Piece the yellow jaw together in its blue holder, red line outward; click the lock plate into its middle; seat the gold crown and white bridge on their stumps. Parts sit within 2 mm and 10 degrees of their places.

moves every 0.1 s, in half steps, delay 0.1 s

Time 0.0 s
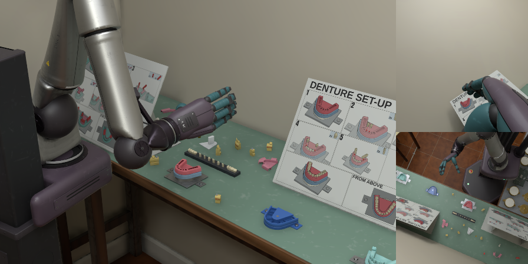C525 R503626561522516596591460486096t515488623i521606624m504606625r487607622l472604602e445554547

hold
Rm500498500
Ri498500500m500481499r500489501l500498501
Ri496500500m500456485r500458494l502476507
Ri495500500m502445462r502437467l506446496
Rm502459456r503449447l507439468
Ri498500500m502482469r502477457l505461455
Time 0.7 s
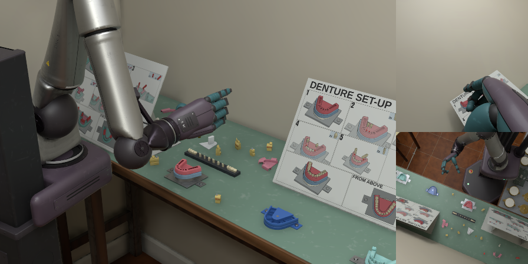C525 R503626561522516596591460486073t515488623i516605624m505548591r489543591l477550598e445554547

Rl501489465
Rm500499494r500500496l500500486
Rt500501500i500499500m500500495r500501495l500501493
R504502511494496500500t500512501i500489501
R515504528484492502500t500514501i500488501
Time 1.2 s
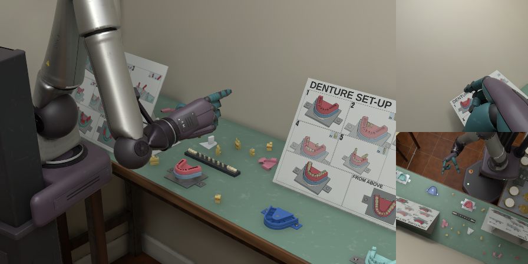C525 R503626562522517596591460487066t515491624i516601625m506543574r490540567l478539560e445554548

R526508550473486502500t500515501i500485501
R534510564464480501500t500513500i500486500
R538512571460478501500t500513500i500487500
R539514573457478500500t500513500i500488500
R540514575458478497500t500512500i500488500
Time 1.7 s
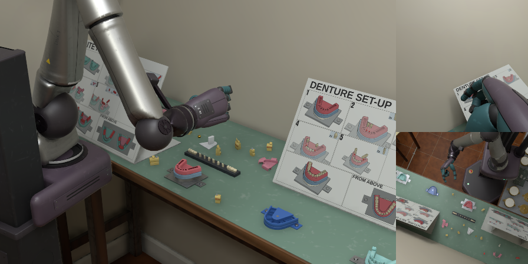C525 R509629574508540591591461509033t515514624i516579625m506543574r490540566l478539559e441551555

R541516576457478495500t500510500i500488500
R541516576457478495500t500509500i500490500
R539518577457478493500t500508500i499496500
R538518575458478491500t500503500i499497500
R536520576459478488500i500499500
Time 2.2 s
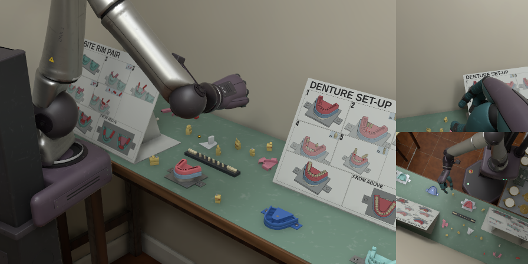C525 R518634590496567575586464537013t515527625i515567625m506543574r490540566l478539559e440550561

R537520578460478486500t500507498i501491498m500500499r500500499
R537522578460478486500t500501500i500498500m500500501r500499500
R537522578459478484500t501508498i501492498m500500499r500500499l501501499
R537524578461478483500t500498501i500502501m500500501r500500501l501500500
R537526578462478480500i500503501
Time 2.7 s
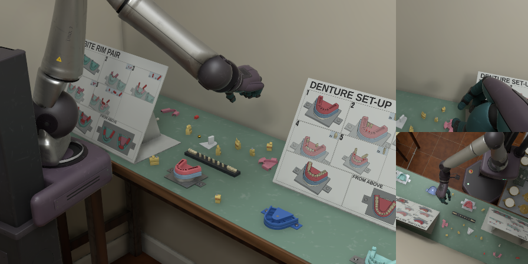C525 R526640606493586551574470560005t516532623i516560624m506543573r490540566l479539559e442551565

R534528577462478480500i499505501l500500501
R534530577463478478500
R532530578465478475500r500500499
R534534577466478474500
R532536578466478474500
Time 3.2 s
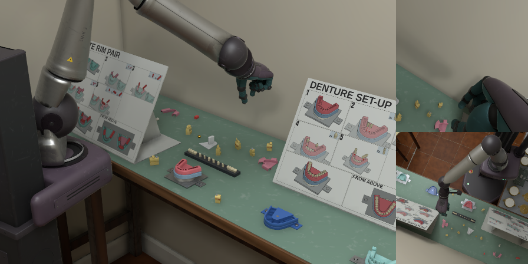C525 R534647621502597525558479578011t515528625i515565625m506543574r490540566l479539560e449554572

R532540578468478472500
R532540578469478471500
R532544576469476469500
R530548576471476469500
R529556575472478468500
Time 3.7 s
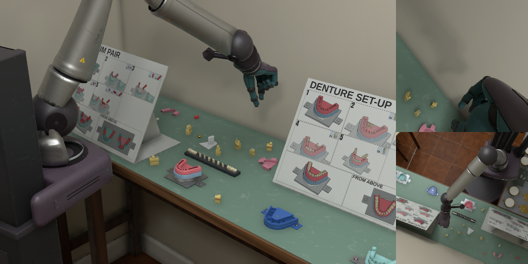C525 R542657637519598503540489591011t515528625i515565625m506543574r490540566l479539560e457559582

R529562575474478467500
R530576572476478466500
R529592570478478466500
R523602558482482471500
R515602537488488479500
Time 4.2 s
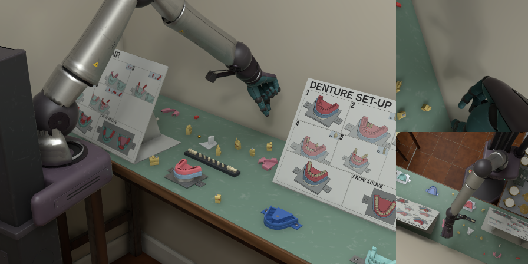C525 R550674652542590491523498597011t515528625i515565625m506543574r490540566l479539560e468570591

R507580517
R504544505
hold
hold
hold
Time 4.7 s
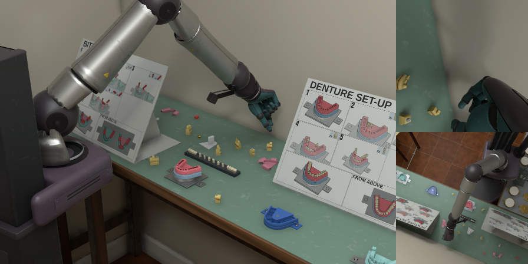C525 R551684655547588490521500598011t515528625i515565625m506543574r490540566l479539560e477576589

hold
hold
R497498497
hold
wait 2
R497530499
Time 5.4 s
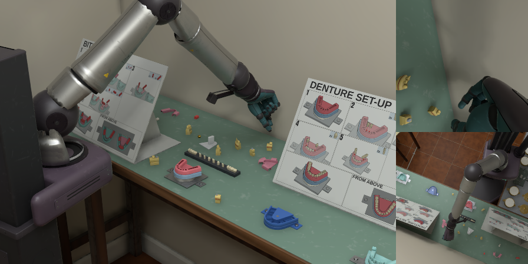C525 R551684655547588490521500598011t515528625i515565625m506543574r490540566l479539560e477576588

R500560500499500498500
R499576498
R500566500
R497548499
R497536499
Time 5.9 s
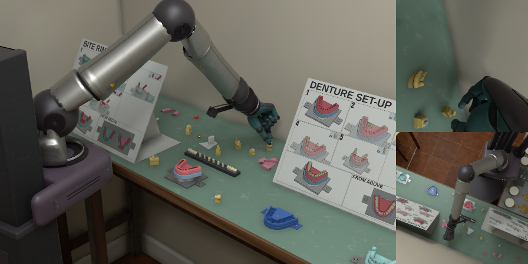C525 R551698655547588489521500598011t515528625i515565625m506543574r490540566l479539560e487587583

hold
hold
hold
hold
R500502500t500506500i500496500
R501506502501500502500
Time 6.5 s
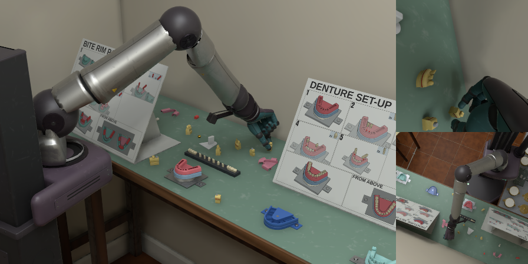C525 R551700655547588490521500598009t515529625i515564625m506543574r490540566l479539560e489589581

Rt500506500i500495500
Rt500505500i501495500
Rt500505500i501495500
Rt500501500i500499500
Rt500502499i500498499m500500499r500500499l500500499
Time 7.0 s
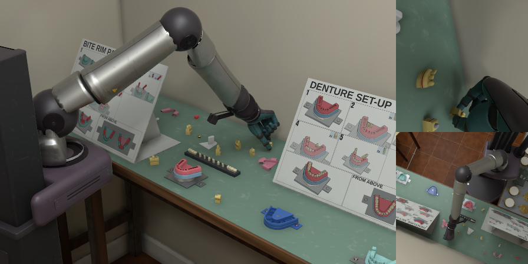C525 R551701655547588490521500598001t515535625i516559626m506543574r490540566l479539560e489590582

Rm500500498
Rr500500498l500500498
Rm500500498
hold
hold
hold
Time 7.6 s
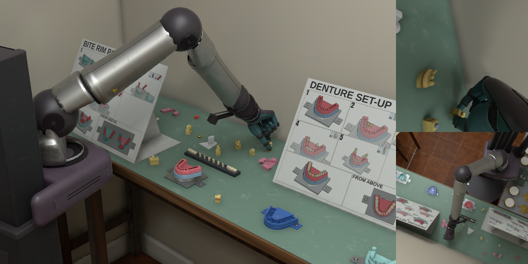C525 R551701655546588490521500598001t515535625i516559625m506544572r490540564l478539558e489590582

R499490498
R499480498
R495466498
R486454492500502500500
R462446470500510500500e466446479
R440442446500522500500e461436455
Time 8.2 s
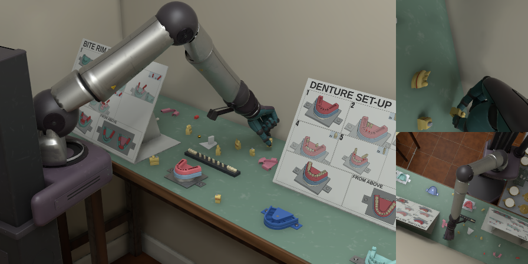C525 R550695654546588490522500598001t515535625i516559625m506544572r490540564l478539558e485583582

R433450423500534500500
R441458414500542500500
R453470413498546501500
R462474414498548501500
R471480415498548501500e460462490
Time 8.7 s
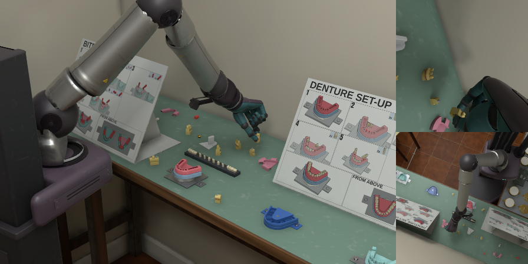C525 R538686638542588478546500589001t515535625i516559625m506544572r490540564l478539558e475571573

R475482415500550500500
R481484417500550500500
R483486419497548499500
R486488420497548499500
R488490421498548501500
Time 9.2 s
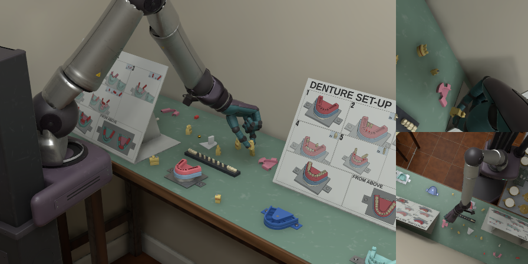C525 R533682620532588465575500567001t515535625i516559625m506544572r490540564l478539558e468565572

R493490421500550500500e485488495
R493492421500548500500e490492491
R495492422500548500500
R498492423498548501500
R501494425498548501500
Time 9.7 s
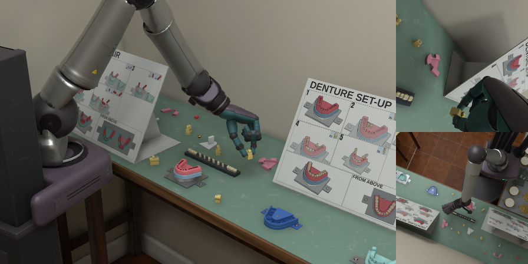C525 R531681603517588456593500536001t515535625i516559625m506544572r490540564l478539558e466563570

R502498424498548501500
R507500424500548500500
R508500426500548500500
R512502427500548500500
R515504428498548501500
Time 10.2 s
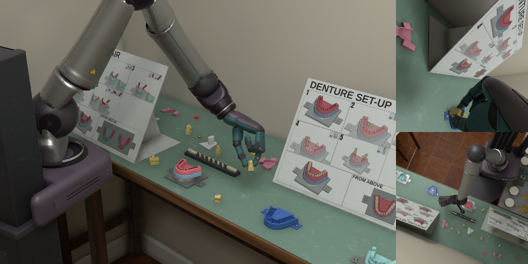C525 R532680587500588453600500501001t515535625i516559625m506544572r490540564l478539558e467564569

R519508428498548501500
R524512429498548501500
R536518432500548500500
R548528441500546500500
R555542459499536498500
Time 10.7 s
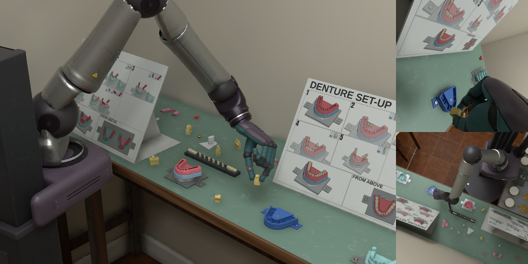C525 R538684571481588456593501463001t515535625i516559625m506544572r490540564l478539558e474570567

R552552480499524498500
R535540495
R517522500
hold
hold
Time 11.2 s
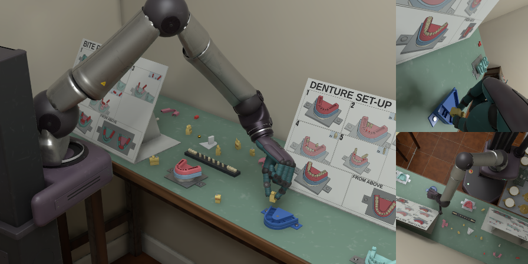C525 R545691569477588458588500453001t515535625i516559625m506544572r490540564l478539558e482578568

hold
R497510499
R497520499500498500500
R497526497
R497522499
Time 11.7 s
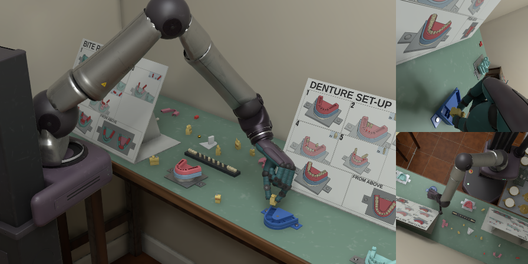C525 R545694568478588457589500454001t515535625i516559625m506544572r490540564l478539558e484579569

hold
R496506500
R497500499
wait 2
R499498498500498500500
R499498498501498502500
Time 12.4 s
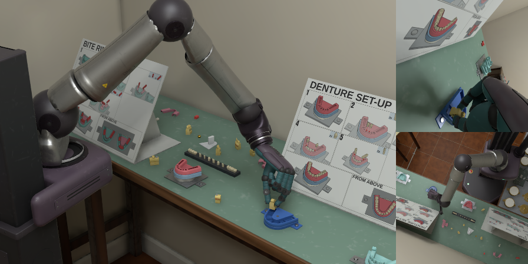C525 R545696568478588457589500454001t515535625i516559625m506544572r490540564l478539558e484581569

R497500499
R497502499
R497506499e506506493
R497508499
R497508499
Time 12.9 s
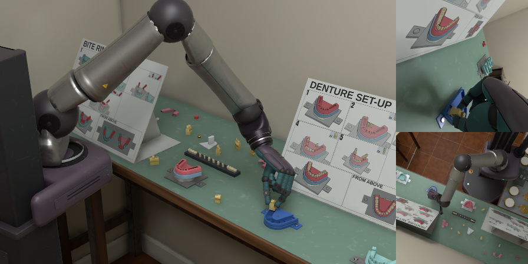C525 R545697568477588458589501455001t515535625i516559625m506544572r490540564l478539558e485581568

R497508499
hold
hold
hold
Rt501502500i500499500
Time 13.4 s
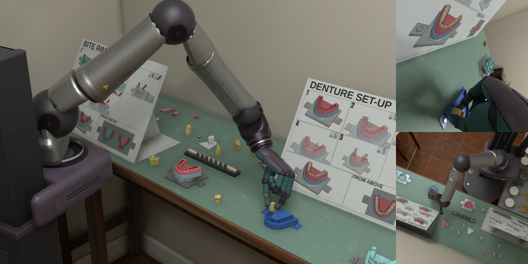C525 R545698568477588458589501455001t515535625i516559625m506544572r490540564l478539558e486582568

Rt500501500
Rt500499500i500501500
Rt500497500i500503500
Rt500496500i500504500
Rt500496500
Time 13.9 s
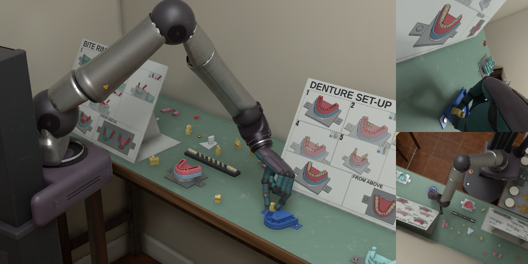C525 R545698568477588458589501455005t515532625i516561626m506544572r490540564l478539558e486582568

Ri499502500m500500501r500500501l500500501
Rm500500502r500500502
Rl501500502
hold
Rm500500501
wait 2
R500480500t500499500i500502500
R499462503502500499500
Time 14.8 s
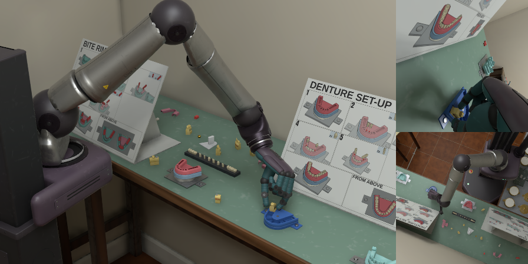C525 R545697568477588458589501455009t515529625i515564626m506543574r490540566l479539560e485582568

R494440524507504495500
R489428549514508492500
R484432579523514487500
R479444600528518483500
R478460614531520481500
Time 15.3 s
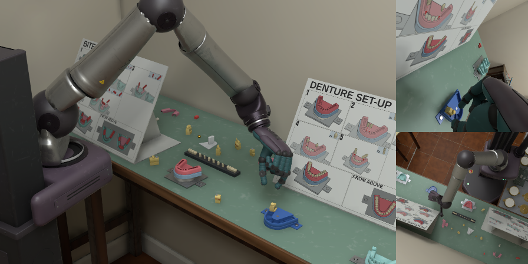C525 R544685580481593469586501449010t515529625i515565626m506544574r490540566l479539560e478573569

R477470623532522479500
R477478623532522477500
R475484623531522475500
R473492624531522475500
R473498624531522475500
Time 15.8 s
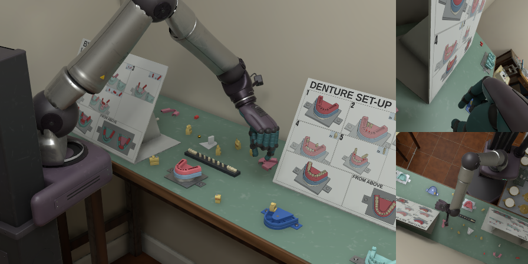C525 R539681608495600494576500436010t515529625i515565626m506544574r490540566l479539560e475571576

R476504625528522474500
R475512623528522472500
R475522623526522473500
R475534617526520473500
R480550592519516478500
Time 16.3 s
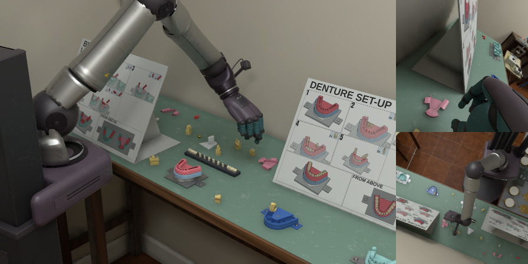C525 R535684635515598513565500424010t515529625i515565626m506544574r490540566l479539560e475575590

R485560562513512484500
R493546531507506491500
R496526512
hold
hold
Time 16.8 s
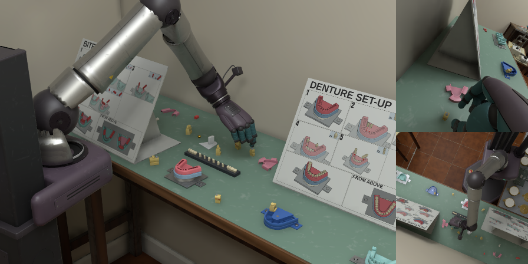C525 R534693644523596518561500421010t515529625i515565626m506544574r490540566l479539560e477581598

hold
R513512510
R524524518
R524534518
R514532509502500499500
R505526502
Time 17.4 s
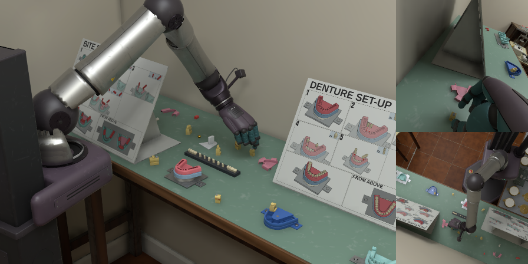C525 R537697646523596518561500421010t515529625i515565626m506544574r490540566l479539560e480587601

R500522500
R500514500
hold
hold
hold
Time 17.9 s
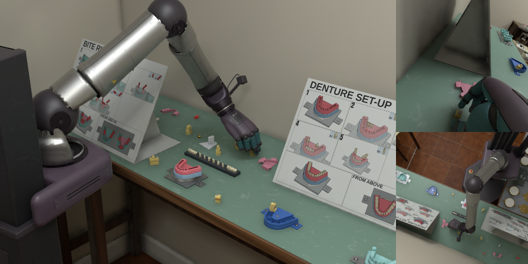C525 R538701647523595518561500421010t515529625i515565626m506544574r490540566l479539560e480589602

Rt500507500i500494500
hold
Rt500507500i501493500
Rt500506500i501493500
Rt500502499i500497499
Rt500503498i500497498m500500499r500500499l500500499
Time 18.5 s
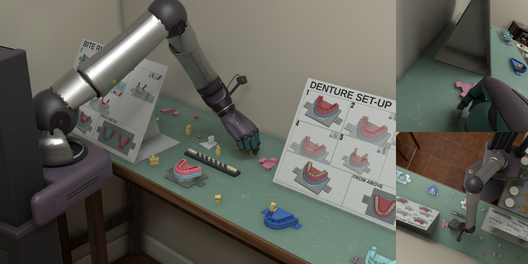C525 R538701647523595518561500421001t515535625i516559627m506544574r490540566l479539560e480589602

Rm500500498
Rr500501498l500500498
Rm500500498
hold
hold
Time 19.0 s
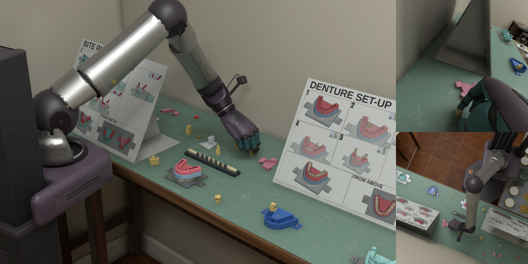C525 R538701647523595518561500421001t515535624i516559625m506544572r490541564l479539558e480589602

R497492499
R497480499
R499462496
R500446489
R502434456500494500500
R504430421500488500500
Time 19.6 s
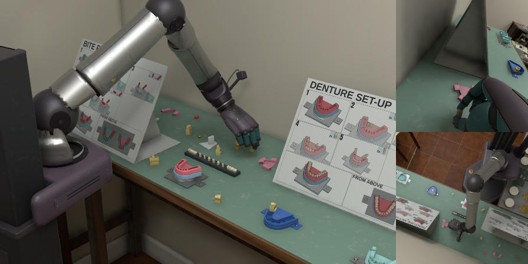C525 R538694646523595519561500421001t515535624i516559625m506544572r490541564l479539558e478583598

R506438388500484500500
R506450371500482500500
R506464362500480500500
R507472358498478501500
R506478356498478501500
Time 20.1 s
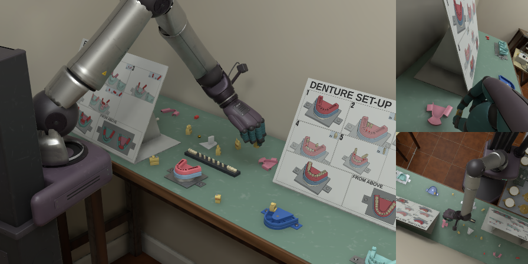C525 R539683622521595521571500429001t515535624i516559625m506544572r490541564l479539558e470568580

R507484358500478500500
R506488356499480498500
R507494358499480498500
R506498356500480500500e475484430
R506506356500478500500
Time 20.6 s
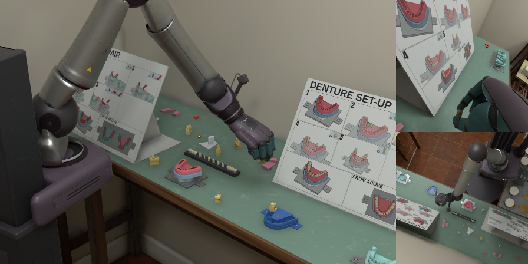C525 R541680588518595524582499443001t515535624i516559625m506544572r490541564l479539558e463561565

R505518359500478500500
R504534367500480500500
R502556400500486500500
R502570439
R501554474501496497500
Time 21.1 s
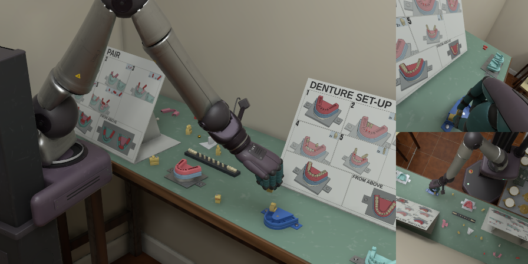C525 R542689564514596526589500454001t515535624i516559625m506544572r490541564l479539558e466566545

hold
R499508498
hold
R498500501
hold
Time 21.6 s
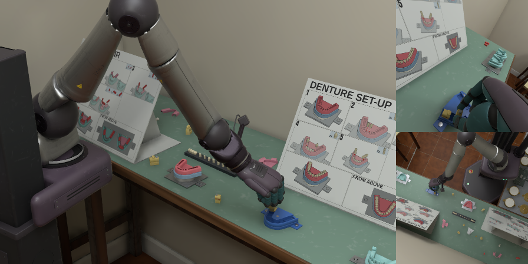C525 R543693563515595526589499454001t515535624i516559625m506544572r490541564l479539558e468569540

R499502503
R500510504501502502500e510508498
R500516506e514512499
R501518508e515514500
R501512508e511510502
Re507506502
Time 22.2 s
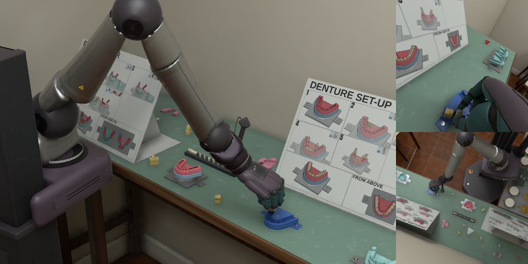C525 R543696564514595527589500454001t515535624i516559625m506544572r490541564l479539558e471571540

R499502503
hold
hold
hold
R500498500
R500498500498502501500
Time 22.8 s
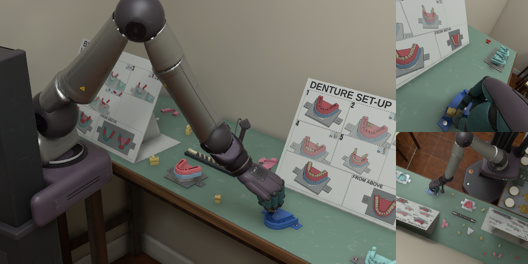C525 R543696564514595527589500454001t515535624i516559625m506544572r490541564l479539558e471572540

R500500500
R499502503
R498504501500500500500
R498508501
R499508498
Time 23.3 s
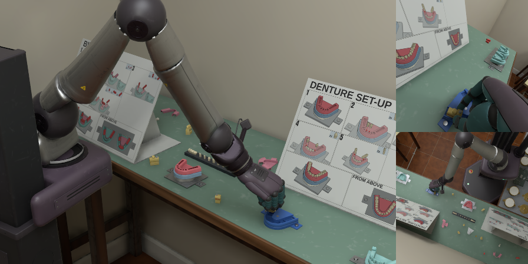C525 R543697565514596526588500453001t515535624i516559625m506544572r490541564l479539558e472572541

R499510498
hold
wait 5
R496500501
hold
hold
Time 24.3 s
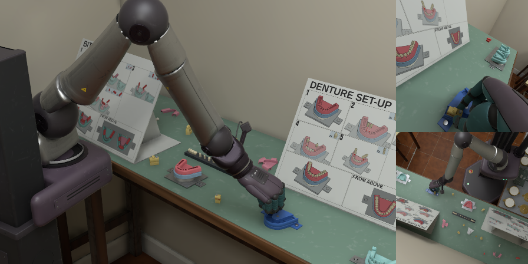C525 R543698564514596526588500453001t515535624i516559625m506544572r490541564l479539558e473573540

Rt500501500i500499500
Rt500499500i500499500
Rt500498500i500502500
Rt500497500i499504500
hold
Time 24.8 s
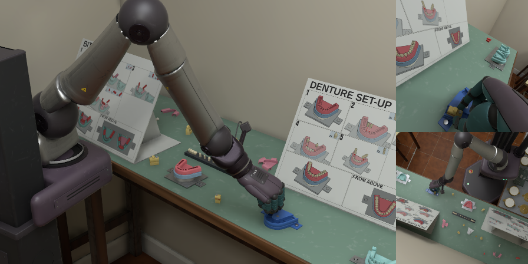C525 R543698564514596526588500453003t515533624i516559625m506544572r490541564l479539558e473573540

Rt500498500
R500500500
Ri499504500
hold
hold
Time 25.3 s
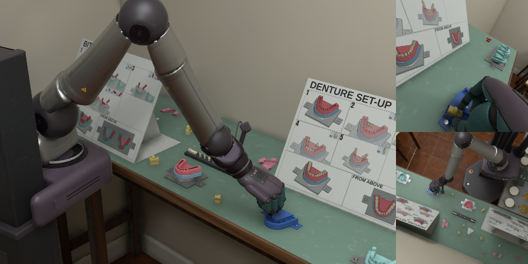C525 R543698564514596526588500453006t515531624i515562625m506544572r490541564l479539558e473573540

hold
Ri499503501
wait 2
R498482501t500498500i499504501
R497462503500498500500i499505501
R492446518498486501500i500502500m500500501
R484442536494474502500i500499499r500500501l500500501
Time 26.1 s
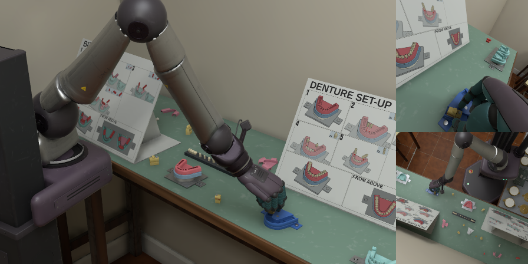C525 R543695565514596526589500454011t514530624i515567626m506544572r490541564l479539558e470569543

R477452552493462503500t500499500m500500502r500500502l500500502
R474464560493456503500i500499500
R473474562493454503500
R473478564492452501500
R472482565492452501500t501500500r500499500
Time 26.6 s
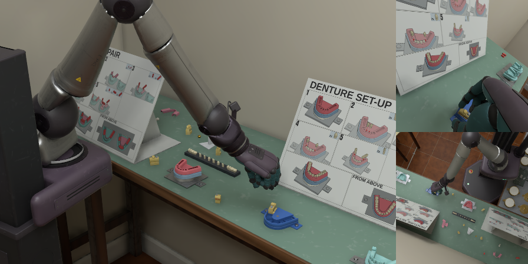C525 R538686577504597523599500484011t514529624i515566626m506544574r490541566l478539559e463563548

R472484565492452501500
R471488563492454501500
R472488565491454499500
R471490563491452499500
R470490565492452497500
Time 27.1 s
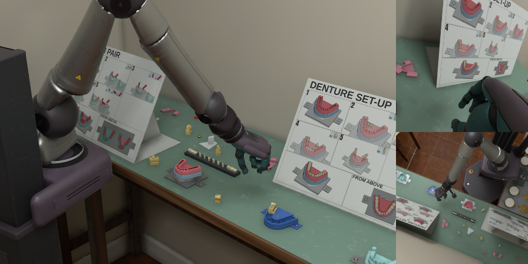C525 R532684590497598517599500515011t515529624i515565626m506544574r490540566l478539559e462562549

R471490563492452497500
R469492564492454497500
R472492565492454497500
R470494565492454497500
R470494565494452496500
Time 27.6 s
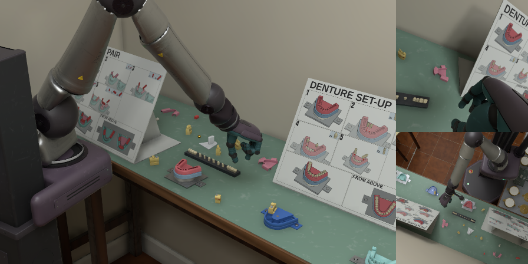C525 R526682603495599509587500549011t515529624i515565626m506544574r490540566l478539559e462562550

R469494564493452494500
R471494563495452493500
R469496564495454493500
R469496564495454493500
R469496564495454493500
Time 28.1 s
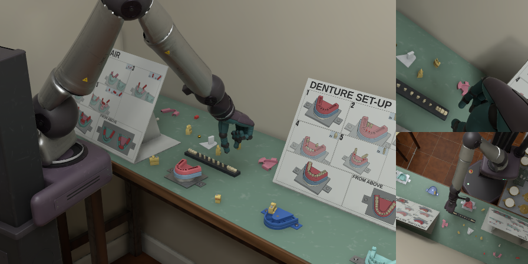C525 R520681617497600503565500576011t515529624i515565626m506544574r490540566l478539559e466564551

R469496564495452493500e518512514
R470498561495452493500
R468498562497452493500
R468498562499454492500
R468498562499454492500
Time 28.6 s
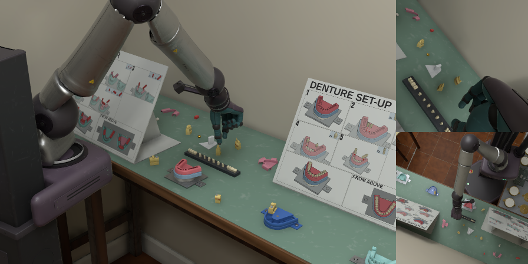C525 R514681630502600499535500594011t515529624i515565626m506544574r490540566l478539559e470567554

R468498562498454490500
R468500562498454490500
R468500562501452491500
R468500562501452491500
R470500561501452491500
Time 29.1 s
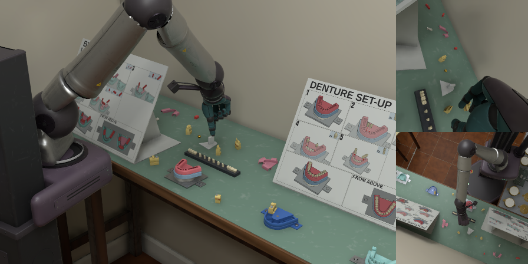C525 R508681644509600500501500600011t515529624i515565626m506544574r490540566l478539559e476572557

R468502562501454491500
R468502560503454492500
R468504560503454492500
R469504559503454492500
R470506561505454492500
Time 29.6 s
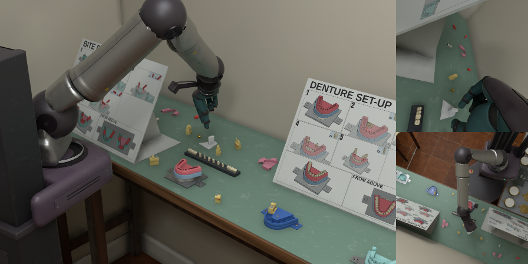C525 R501682657515599505466500594011t515529624i515565626m506544574r490540566l478539559e483579563

R469506559505452492500
R469508559505452492500
R469508559505452492500
R469510559506454493500
R469512559506454493500
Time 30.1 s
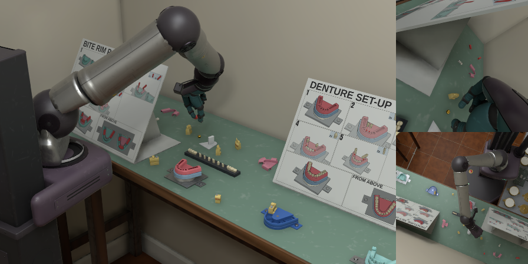C525 R495684671518597514436500577011t515529624i515565626m506544574r490540566l478539559e490589571

R471516558507454495500
R471522558507454495500
R477538550507460495500
R480546538506470498500
R487538522504482499500
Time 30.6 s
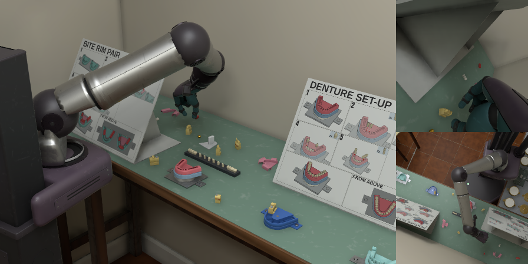C525 R490689683515596524415500552011t515529624i515565626m506544574r490540566l478539559e495602582

R493520509
hold
hold
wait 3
R501498497
hold
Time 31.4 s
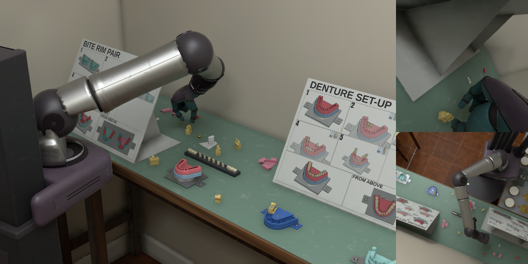C525 R489693686514596526412500547011t515529624i515565626m506544574r490540566l478539559e496605583

hold
hold
R499514498
R502528499502498499500
R502534499
R502530499
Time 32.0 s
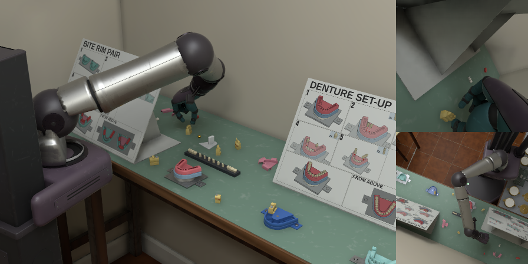C525 R489696686514595527412500547011t515529624i515565626m506544574r490540566l478539559e497607584

R499524498
R497520499
R497514499
hold
hold
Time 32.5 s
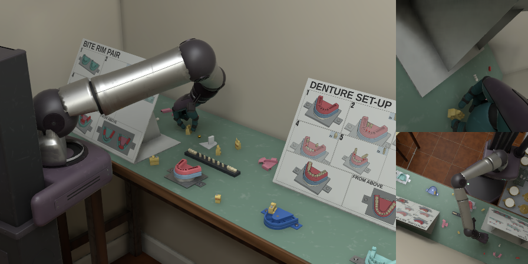C525 R489701686514595527411500546011t515529624i515565626m506544574r490540566l478539559e497610584

R499498498
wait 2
Rt500505500i501494500
hold
Ri501494500
Rt499504500i500494500
Rt500504500i500495500
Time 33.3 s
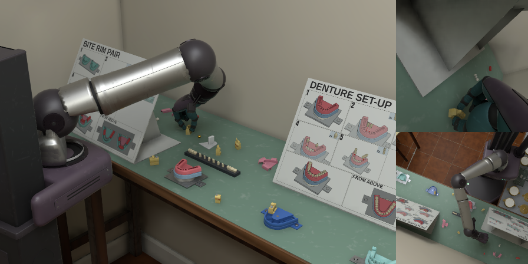C525 R489700686514595527411500546003t515534624i516559626m506544574r490540566l478539559e497610584

Rt500501500
Rt501501499i501497499m500500499l501500499
Rr500501499
Rt500502499i500498499m500500498r500501498l500500498
hold
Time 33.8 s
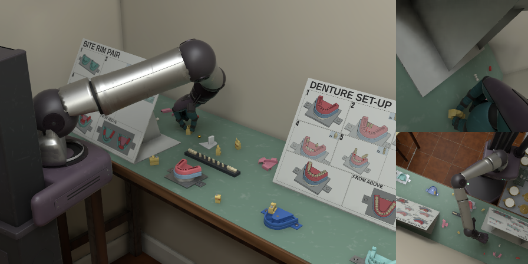C525 R489700686514595527411500546002t515533624i516557626m506544573r490540565l479539559e497610584

hold
R499490498
R499480498
R499462498
R499446496
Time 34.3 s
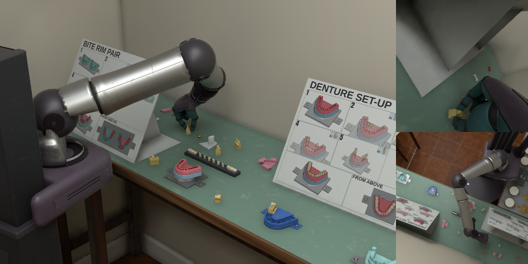C525 R490699685514595527411500546002t515533624i516557626m506544572r490541564l478539557e497608584

R504420483
R512398465
R524392439
R532398417
R538414399
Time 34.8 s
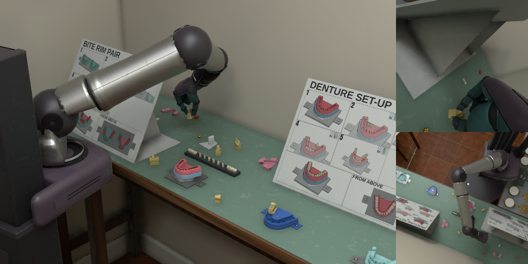C525 R492680679514595527411500546002t515533624i516557626m506544572r490541564l478539557e494596573

R543428389
R546442381497500499500
R547450379
R548458376
R549466373
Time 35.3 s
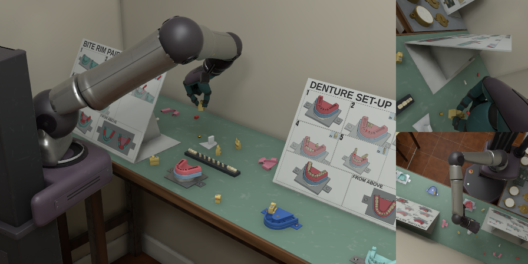C525 R502666655515595527412501547002t515533624i516557626m506544572r490541564l478539557e488588552

R549472372
R550478371500500500500
R550484371
R550488371
R550494369
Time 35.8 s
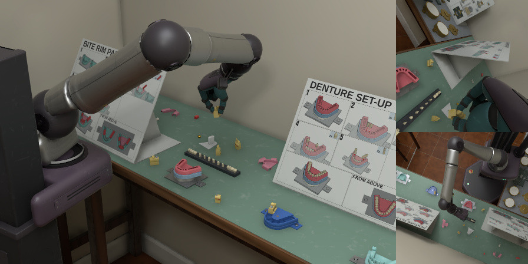C525 R513661627515595527412501547002t515533624i516557626m506544572r490541564l478539557e481586534

R550498369
R550504369
R550508369
R550516371
R549522372
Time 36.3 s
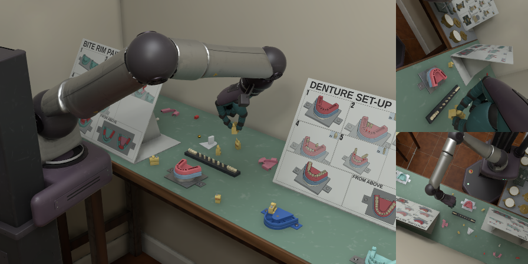C525 R524662599515595527412501547002t515533624i516557626m506544572r490541564l478539557e476589522

R547530374
R548538376499500498500
R546550381
R542564387
R535584403
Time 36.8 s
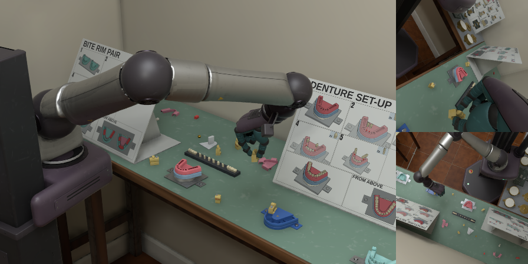C525 R535670573515595527412501547002t515533624i516557626m506544572r490541564l478539557e476598514

R530600422
R519606450
R509598475e520560492
R501568491e515544494
hold
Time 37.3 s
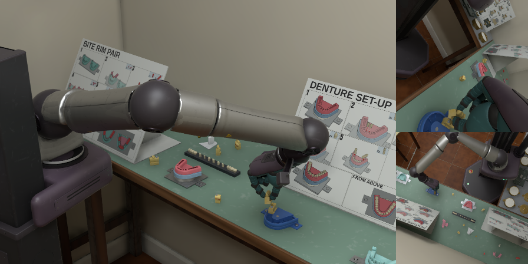C525 R540692560515595527411501546002t515533624i516557626m506544572r490541564l478539557e480610511

hold
hold
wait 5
R500506504
R501514508
R504518509
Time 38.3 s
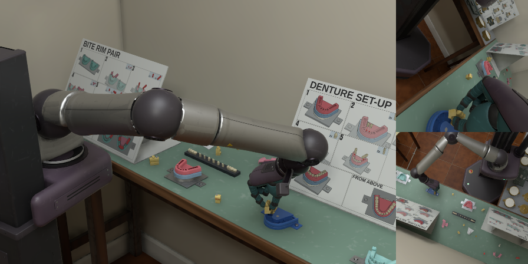C525 R540693560515595527411501547002t515533624i516557626m506544572r490541564l478539557e481612512

R504514509
R502508506
hold
hold
hold
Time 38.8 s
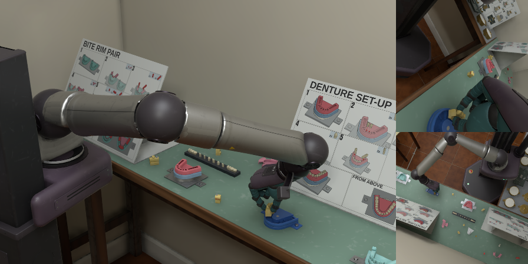C525 R541696561515595527412501547002t515533624i516557626m506544572r490541564l478539557e482613512

R499498503
R501498502503500501500
R501500502
R499504503
R498506501
R498508501
R498508501
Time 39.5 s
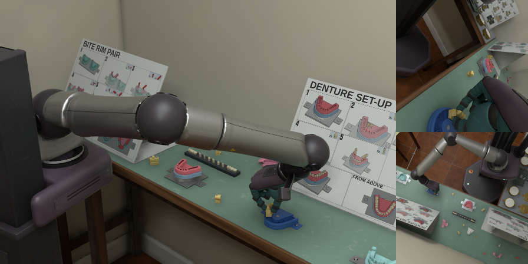C525 R541697561515595528412500547002t515533624i516557626m506544572r490541564l478539557e482614512

R498508501
R498506501
hold
hold
hold
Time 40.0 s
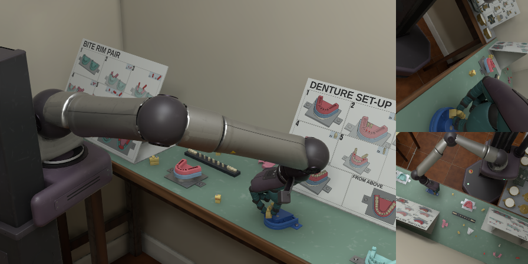C525 R541698561515595528412500547002t515533624i516557626m506544572r490541564l478539557e483615512

Rt500501500i500499500
Rt501500500i500499500
Rt500498500i500502500
Rt500495500i499504500
hold
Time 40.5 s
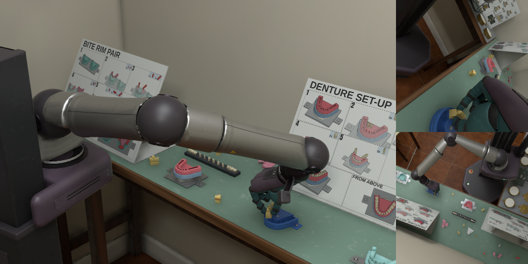C525 R541698561515595528412500547005t515532624i516559626m506544572r490541564l478539557e483615512

hold
Ri500502500
Rt501498500
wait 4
R498480501t501497501i500504500m500500501r500500501l500500501
R498462501500502500500t501496501m500500502
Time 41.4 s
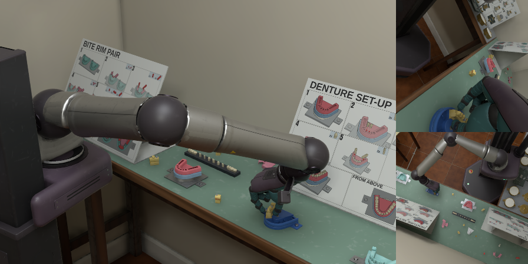C525 R541698561515595528412500547011t515527624i516563626m506544572r490541564l478539558e482615512

R494446513498512501500t500500501i499503499r500500502l500500502
R487444527494526502500t500503500l501500501
R483450539493538505500
R481462544493544505500
R481474546494546507500
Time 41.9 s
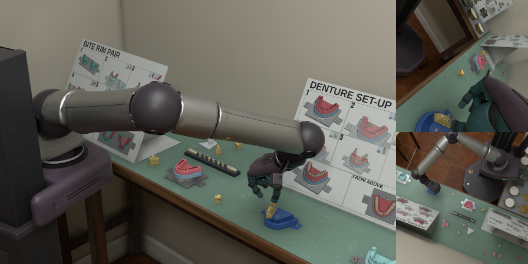C525 R540688566517596522420500560012t516528625i515565625m507544574r490541566l479539559e478605512

R482480548494546507500
R482482548495546508500
R482484548494546507500
R480486547495546508500
R480488548497546508500
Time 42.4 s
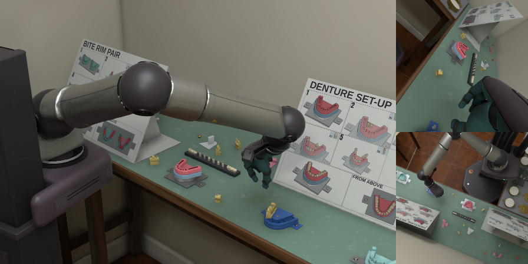C525 R536684575518598511445500583011t516528625i515565625m507544574r490541566l479539559e474595513

R482488548497546508500
R482490548497546508500
R481490546497546510500
R481492546499546509500
R483492545499546509500
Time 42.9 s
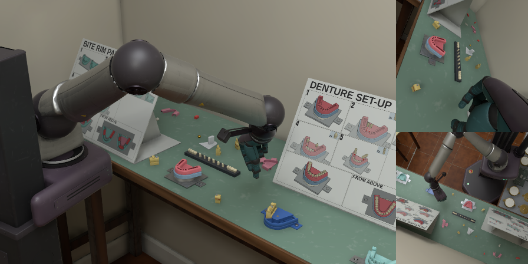C525 R532682585513599503476500597011t516528625i515565625m507544574r490541566l479539559e471586517

R484492547499546509500
R483494545499546509500
R481494546501546508500
R481494546501546508500
R483496545501546508500
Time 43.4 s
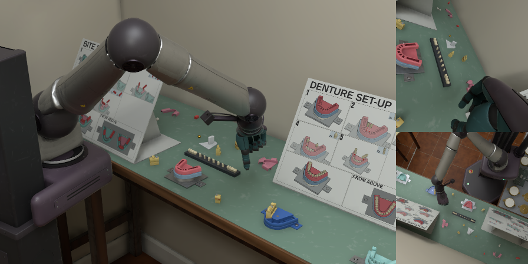C525 R529681596506600499513500599011t516528625i515565625m507544574r490541566l479539559e469578525

R483496545503546507500
R483496545504546509500
R481496546505546509500
R483498543505546509500
R483498543505546507500
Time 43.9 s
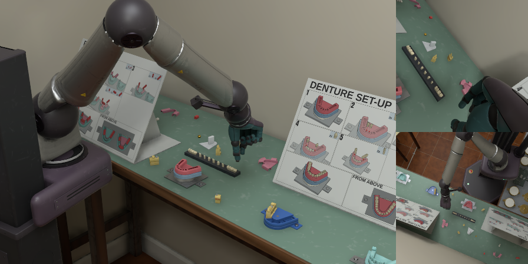C525 R525681606499600501546500589011t516528625i515565625m507544574r490541566l479539559e467570536

R483498543505546507500
R483500543505546507500
R483500543505548507500
R483500543507548506500
R483500543507546506500
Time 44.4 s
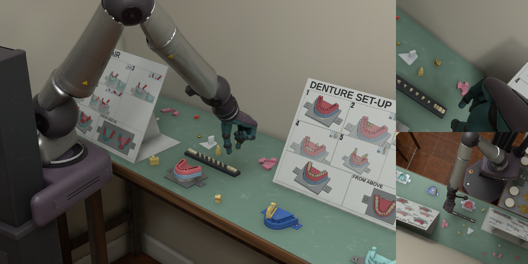C525 R522681614494600505571500570011t516528625i515565625m507544574r490541566l479539559e464563552

R482500541508546505500
R482502541508546503500
R482502541508546503500
R480504542508546503500
R480504542510546503500
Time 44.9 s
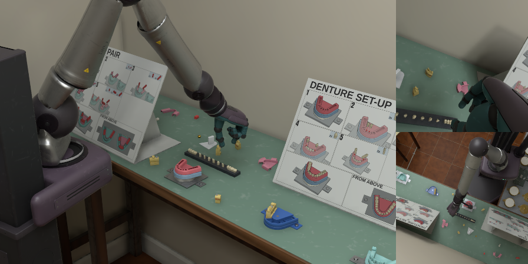C525 R518682624494599513591500542011t516528625i515565625m507544574r490541566l479539559e459559571

R480506542509546501500
R482508541509546501500
R482508541509546501500
R480510542509546501500
R480514542509546501500
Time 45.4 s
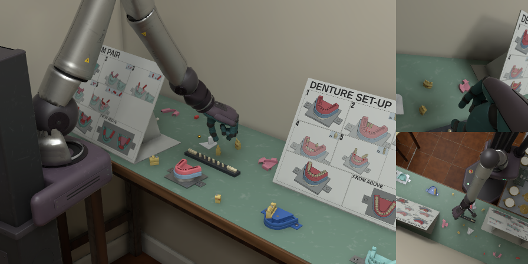C525 R515683634498598522600500509011t516528625i515565625m507544574r490541566l479539559e452559589

R479518540508546499500
R479524540508546499500
R482538535508538499500
R487548527506530498500
R491540514504518499500
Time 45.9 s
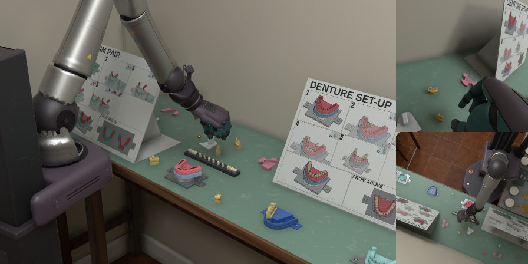C525 R511690643507596528597500475011t516528625i515565625m507544574r490541566l479539559e451564602

hold
hold
R499500498
hold
hold
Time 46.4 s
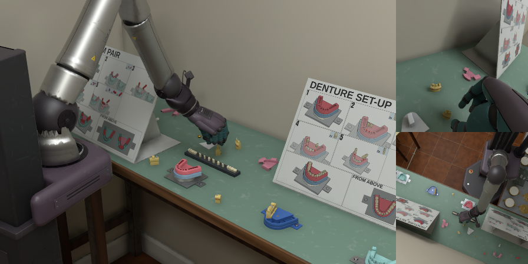C525 R510693644509596528596500471011t516528625i515565625m507544574r490541566l479539559e453566605

hold
hold
R500500496
R502500495
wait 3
R504512516500502500500
R509524529
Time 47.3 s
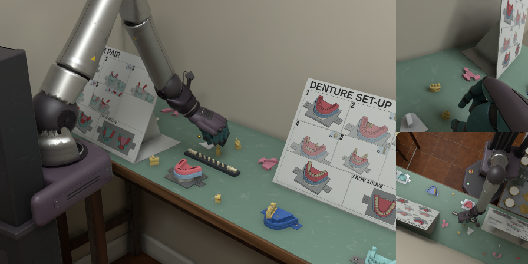C525 R511693644509596528596500471011t516528625i515565625m507544574r490541566l479539559e453566605

R510532531501502502500
R507530519
R502526506
R500524500
hold
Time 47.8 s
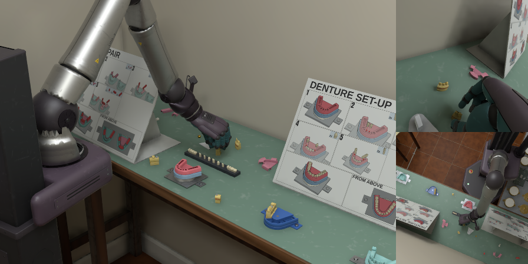C525 R512699648508596528595501470011t516528625i515565625m507544574r490541566l479539559e457571610

hold
hold
R499500498
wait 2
Rt499506500i500496501
R499498498
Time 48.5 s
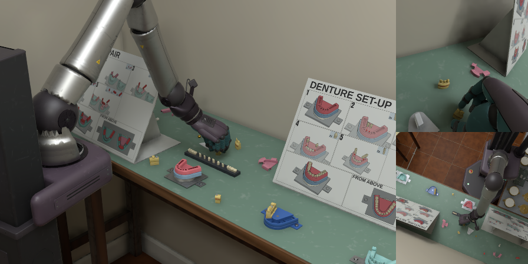C525 R512701648508596528595501470010t515529625i515565625m507544574r490541566l479539559e457572611

Rt500506500i501495500
Rt500506500i501493500
Rt500506500i501493500
Rt500502499i500497499
Rt500503498i500497498r500500499
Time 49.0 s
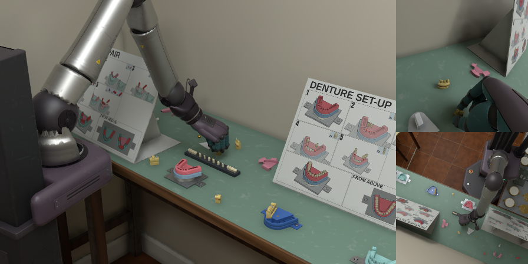C525 R512701648508596528595500470001t515535625i516559627m506544574r490541566l479539559e457572611

Rm500500499l500500499
Rm500500498r500500498
Rl500500499
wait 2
R499492498
R499482498
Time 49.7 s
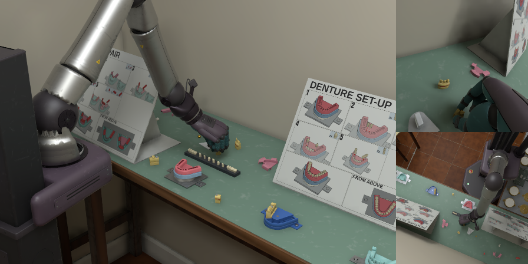C525 R512701648508596528595501470001t515536624i516559625m507544572r490541564l479539558e457572611

R499466498
R495450493499498498500
R491428476495496493500
R486412452490492487500
R489410427485486478500
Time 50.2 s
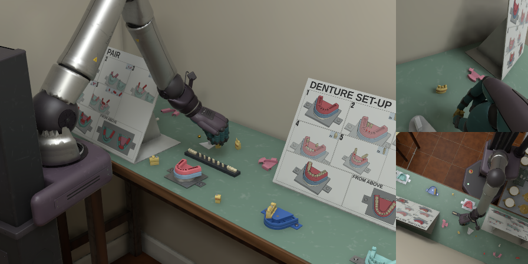C525 R512691646510596527596498471001t515536624i516559625m507544572r490541564l479539558e450564604

R497420409478482472500
R506436395475480469500
R514450387473478470500
R520460381475476473500
R525466377476476477500
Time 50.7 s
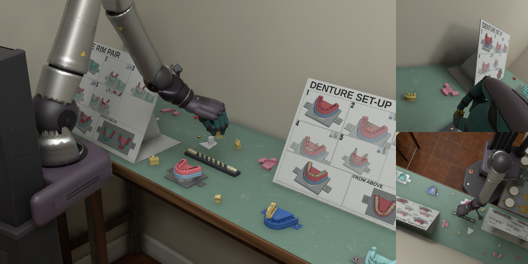C525 R513676625527595514596475487001t515536624i516559625m507544572r490541564l479539558e442555592

R530472372478476483500
R533478371482474488500
R537486370486474497500
R538492371491474505500
R537498380496476512500
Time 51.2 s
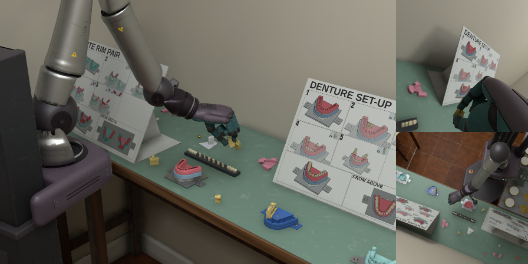C525 R521671596533594507593466511001t515536624i516559625m507544572r490541564l479539558e443552578

R536500389500478517500e519500407
R534504401504480520500
R532506410504482522500
R531510419506484521500
R529512426508486520500
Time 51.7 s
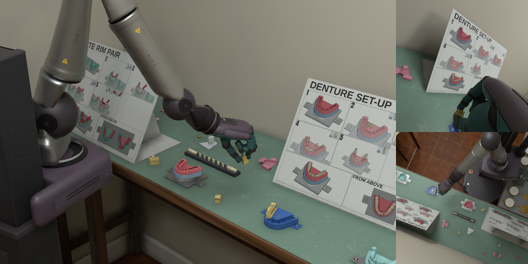C525 R527672577520597512595478523001t515536624i516559625m507544572r490541564l479539558e447553558

R533514429510488520500e530524424
R533518431510486520500e543528451
R533526431511486522500e557532480
R538542432512484525500e578548487
R546564431513484529500e601570478
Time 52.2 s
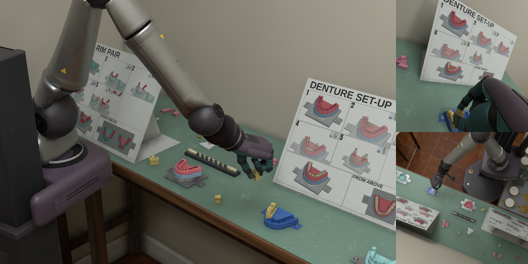C525 R535676563504598521594489532001t515536624i516559625m507544572r490541564l479539558e457560548

R544584442512486525500e603580466
R533594464508492516500e587578464
R516576485e556558472
R505542496e528532485
R500514500500500500500e509510495
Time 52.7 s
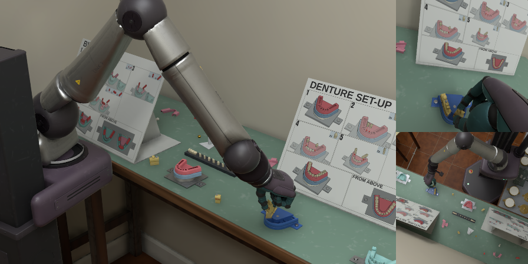C525 R541693554489595528592500538001t515536624i516559625m507544572r490541564l479539558e474573542

hold
hold
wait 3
R497498503
hold
hold
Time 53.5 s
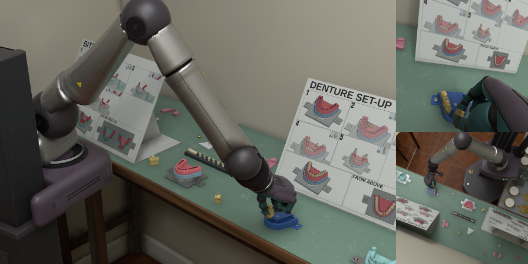C525 R542693554489595528592500538001t515536624i516559625m507544572r490541564l479539558e474574542

hold
R497504503500502500500
R498510507498504501500
R499514509
R499514509498504501500
R498510507500502500500
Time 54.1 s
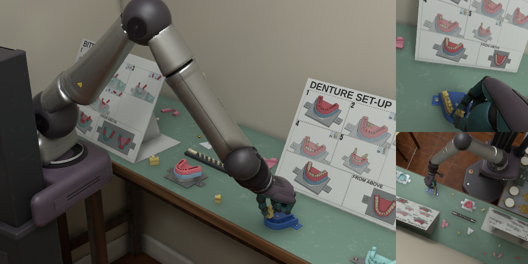C525 R542695555489596527593501537001t515536624i516559625m507544572r490541564l479539558e475574542

hold
hold
hold
R498498501500502500500
hold
R496500501
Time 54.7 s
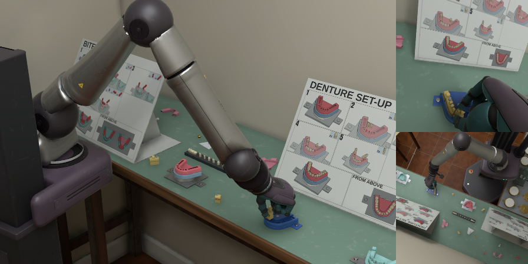C525 R542696556489596527593501536001t515536624i516559625m507544572r490541564l479539558e475575542

R496502501
R498506501
R498508501
R500510500
R498510501
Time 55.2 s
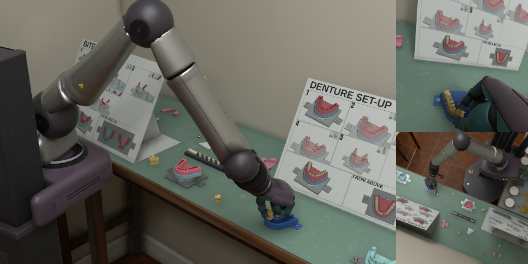C525 R542697556489596527594501535001t515536624i516559625m507544572r490541564l479539558e476576542

hold
hold
hold
Rt501502500i500498500l500500499
Rt500501500i500499500l500500499
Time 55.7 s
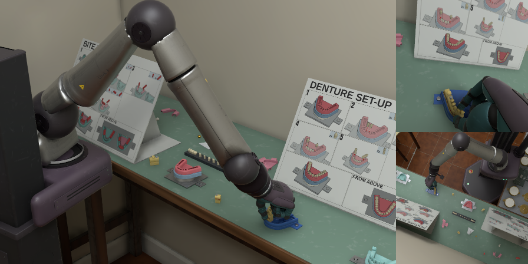C525 R542698556489596527594500535001t515535624i516559626m507544572r490541564l479539558e476576541

Rt500499500i500501500l500500501
Rt500497500i500504500l500500501
Rt500496500
hold
Ri499503500
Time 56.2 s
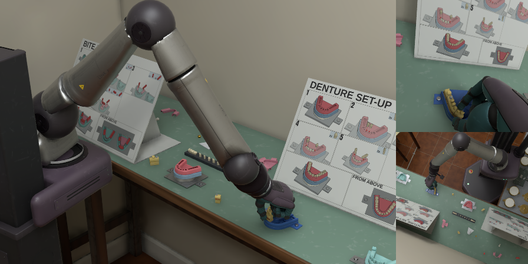C525 R542698556489596527594501535007t515531625i516561625m507544572r490541564l478539558e476576541

Ri499503500
Ri499503500
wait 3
R498482501t500498500i499504500m500500501r500500501
R498464505m500500502r500500502l500500501
R495442526i500502500
R493432552500502500500i500499500e461452539
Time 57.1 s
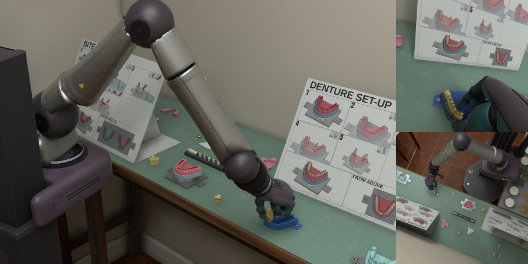C525 R541694557489596527594501535011t514529625i515567625m507544574r490541565l478539559e474573544

R488436584e460452546
R484450607500502500500e463458549
R483464621e470466550
R481472628500502500500e476472548
R481478628
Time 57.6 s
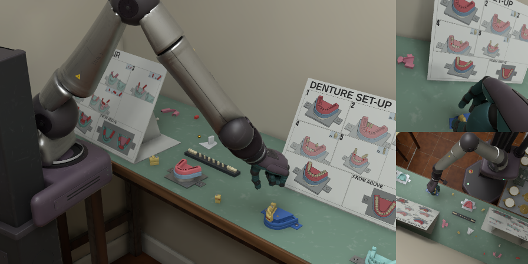C525 R539684576489596528594500534011t514529625i515566625m507544574r490541566l478539559e467564554

R479484628
R479488628500502500500
R480492630
R482494629
R481496628501502497500e507506529
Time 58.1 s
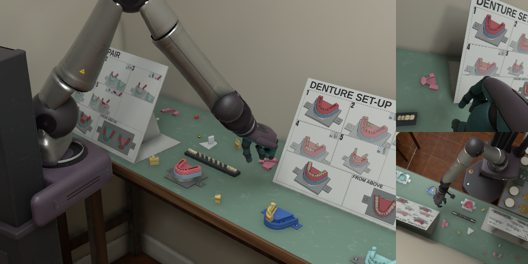C525 R536681604490596528594501533011t514529625i515566625m507544574r490541566l478539559e465562564

R481500628
R479504628500502500500
R479508628500502500500
R482512629500502500500
R483520627
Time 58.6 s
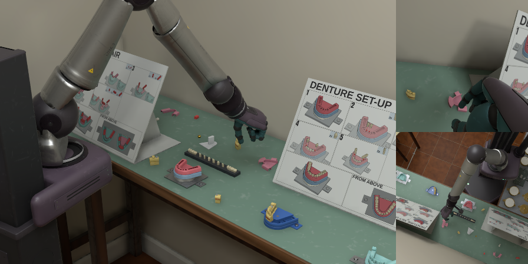C525 R532682631490596528595500531011t514529625i515566625m507544574r490541566l478539559e466564579

R484528618499502498500
R485544594
R489554566
R494542534
R497522514
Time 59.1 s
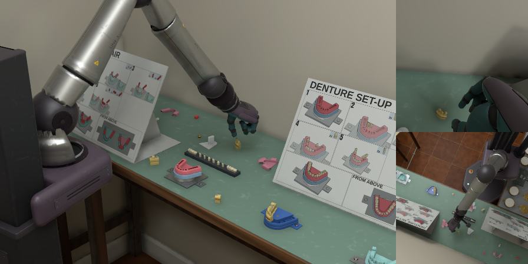C525 R529691653491596527595500531011t514529625i515565625m507544574r490541566l478539559e463571603

hold
R499500498
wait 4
R499500496
hold
hold
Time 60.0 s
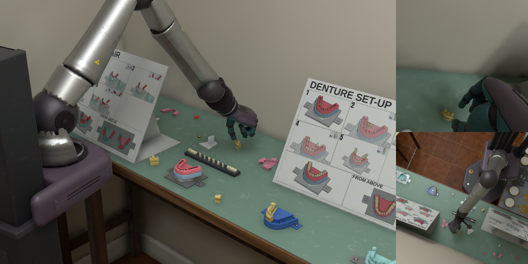C525 R529693654491596528595500531011t514529625i515565625m507544574r490541566l478539559e462572605

hold
R497512514502502499500
R494526528503502501500
R493532531
R497532519
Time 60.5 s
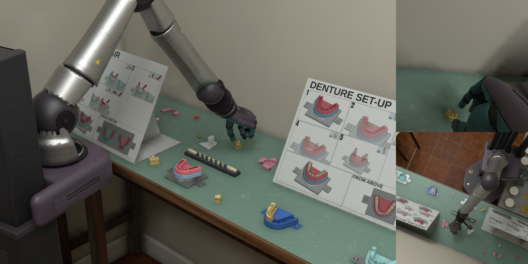C525 R528696657491595529595500530011t514529625i515565625m507544574r490541566l478539559e462575610

R498526505
R497522499
R499514498
hold
hold
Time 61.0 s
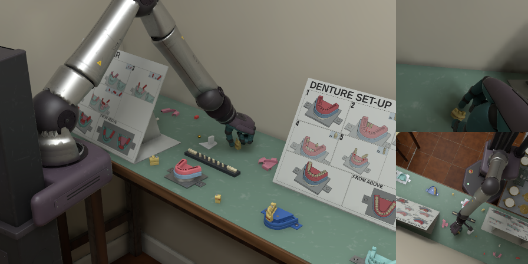C525 R528701658491595529595500530011t514529625i515565625m507544574r490541566l478539559e462579614

hold
Rt500505500i500495500
hold
Rt501505500i501495500
Rt501505500i501495500
Rt500505500i500495500
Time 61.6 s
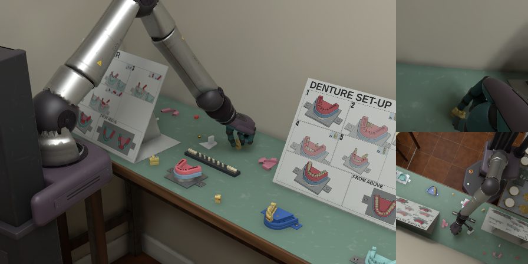C525 R528701658491595529595500530002t515535625i516559626m507544574r490541566l478539559e462579614

Rt500501500i500497500
Rt500502499i500498499l501500500
Rm500500499r500500499l501500499
Rm500500498r500500498
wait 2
R499492498
R499482498
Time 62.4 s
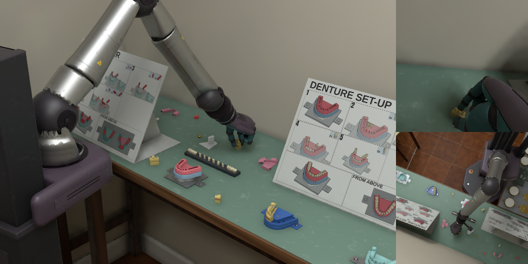C525 R528701658491595529595500530002t515535625i516559625m507544572r490541564l479539558e462579614

R499462498
R501448491500498500500
R505442464500490500500
R512440431500482500500e540454371
R519446405500474500500e543462357
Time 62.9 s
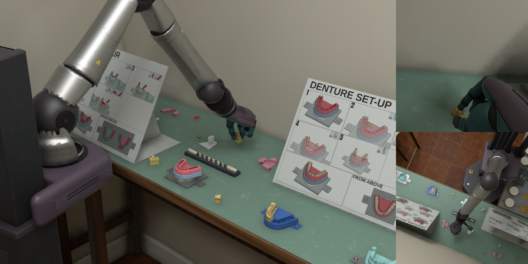C525 R529691653490595528594500534002t515535625i516559625m507544572r490541564l479539558e465571600

R521454393502470499500e532472372
R520466387502466499500
R520474376500464500500
R519480368500460500500
R521482361500460500500
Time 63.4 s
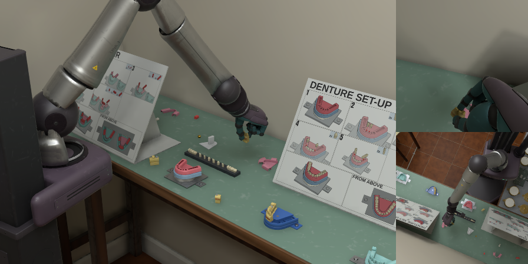C525 R534683629484595525583499556002t515535625i516559625m507544572r490541564l479539558e469566579

R522484358500460500500
R523486360500460500500
R523490360500458500500e534522444
R523492360500458500500e539530440
R523496360501460502500
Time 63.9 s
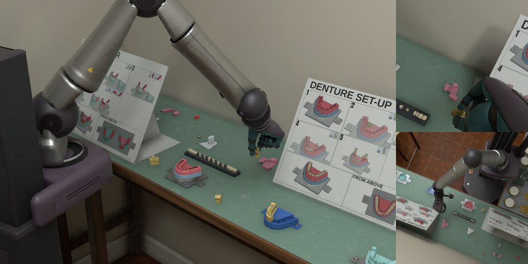C525 R538681602479596520565498576002t515535625i516559625m507544572r490541564l479539558e474570568

R523498360503460501500
R523500362503460501500
R523506362502460499500
R522512365500460500500
R523522366500460500500e547578434
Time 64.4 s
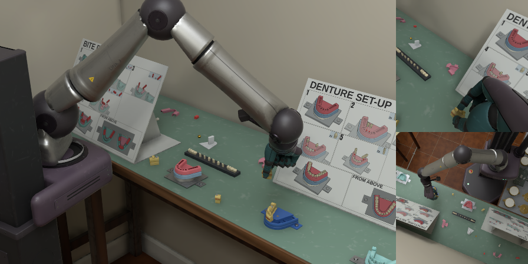C525 R544681572473595514539497592002t515535625i516559625m507544572r490541564l479539558e484581556

R520538381500466500500
R511560414500476500500
R504566451500486500500
R501548480
hold
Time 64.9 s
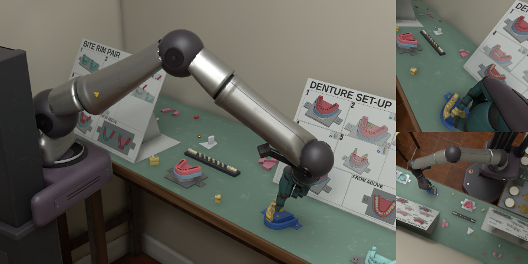C525 R547691552471595509520497598002t515535625i516559625m507544572r490541564l479539558e492596547

hold
hold
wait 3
R496498501
hold
hold
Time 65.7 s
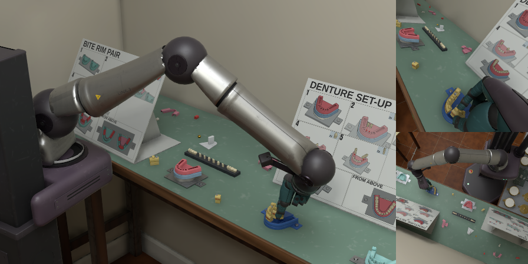C525 R547693552471595509520497598002t515535625i516559625m507544572r490541564l479539558e492596547

hold
R498504501500498500500
R497510503
R496514506500496500500
R494514507
hold
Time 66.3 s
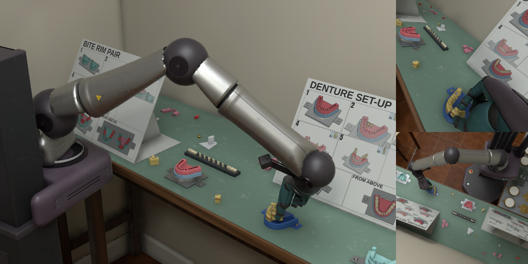C525 R547695553471595508518497598002t515535625i516559625m507544572r490541564l479539558e493598547

hold
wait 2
R496498501
R496500501
R496500501
R496502501
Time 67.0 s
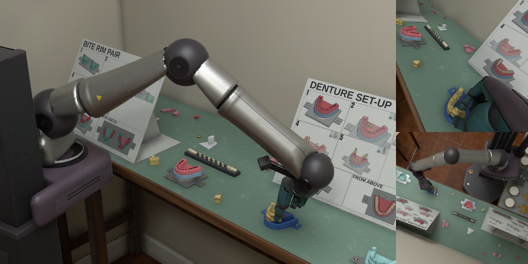C525 R546696553471595508518497598002t515535625i516559625m507544572r490541564l479539558e493598547

R498506501
R498508501
R498510501
R498510501
hold
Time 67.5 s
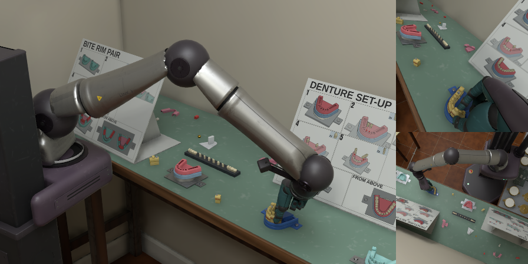C525 R546698553471595508518497598002t515535625i516559625m507544572r490541564l479539558e493599547

hold
hold
Ri500499500m500500499l500500499
Rt500501500m500500499l500500499
Rt500499500i500501500m500500501l500500501
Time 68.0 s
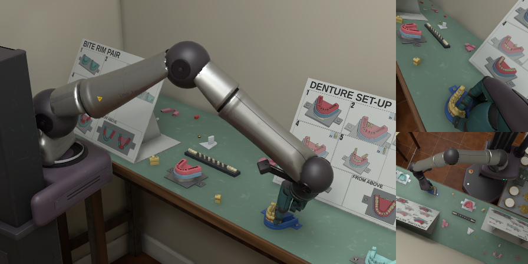C525 R546698554471595508518497598002t515534625i516559626m507544571r490541564l479539557e494599547

Rt500497500i500503500m500500501l500500501
Rt500496500i499504500
hold
Ri500502500m500500501r500500501
Ri500501500
hold
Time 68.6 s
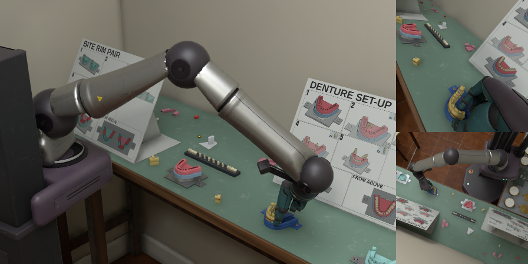C525 R546698554471595508518497598008t515530625i515563626m507544573r490541565l478539559e494599547

Rr500500501l500500501
hold
Rm499499501r500500501
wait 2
R497482499t500498500i499502500
R494462502499500498500e487474499
R483434511498500490500i500502500e466434507
R465420525496502480500e445398517
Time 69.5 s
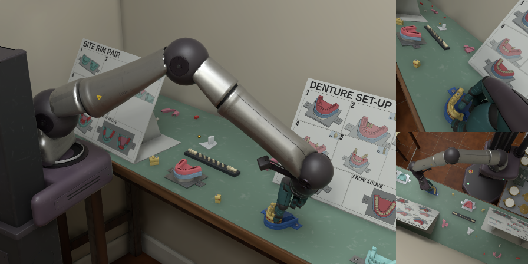C525 R546693554472596508518497598010t515529625i515564625m506543575r490541566l478539559e491595548

R445424541495504470500e423374528
R432442550492506462500e407372532
R423462556490506459500e400382530
R422474558490506457500e396398525
R420484559490506457500e398414520
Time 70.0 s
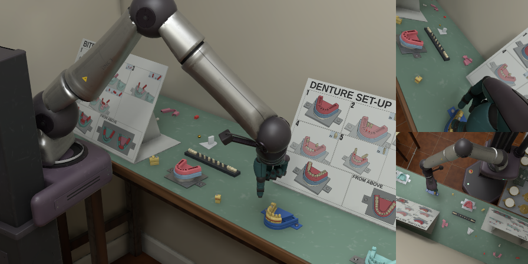C525 R534682564499600503521498598011t515528625i516564625m506543575r490541566l478539559e472569554

R420492559488506458500e403428514
R419500557487506456500
R419506557488506458500
R426516552489504461500
R433524548489504466500
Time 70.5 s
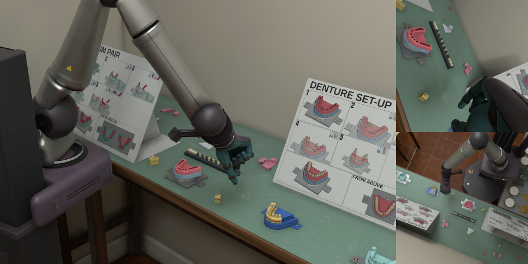C525 R519682577531595494525498597011t515528625i516564625m506543575r490541566l478539559e454557555

R442536540488504470500
R454554531491502476500
R467564519493502483500
R482548509496502489500
hold
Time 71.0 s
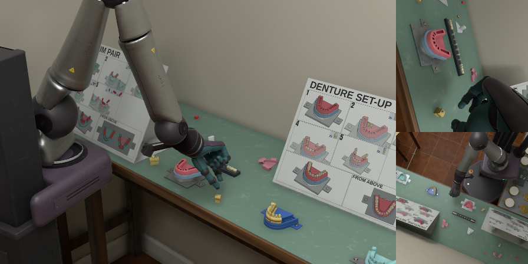C525 R510692583545588488527500596011t515528625i516564625m506543575r490541566l478539559e460560556

hold
hold
hold
R501516497
R503532497501498502500
R503538497
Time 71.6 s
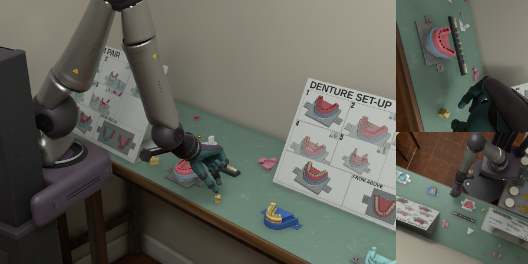C525 R510695583546588487527500596011t515528625i516564625m506543575r490541566l478539559e464562556

R504532499
R502524499
R499520498
R497512499
hold
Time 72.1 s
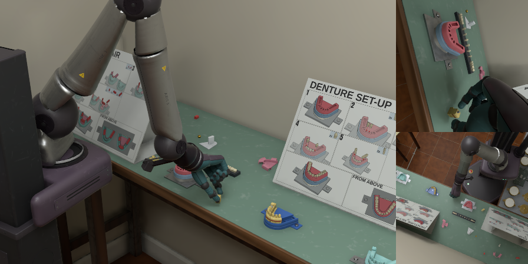C525 R511700582546588487526500596011t515528625i516564625m506543575r490541566l478539559e470567556

hold
hold
Rt500507500i500495500
hold
Rt500506500i500495500
Rt500506500i500494500
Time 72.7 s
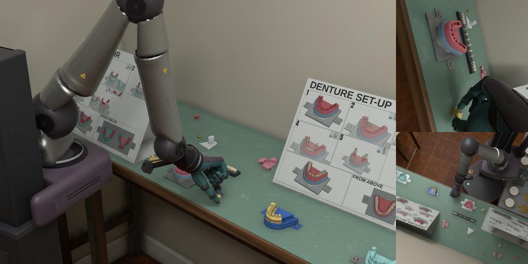C525 R510701582546588487526500596003t515534625i516560626m506543574r490541566l478539559e470567556

R500500500t500506500
Rt500503499i500497499
Rt501503498m500500498r500500499l501500499
hold
Rm500500498r500500498l500500498
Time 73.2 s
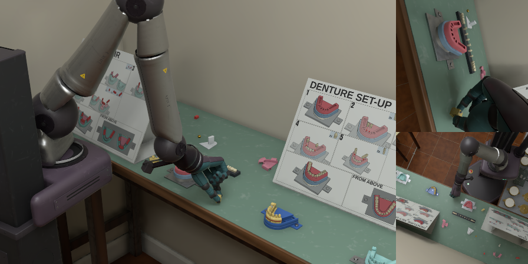C525 R511701582546588487526500596001t515535625i516559626m506543574r490541565l479539559e470567556

hold
hold
R498492501
R498484501
R498470501
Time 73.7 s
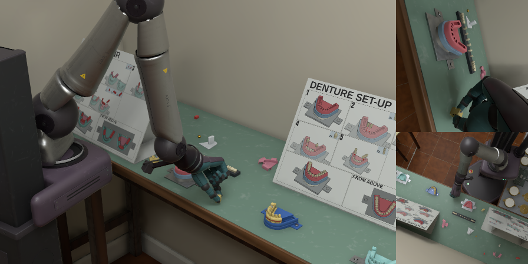C525 R511700582546588487526500596001t515535624i516559626m506544573r490540564l478539557e469566556

R501456497500498500500
R516438487500490500500
R535426474500482500500
R557428459499470498500
R571440446499464498500
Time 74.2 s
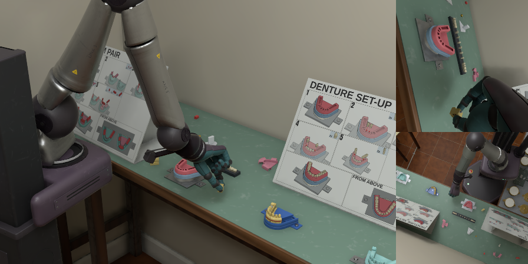C525 R514689580547588491520500598001t515535624i516559626m506544572r490540564l478539557e458559552

R577458440500458500500
R579472437501456502500
R579482437499454503500e550536474
R579488437499456503500e559546470
R579496439500456500500
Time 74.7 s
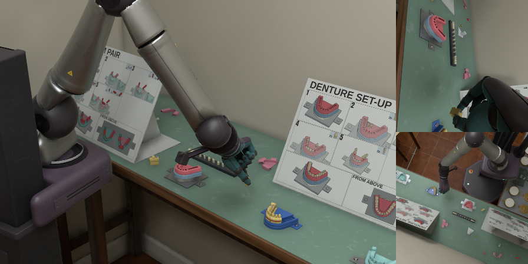C525 R531681569548588506489499599001t515535624i516559626m506544572r490540564l478539557e464564547

R579504439500456500500
R580522441500456500500
R575540445500460500500
R554560462500470500500
R529570480e551572476
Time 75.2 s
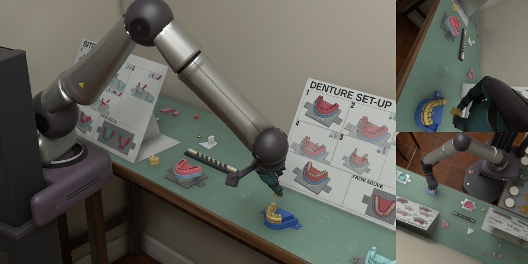C525 R549686556542588522457499590001t515535624i516559626m506544572r490540564l478539557e480581541

R510554492
hold
hold
hold
hold
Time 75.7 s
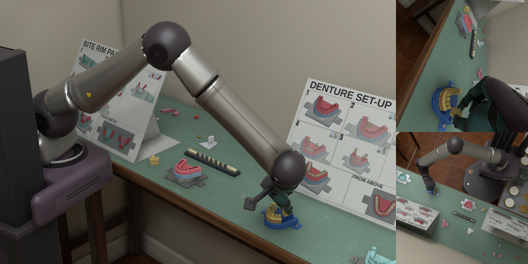C525 R551693555542588523454499589001t515535624i516559626m506544572r490540564l478539557e484586539

R498506501500500500500
R496512500501500502500
R493516498
R492514497
hold
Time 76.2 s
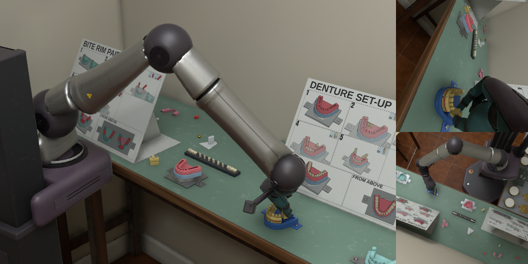C525 R550696555541588523454498589001t515535624i516559626m506544572r490540564l478539557e485588539

hold
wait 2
R496500500502498499500
R496500500503498501500
hold
R497502499
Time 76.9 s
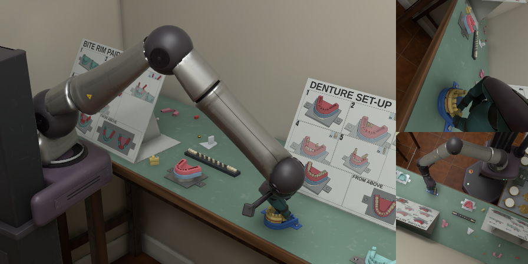C525 R550696554541588524454497589001t515535624i516559626m506544572r490540564l478539557e485588538

R497506499
R497508499
R498508501
R498506501
hold
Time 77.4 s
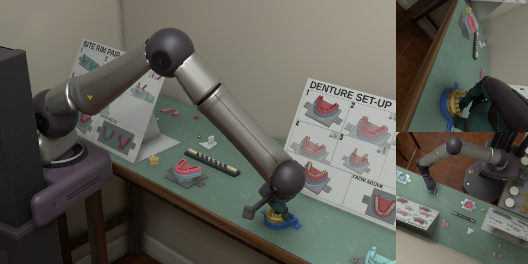C525 R550698554540588524454497588001t515535624i516559626m506544572r490540564l478539557e486590538

hold
hold
Rt500502499m500500499
Rt500501500i500499500
Rt500499500i500501500m500500501
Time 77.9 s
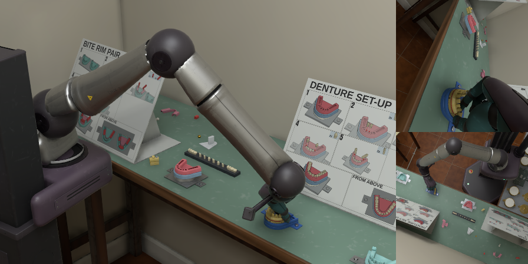C525 R550698554540588524454497588001t515535624i516559626m506544572r490540564l478539557e486590538

Rt500497500i500503500m500500501
Rt500496500i499505500
hold
Rr500500501l500500501
Ri500501500m500500501r500500502
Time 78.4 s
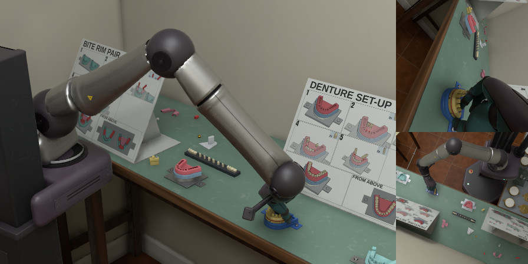C525 R550698554540588524454497588008t515531624i515563626m506544574r490540565l478539559e486590538

Rl500500502
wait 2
R498482501t500498500i500502500
R495462504l501500500
R478440521498502505500
R459432544494504513500e463434538
R439438569488506520500e459426555
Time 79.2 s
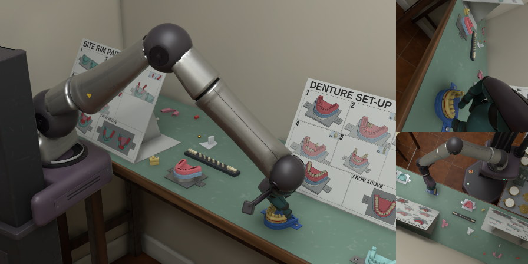C525 R548692556539589524454497589011t515529624i515565626m506544574r490540566l479539559e482583541

R426452585486506525500e456428564
R417464595486508529500e459436570
R413472596486508529500e460446569
R412478599486508531500e462454568
R410482600486508531500e463460566
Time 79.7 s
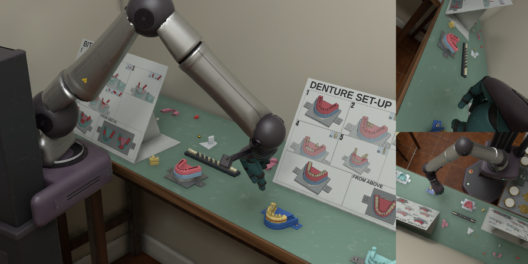C525 R529683576520597511460498592011t515529624i515565626m506544574r490540566l479539559e473569555

R410486600486508531500e466466562
R411488597486508531500e469472557
R411492597486508531500e474480553
R412496599489508532500
R412498599489508532500
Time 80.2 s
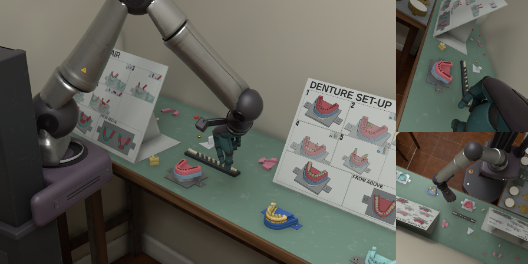C525 R512681595500600502466499594011t515529624i515565626m506544574r490540566l479539559e467563568

R412500599489508532500
R411504597489508532500
R411508597489508532500e496504545
R411512597491508531500e502508544
R413514596491508531500e509514544
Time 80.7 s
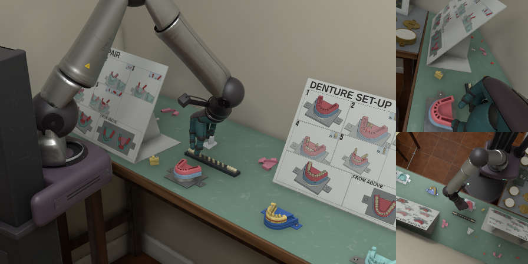C525 R490682618474596493472499596011t515529624i515565626m506544574r490540566l479539559e465563579

R414522594491510531500
R417532590492508529500
R431548572494508524500
R451556551496504517500
R473544525497504510500
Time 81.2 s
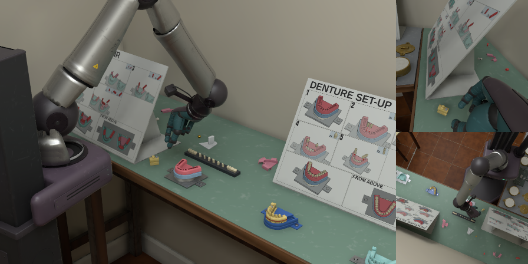C525 R475688635456589490477500597011t515529624i515565626m506544574r490540566l479539559e470570589

R489524511500502504500
hold
hold
hold
hold
hold
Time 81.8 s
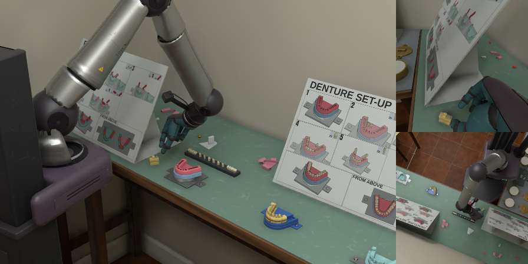C525 R473693637453588490479500598011t515529624i515565626m506544574r490540566l479539559e472572591

hold
R499500496
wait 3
R478510494
R461520489
R459528488e511510496
R473530491
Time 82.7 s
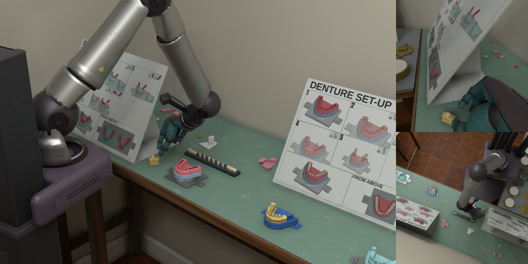C525 R469695636453588490479500598011t515529624i515565626m506544574r490540566l479539559e472573591

R487530494
R495526498
R497516499
hold
hold
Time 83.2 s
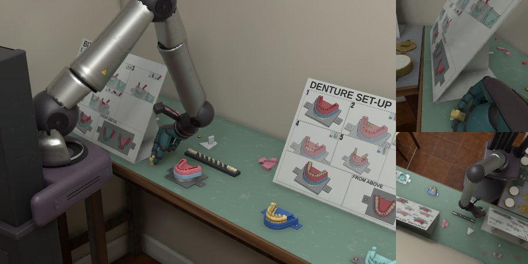C525 R466701635453588490479500598011t515529624i515565626m506544574r490540566l479539559e475576591

hold
Rt500506500i500494500
hold
Rt500506500i500493500
Rt500505500i501493500
Rt500501500
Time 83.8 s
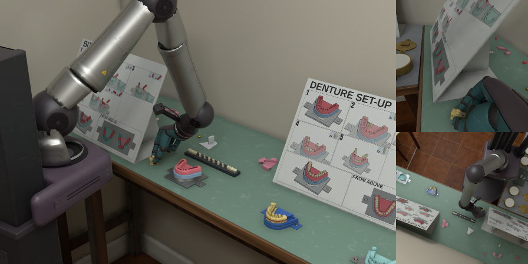C525 R466701635453588490479500598002t515534625i516559626m506544574r490540566l479539559e475576591

Rt501502499i501497499m500500499
Rm500500498r500500499l500500499
Rl500500498
Rt500503499i500498499r500500498
hold
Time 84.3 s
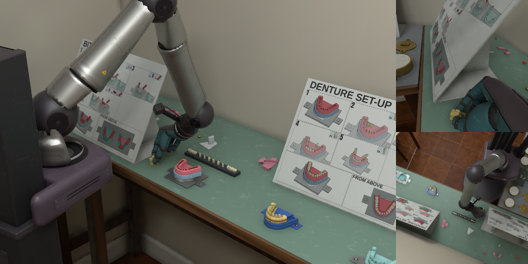C525 R466701635453588490479500598002t515534624i516558626m506544572r491540564l479539558e475576591

hold
R500492500
R500482500
R499464498
R502452495500504500500
R516446481500516500500
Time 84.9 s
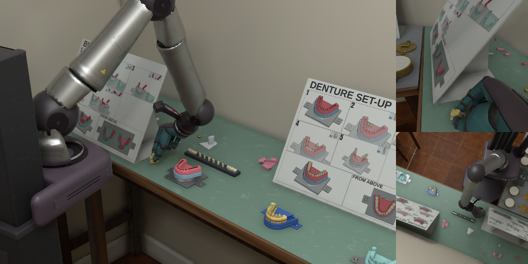C525 R467696635453588490479500598002t515534624i516558626m506544572r491540564l479539557e472572590

R532448466500532500500
R545458455500542500500
R549468451500546500500e483472446
R551476450500546500500
R549480451500548500500
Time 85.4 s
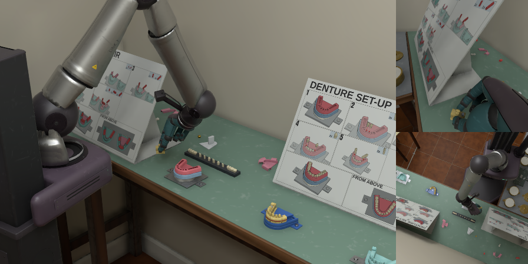C525 R474688628452588502504500600002t515534624i516558626m506544572r491540564l479539557e467565580

R549482451500548500500
R547484450500548500500
R549486449500546500500
R549488449500546500500
R549488451500546500500
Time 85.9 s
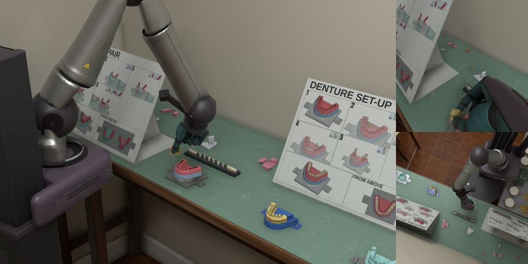C525 R485684619456588518538500592002t515534624i516558626m506544572r491540564l479539557e463561573

R548490451500548500500
R548490451500548500500
R547490450500548500500
R548492451500548500500e486490475
R548492451498548501500
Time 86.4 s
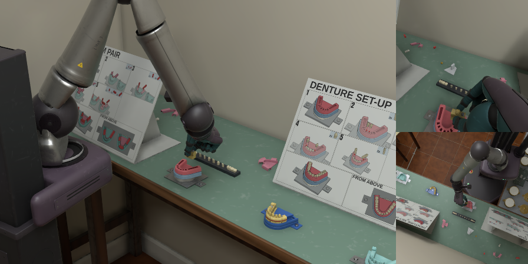C525 R496682609464588533568500574002t515534624i516558626m506544572r491540564l479539557e460559568

R548494451498548501500
R546494452499546498500
R546494452499546498500
R546494452500546500500
R546494452500548500500
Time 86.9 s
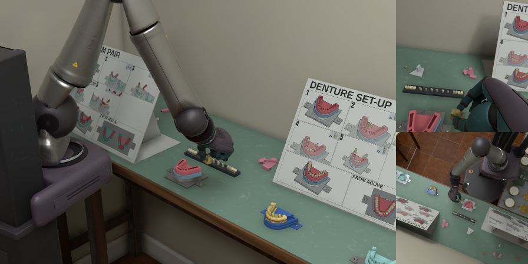C525 R507681599478588542589500546002t515534624i516558626m506544572r491540564l479539557e458558565

R546496452500548500500
R546496454500548500500
R546496454500548500500
R546498454497548499500
R546498454497548499500
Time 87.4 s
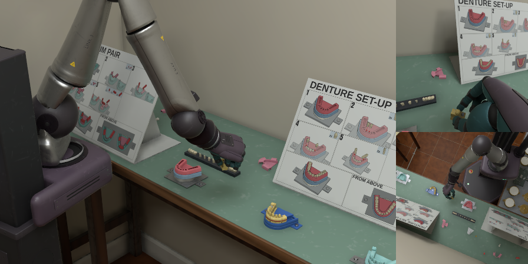C525 R518680589493588548599501512002t515534624i516558626m506544572r491540564l479539557e457557565

R546498454500548500500
R546498454500548500500
R545500457500548500500
R545500457500548500500
R545500457500548500500
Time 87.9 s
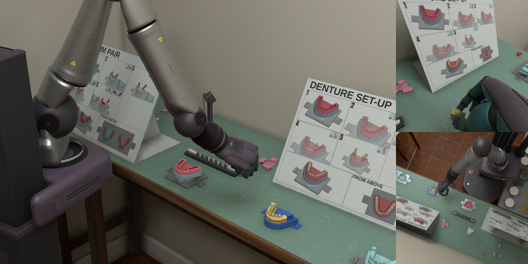C525 R529680580510588547597501476002t515534624i516558626m506544572r491540564l479539557e458558568

R547502456497546499500
R547502456497546499500
R547504456498548501500
R547504456500548500500
R546506458500548500500
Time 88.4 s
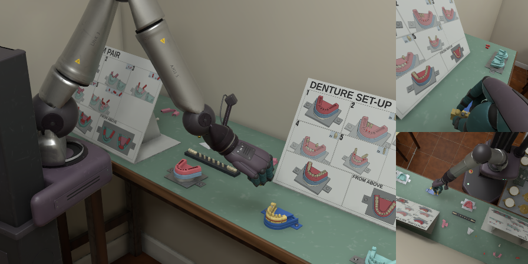C525 R540681570525588540583501444002t515534624i516558626m506544572r491540564l479539557e462561578

R548508458499548498500
R548512458499548498500
R548518458499548498500
R546526458500546500500
R537544468498536501500
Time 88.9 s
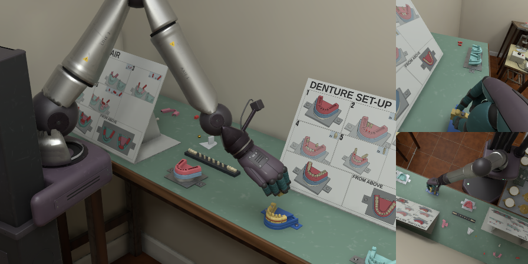C525 R551684560538588529559501419002t515534624i516558626m506544572r491540564l479539557e468570594

R524558478498524501500
R511550489
R502528493499506498500
hold
R497500499
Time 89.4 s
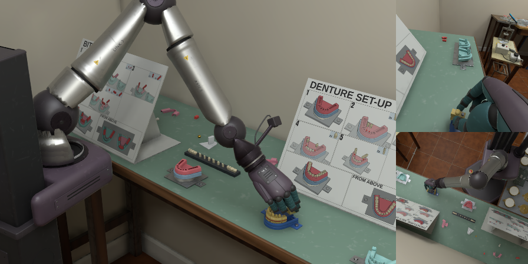C525 R555693557541588523547501412002t515534624i516558626m506544572r491540564l479539557e474580601

hold
hold
hold
R497506499
R496512500
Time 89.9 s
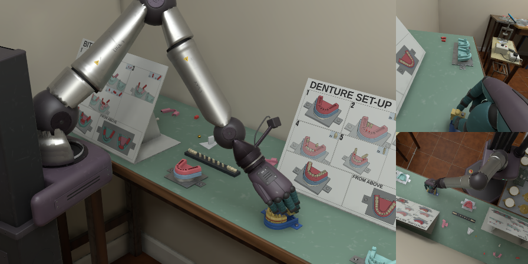C525 R555693557542588523547501412002t515534624i516558626m506544572r491540564l479539557e474580601

R493516498
R492514497503502501500
hold
R494504496
R497500497500500500500
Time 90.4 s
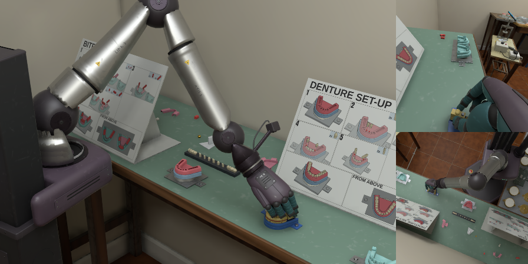C525 R554696556541588523546502411002t515534624i516558626m506544572r491540564l479539557e476582601

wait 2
R497498499
R496498500
R496500500
R497502499
R497506499
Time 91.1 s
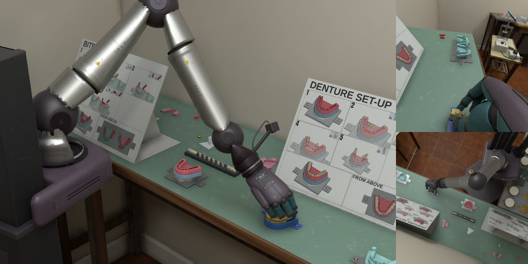C525 R554696556541588523546502411002t515534624i516558626m506544572r491540564l479539557e476582601

R499508498
R497508499
R497508499
hold
hold
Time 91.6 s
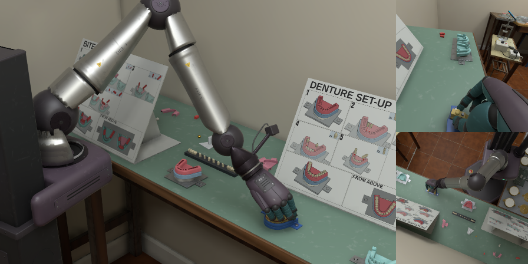C525 R554698556541588523546502411002t515534624i516558626m506544572r491540564l479539557e477583601

hold
Rt501502500m500500499
Rt500501500i500499500
Rt500499500i500501500m500500501
Rt500496500i500503500m500500501
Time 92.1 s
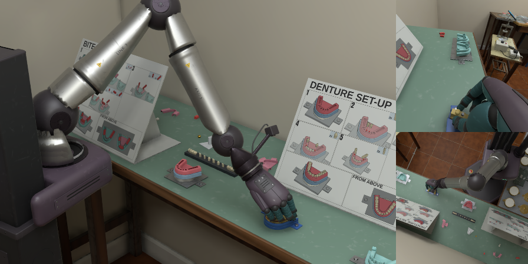C525 R554698556541588523546502411002t515534625i516558626m506544572r491540564l479539557e477583601

Rt500495500i500505500
hold
Rt499497500i499503500
Rt499498500
Rt499498500
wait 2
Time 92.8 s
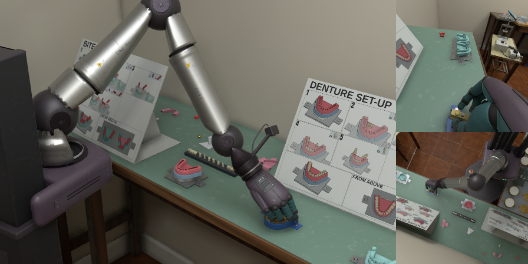C525 R554698556541588523546502411010t515529624i515563626m506544573r491540564l479539557e477583601

R499480498t500498500
R496460501498498501500
R486434508495490504500t500501500i500502500r500500501l500500501
R472424515493480509500t500502500i500501500m500499501r500500502
R467428526493470516500l500500502
R466442535493464520500
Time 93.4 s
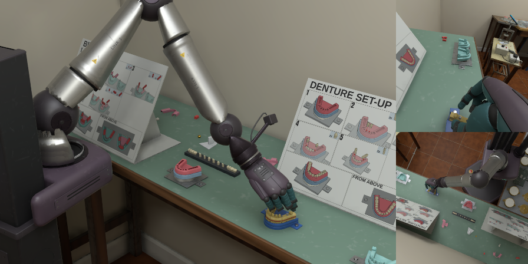C525 R550687559535591524554501416010t515529624i515564626m506544574r491540565l479539559e468572597

R472454539491460521500t500501500
R473464541492458523500
R476470544494458522500
R476474544494458522500
R477476545495458521500
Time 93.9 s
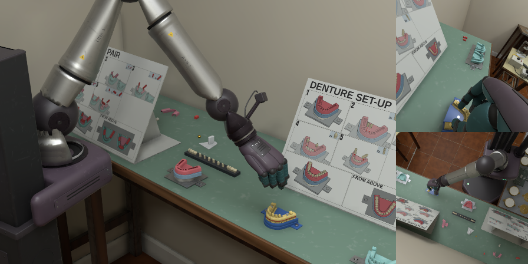C525 R544679568512596526576508435009t515530624i515564626m506543574r491540566l479539559e459561584

R478476547495458521500
R480478547497458520500
R480480548497456520500
R478484549498456522500
R478484549500456522500
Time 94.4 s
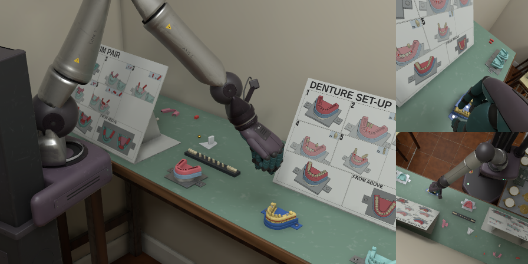C525 R539676577492597523589518459009t515530624i515564626m506543574r491540566l479539559e456557571

R478488549502456521500e506502448
R479488551501456519500e510504455
R479490551503456518500
R480490553505456517500
R478492554505456517500
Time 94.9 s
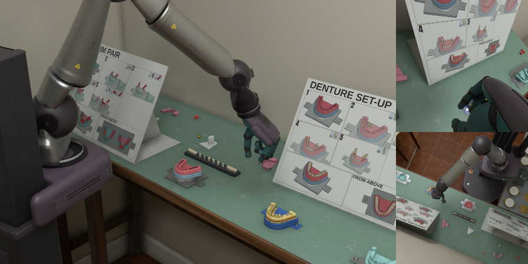C525 R534673588471594517594531489009t515530624i515564626m506543574r491540566l479539559e458558562

R478492554507456517500
R478492554508456514500
R478494554510456513500
R478494554509454512500
R477494556511454511500
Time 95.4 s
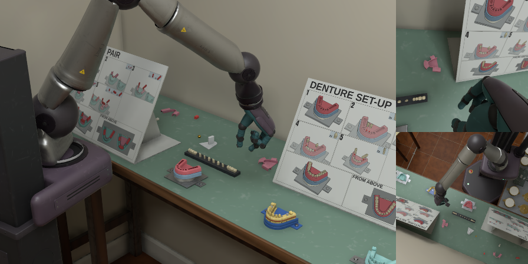C525 R529672599456589509588542521009t515530624i515564626m506543574r491540566l479539559e463561558

R477496556510454509500
R478496554512458508500
R484498536508470505500
hold
hold
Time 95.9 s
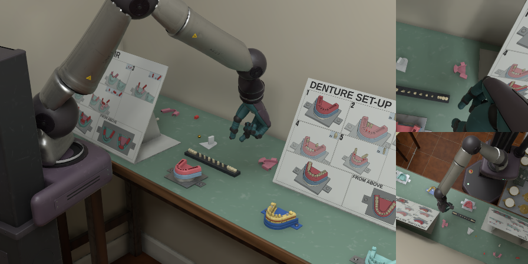C525 R525671609449586501575544549009t515530624i515564626m506543574r491540566l479539559e468565556

R496498501
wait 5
R497498499
hold
hold
R490498519504484500500
R484498536510470503500
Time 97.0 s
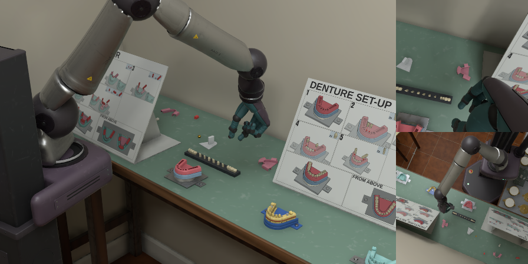C525 R525671610449586501575544550009t515530624i515564626m506543574r491540566l479539559e469565556

R479498551514458503500
R476500554515456500500
R477500556516456498500
R476500554516456498500
R476500554516456498500
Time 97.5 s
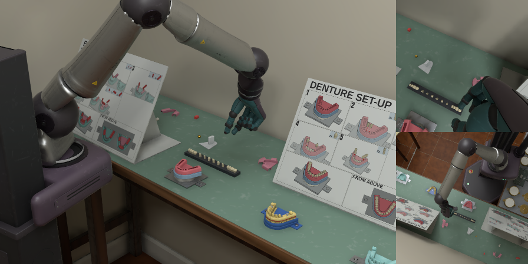C525 R521671620450586494556538574009t515530624i515564626m506543574r491540566l479539559e475571555

R476502554517456495500
R476502554517456493500
R476502554518456491500
R477502552518456491500e532536498
R477504552518458491500
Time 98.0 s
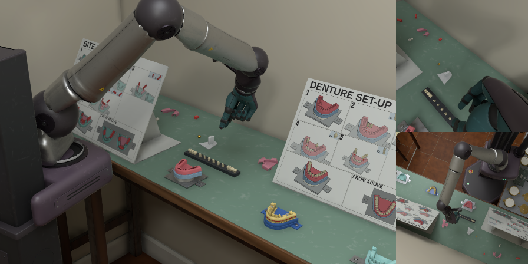C525 R516672633457590488526525593009t515530624i515564626m506543574r491540566l479539559e481577555

R478506549517458489500
R479506551518458486500
R479508551518458486500
R479508551518458485500
R478510549518458485500
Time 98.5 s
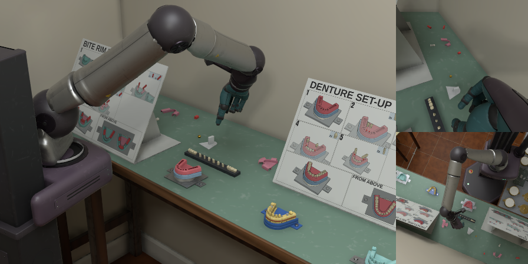C525 R512674643468594488500512599009t515530624i515564626m506543574r491540566l479539559e487585557

R480512548517458483500
R480514548515460483500
R483516550515460483500
R483520550514460482500
R485524551516458481500
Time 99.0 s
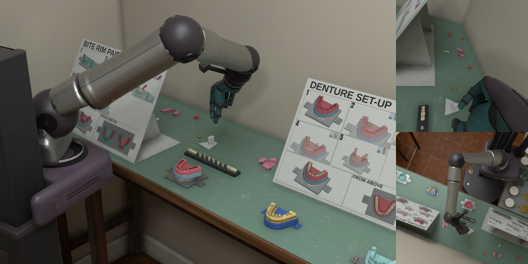C525 R509677654483598492471503596009t515530624i515564626m506543574r491540566l479539559e492592562

R485532551514458482500
R491542549514460482500
R496556545511468483500
R502566533508476486500
R504552520
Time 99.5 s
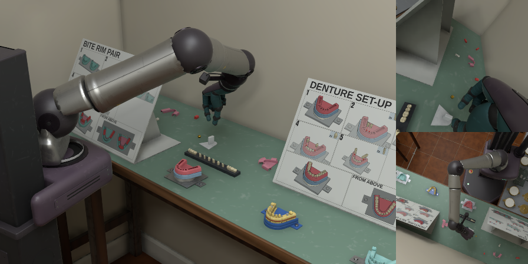C525 R508686665498600499445500584009t515530624i515564626m506543574r491540566l479539559e496601570

R503528507503494497500
hold
hold
hold
R492514497
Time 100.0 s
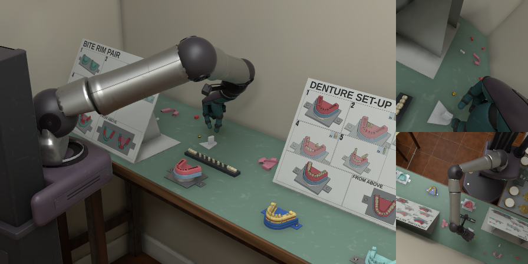C525 R509691667500600500442500581009t515530624i515564626m506543574r491540566l479539559e497604571

R487528494500498500500
R486534492
R492530495
R497524497
R497520499
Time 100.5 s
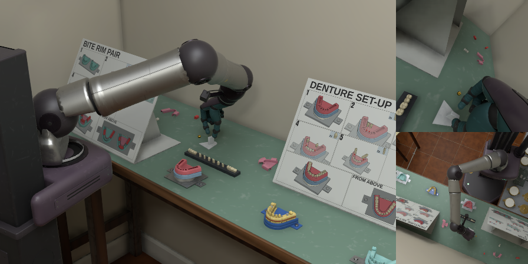C525 R508697666500600500441500581009t515530624i515564626m506543574r491540566l479539559e498607572

hold
hold
hold
hold
Rt500505500i501493500
hold
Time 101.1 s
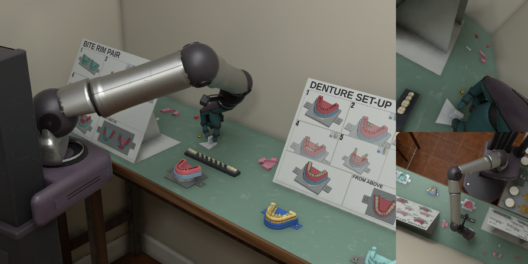C525 R508699666500600500441500581007t515531624i516563626m506543574r491540566l479539559e499608572

Ri501493499
Rt500504500i500493499
Rt500504500i500494500
Rt500501500i500498500
R499500498t500502499i500498499m500500499r499500499l500500499
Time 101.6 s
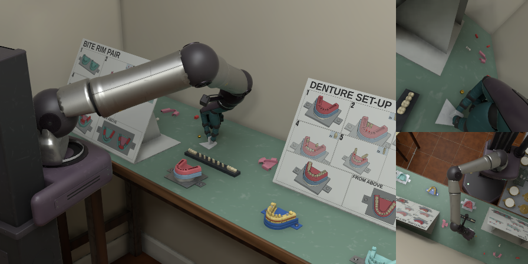C525 R508699666500600500441500581000t515535625i516555626m506543574r491540566l479539559e499608572

Rm500500498r499500498l500500498
Rt501506499i501496499m500500497
Ri501495499r500500498
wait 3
R497492499
R497482499
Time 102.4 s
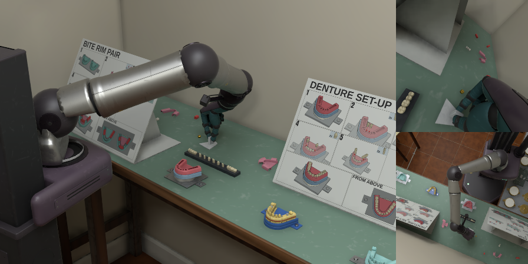C525 R508699666500600500441500581000t515536625i516555626m506543571r490540563l478539557e499608572

R499464498500502500500
R502450493500506500500
R508448476500520500500e486460465
R514456458500532500500e482452447
R519466445500542500500e478448438
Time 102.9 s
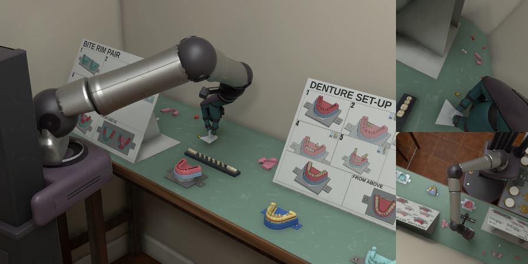C525 R508691664500600500446500584000t515536625i516555626m506543571r490540563l478539557e496601567

R522474440500548500500e474446439
R522480440500550500500
R521484438500550500500
R522486440500548500500
R521486438500548500500
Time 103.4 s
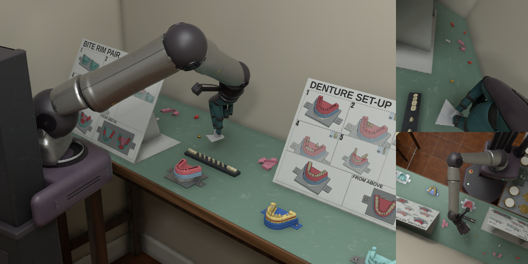C525 R513686651500600500479500598000t515536625i516555626m506543571r490540563l478539557e490589555

R522488440500548500500
R521488438500548500500
R521488438500548500500
R522488440500548500500
R522490440500550500500
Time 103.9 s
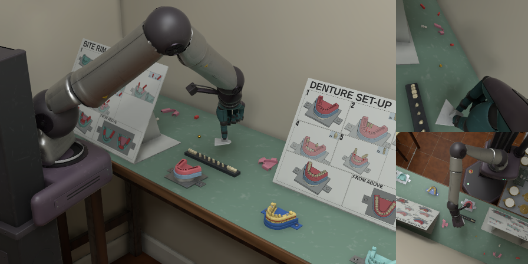C525 R518684638499600500515500599000t515536625i516555626m506543571r490540563l478539557e481579549

R522492440499550498500
R521492438499548498500
R521490438499548498500
R521490438500548500500
R522492440500548500500
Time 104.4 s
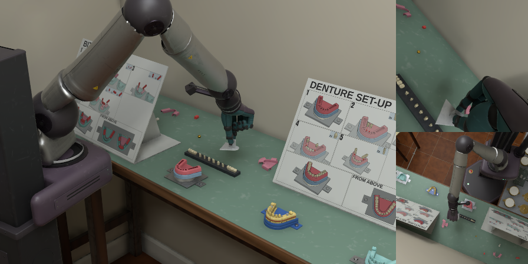C525 R523682626500600500549500587000t515536625i516555626m506543571r490540563l478539557e472569550

R520494441500548500500
R522492440499550498500
R521492438499550498500t500504499l501500499
R522492440499548498500
R522494440500548500500
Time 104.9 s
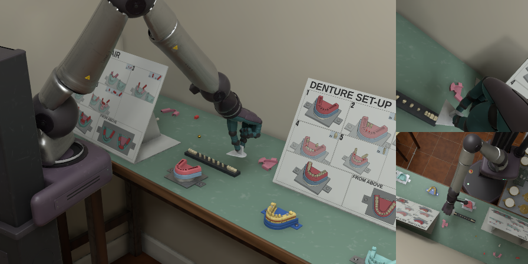C525 R528681613500600501577499564000t515536625i516555626m506543571r490540563l479539557e464561558

R522494440500548500500
R521496438500550500500
R522494440499550498500
R522494440499548498500
R522494440499548498500
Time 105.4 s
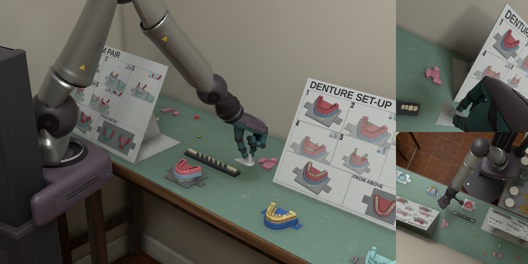C525 R533680600501600501595499532000t515536625i516555626m506543571r490540563l479539557e458558570

R521496438500548500500
R522496440500550500500
R524498439497550499500
R524498439497548499500
R522498440497548499500
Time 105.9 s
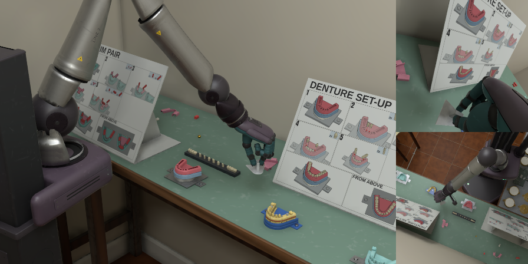C525 R539680586501600501600499493000t515536625i516555626m506543571r490540563l479539557e455559587

R521498438499548498500
R522500440499550498500
R524502439499550498500
R522504440498548501500
R524504439498548501500
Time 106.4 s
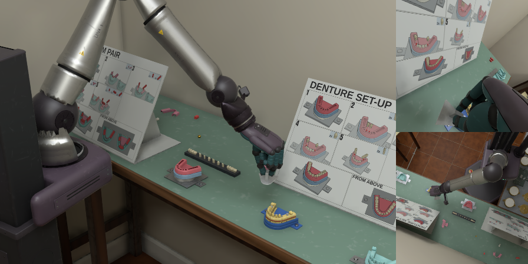C525 R543680575502600500592499461000t515536625i516555626m506543571r490540563l479539557e457569606

R522506440499548498500
R522512440499548498500
R517528450499540498500
R513544463500530500500
R506538476
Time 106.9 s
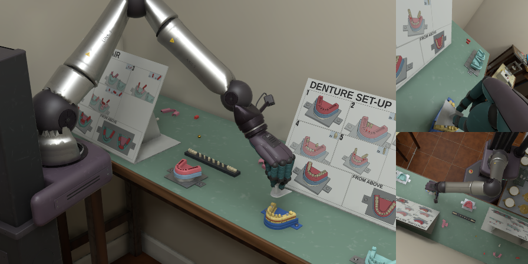C525 R548683563502600500574498433000t515536625i516555626m506543571r490540563l479539557e463584619

hold
R499506496
hold
hold
hold
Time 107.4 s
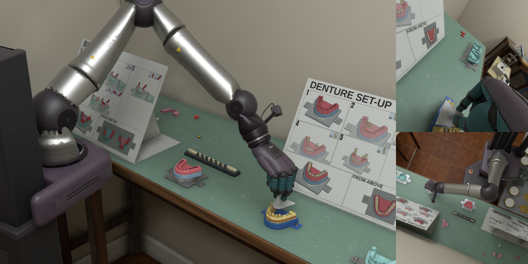C525 R548687561502600500571498429000t515536625i516555626m506543571r490540563l479539557e465587619

R497512497500504496500
R496526495503506492500
R495532493
R495526491504504494500
hold
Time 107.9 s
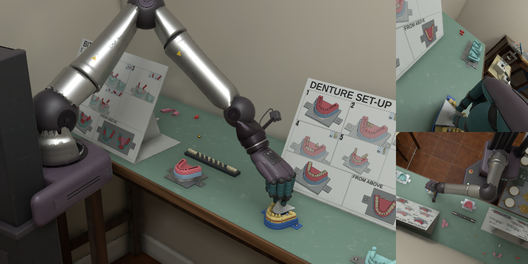C525 R548692560506600501568497427000t515536625i516555626m506543571r490540563l479539557e467588618

R497506497
hold
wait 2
R499500496
R496502495
R496506495502500499500
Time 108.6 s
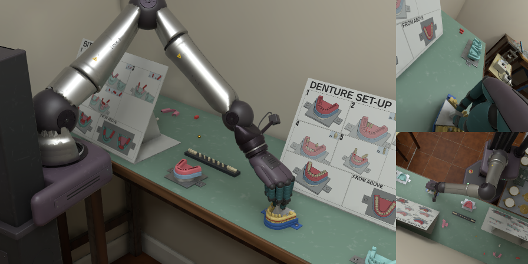C525 R548693560506600502568497427000t515536625i516555626m506543571r490540563l479539557e468588617

R497506497
R497506497
R497502499
hold
hold
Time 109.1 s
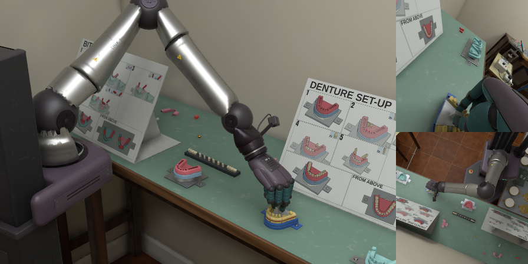C525 R548694559506600502568497427000t515536625i516555626m506543571r490540563l479539557e469587616

R499504498t502510497i502489496
R499508498t503520493i504480491m500500498r500501498l500501499
R499512498t504529487i506471485m500500497r500500497l500500498
R497514499m500500497r500500497l500500498
R497518499t504529487i506473486m500500497r500501497l501501498
R497520499m500500497r500501497l501501498
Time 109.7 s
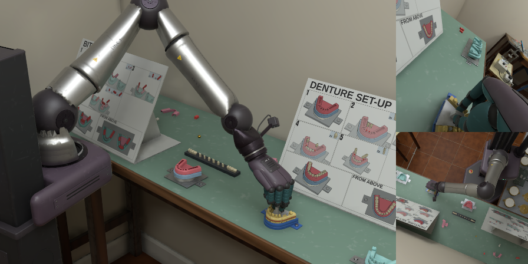C525 R548695559507600502568497427000t515537624i516553625m506543567r490541559l479540554e469587616

R497524499m500500497l500501498
R497526499
Rm500501498r500501498l500501498
hold
hold
R498518501
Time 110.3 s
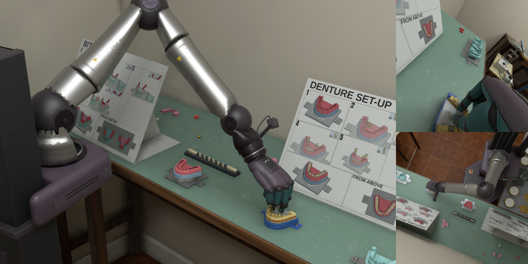C525 R548695559507600502568497427000t515537624i516553625m506545564r490542556l478542551e470588616

R498512501
R498506501
R499500498
R499494498
R499490498
R499490498
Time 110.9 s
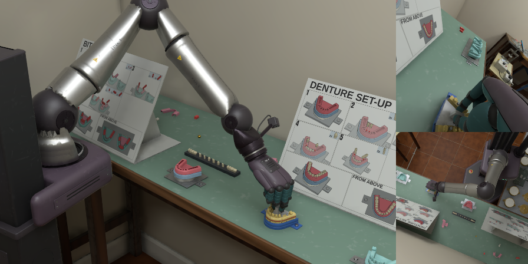C525 R548695559506600502568498427000t515537624i516553625m506545564r490542556l478542551e469587616

R499490498500500500500
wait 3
Rt502515495i503486494
Rt500501500i500500501
Rt500498500i499502500
Rt500497500i499504500
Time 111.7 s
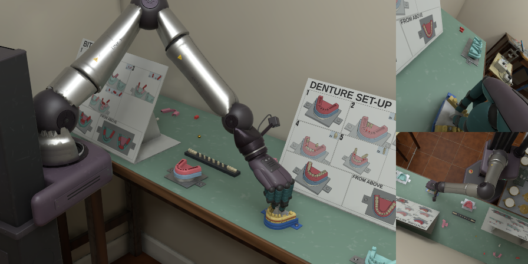C525 R548694559506600502568497427000t515534625i517554626m506544563r490542556l478542551e468587616

Rt500495499i498508499m500500502r500499502l500499501
Ri499508499m500499505r500499506l501497503
Rt500499500i499505500m500499504r500500505l500498505
Rm500499507r500499503l500499503
Rm500500505r500500502l500500502
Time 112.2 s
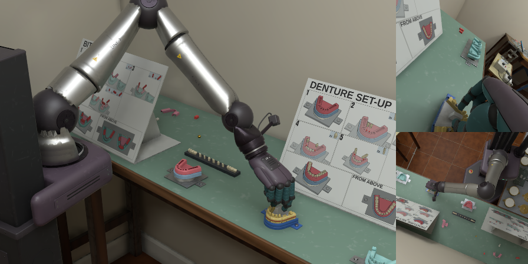C525 R548693559506600502568497427008t515530625i515562625m506543568r490541561l479539555e468587616

Rt500501500m500500505r500500502l500500502
Rr500500502
Rr500500502l500500502
Rr500500502
Rr500500502l501500502
R497498499
R497490499
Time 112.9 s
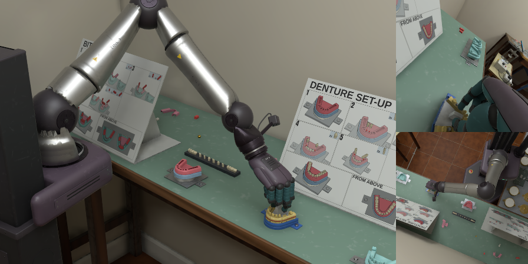C525 R548694559506600502568498427007t515531625i515562626m506543574r490541565l479539559e468587616

R497478499
R498466501
R499460498
R499470498
hold
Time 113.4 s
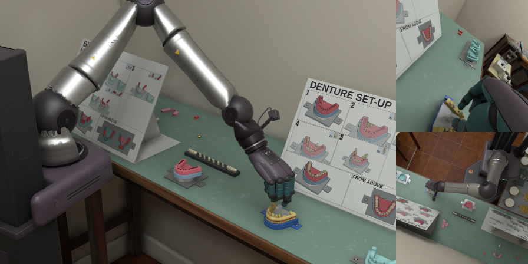C525 R548688559506600502568498427007t515531625i515562626m506543574r490541566l479539559e465584617

hold
hold
hold
Rt500496501i499506502
Rt500483502i499520502
Rt500468501i499533500
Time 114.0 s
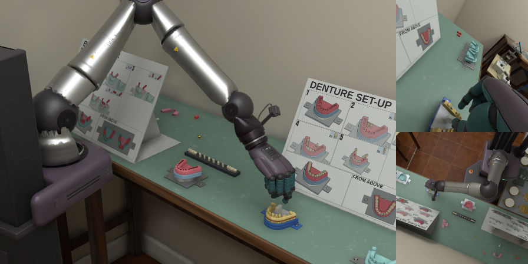C525 R548687559506600502568498427016t515526626i514570627m506543574r490541566l479539559e465584617

Rt501464498i500535497
Rt501473496i501524496
hold
hold
hold
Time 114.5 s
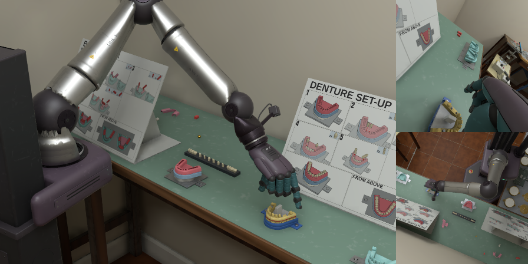C525 R548687559506600502568498427071t515489623i515605624m506543574r490541566l479539559e465584617

R496486506500494500500t500505501i500494501
R492476514500488500500t500516501i500483500
R487472527500476500500t500516499i500484498
R483474539500466500500t500512495i500486490
R480478547500458500500t500510489i501487484
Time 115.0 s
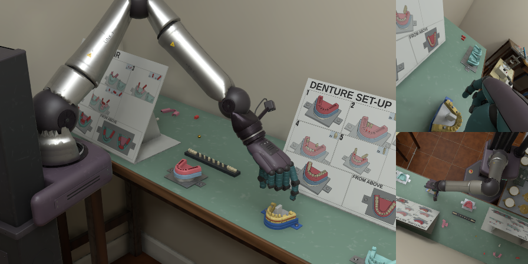C525 R546683563506600503576498436044t516505622i515586621m506543574r490541566l479539559e462577613

R477482552500454500500t500510484i501489486
R475486553501452502500t500511487i501490492
R478488554500452500500t501512492i501491498
R478490554500452500500t501510498i501489500
R478492554500452500500t501511499i500495500
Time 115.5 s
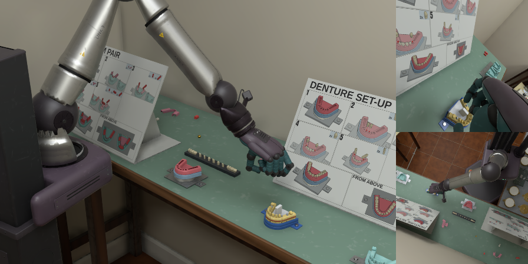C525 R541681576503600504595498469016t517524606i517567608m506543574r490541566l479539559e457563595

R476492554500452500500t501507500i501495500
R476492554500452500500t500501500i500499500
R476494554500452500500t500498499i501493498m500500499r500500499l500500499
R478494554500452500500t500498500i500499500m500500501r500500501l500500501
R476496554500452500500t500501499i500498499m500500501
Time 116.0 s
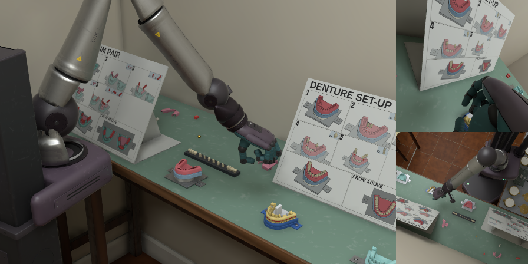C525 R537680587502600504600498501011t517527606i518562607m506543573r491541565l479539559e456558577

R476496554500452500500t501510497i501493497m500500498r500500498l500500499
R477496556502452499500t500502500i500499500m500501500r499500500l500500499
R479498556503452501500t501506499i501496499m500500498r500500498l500500498
R478500554501454502500t500497502i499506502m500500502r500500501l500500501
R478500554500454500500t500498501
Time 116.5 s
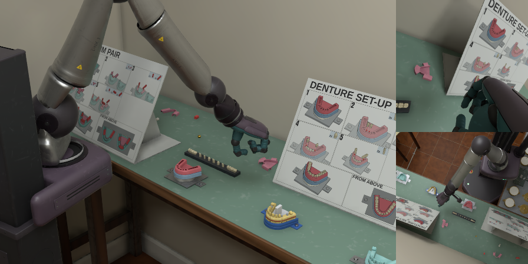C525 R532680598500600504594499535003t518533605i519559606m506543573r490541565l479539558e459558562

R476500554500452500500
R476500554500452500500
R476502554500452500500
R476502554502452499500
R476502554502452499500
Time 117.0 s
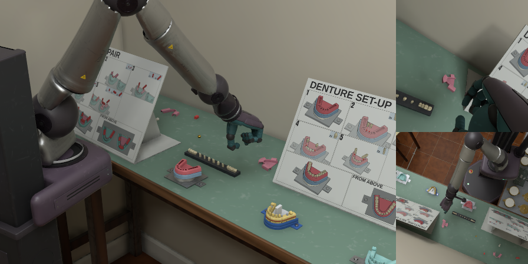C525 R527680612499600503573499568008t518530606i518564607m506543574r490541566l479539559e464563550

R476502554500452500500
R476502554500452500500
R477504552500456500500
R484502536500470500500
R492500518500484500500
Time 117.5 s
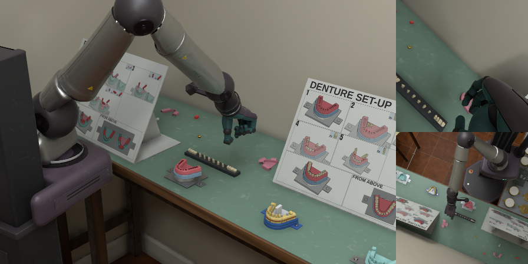C525 R523681622498600502549499587008t518530606i518564607m506543574r490541566l479539559e472571543

hold
hold
hold
R490502519502484499500e512514498
R482504537500468500500e526528496
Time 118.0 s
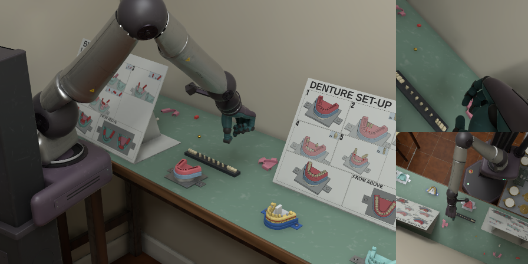C525 R522681623498600502546499589008t518530606i518564607m506543574r490541566l479539559e473572543

R477504552500456500500e537540496
R476504554500454500500
R476504554500452500500
R476504554500452500500
R476506554500452500500
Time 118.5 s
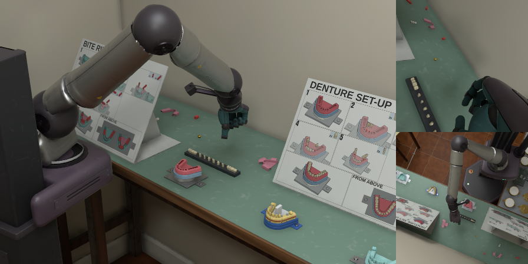C525 R518682634498600501514499599008t518530606i518564607m506543574r490541566l479539559e481581543

R474506555500452500500
R474506555500454500500
R476506554501454497500
R476508554501454497500
R476508554502452499500
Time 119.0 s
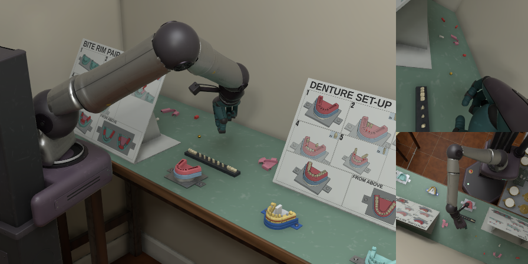C525 R512684647499600500476499597008t518530606i518564607m506543574r490541566l479539559e490591549

R474508553500452500500
R474508555500452500500
R474510555499452498500
R476510554499452498500
R476510554500452500500
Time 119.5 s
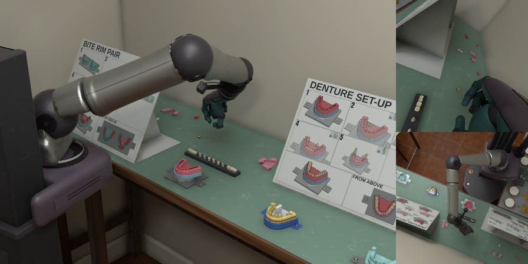C525 R508686659499600499443500582008t518530606i518564607m506543574r490541566l479539559e496601561

R476512554502452499500
R476514554502454499500
R474514553500454500500
R474516553499454498500
R474518553499452498500
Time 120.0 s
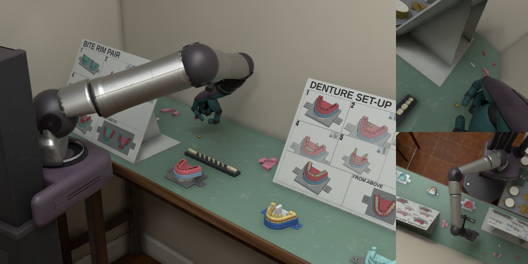C525 R503689670499600500420499561008t518530606i518564607m506543574r490541566l479539559e499611578

R476522554502452499500
R475528553502454499500
R479540545500460500500
R483548534499468498500
R490538519
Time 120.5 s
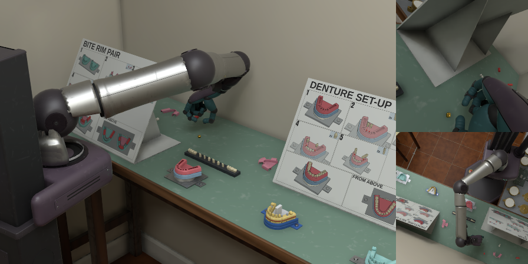C525 R499696680499600500405500532008t518530606i518564607m506543574r490541566l479539559e496621596

R495522508
R498506501
hold
hold
R499500498500510500500
R499500496500520500500
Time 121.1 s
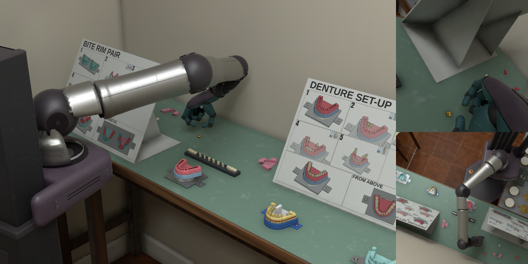C525 R498699681500600500404500529008t518530606i518564607m506543574r490541566l479539559e496623598

R500502494500532500500e513494463
R499504492503538501500
R499504492503542501500
R499506492502544499500
R500506494500544500500
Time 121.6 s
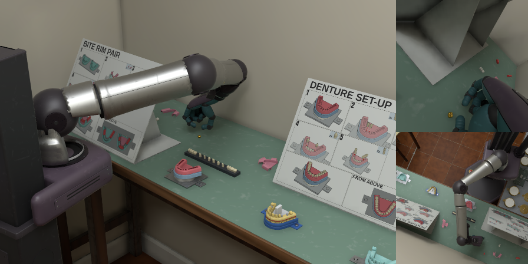C525 R498700681500600500415500552008t518530606i518564607m506543574r490541566l479539559e498620589

R499506492500544500500
R500508494500542500500
R500510494502540499500
R500516494502530499500
R499518496502518499500
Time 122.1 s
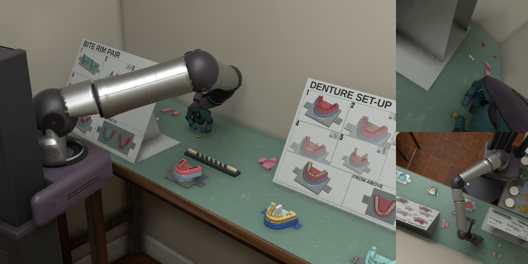C525 R499703679500600500435500576008t518530606i518564607m506543574r490541566l479539559e499615582

R499522496500508500500
R499522498
R499516498
hold
hold
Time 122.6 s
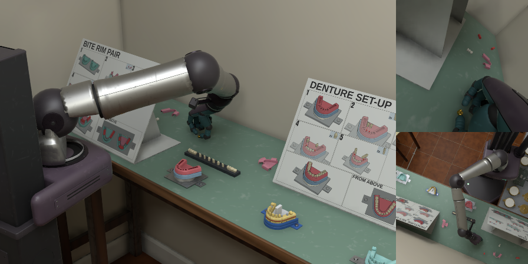C525 R499707679500600500439500579008t518530606i518564607m506543574r490541566l479539559e499617582

hold
Rt500505500i500496500
hold
Ri501496500
Ri501496500
Ri501496500
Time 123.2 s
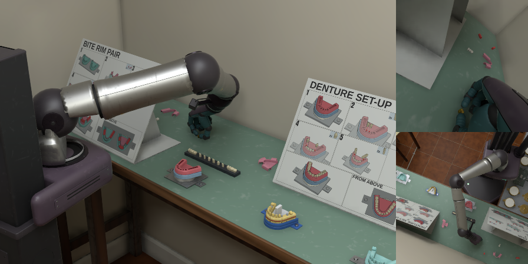C525 R499707679500600500439500579002t518535606i518560607m506543574r490541566l479539559e499617582

Rt500501500i500496500
Rt500502500i500496500
Rt500501500i499500500
Rt500500499i500499499m500500499r500500499l500500499
Rm500500497r500500497l500500498
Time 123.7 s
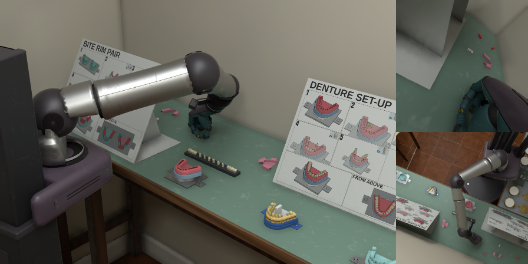C525 R499707679500600500439500579000t518536606i518557608m507543574r490541566l478539559e499617582

Rt500501499i500497499l501500497
Rm500500497r500500497
Rm500500497l500501498
Rt500502500r500501498
Rm500500498l500501499
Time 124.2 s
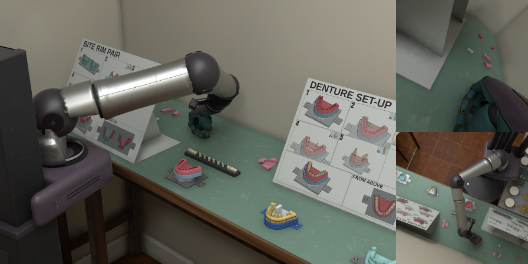C525 R499707679500600500439500579000t517535606i519555607m507543570r490541562l479540556e499617582

hold
hold
R497492499
R497482499
R497464499
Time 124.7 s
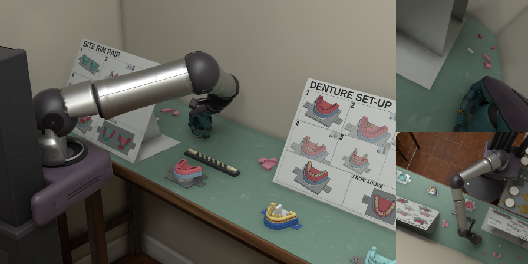C525 R499706679500600500439500579000t517536606i519555608m507543568r490541561l479540555e499616582

R500450496500504500500
R509436475500516500500
R519430450500528500500
R525436428500538500500
R528448418500544500500
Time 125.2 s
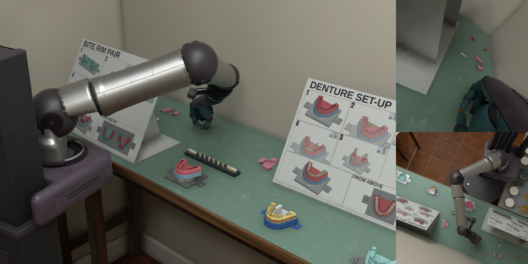C525 R501694672500600500450500587000t517536606i519555608m507543568r490541561l479540555e497604573

R531460415500546500500
R532466417500548500500
R532472417500546500500
R531476415500546500500
R531478415500546500500
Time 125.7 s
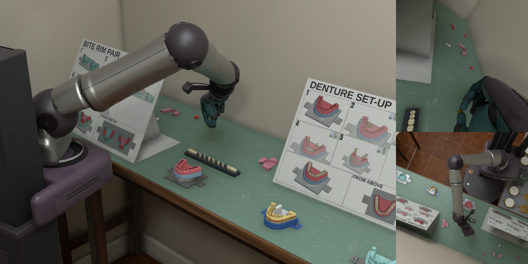C525 R508687656500600500479500598000t517536606i519555608m507543568r490541561l479540555e490589557

R531480415500548500500
R529482416500548500500
R531484415500548500500
R531484415500546500500
R531486415498546501500
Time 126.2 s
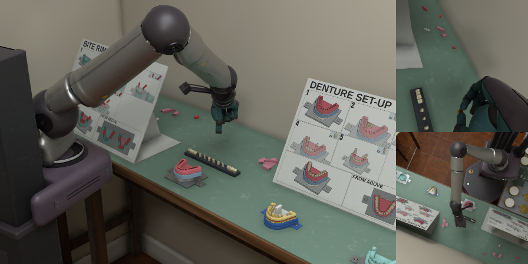C525 R515683638500600501514499599000t517536606i519555608m507543568r490541561l479540555e480578547

R529486416498546501500t501503499
R529488416499548498500
R531488415499548498500
R531490415500548500500
R532492417500546500500
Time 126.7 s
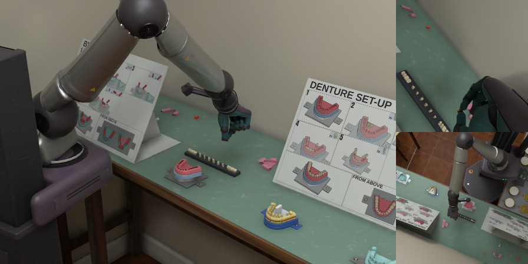C525 R522680619500600500551500586000t518536606i519556608m507543568r490541561l479540555e469569544

R531494415500546500500
R529494416498546501500
R531494415497548499500
R532496417499548498500
R532498417499548498500
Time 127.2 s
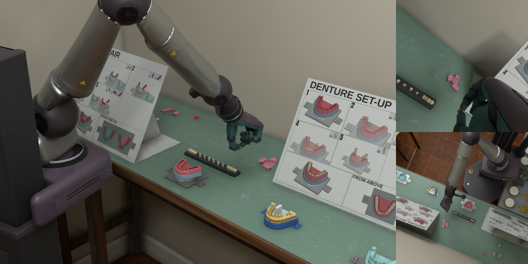C525 R529680602500600500575500566000t518536606i519556608m507543568r490541561l479540555e462562546

R530500417500546500500
R532500417498546501500
R531502415498546501500
R531504415499548498500
R531510415499548498500
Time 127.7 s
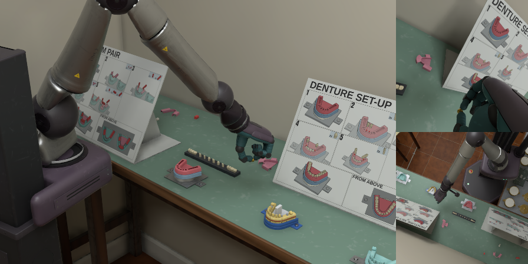C525 R536680583500600500594500533000t518536606i519556608m507543568r490541561l479540555e459560552

R529516416499548498500
R532526417498546501500
R529540420498544501500
R522560440498532501500
R512574465497520499500
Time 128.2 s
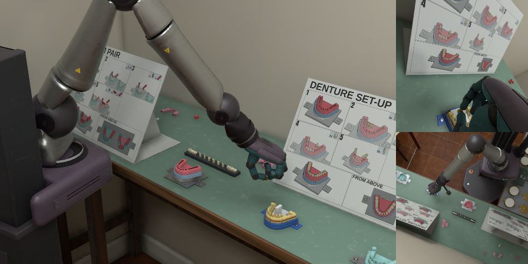C525 R543687566499600500600501501000t518536606i519556608m507543568r490541561l479540555e466563560

R505558485
hold
R497508499
hold
hold
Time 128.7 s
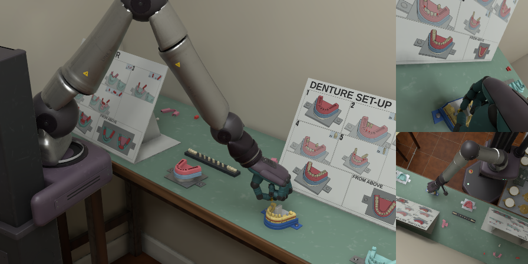C525 R544695564500600499600500497000t518536606i519556608m507543568r490541561l479540555e471567561

hold
R499504498502500499500
R499510496503502501500
R500514496
R499514496
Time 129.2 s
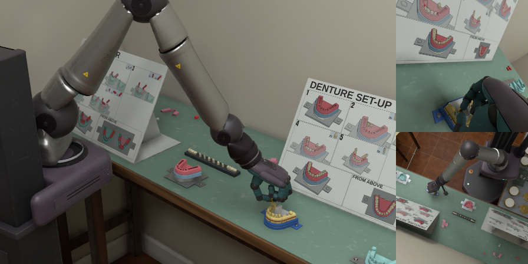C525 R544696564499600500600501496000t518536606i519556608m507543568r490541561l479540555e472568560

R499508498
hold
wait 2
R497502499
R497504499
R497508499
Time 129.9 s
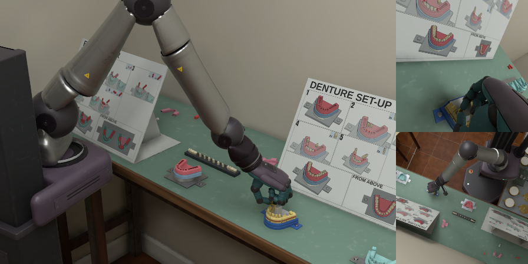C525 R544697563499600500600501496000t518536606i519556608m507543568r490541561l479540555e473569560

R499508498
R500508500
R498508501
hold
Rt500501500i501497499
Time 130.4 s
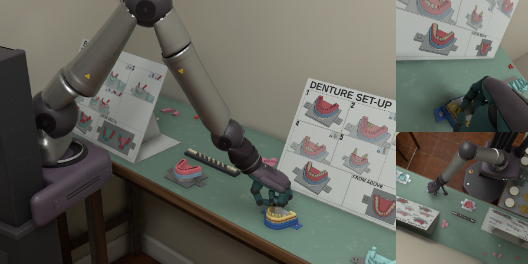C525 R544699563500600500600500496000t518536605i519556608m507543568r490541561l479540555e474570559

hold
hold
R497500499
R497494499
R497490499
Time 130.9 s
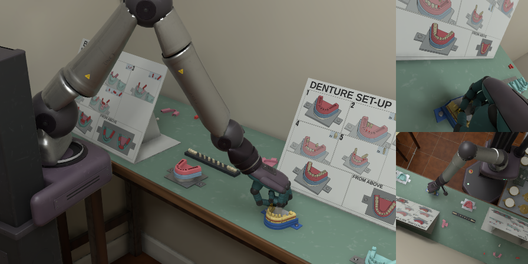C525 R544699563500600500600500496000t517536605i519555608m507543568r490541561l479540555e474569559

R497486499
hold
hold
hold
hold
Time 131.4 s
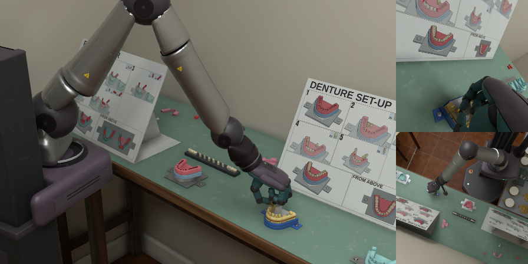C525 R544697563499600500600501496000t517536606i519555608m507543568r490541561l479540555e473568560

R499496498
R501496497499500498500
R501500497
R499504498
R497508499
R497508499
R497510499
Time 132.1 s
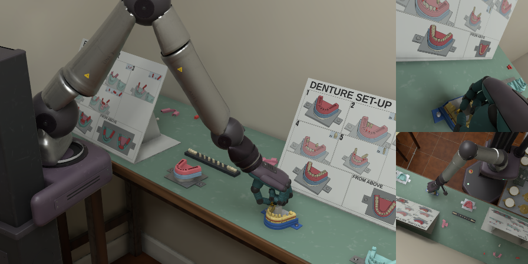C525 R544698563500600500600500496000t517535606i519555608m507543568r490541561l479540555e474569559

R497510499
hold
R498506501
hold
hold
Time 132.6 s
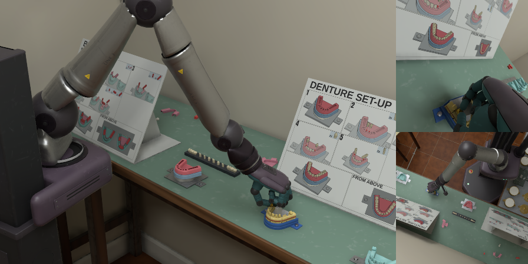C525 R544699563500600500600500496000t517536605i519555608m507543568r490541561l479540555e474570559

hold
R499498498
R499494498
R499488498
R497486499
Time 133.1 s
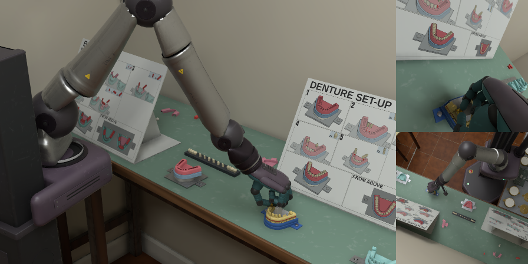C525 R544698563500600500600500496000t517536606i519555608m507543568r490541561l479540555e474569559

R497486499
R497492499
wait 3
R497498499
R497502499
R499504498
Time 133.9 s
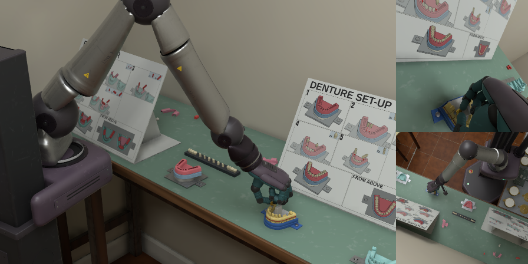C525 R544697563500600500600500496000t517536606i519555608m507543568r490541561l479540555e473568559

R499508498
R499508498
R497512499
R497512499
R497510499t501503499
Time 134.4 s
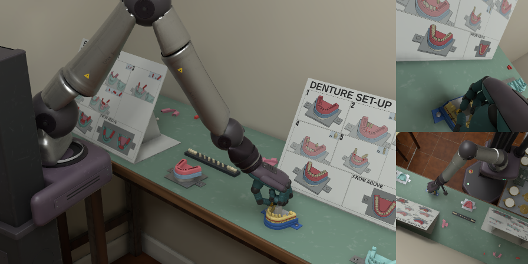C525 R544698563500600500600500496000t517535606i519554608m507543568r490541561l479540555e474570559

hold
hold
R497498499
R497490499
R497478499
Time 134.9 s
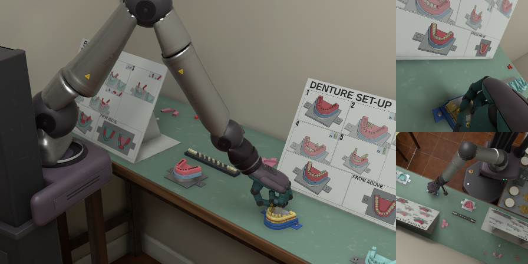C525 R544698563500600500600500496000t518536606i519555608m507543568r490541561l479540555e474569559

R499470498
R499474498
hold
hold
hold
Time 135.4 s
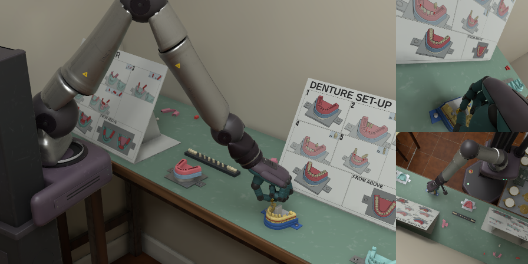C525 R544694563500600500600500496000t518536606i519555608m507543568r490541561l479540555e471567560

R497490499
R496482501
R489470511
R479466528498500501500
R458476557496500501500
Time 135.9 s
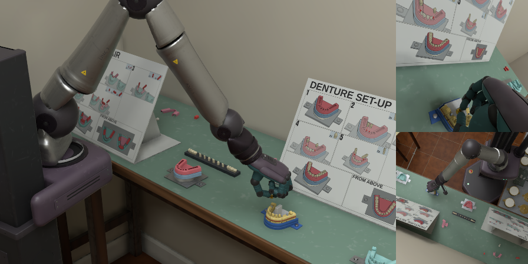C525 R543691564500600500600500496000t518536606i519555608m507543568r490541561l479540555e468564562

R440492582494500500500
R431524593494500500500
R437552585494500500500
R455574556
R476578527
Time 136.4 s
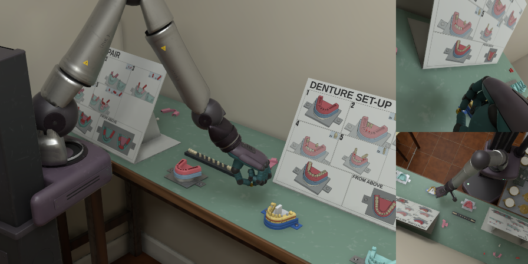C525 R530698582500600495600500496000t518536606i519555608m507543568r490541561l479540555e466565583

R492562507
R498542501
R499526498
R497518499
hold
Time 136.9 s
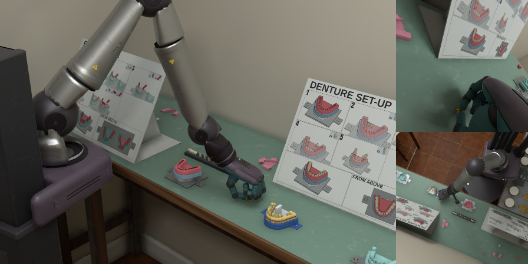C525 R530706582499600495600500496000t518536606i519555608m507543568r490541561l479540555e473571584

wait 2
Rt500501500i500499500
Rt500499500i500499500
Rt500498500i500502500
Rt500495500i500505500
Rt500493500i499509500m500500502r500500501l500500501
Rt500496500m500500503r500499503l500500502
Ri499504500m500500504
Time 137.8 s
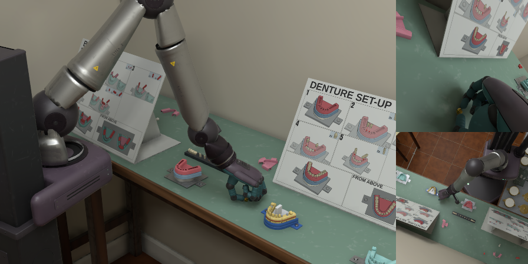C525 R530707582499600495600500496007t518530606i519561608m507543569r490541561l479540556e474572584

Rm500500503r500499503l500500502
Rm500500503
Rr500500502
Rl501499502
hold
Rl500499501
hold
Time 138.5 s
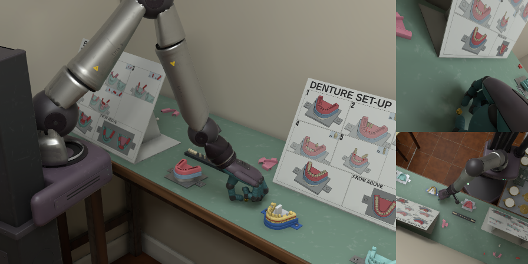C525 R530707582499600495600500496009t518530606i518564608m507543574r491540566l479539560e474572584

hold
R499486498
R499472498
R497462497502506499500
R494460496504512499500
R493470494506518500500
R493482494508520499500
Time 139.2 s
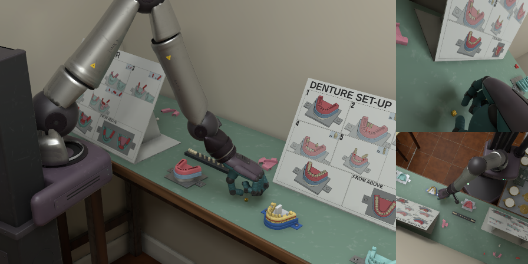C525 R530701582500600497600500492009t518530606i518564608m507543574r491540566l478539560e468567585

R495492493506516500500
hold
hold
hold
R502512506499492498500
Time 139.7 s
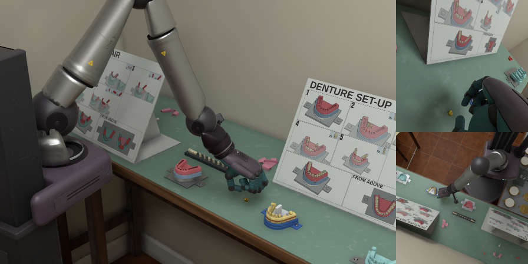C525 R529699581500600500599500484009t518530606i518564608m507543574r491540566l478539560e467567586

R504526511499488498500
R504534511500488500500
R502532506
R498526501500496500500
R497522499
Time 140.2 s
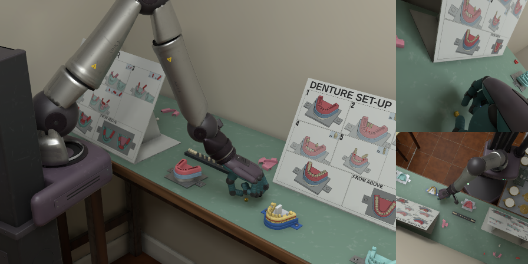C525 R530705583500600500599500490009t518530606i518564608m507543574r491540566l478539560e473571584

R499514498
hold
hold
hold
Rt500505500i500495500
hold
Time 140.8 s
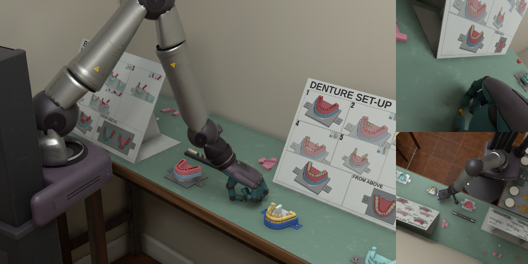C525 R530707583500600500600500490008t518530606i518564608m507543574r491540566l478539560e474572583

Ri500495500
Ri501495500
Rt500501500i501495500
Rt500502500i501495500
Rt500499499i500499499
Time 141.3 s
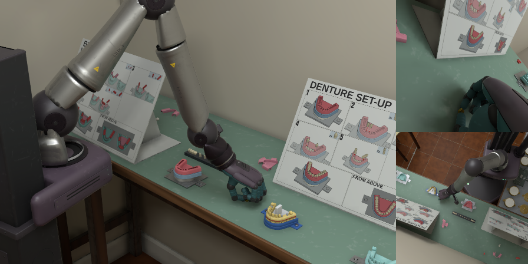C525 R530707583500600500600500490000t518535607i519556608m507543574r491540566l478539560e474572583

Rt500500499m500500498r499500498l501500498
Rt500502499i500498499m500500497r500500497
Rm500500497l501500497
Rm500500497r500500497
Rt500503499i500498499m500500497l500501498
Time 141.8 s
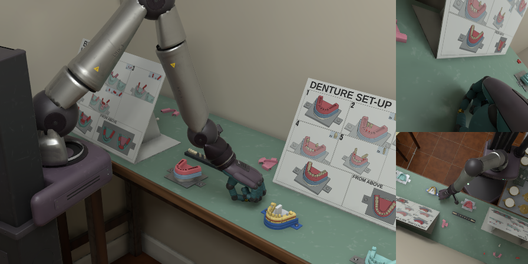C525 R530707583500600500600500490000t518535606i519555608m507543571r491540563l479539557e474572583

Rr499501498
hold
hold
R497492499
R497484499
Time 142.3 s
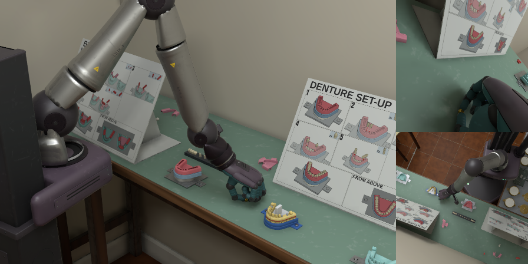C525 R530707583500600500600500490000t517535606i519555608m507543569r490541561l479540555e474572583

R497472499
R501460497
R509442486
R520426469500498500500
R535420448500494500500
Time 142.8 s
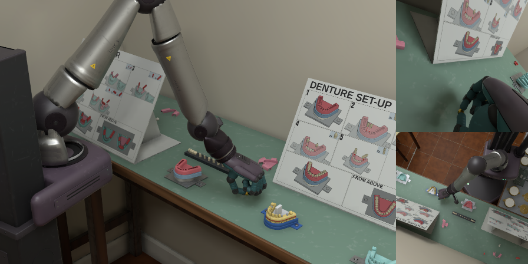C525 R532698581500600500600500491000t517535606i519555608m507543569r490541561l479540555e467566582

R547428428500492500500
R559450415500492500500
R561476414500492500500
R544514436
R523546465
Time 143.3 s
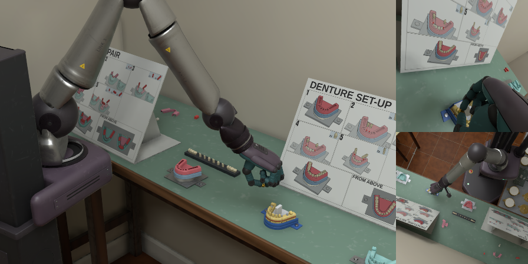C525 R543689565500600499600500496000t517535606i519555608m507543569r490541561l479540555e467563564

R506546489
hold
hold
hold
hold
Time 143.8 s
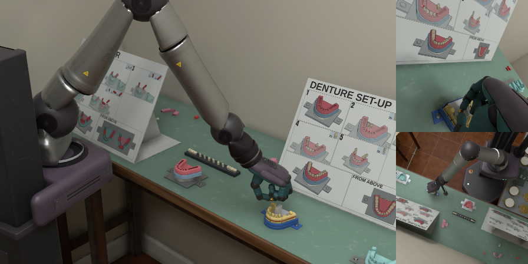C525 R544695564500600499600500496000t517535606i519555608m507543569r490541561l479540555e472567561

R497504499
R499510498
R499514498
R499514498
R499508498
hold
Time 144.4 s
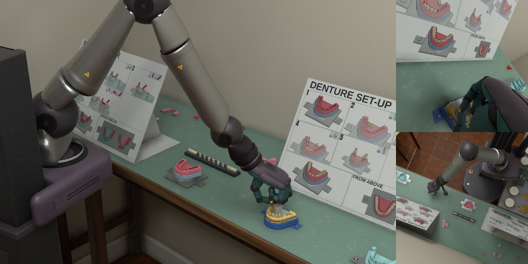C525 R544697563500600500600500496000t517535606i519555608m507543569r490541561l479540555e473569561

hold
hold
R498502501501500502500
R498506501
R500508500
R500508500t501502499
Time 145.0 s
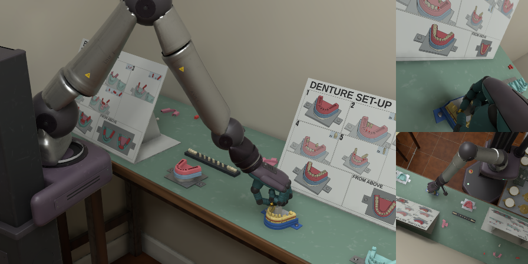C525 R544698563499600500600501496000t517535606i519555608m507543569r490541561l479540555e474569561

R499506498
R497506499
R497504499
hold
hold
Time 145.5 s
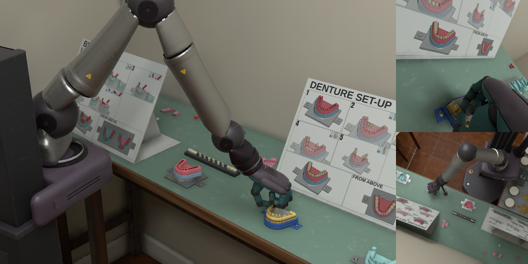C525 R544700563499600500600501496000t518535606i519555608m507543569r490541561l479540555e475570560

hold
Rt500501500
Rt500499500i500499500
Rt500498500i500502500
Rt500496500i499504500
hold
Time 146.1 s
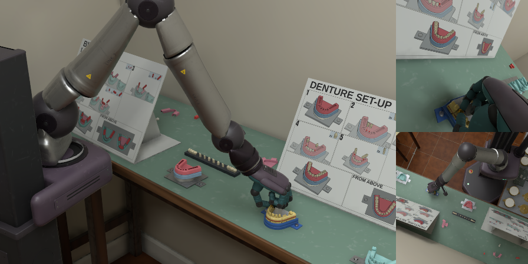C525 R544700563499600500600501496002t518533606i518557608m507543569r490541561l479540555e475570560

hold
Rt500501500i500501500
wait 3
R498480501t500497500i499505500m500500502r500500502l500500501
R497460503500498500500m500500504l500500502
R490438523503486501500r500500502
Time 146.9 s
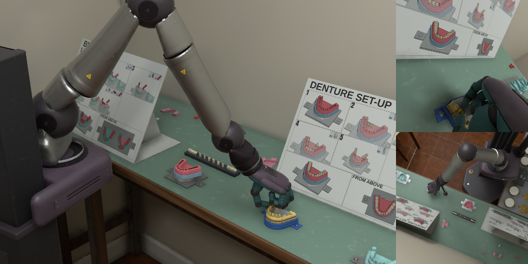C525 R544698563499600500600501496006t518531606i518562608m507543570r490541562l478540556e473569561

R482432548503474503500m499500503r500500502l500500502
R475440568505464507500r500500502
R472454582505456509500r500500502
R472470588507454508500m500500501
R473480590507452508500l501499501
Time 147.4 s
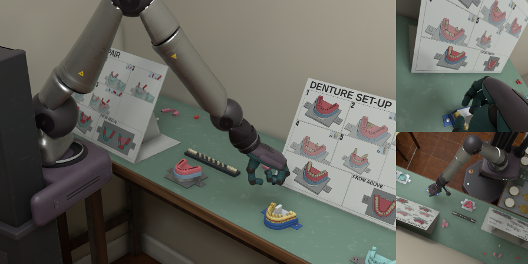C525 R540686578495600502597505522009t518530606i518564608m506543574r490541565l478540558e465563554

R473486590507452508500
R473490590507452508500
R475490589508454510500r500500501
R475490589508454510500
R475490589508452510500
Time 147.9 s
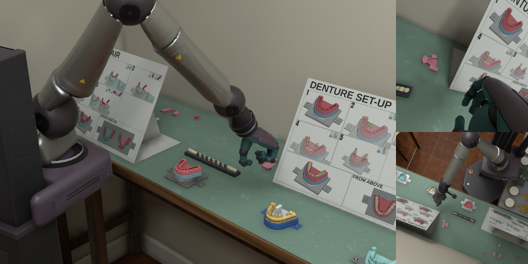C525 R535684595488599504585508551009t518530606i517564608m506543574r490541566l479539559e467567545

R475490589507452508500
R473492590507452508500
R473494590507454508500
R471496591507454508500
R471500591508454510500
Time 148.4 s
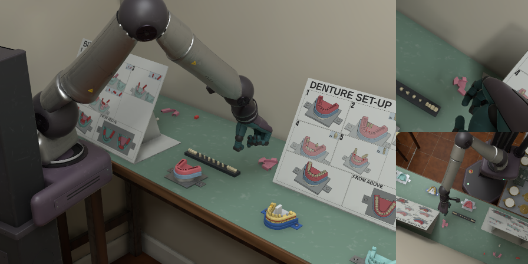C525 R529682614481598503562510578009t518530606i517564608m506543574r490541566l479539559e476575543

R471502591508452510500
R470506589508452510500
R470508589507452508500
R468512590507454508500
R468516590507454508500
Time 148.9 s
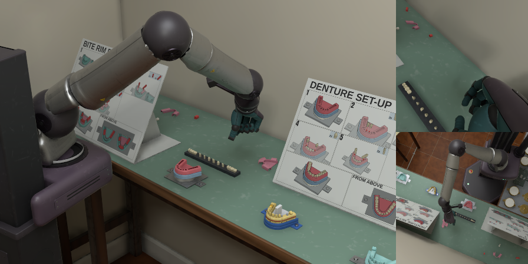C525 R523684634473596499530509595009t518530606i517564608m506543574r490541566l479539559e487587548

R466518588507454508500
R466522588507452508500
R465522591507452508500
R461524597507454508500
R454524602507456508500
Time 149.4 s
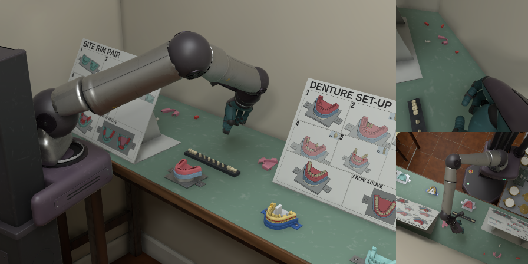C525 R516688653469595494495504600009t518530606i517564608m506543574r490541566l479539559e497602562

R442524609507460506500
R432524612504468505500
R422520614503480503500
R418518609
R421514600503496501500
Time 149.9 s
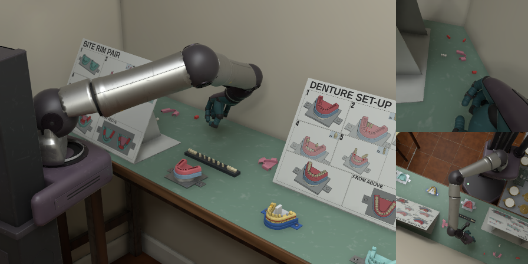C525 R503693677466594489470500596009t518530606i517564608m506543574r490541566l479539559e498612584

R429512583
R453508555
hold
hold
hold
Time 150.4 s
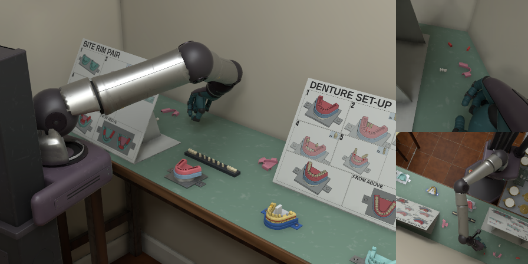C525 R492696690466594490469500595009t518530606i517564608m506543574r490541566l479539559e496614593

hold
R479502519
R458504540
R434508562
R421510574499500498500
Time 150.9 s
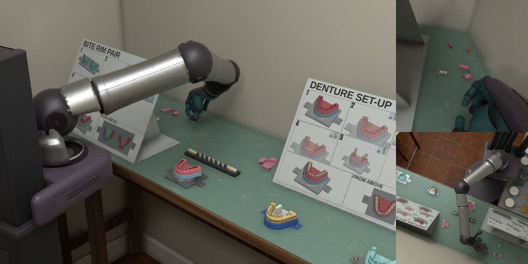C525 R486696696466593490469499595009t518530606i517564608m506543574r490541566l479539559e494614598

R418510575
R421508574
R435506560
R449506546500502500500
R462504534
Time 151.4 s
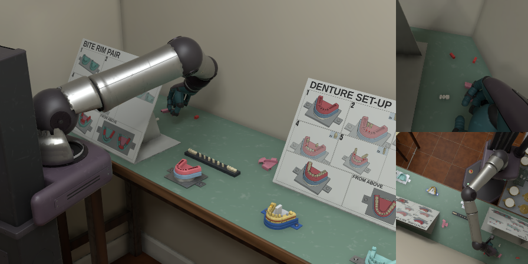C525 R472698709467594489469500595009t518530606i517564608m506543574r490541566l479539559e488615611

R469502529
R479500519500500500500
R488500509
hold
hold
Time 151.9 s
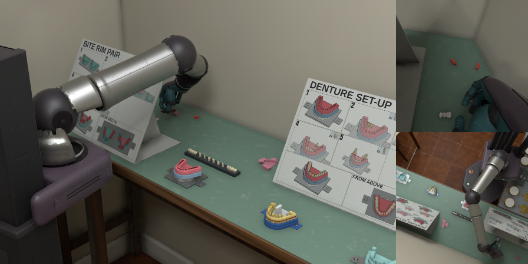C525 R467699714467594489470501595009t518530606i517564608m506543574r490541566l479539559e486616614

hold
hold
hold
R500498496
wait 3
R483510494
R468524489500498500500
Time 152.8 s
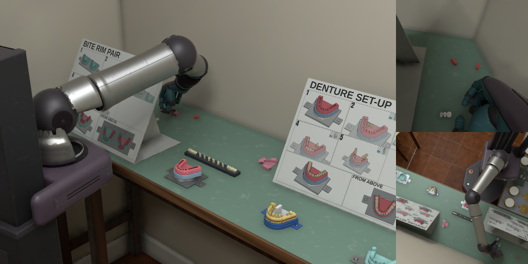C525 R467699714467594489470500595009t518530606i517564608m506543574r490541566l479539559e486616614

R467532487
R479532491
R492528495
R497524497
hold
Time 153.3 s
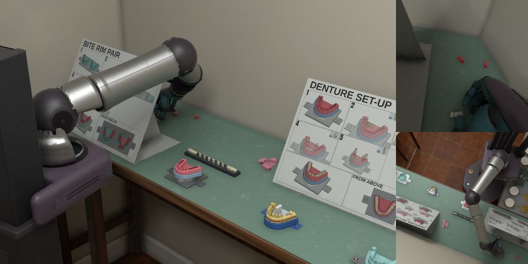C525 R463706713467594488469501595009t518530606i517564608m506543574r490541566l479539559e486619615

R499506498
hold
hold
hold
R497500499503500501500t500505500i501495499
hold
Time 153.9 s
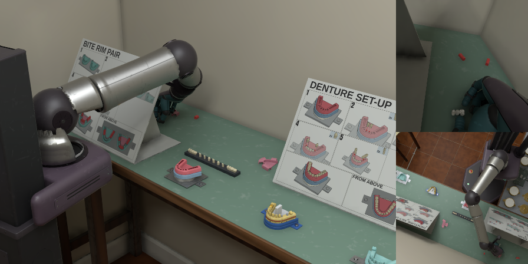C525 R462707713467594489469500595008t518530606i518563608m506543574r490541566l479539559e486619615

Ri501495500
Rt499502500i500495500
Ri500495500
Rt499497500i500495500
Rt500496500i501495500
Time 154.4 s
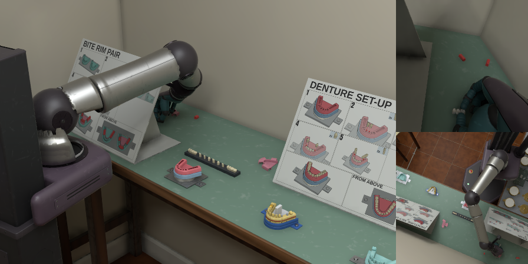C525 R462707713466593489469499595001t517533606i519555608m506543574r490541566l479539559e486620614

Rt500500499i500499499m500501499r500500499
Rt500502500m500501498r500500498l500500498
Rt500503500i500500499m500500498r500500497
Rm500500498
Rr500500498l500500499
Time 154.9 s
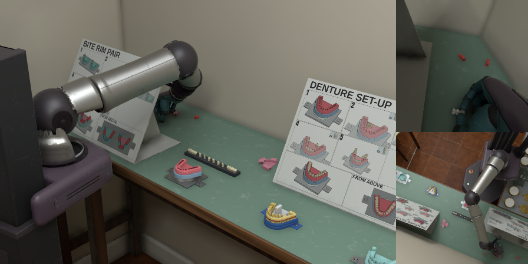C525 R462707713466594489469499595000t518534606i519555607m506544572r490540564l479539558e486620614

Rt500501500
Rm500500499
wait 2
R499492498
R501482497
R507464495
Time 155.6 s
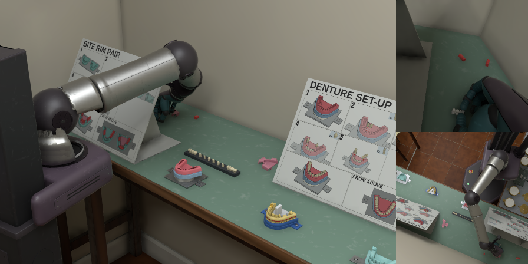C525 R462706713466594489469499595000t518534606i519555608m506544570r490540563l478539557e486619614

R520452486
R549450466e521480460
R577458444
R596468422
R600474409
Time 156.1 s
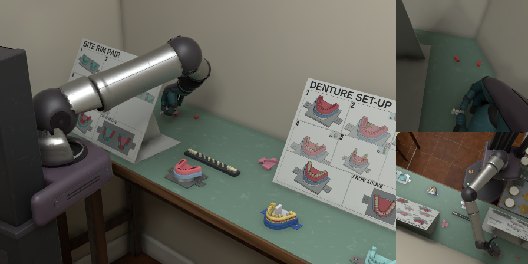C525 R474698705466594490469499595000t518534606i519555608m506544570r490540563l478539557e491614605

R596480400
R592482395500500500500t500502499
R588482390
R582480386
R576478382498502501500
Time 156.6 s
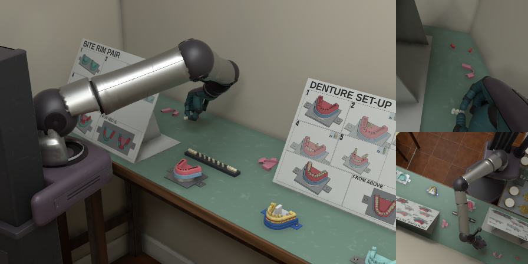C525 R493694683466594490469499595000t518535606i519555608m506544570r490540563l478539557e497611586

R571478380
R566476378
R561478375500502500500
R558478372e499486404
R555480371500502500500
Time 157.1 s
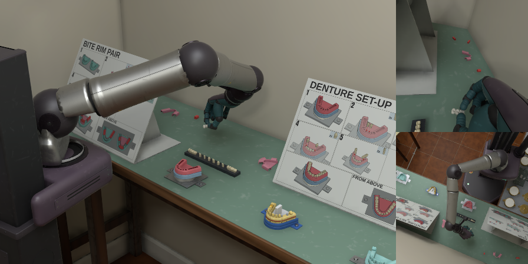C525 R509689654466594491471499596000t518535606i519555608m506544570r490540563l478539557e498606565

R552482370498502501500
R550482371498502501500
R548482370498504501500
R547482368
R545484367
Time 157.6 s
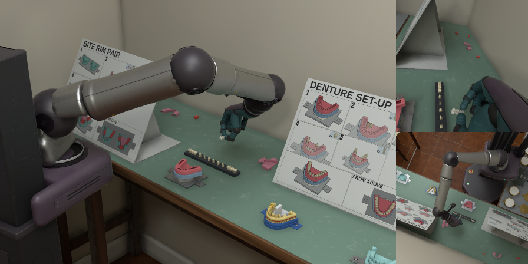C525 R520685626466594491473499596000t518535606i519555608m506544570r490540563l478539557e495603546

R545486367500502500500
R545486369500504500500e478502433
R545488369e478506438
R545488369498502501500e481510445
R547490368498502501500
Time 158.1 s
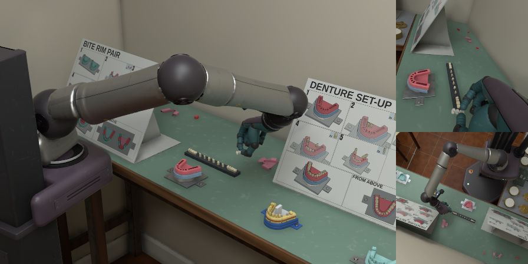C525 R531683598466594492476499597000t518535606i519555608m506544570r490540563l478539557e490603532

R549492367
R552496368498502501500
R555500371
R559506376
R564518383
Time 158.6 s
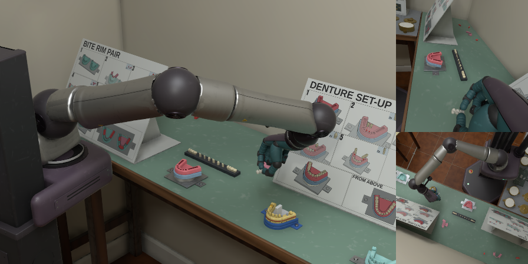C525 R541682572465593492477499597000t518535606i519555608m506544570r490540563l478539557e489608526

R567534392
R553558421
R533574453
R514558480
R504532494
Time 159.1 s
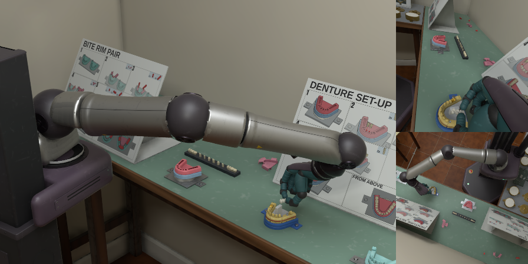C525 R552694557465593492477499597000t518535606i519555608m506544570r490540563l478539557e495624530

R500508500499500498500
hold
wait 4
R496498501
hold
R496498501
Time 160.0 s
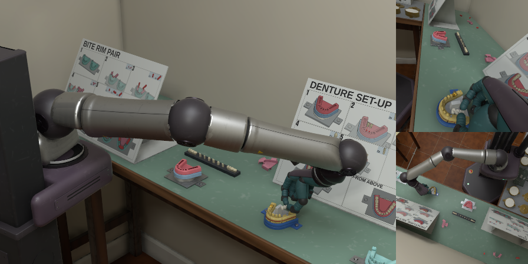C525 R552695557465593492477500597000t518535606i519555608m506544570r490540563l478539557e495624530

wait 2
R498504501500498500500
R500508500499496498500
R500512500
R499512498
R497510499500498500500
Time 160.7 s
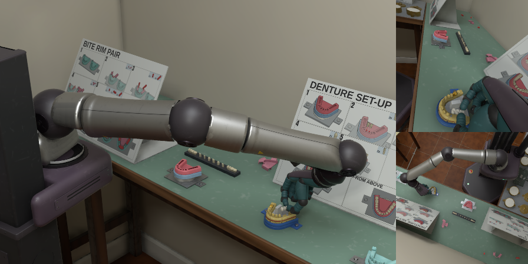C525 R552697557466594491475500597000t518535606i519555608m506544570r490540563l478539557e496625531

R497504499
hold
hold
R497500499500498500500
R497500499500496500500
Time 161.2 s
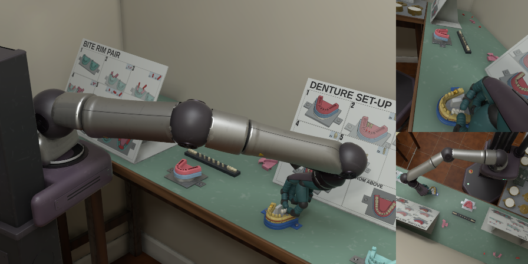C525 R552697557466594491474500597000t518535606i519555608m506544570r490540563l478539557e496626532

hold
R496500500500496500500
R496500500500496500500
R496502500500494500500
R496506500
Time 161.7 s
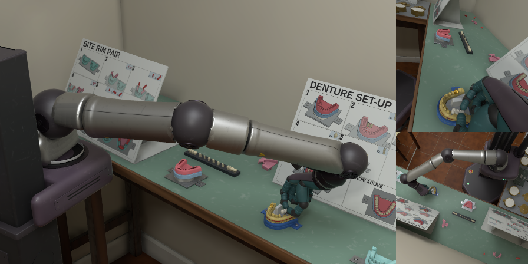C525 R552698557466594490471500596000t518535606i519555607m506544570r490540563l478539557e496627533

R496508500
R496512500
R496512500
hold
hold
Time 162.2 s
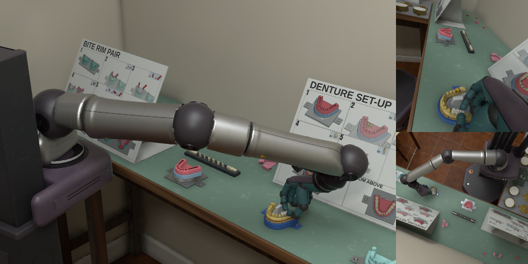C525 R552700557466593490470500595000t518535606i519555607m506544570r490540563l478539557e497628534

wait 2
Rt500501500
Rt501500500i500501500
Rt500498500i500502500
Rt500496501i500504500
hold
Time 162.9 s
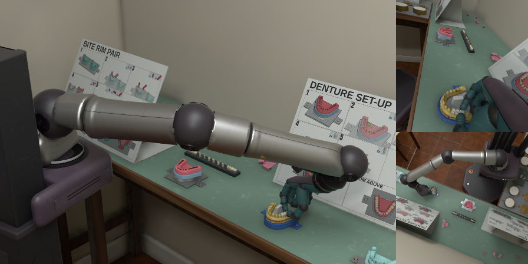C525 R552700557466593489470500595001t518533606i519556607m506544570r490540563l478539557e497628534

R496500500t500499500
Rt500501499i499503501
hold
Ri499504502
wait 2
R496490501i499503502
R496478501
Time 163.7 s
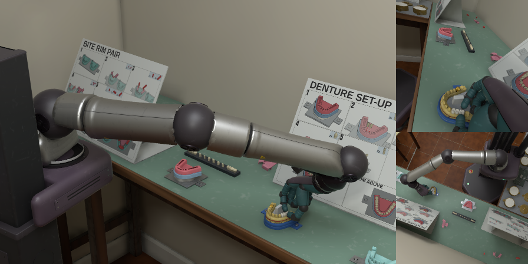C525 R552700556466593489470500595004t518532606i518558607m506544570r490540563l478539557e497628533

R496466500i499503501
R496458500
R496466500
R497480499499500498500m500500501r500500501l500500501
Ri500500499m500500502r500500502l500500502
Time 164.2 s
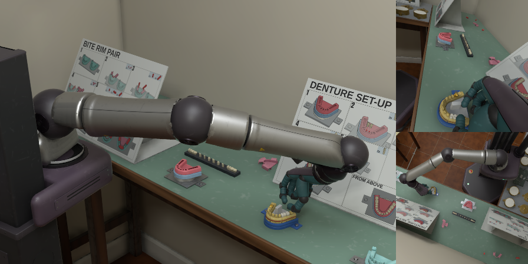C525 R552694557466594489470500595006t518532606i518561608m506544570r490540563l478539557e496624533

hold
R498498501m500500502r500500502
Rt500501500m500500502l501500501
R496486506500502496500t499489501i499512500r500500501e492488484
R488466513499504487500t499490499
R480450525499508477500t499490500i499510500
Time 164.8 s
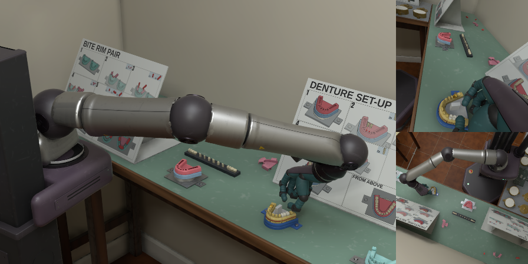C525 R552692557469594489471501596018t517524607i517570608m506544574r490540566l479539559e494621530

R471448535500512466500
R466454545499514458500
R463460549498516456500
R462464551495516455500
R461470549495516455500
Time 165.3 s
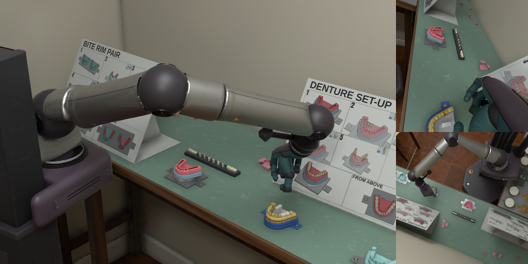C525 R546683566495599488482511598023t517520607i517574608m506544574r490540566l479539559e480598518

R462474551493516455500
R462478551493516455500
R465482552491516454500
R465486552489516455500
R466494550490516457500
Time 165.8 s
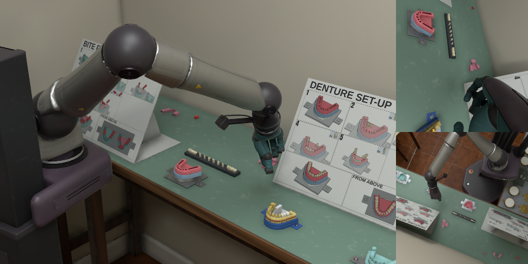C525 R540678577526594480499521598023t517520607i517574608m506544574r490540566l479539559e466578520

R470506544490514463500
R476510533494510472500
R486508520496504484500
hold
hold
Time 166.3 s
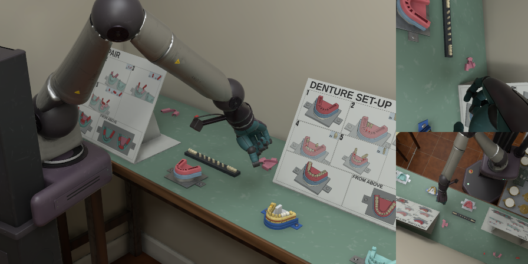C525 R537679583541587473510525596023t517520607i517574608m506544574r490540566l479539559e462568531

hold
hold
hold
hold
hold
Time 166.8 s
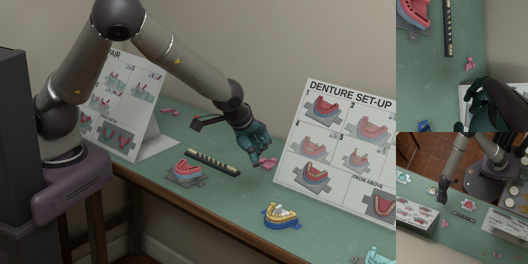C525 R537679583541587473510525596023t517520607i517574608m506544574r490540566l479539559e462568531

hold
hold
hold
hold
hold
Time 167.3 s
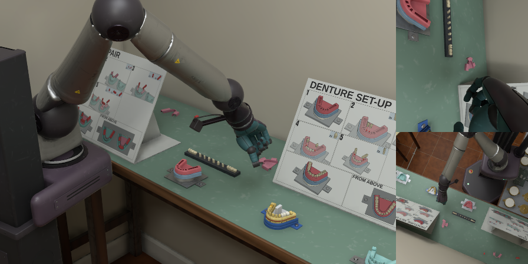C525 R537679583541587473510525596023t517520607i517574608m506544574r490540566l479539559e462568531

done
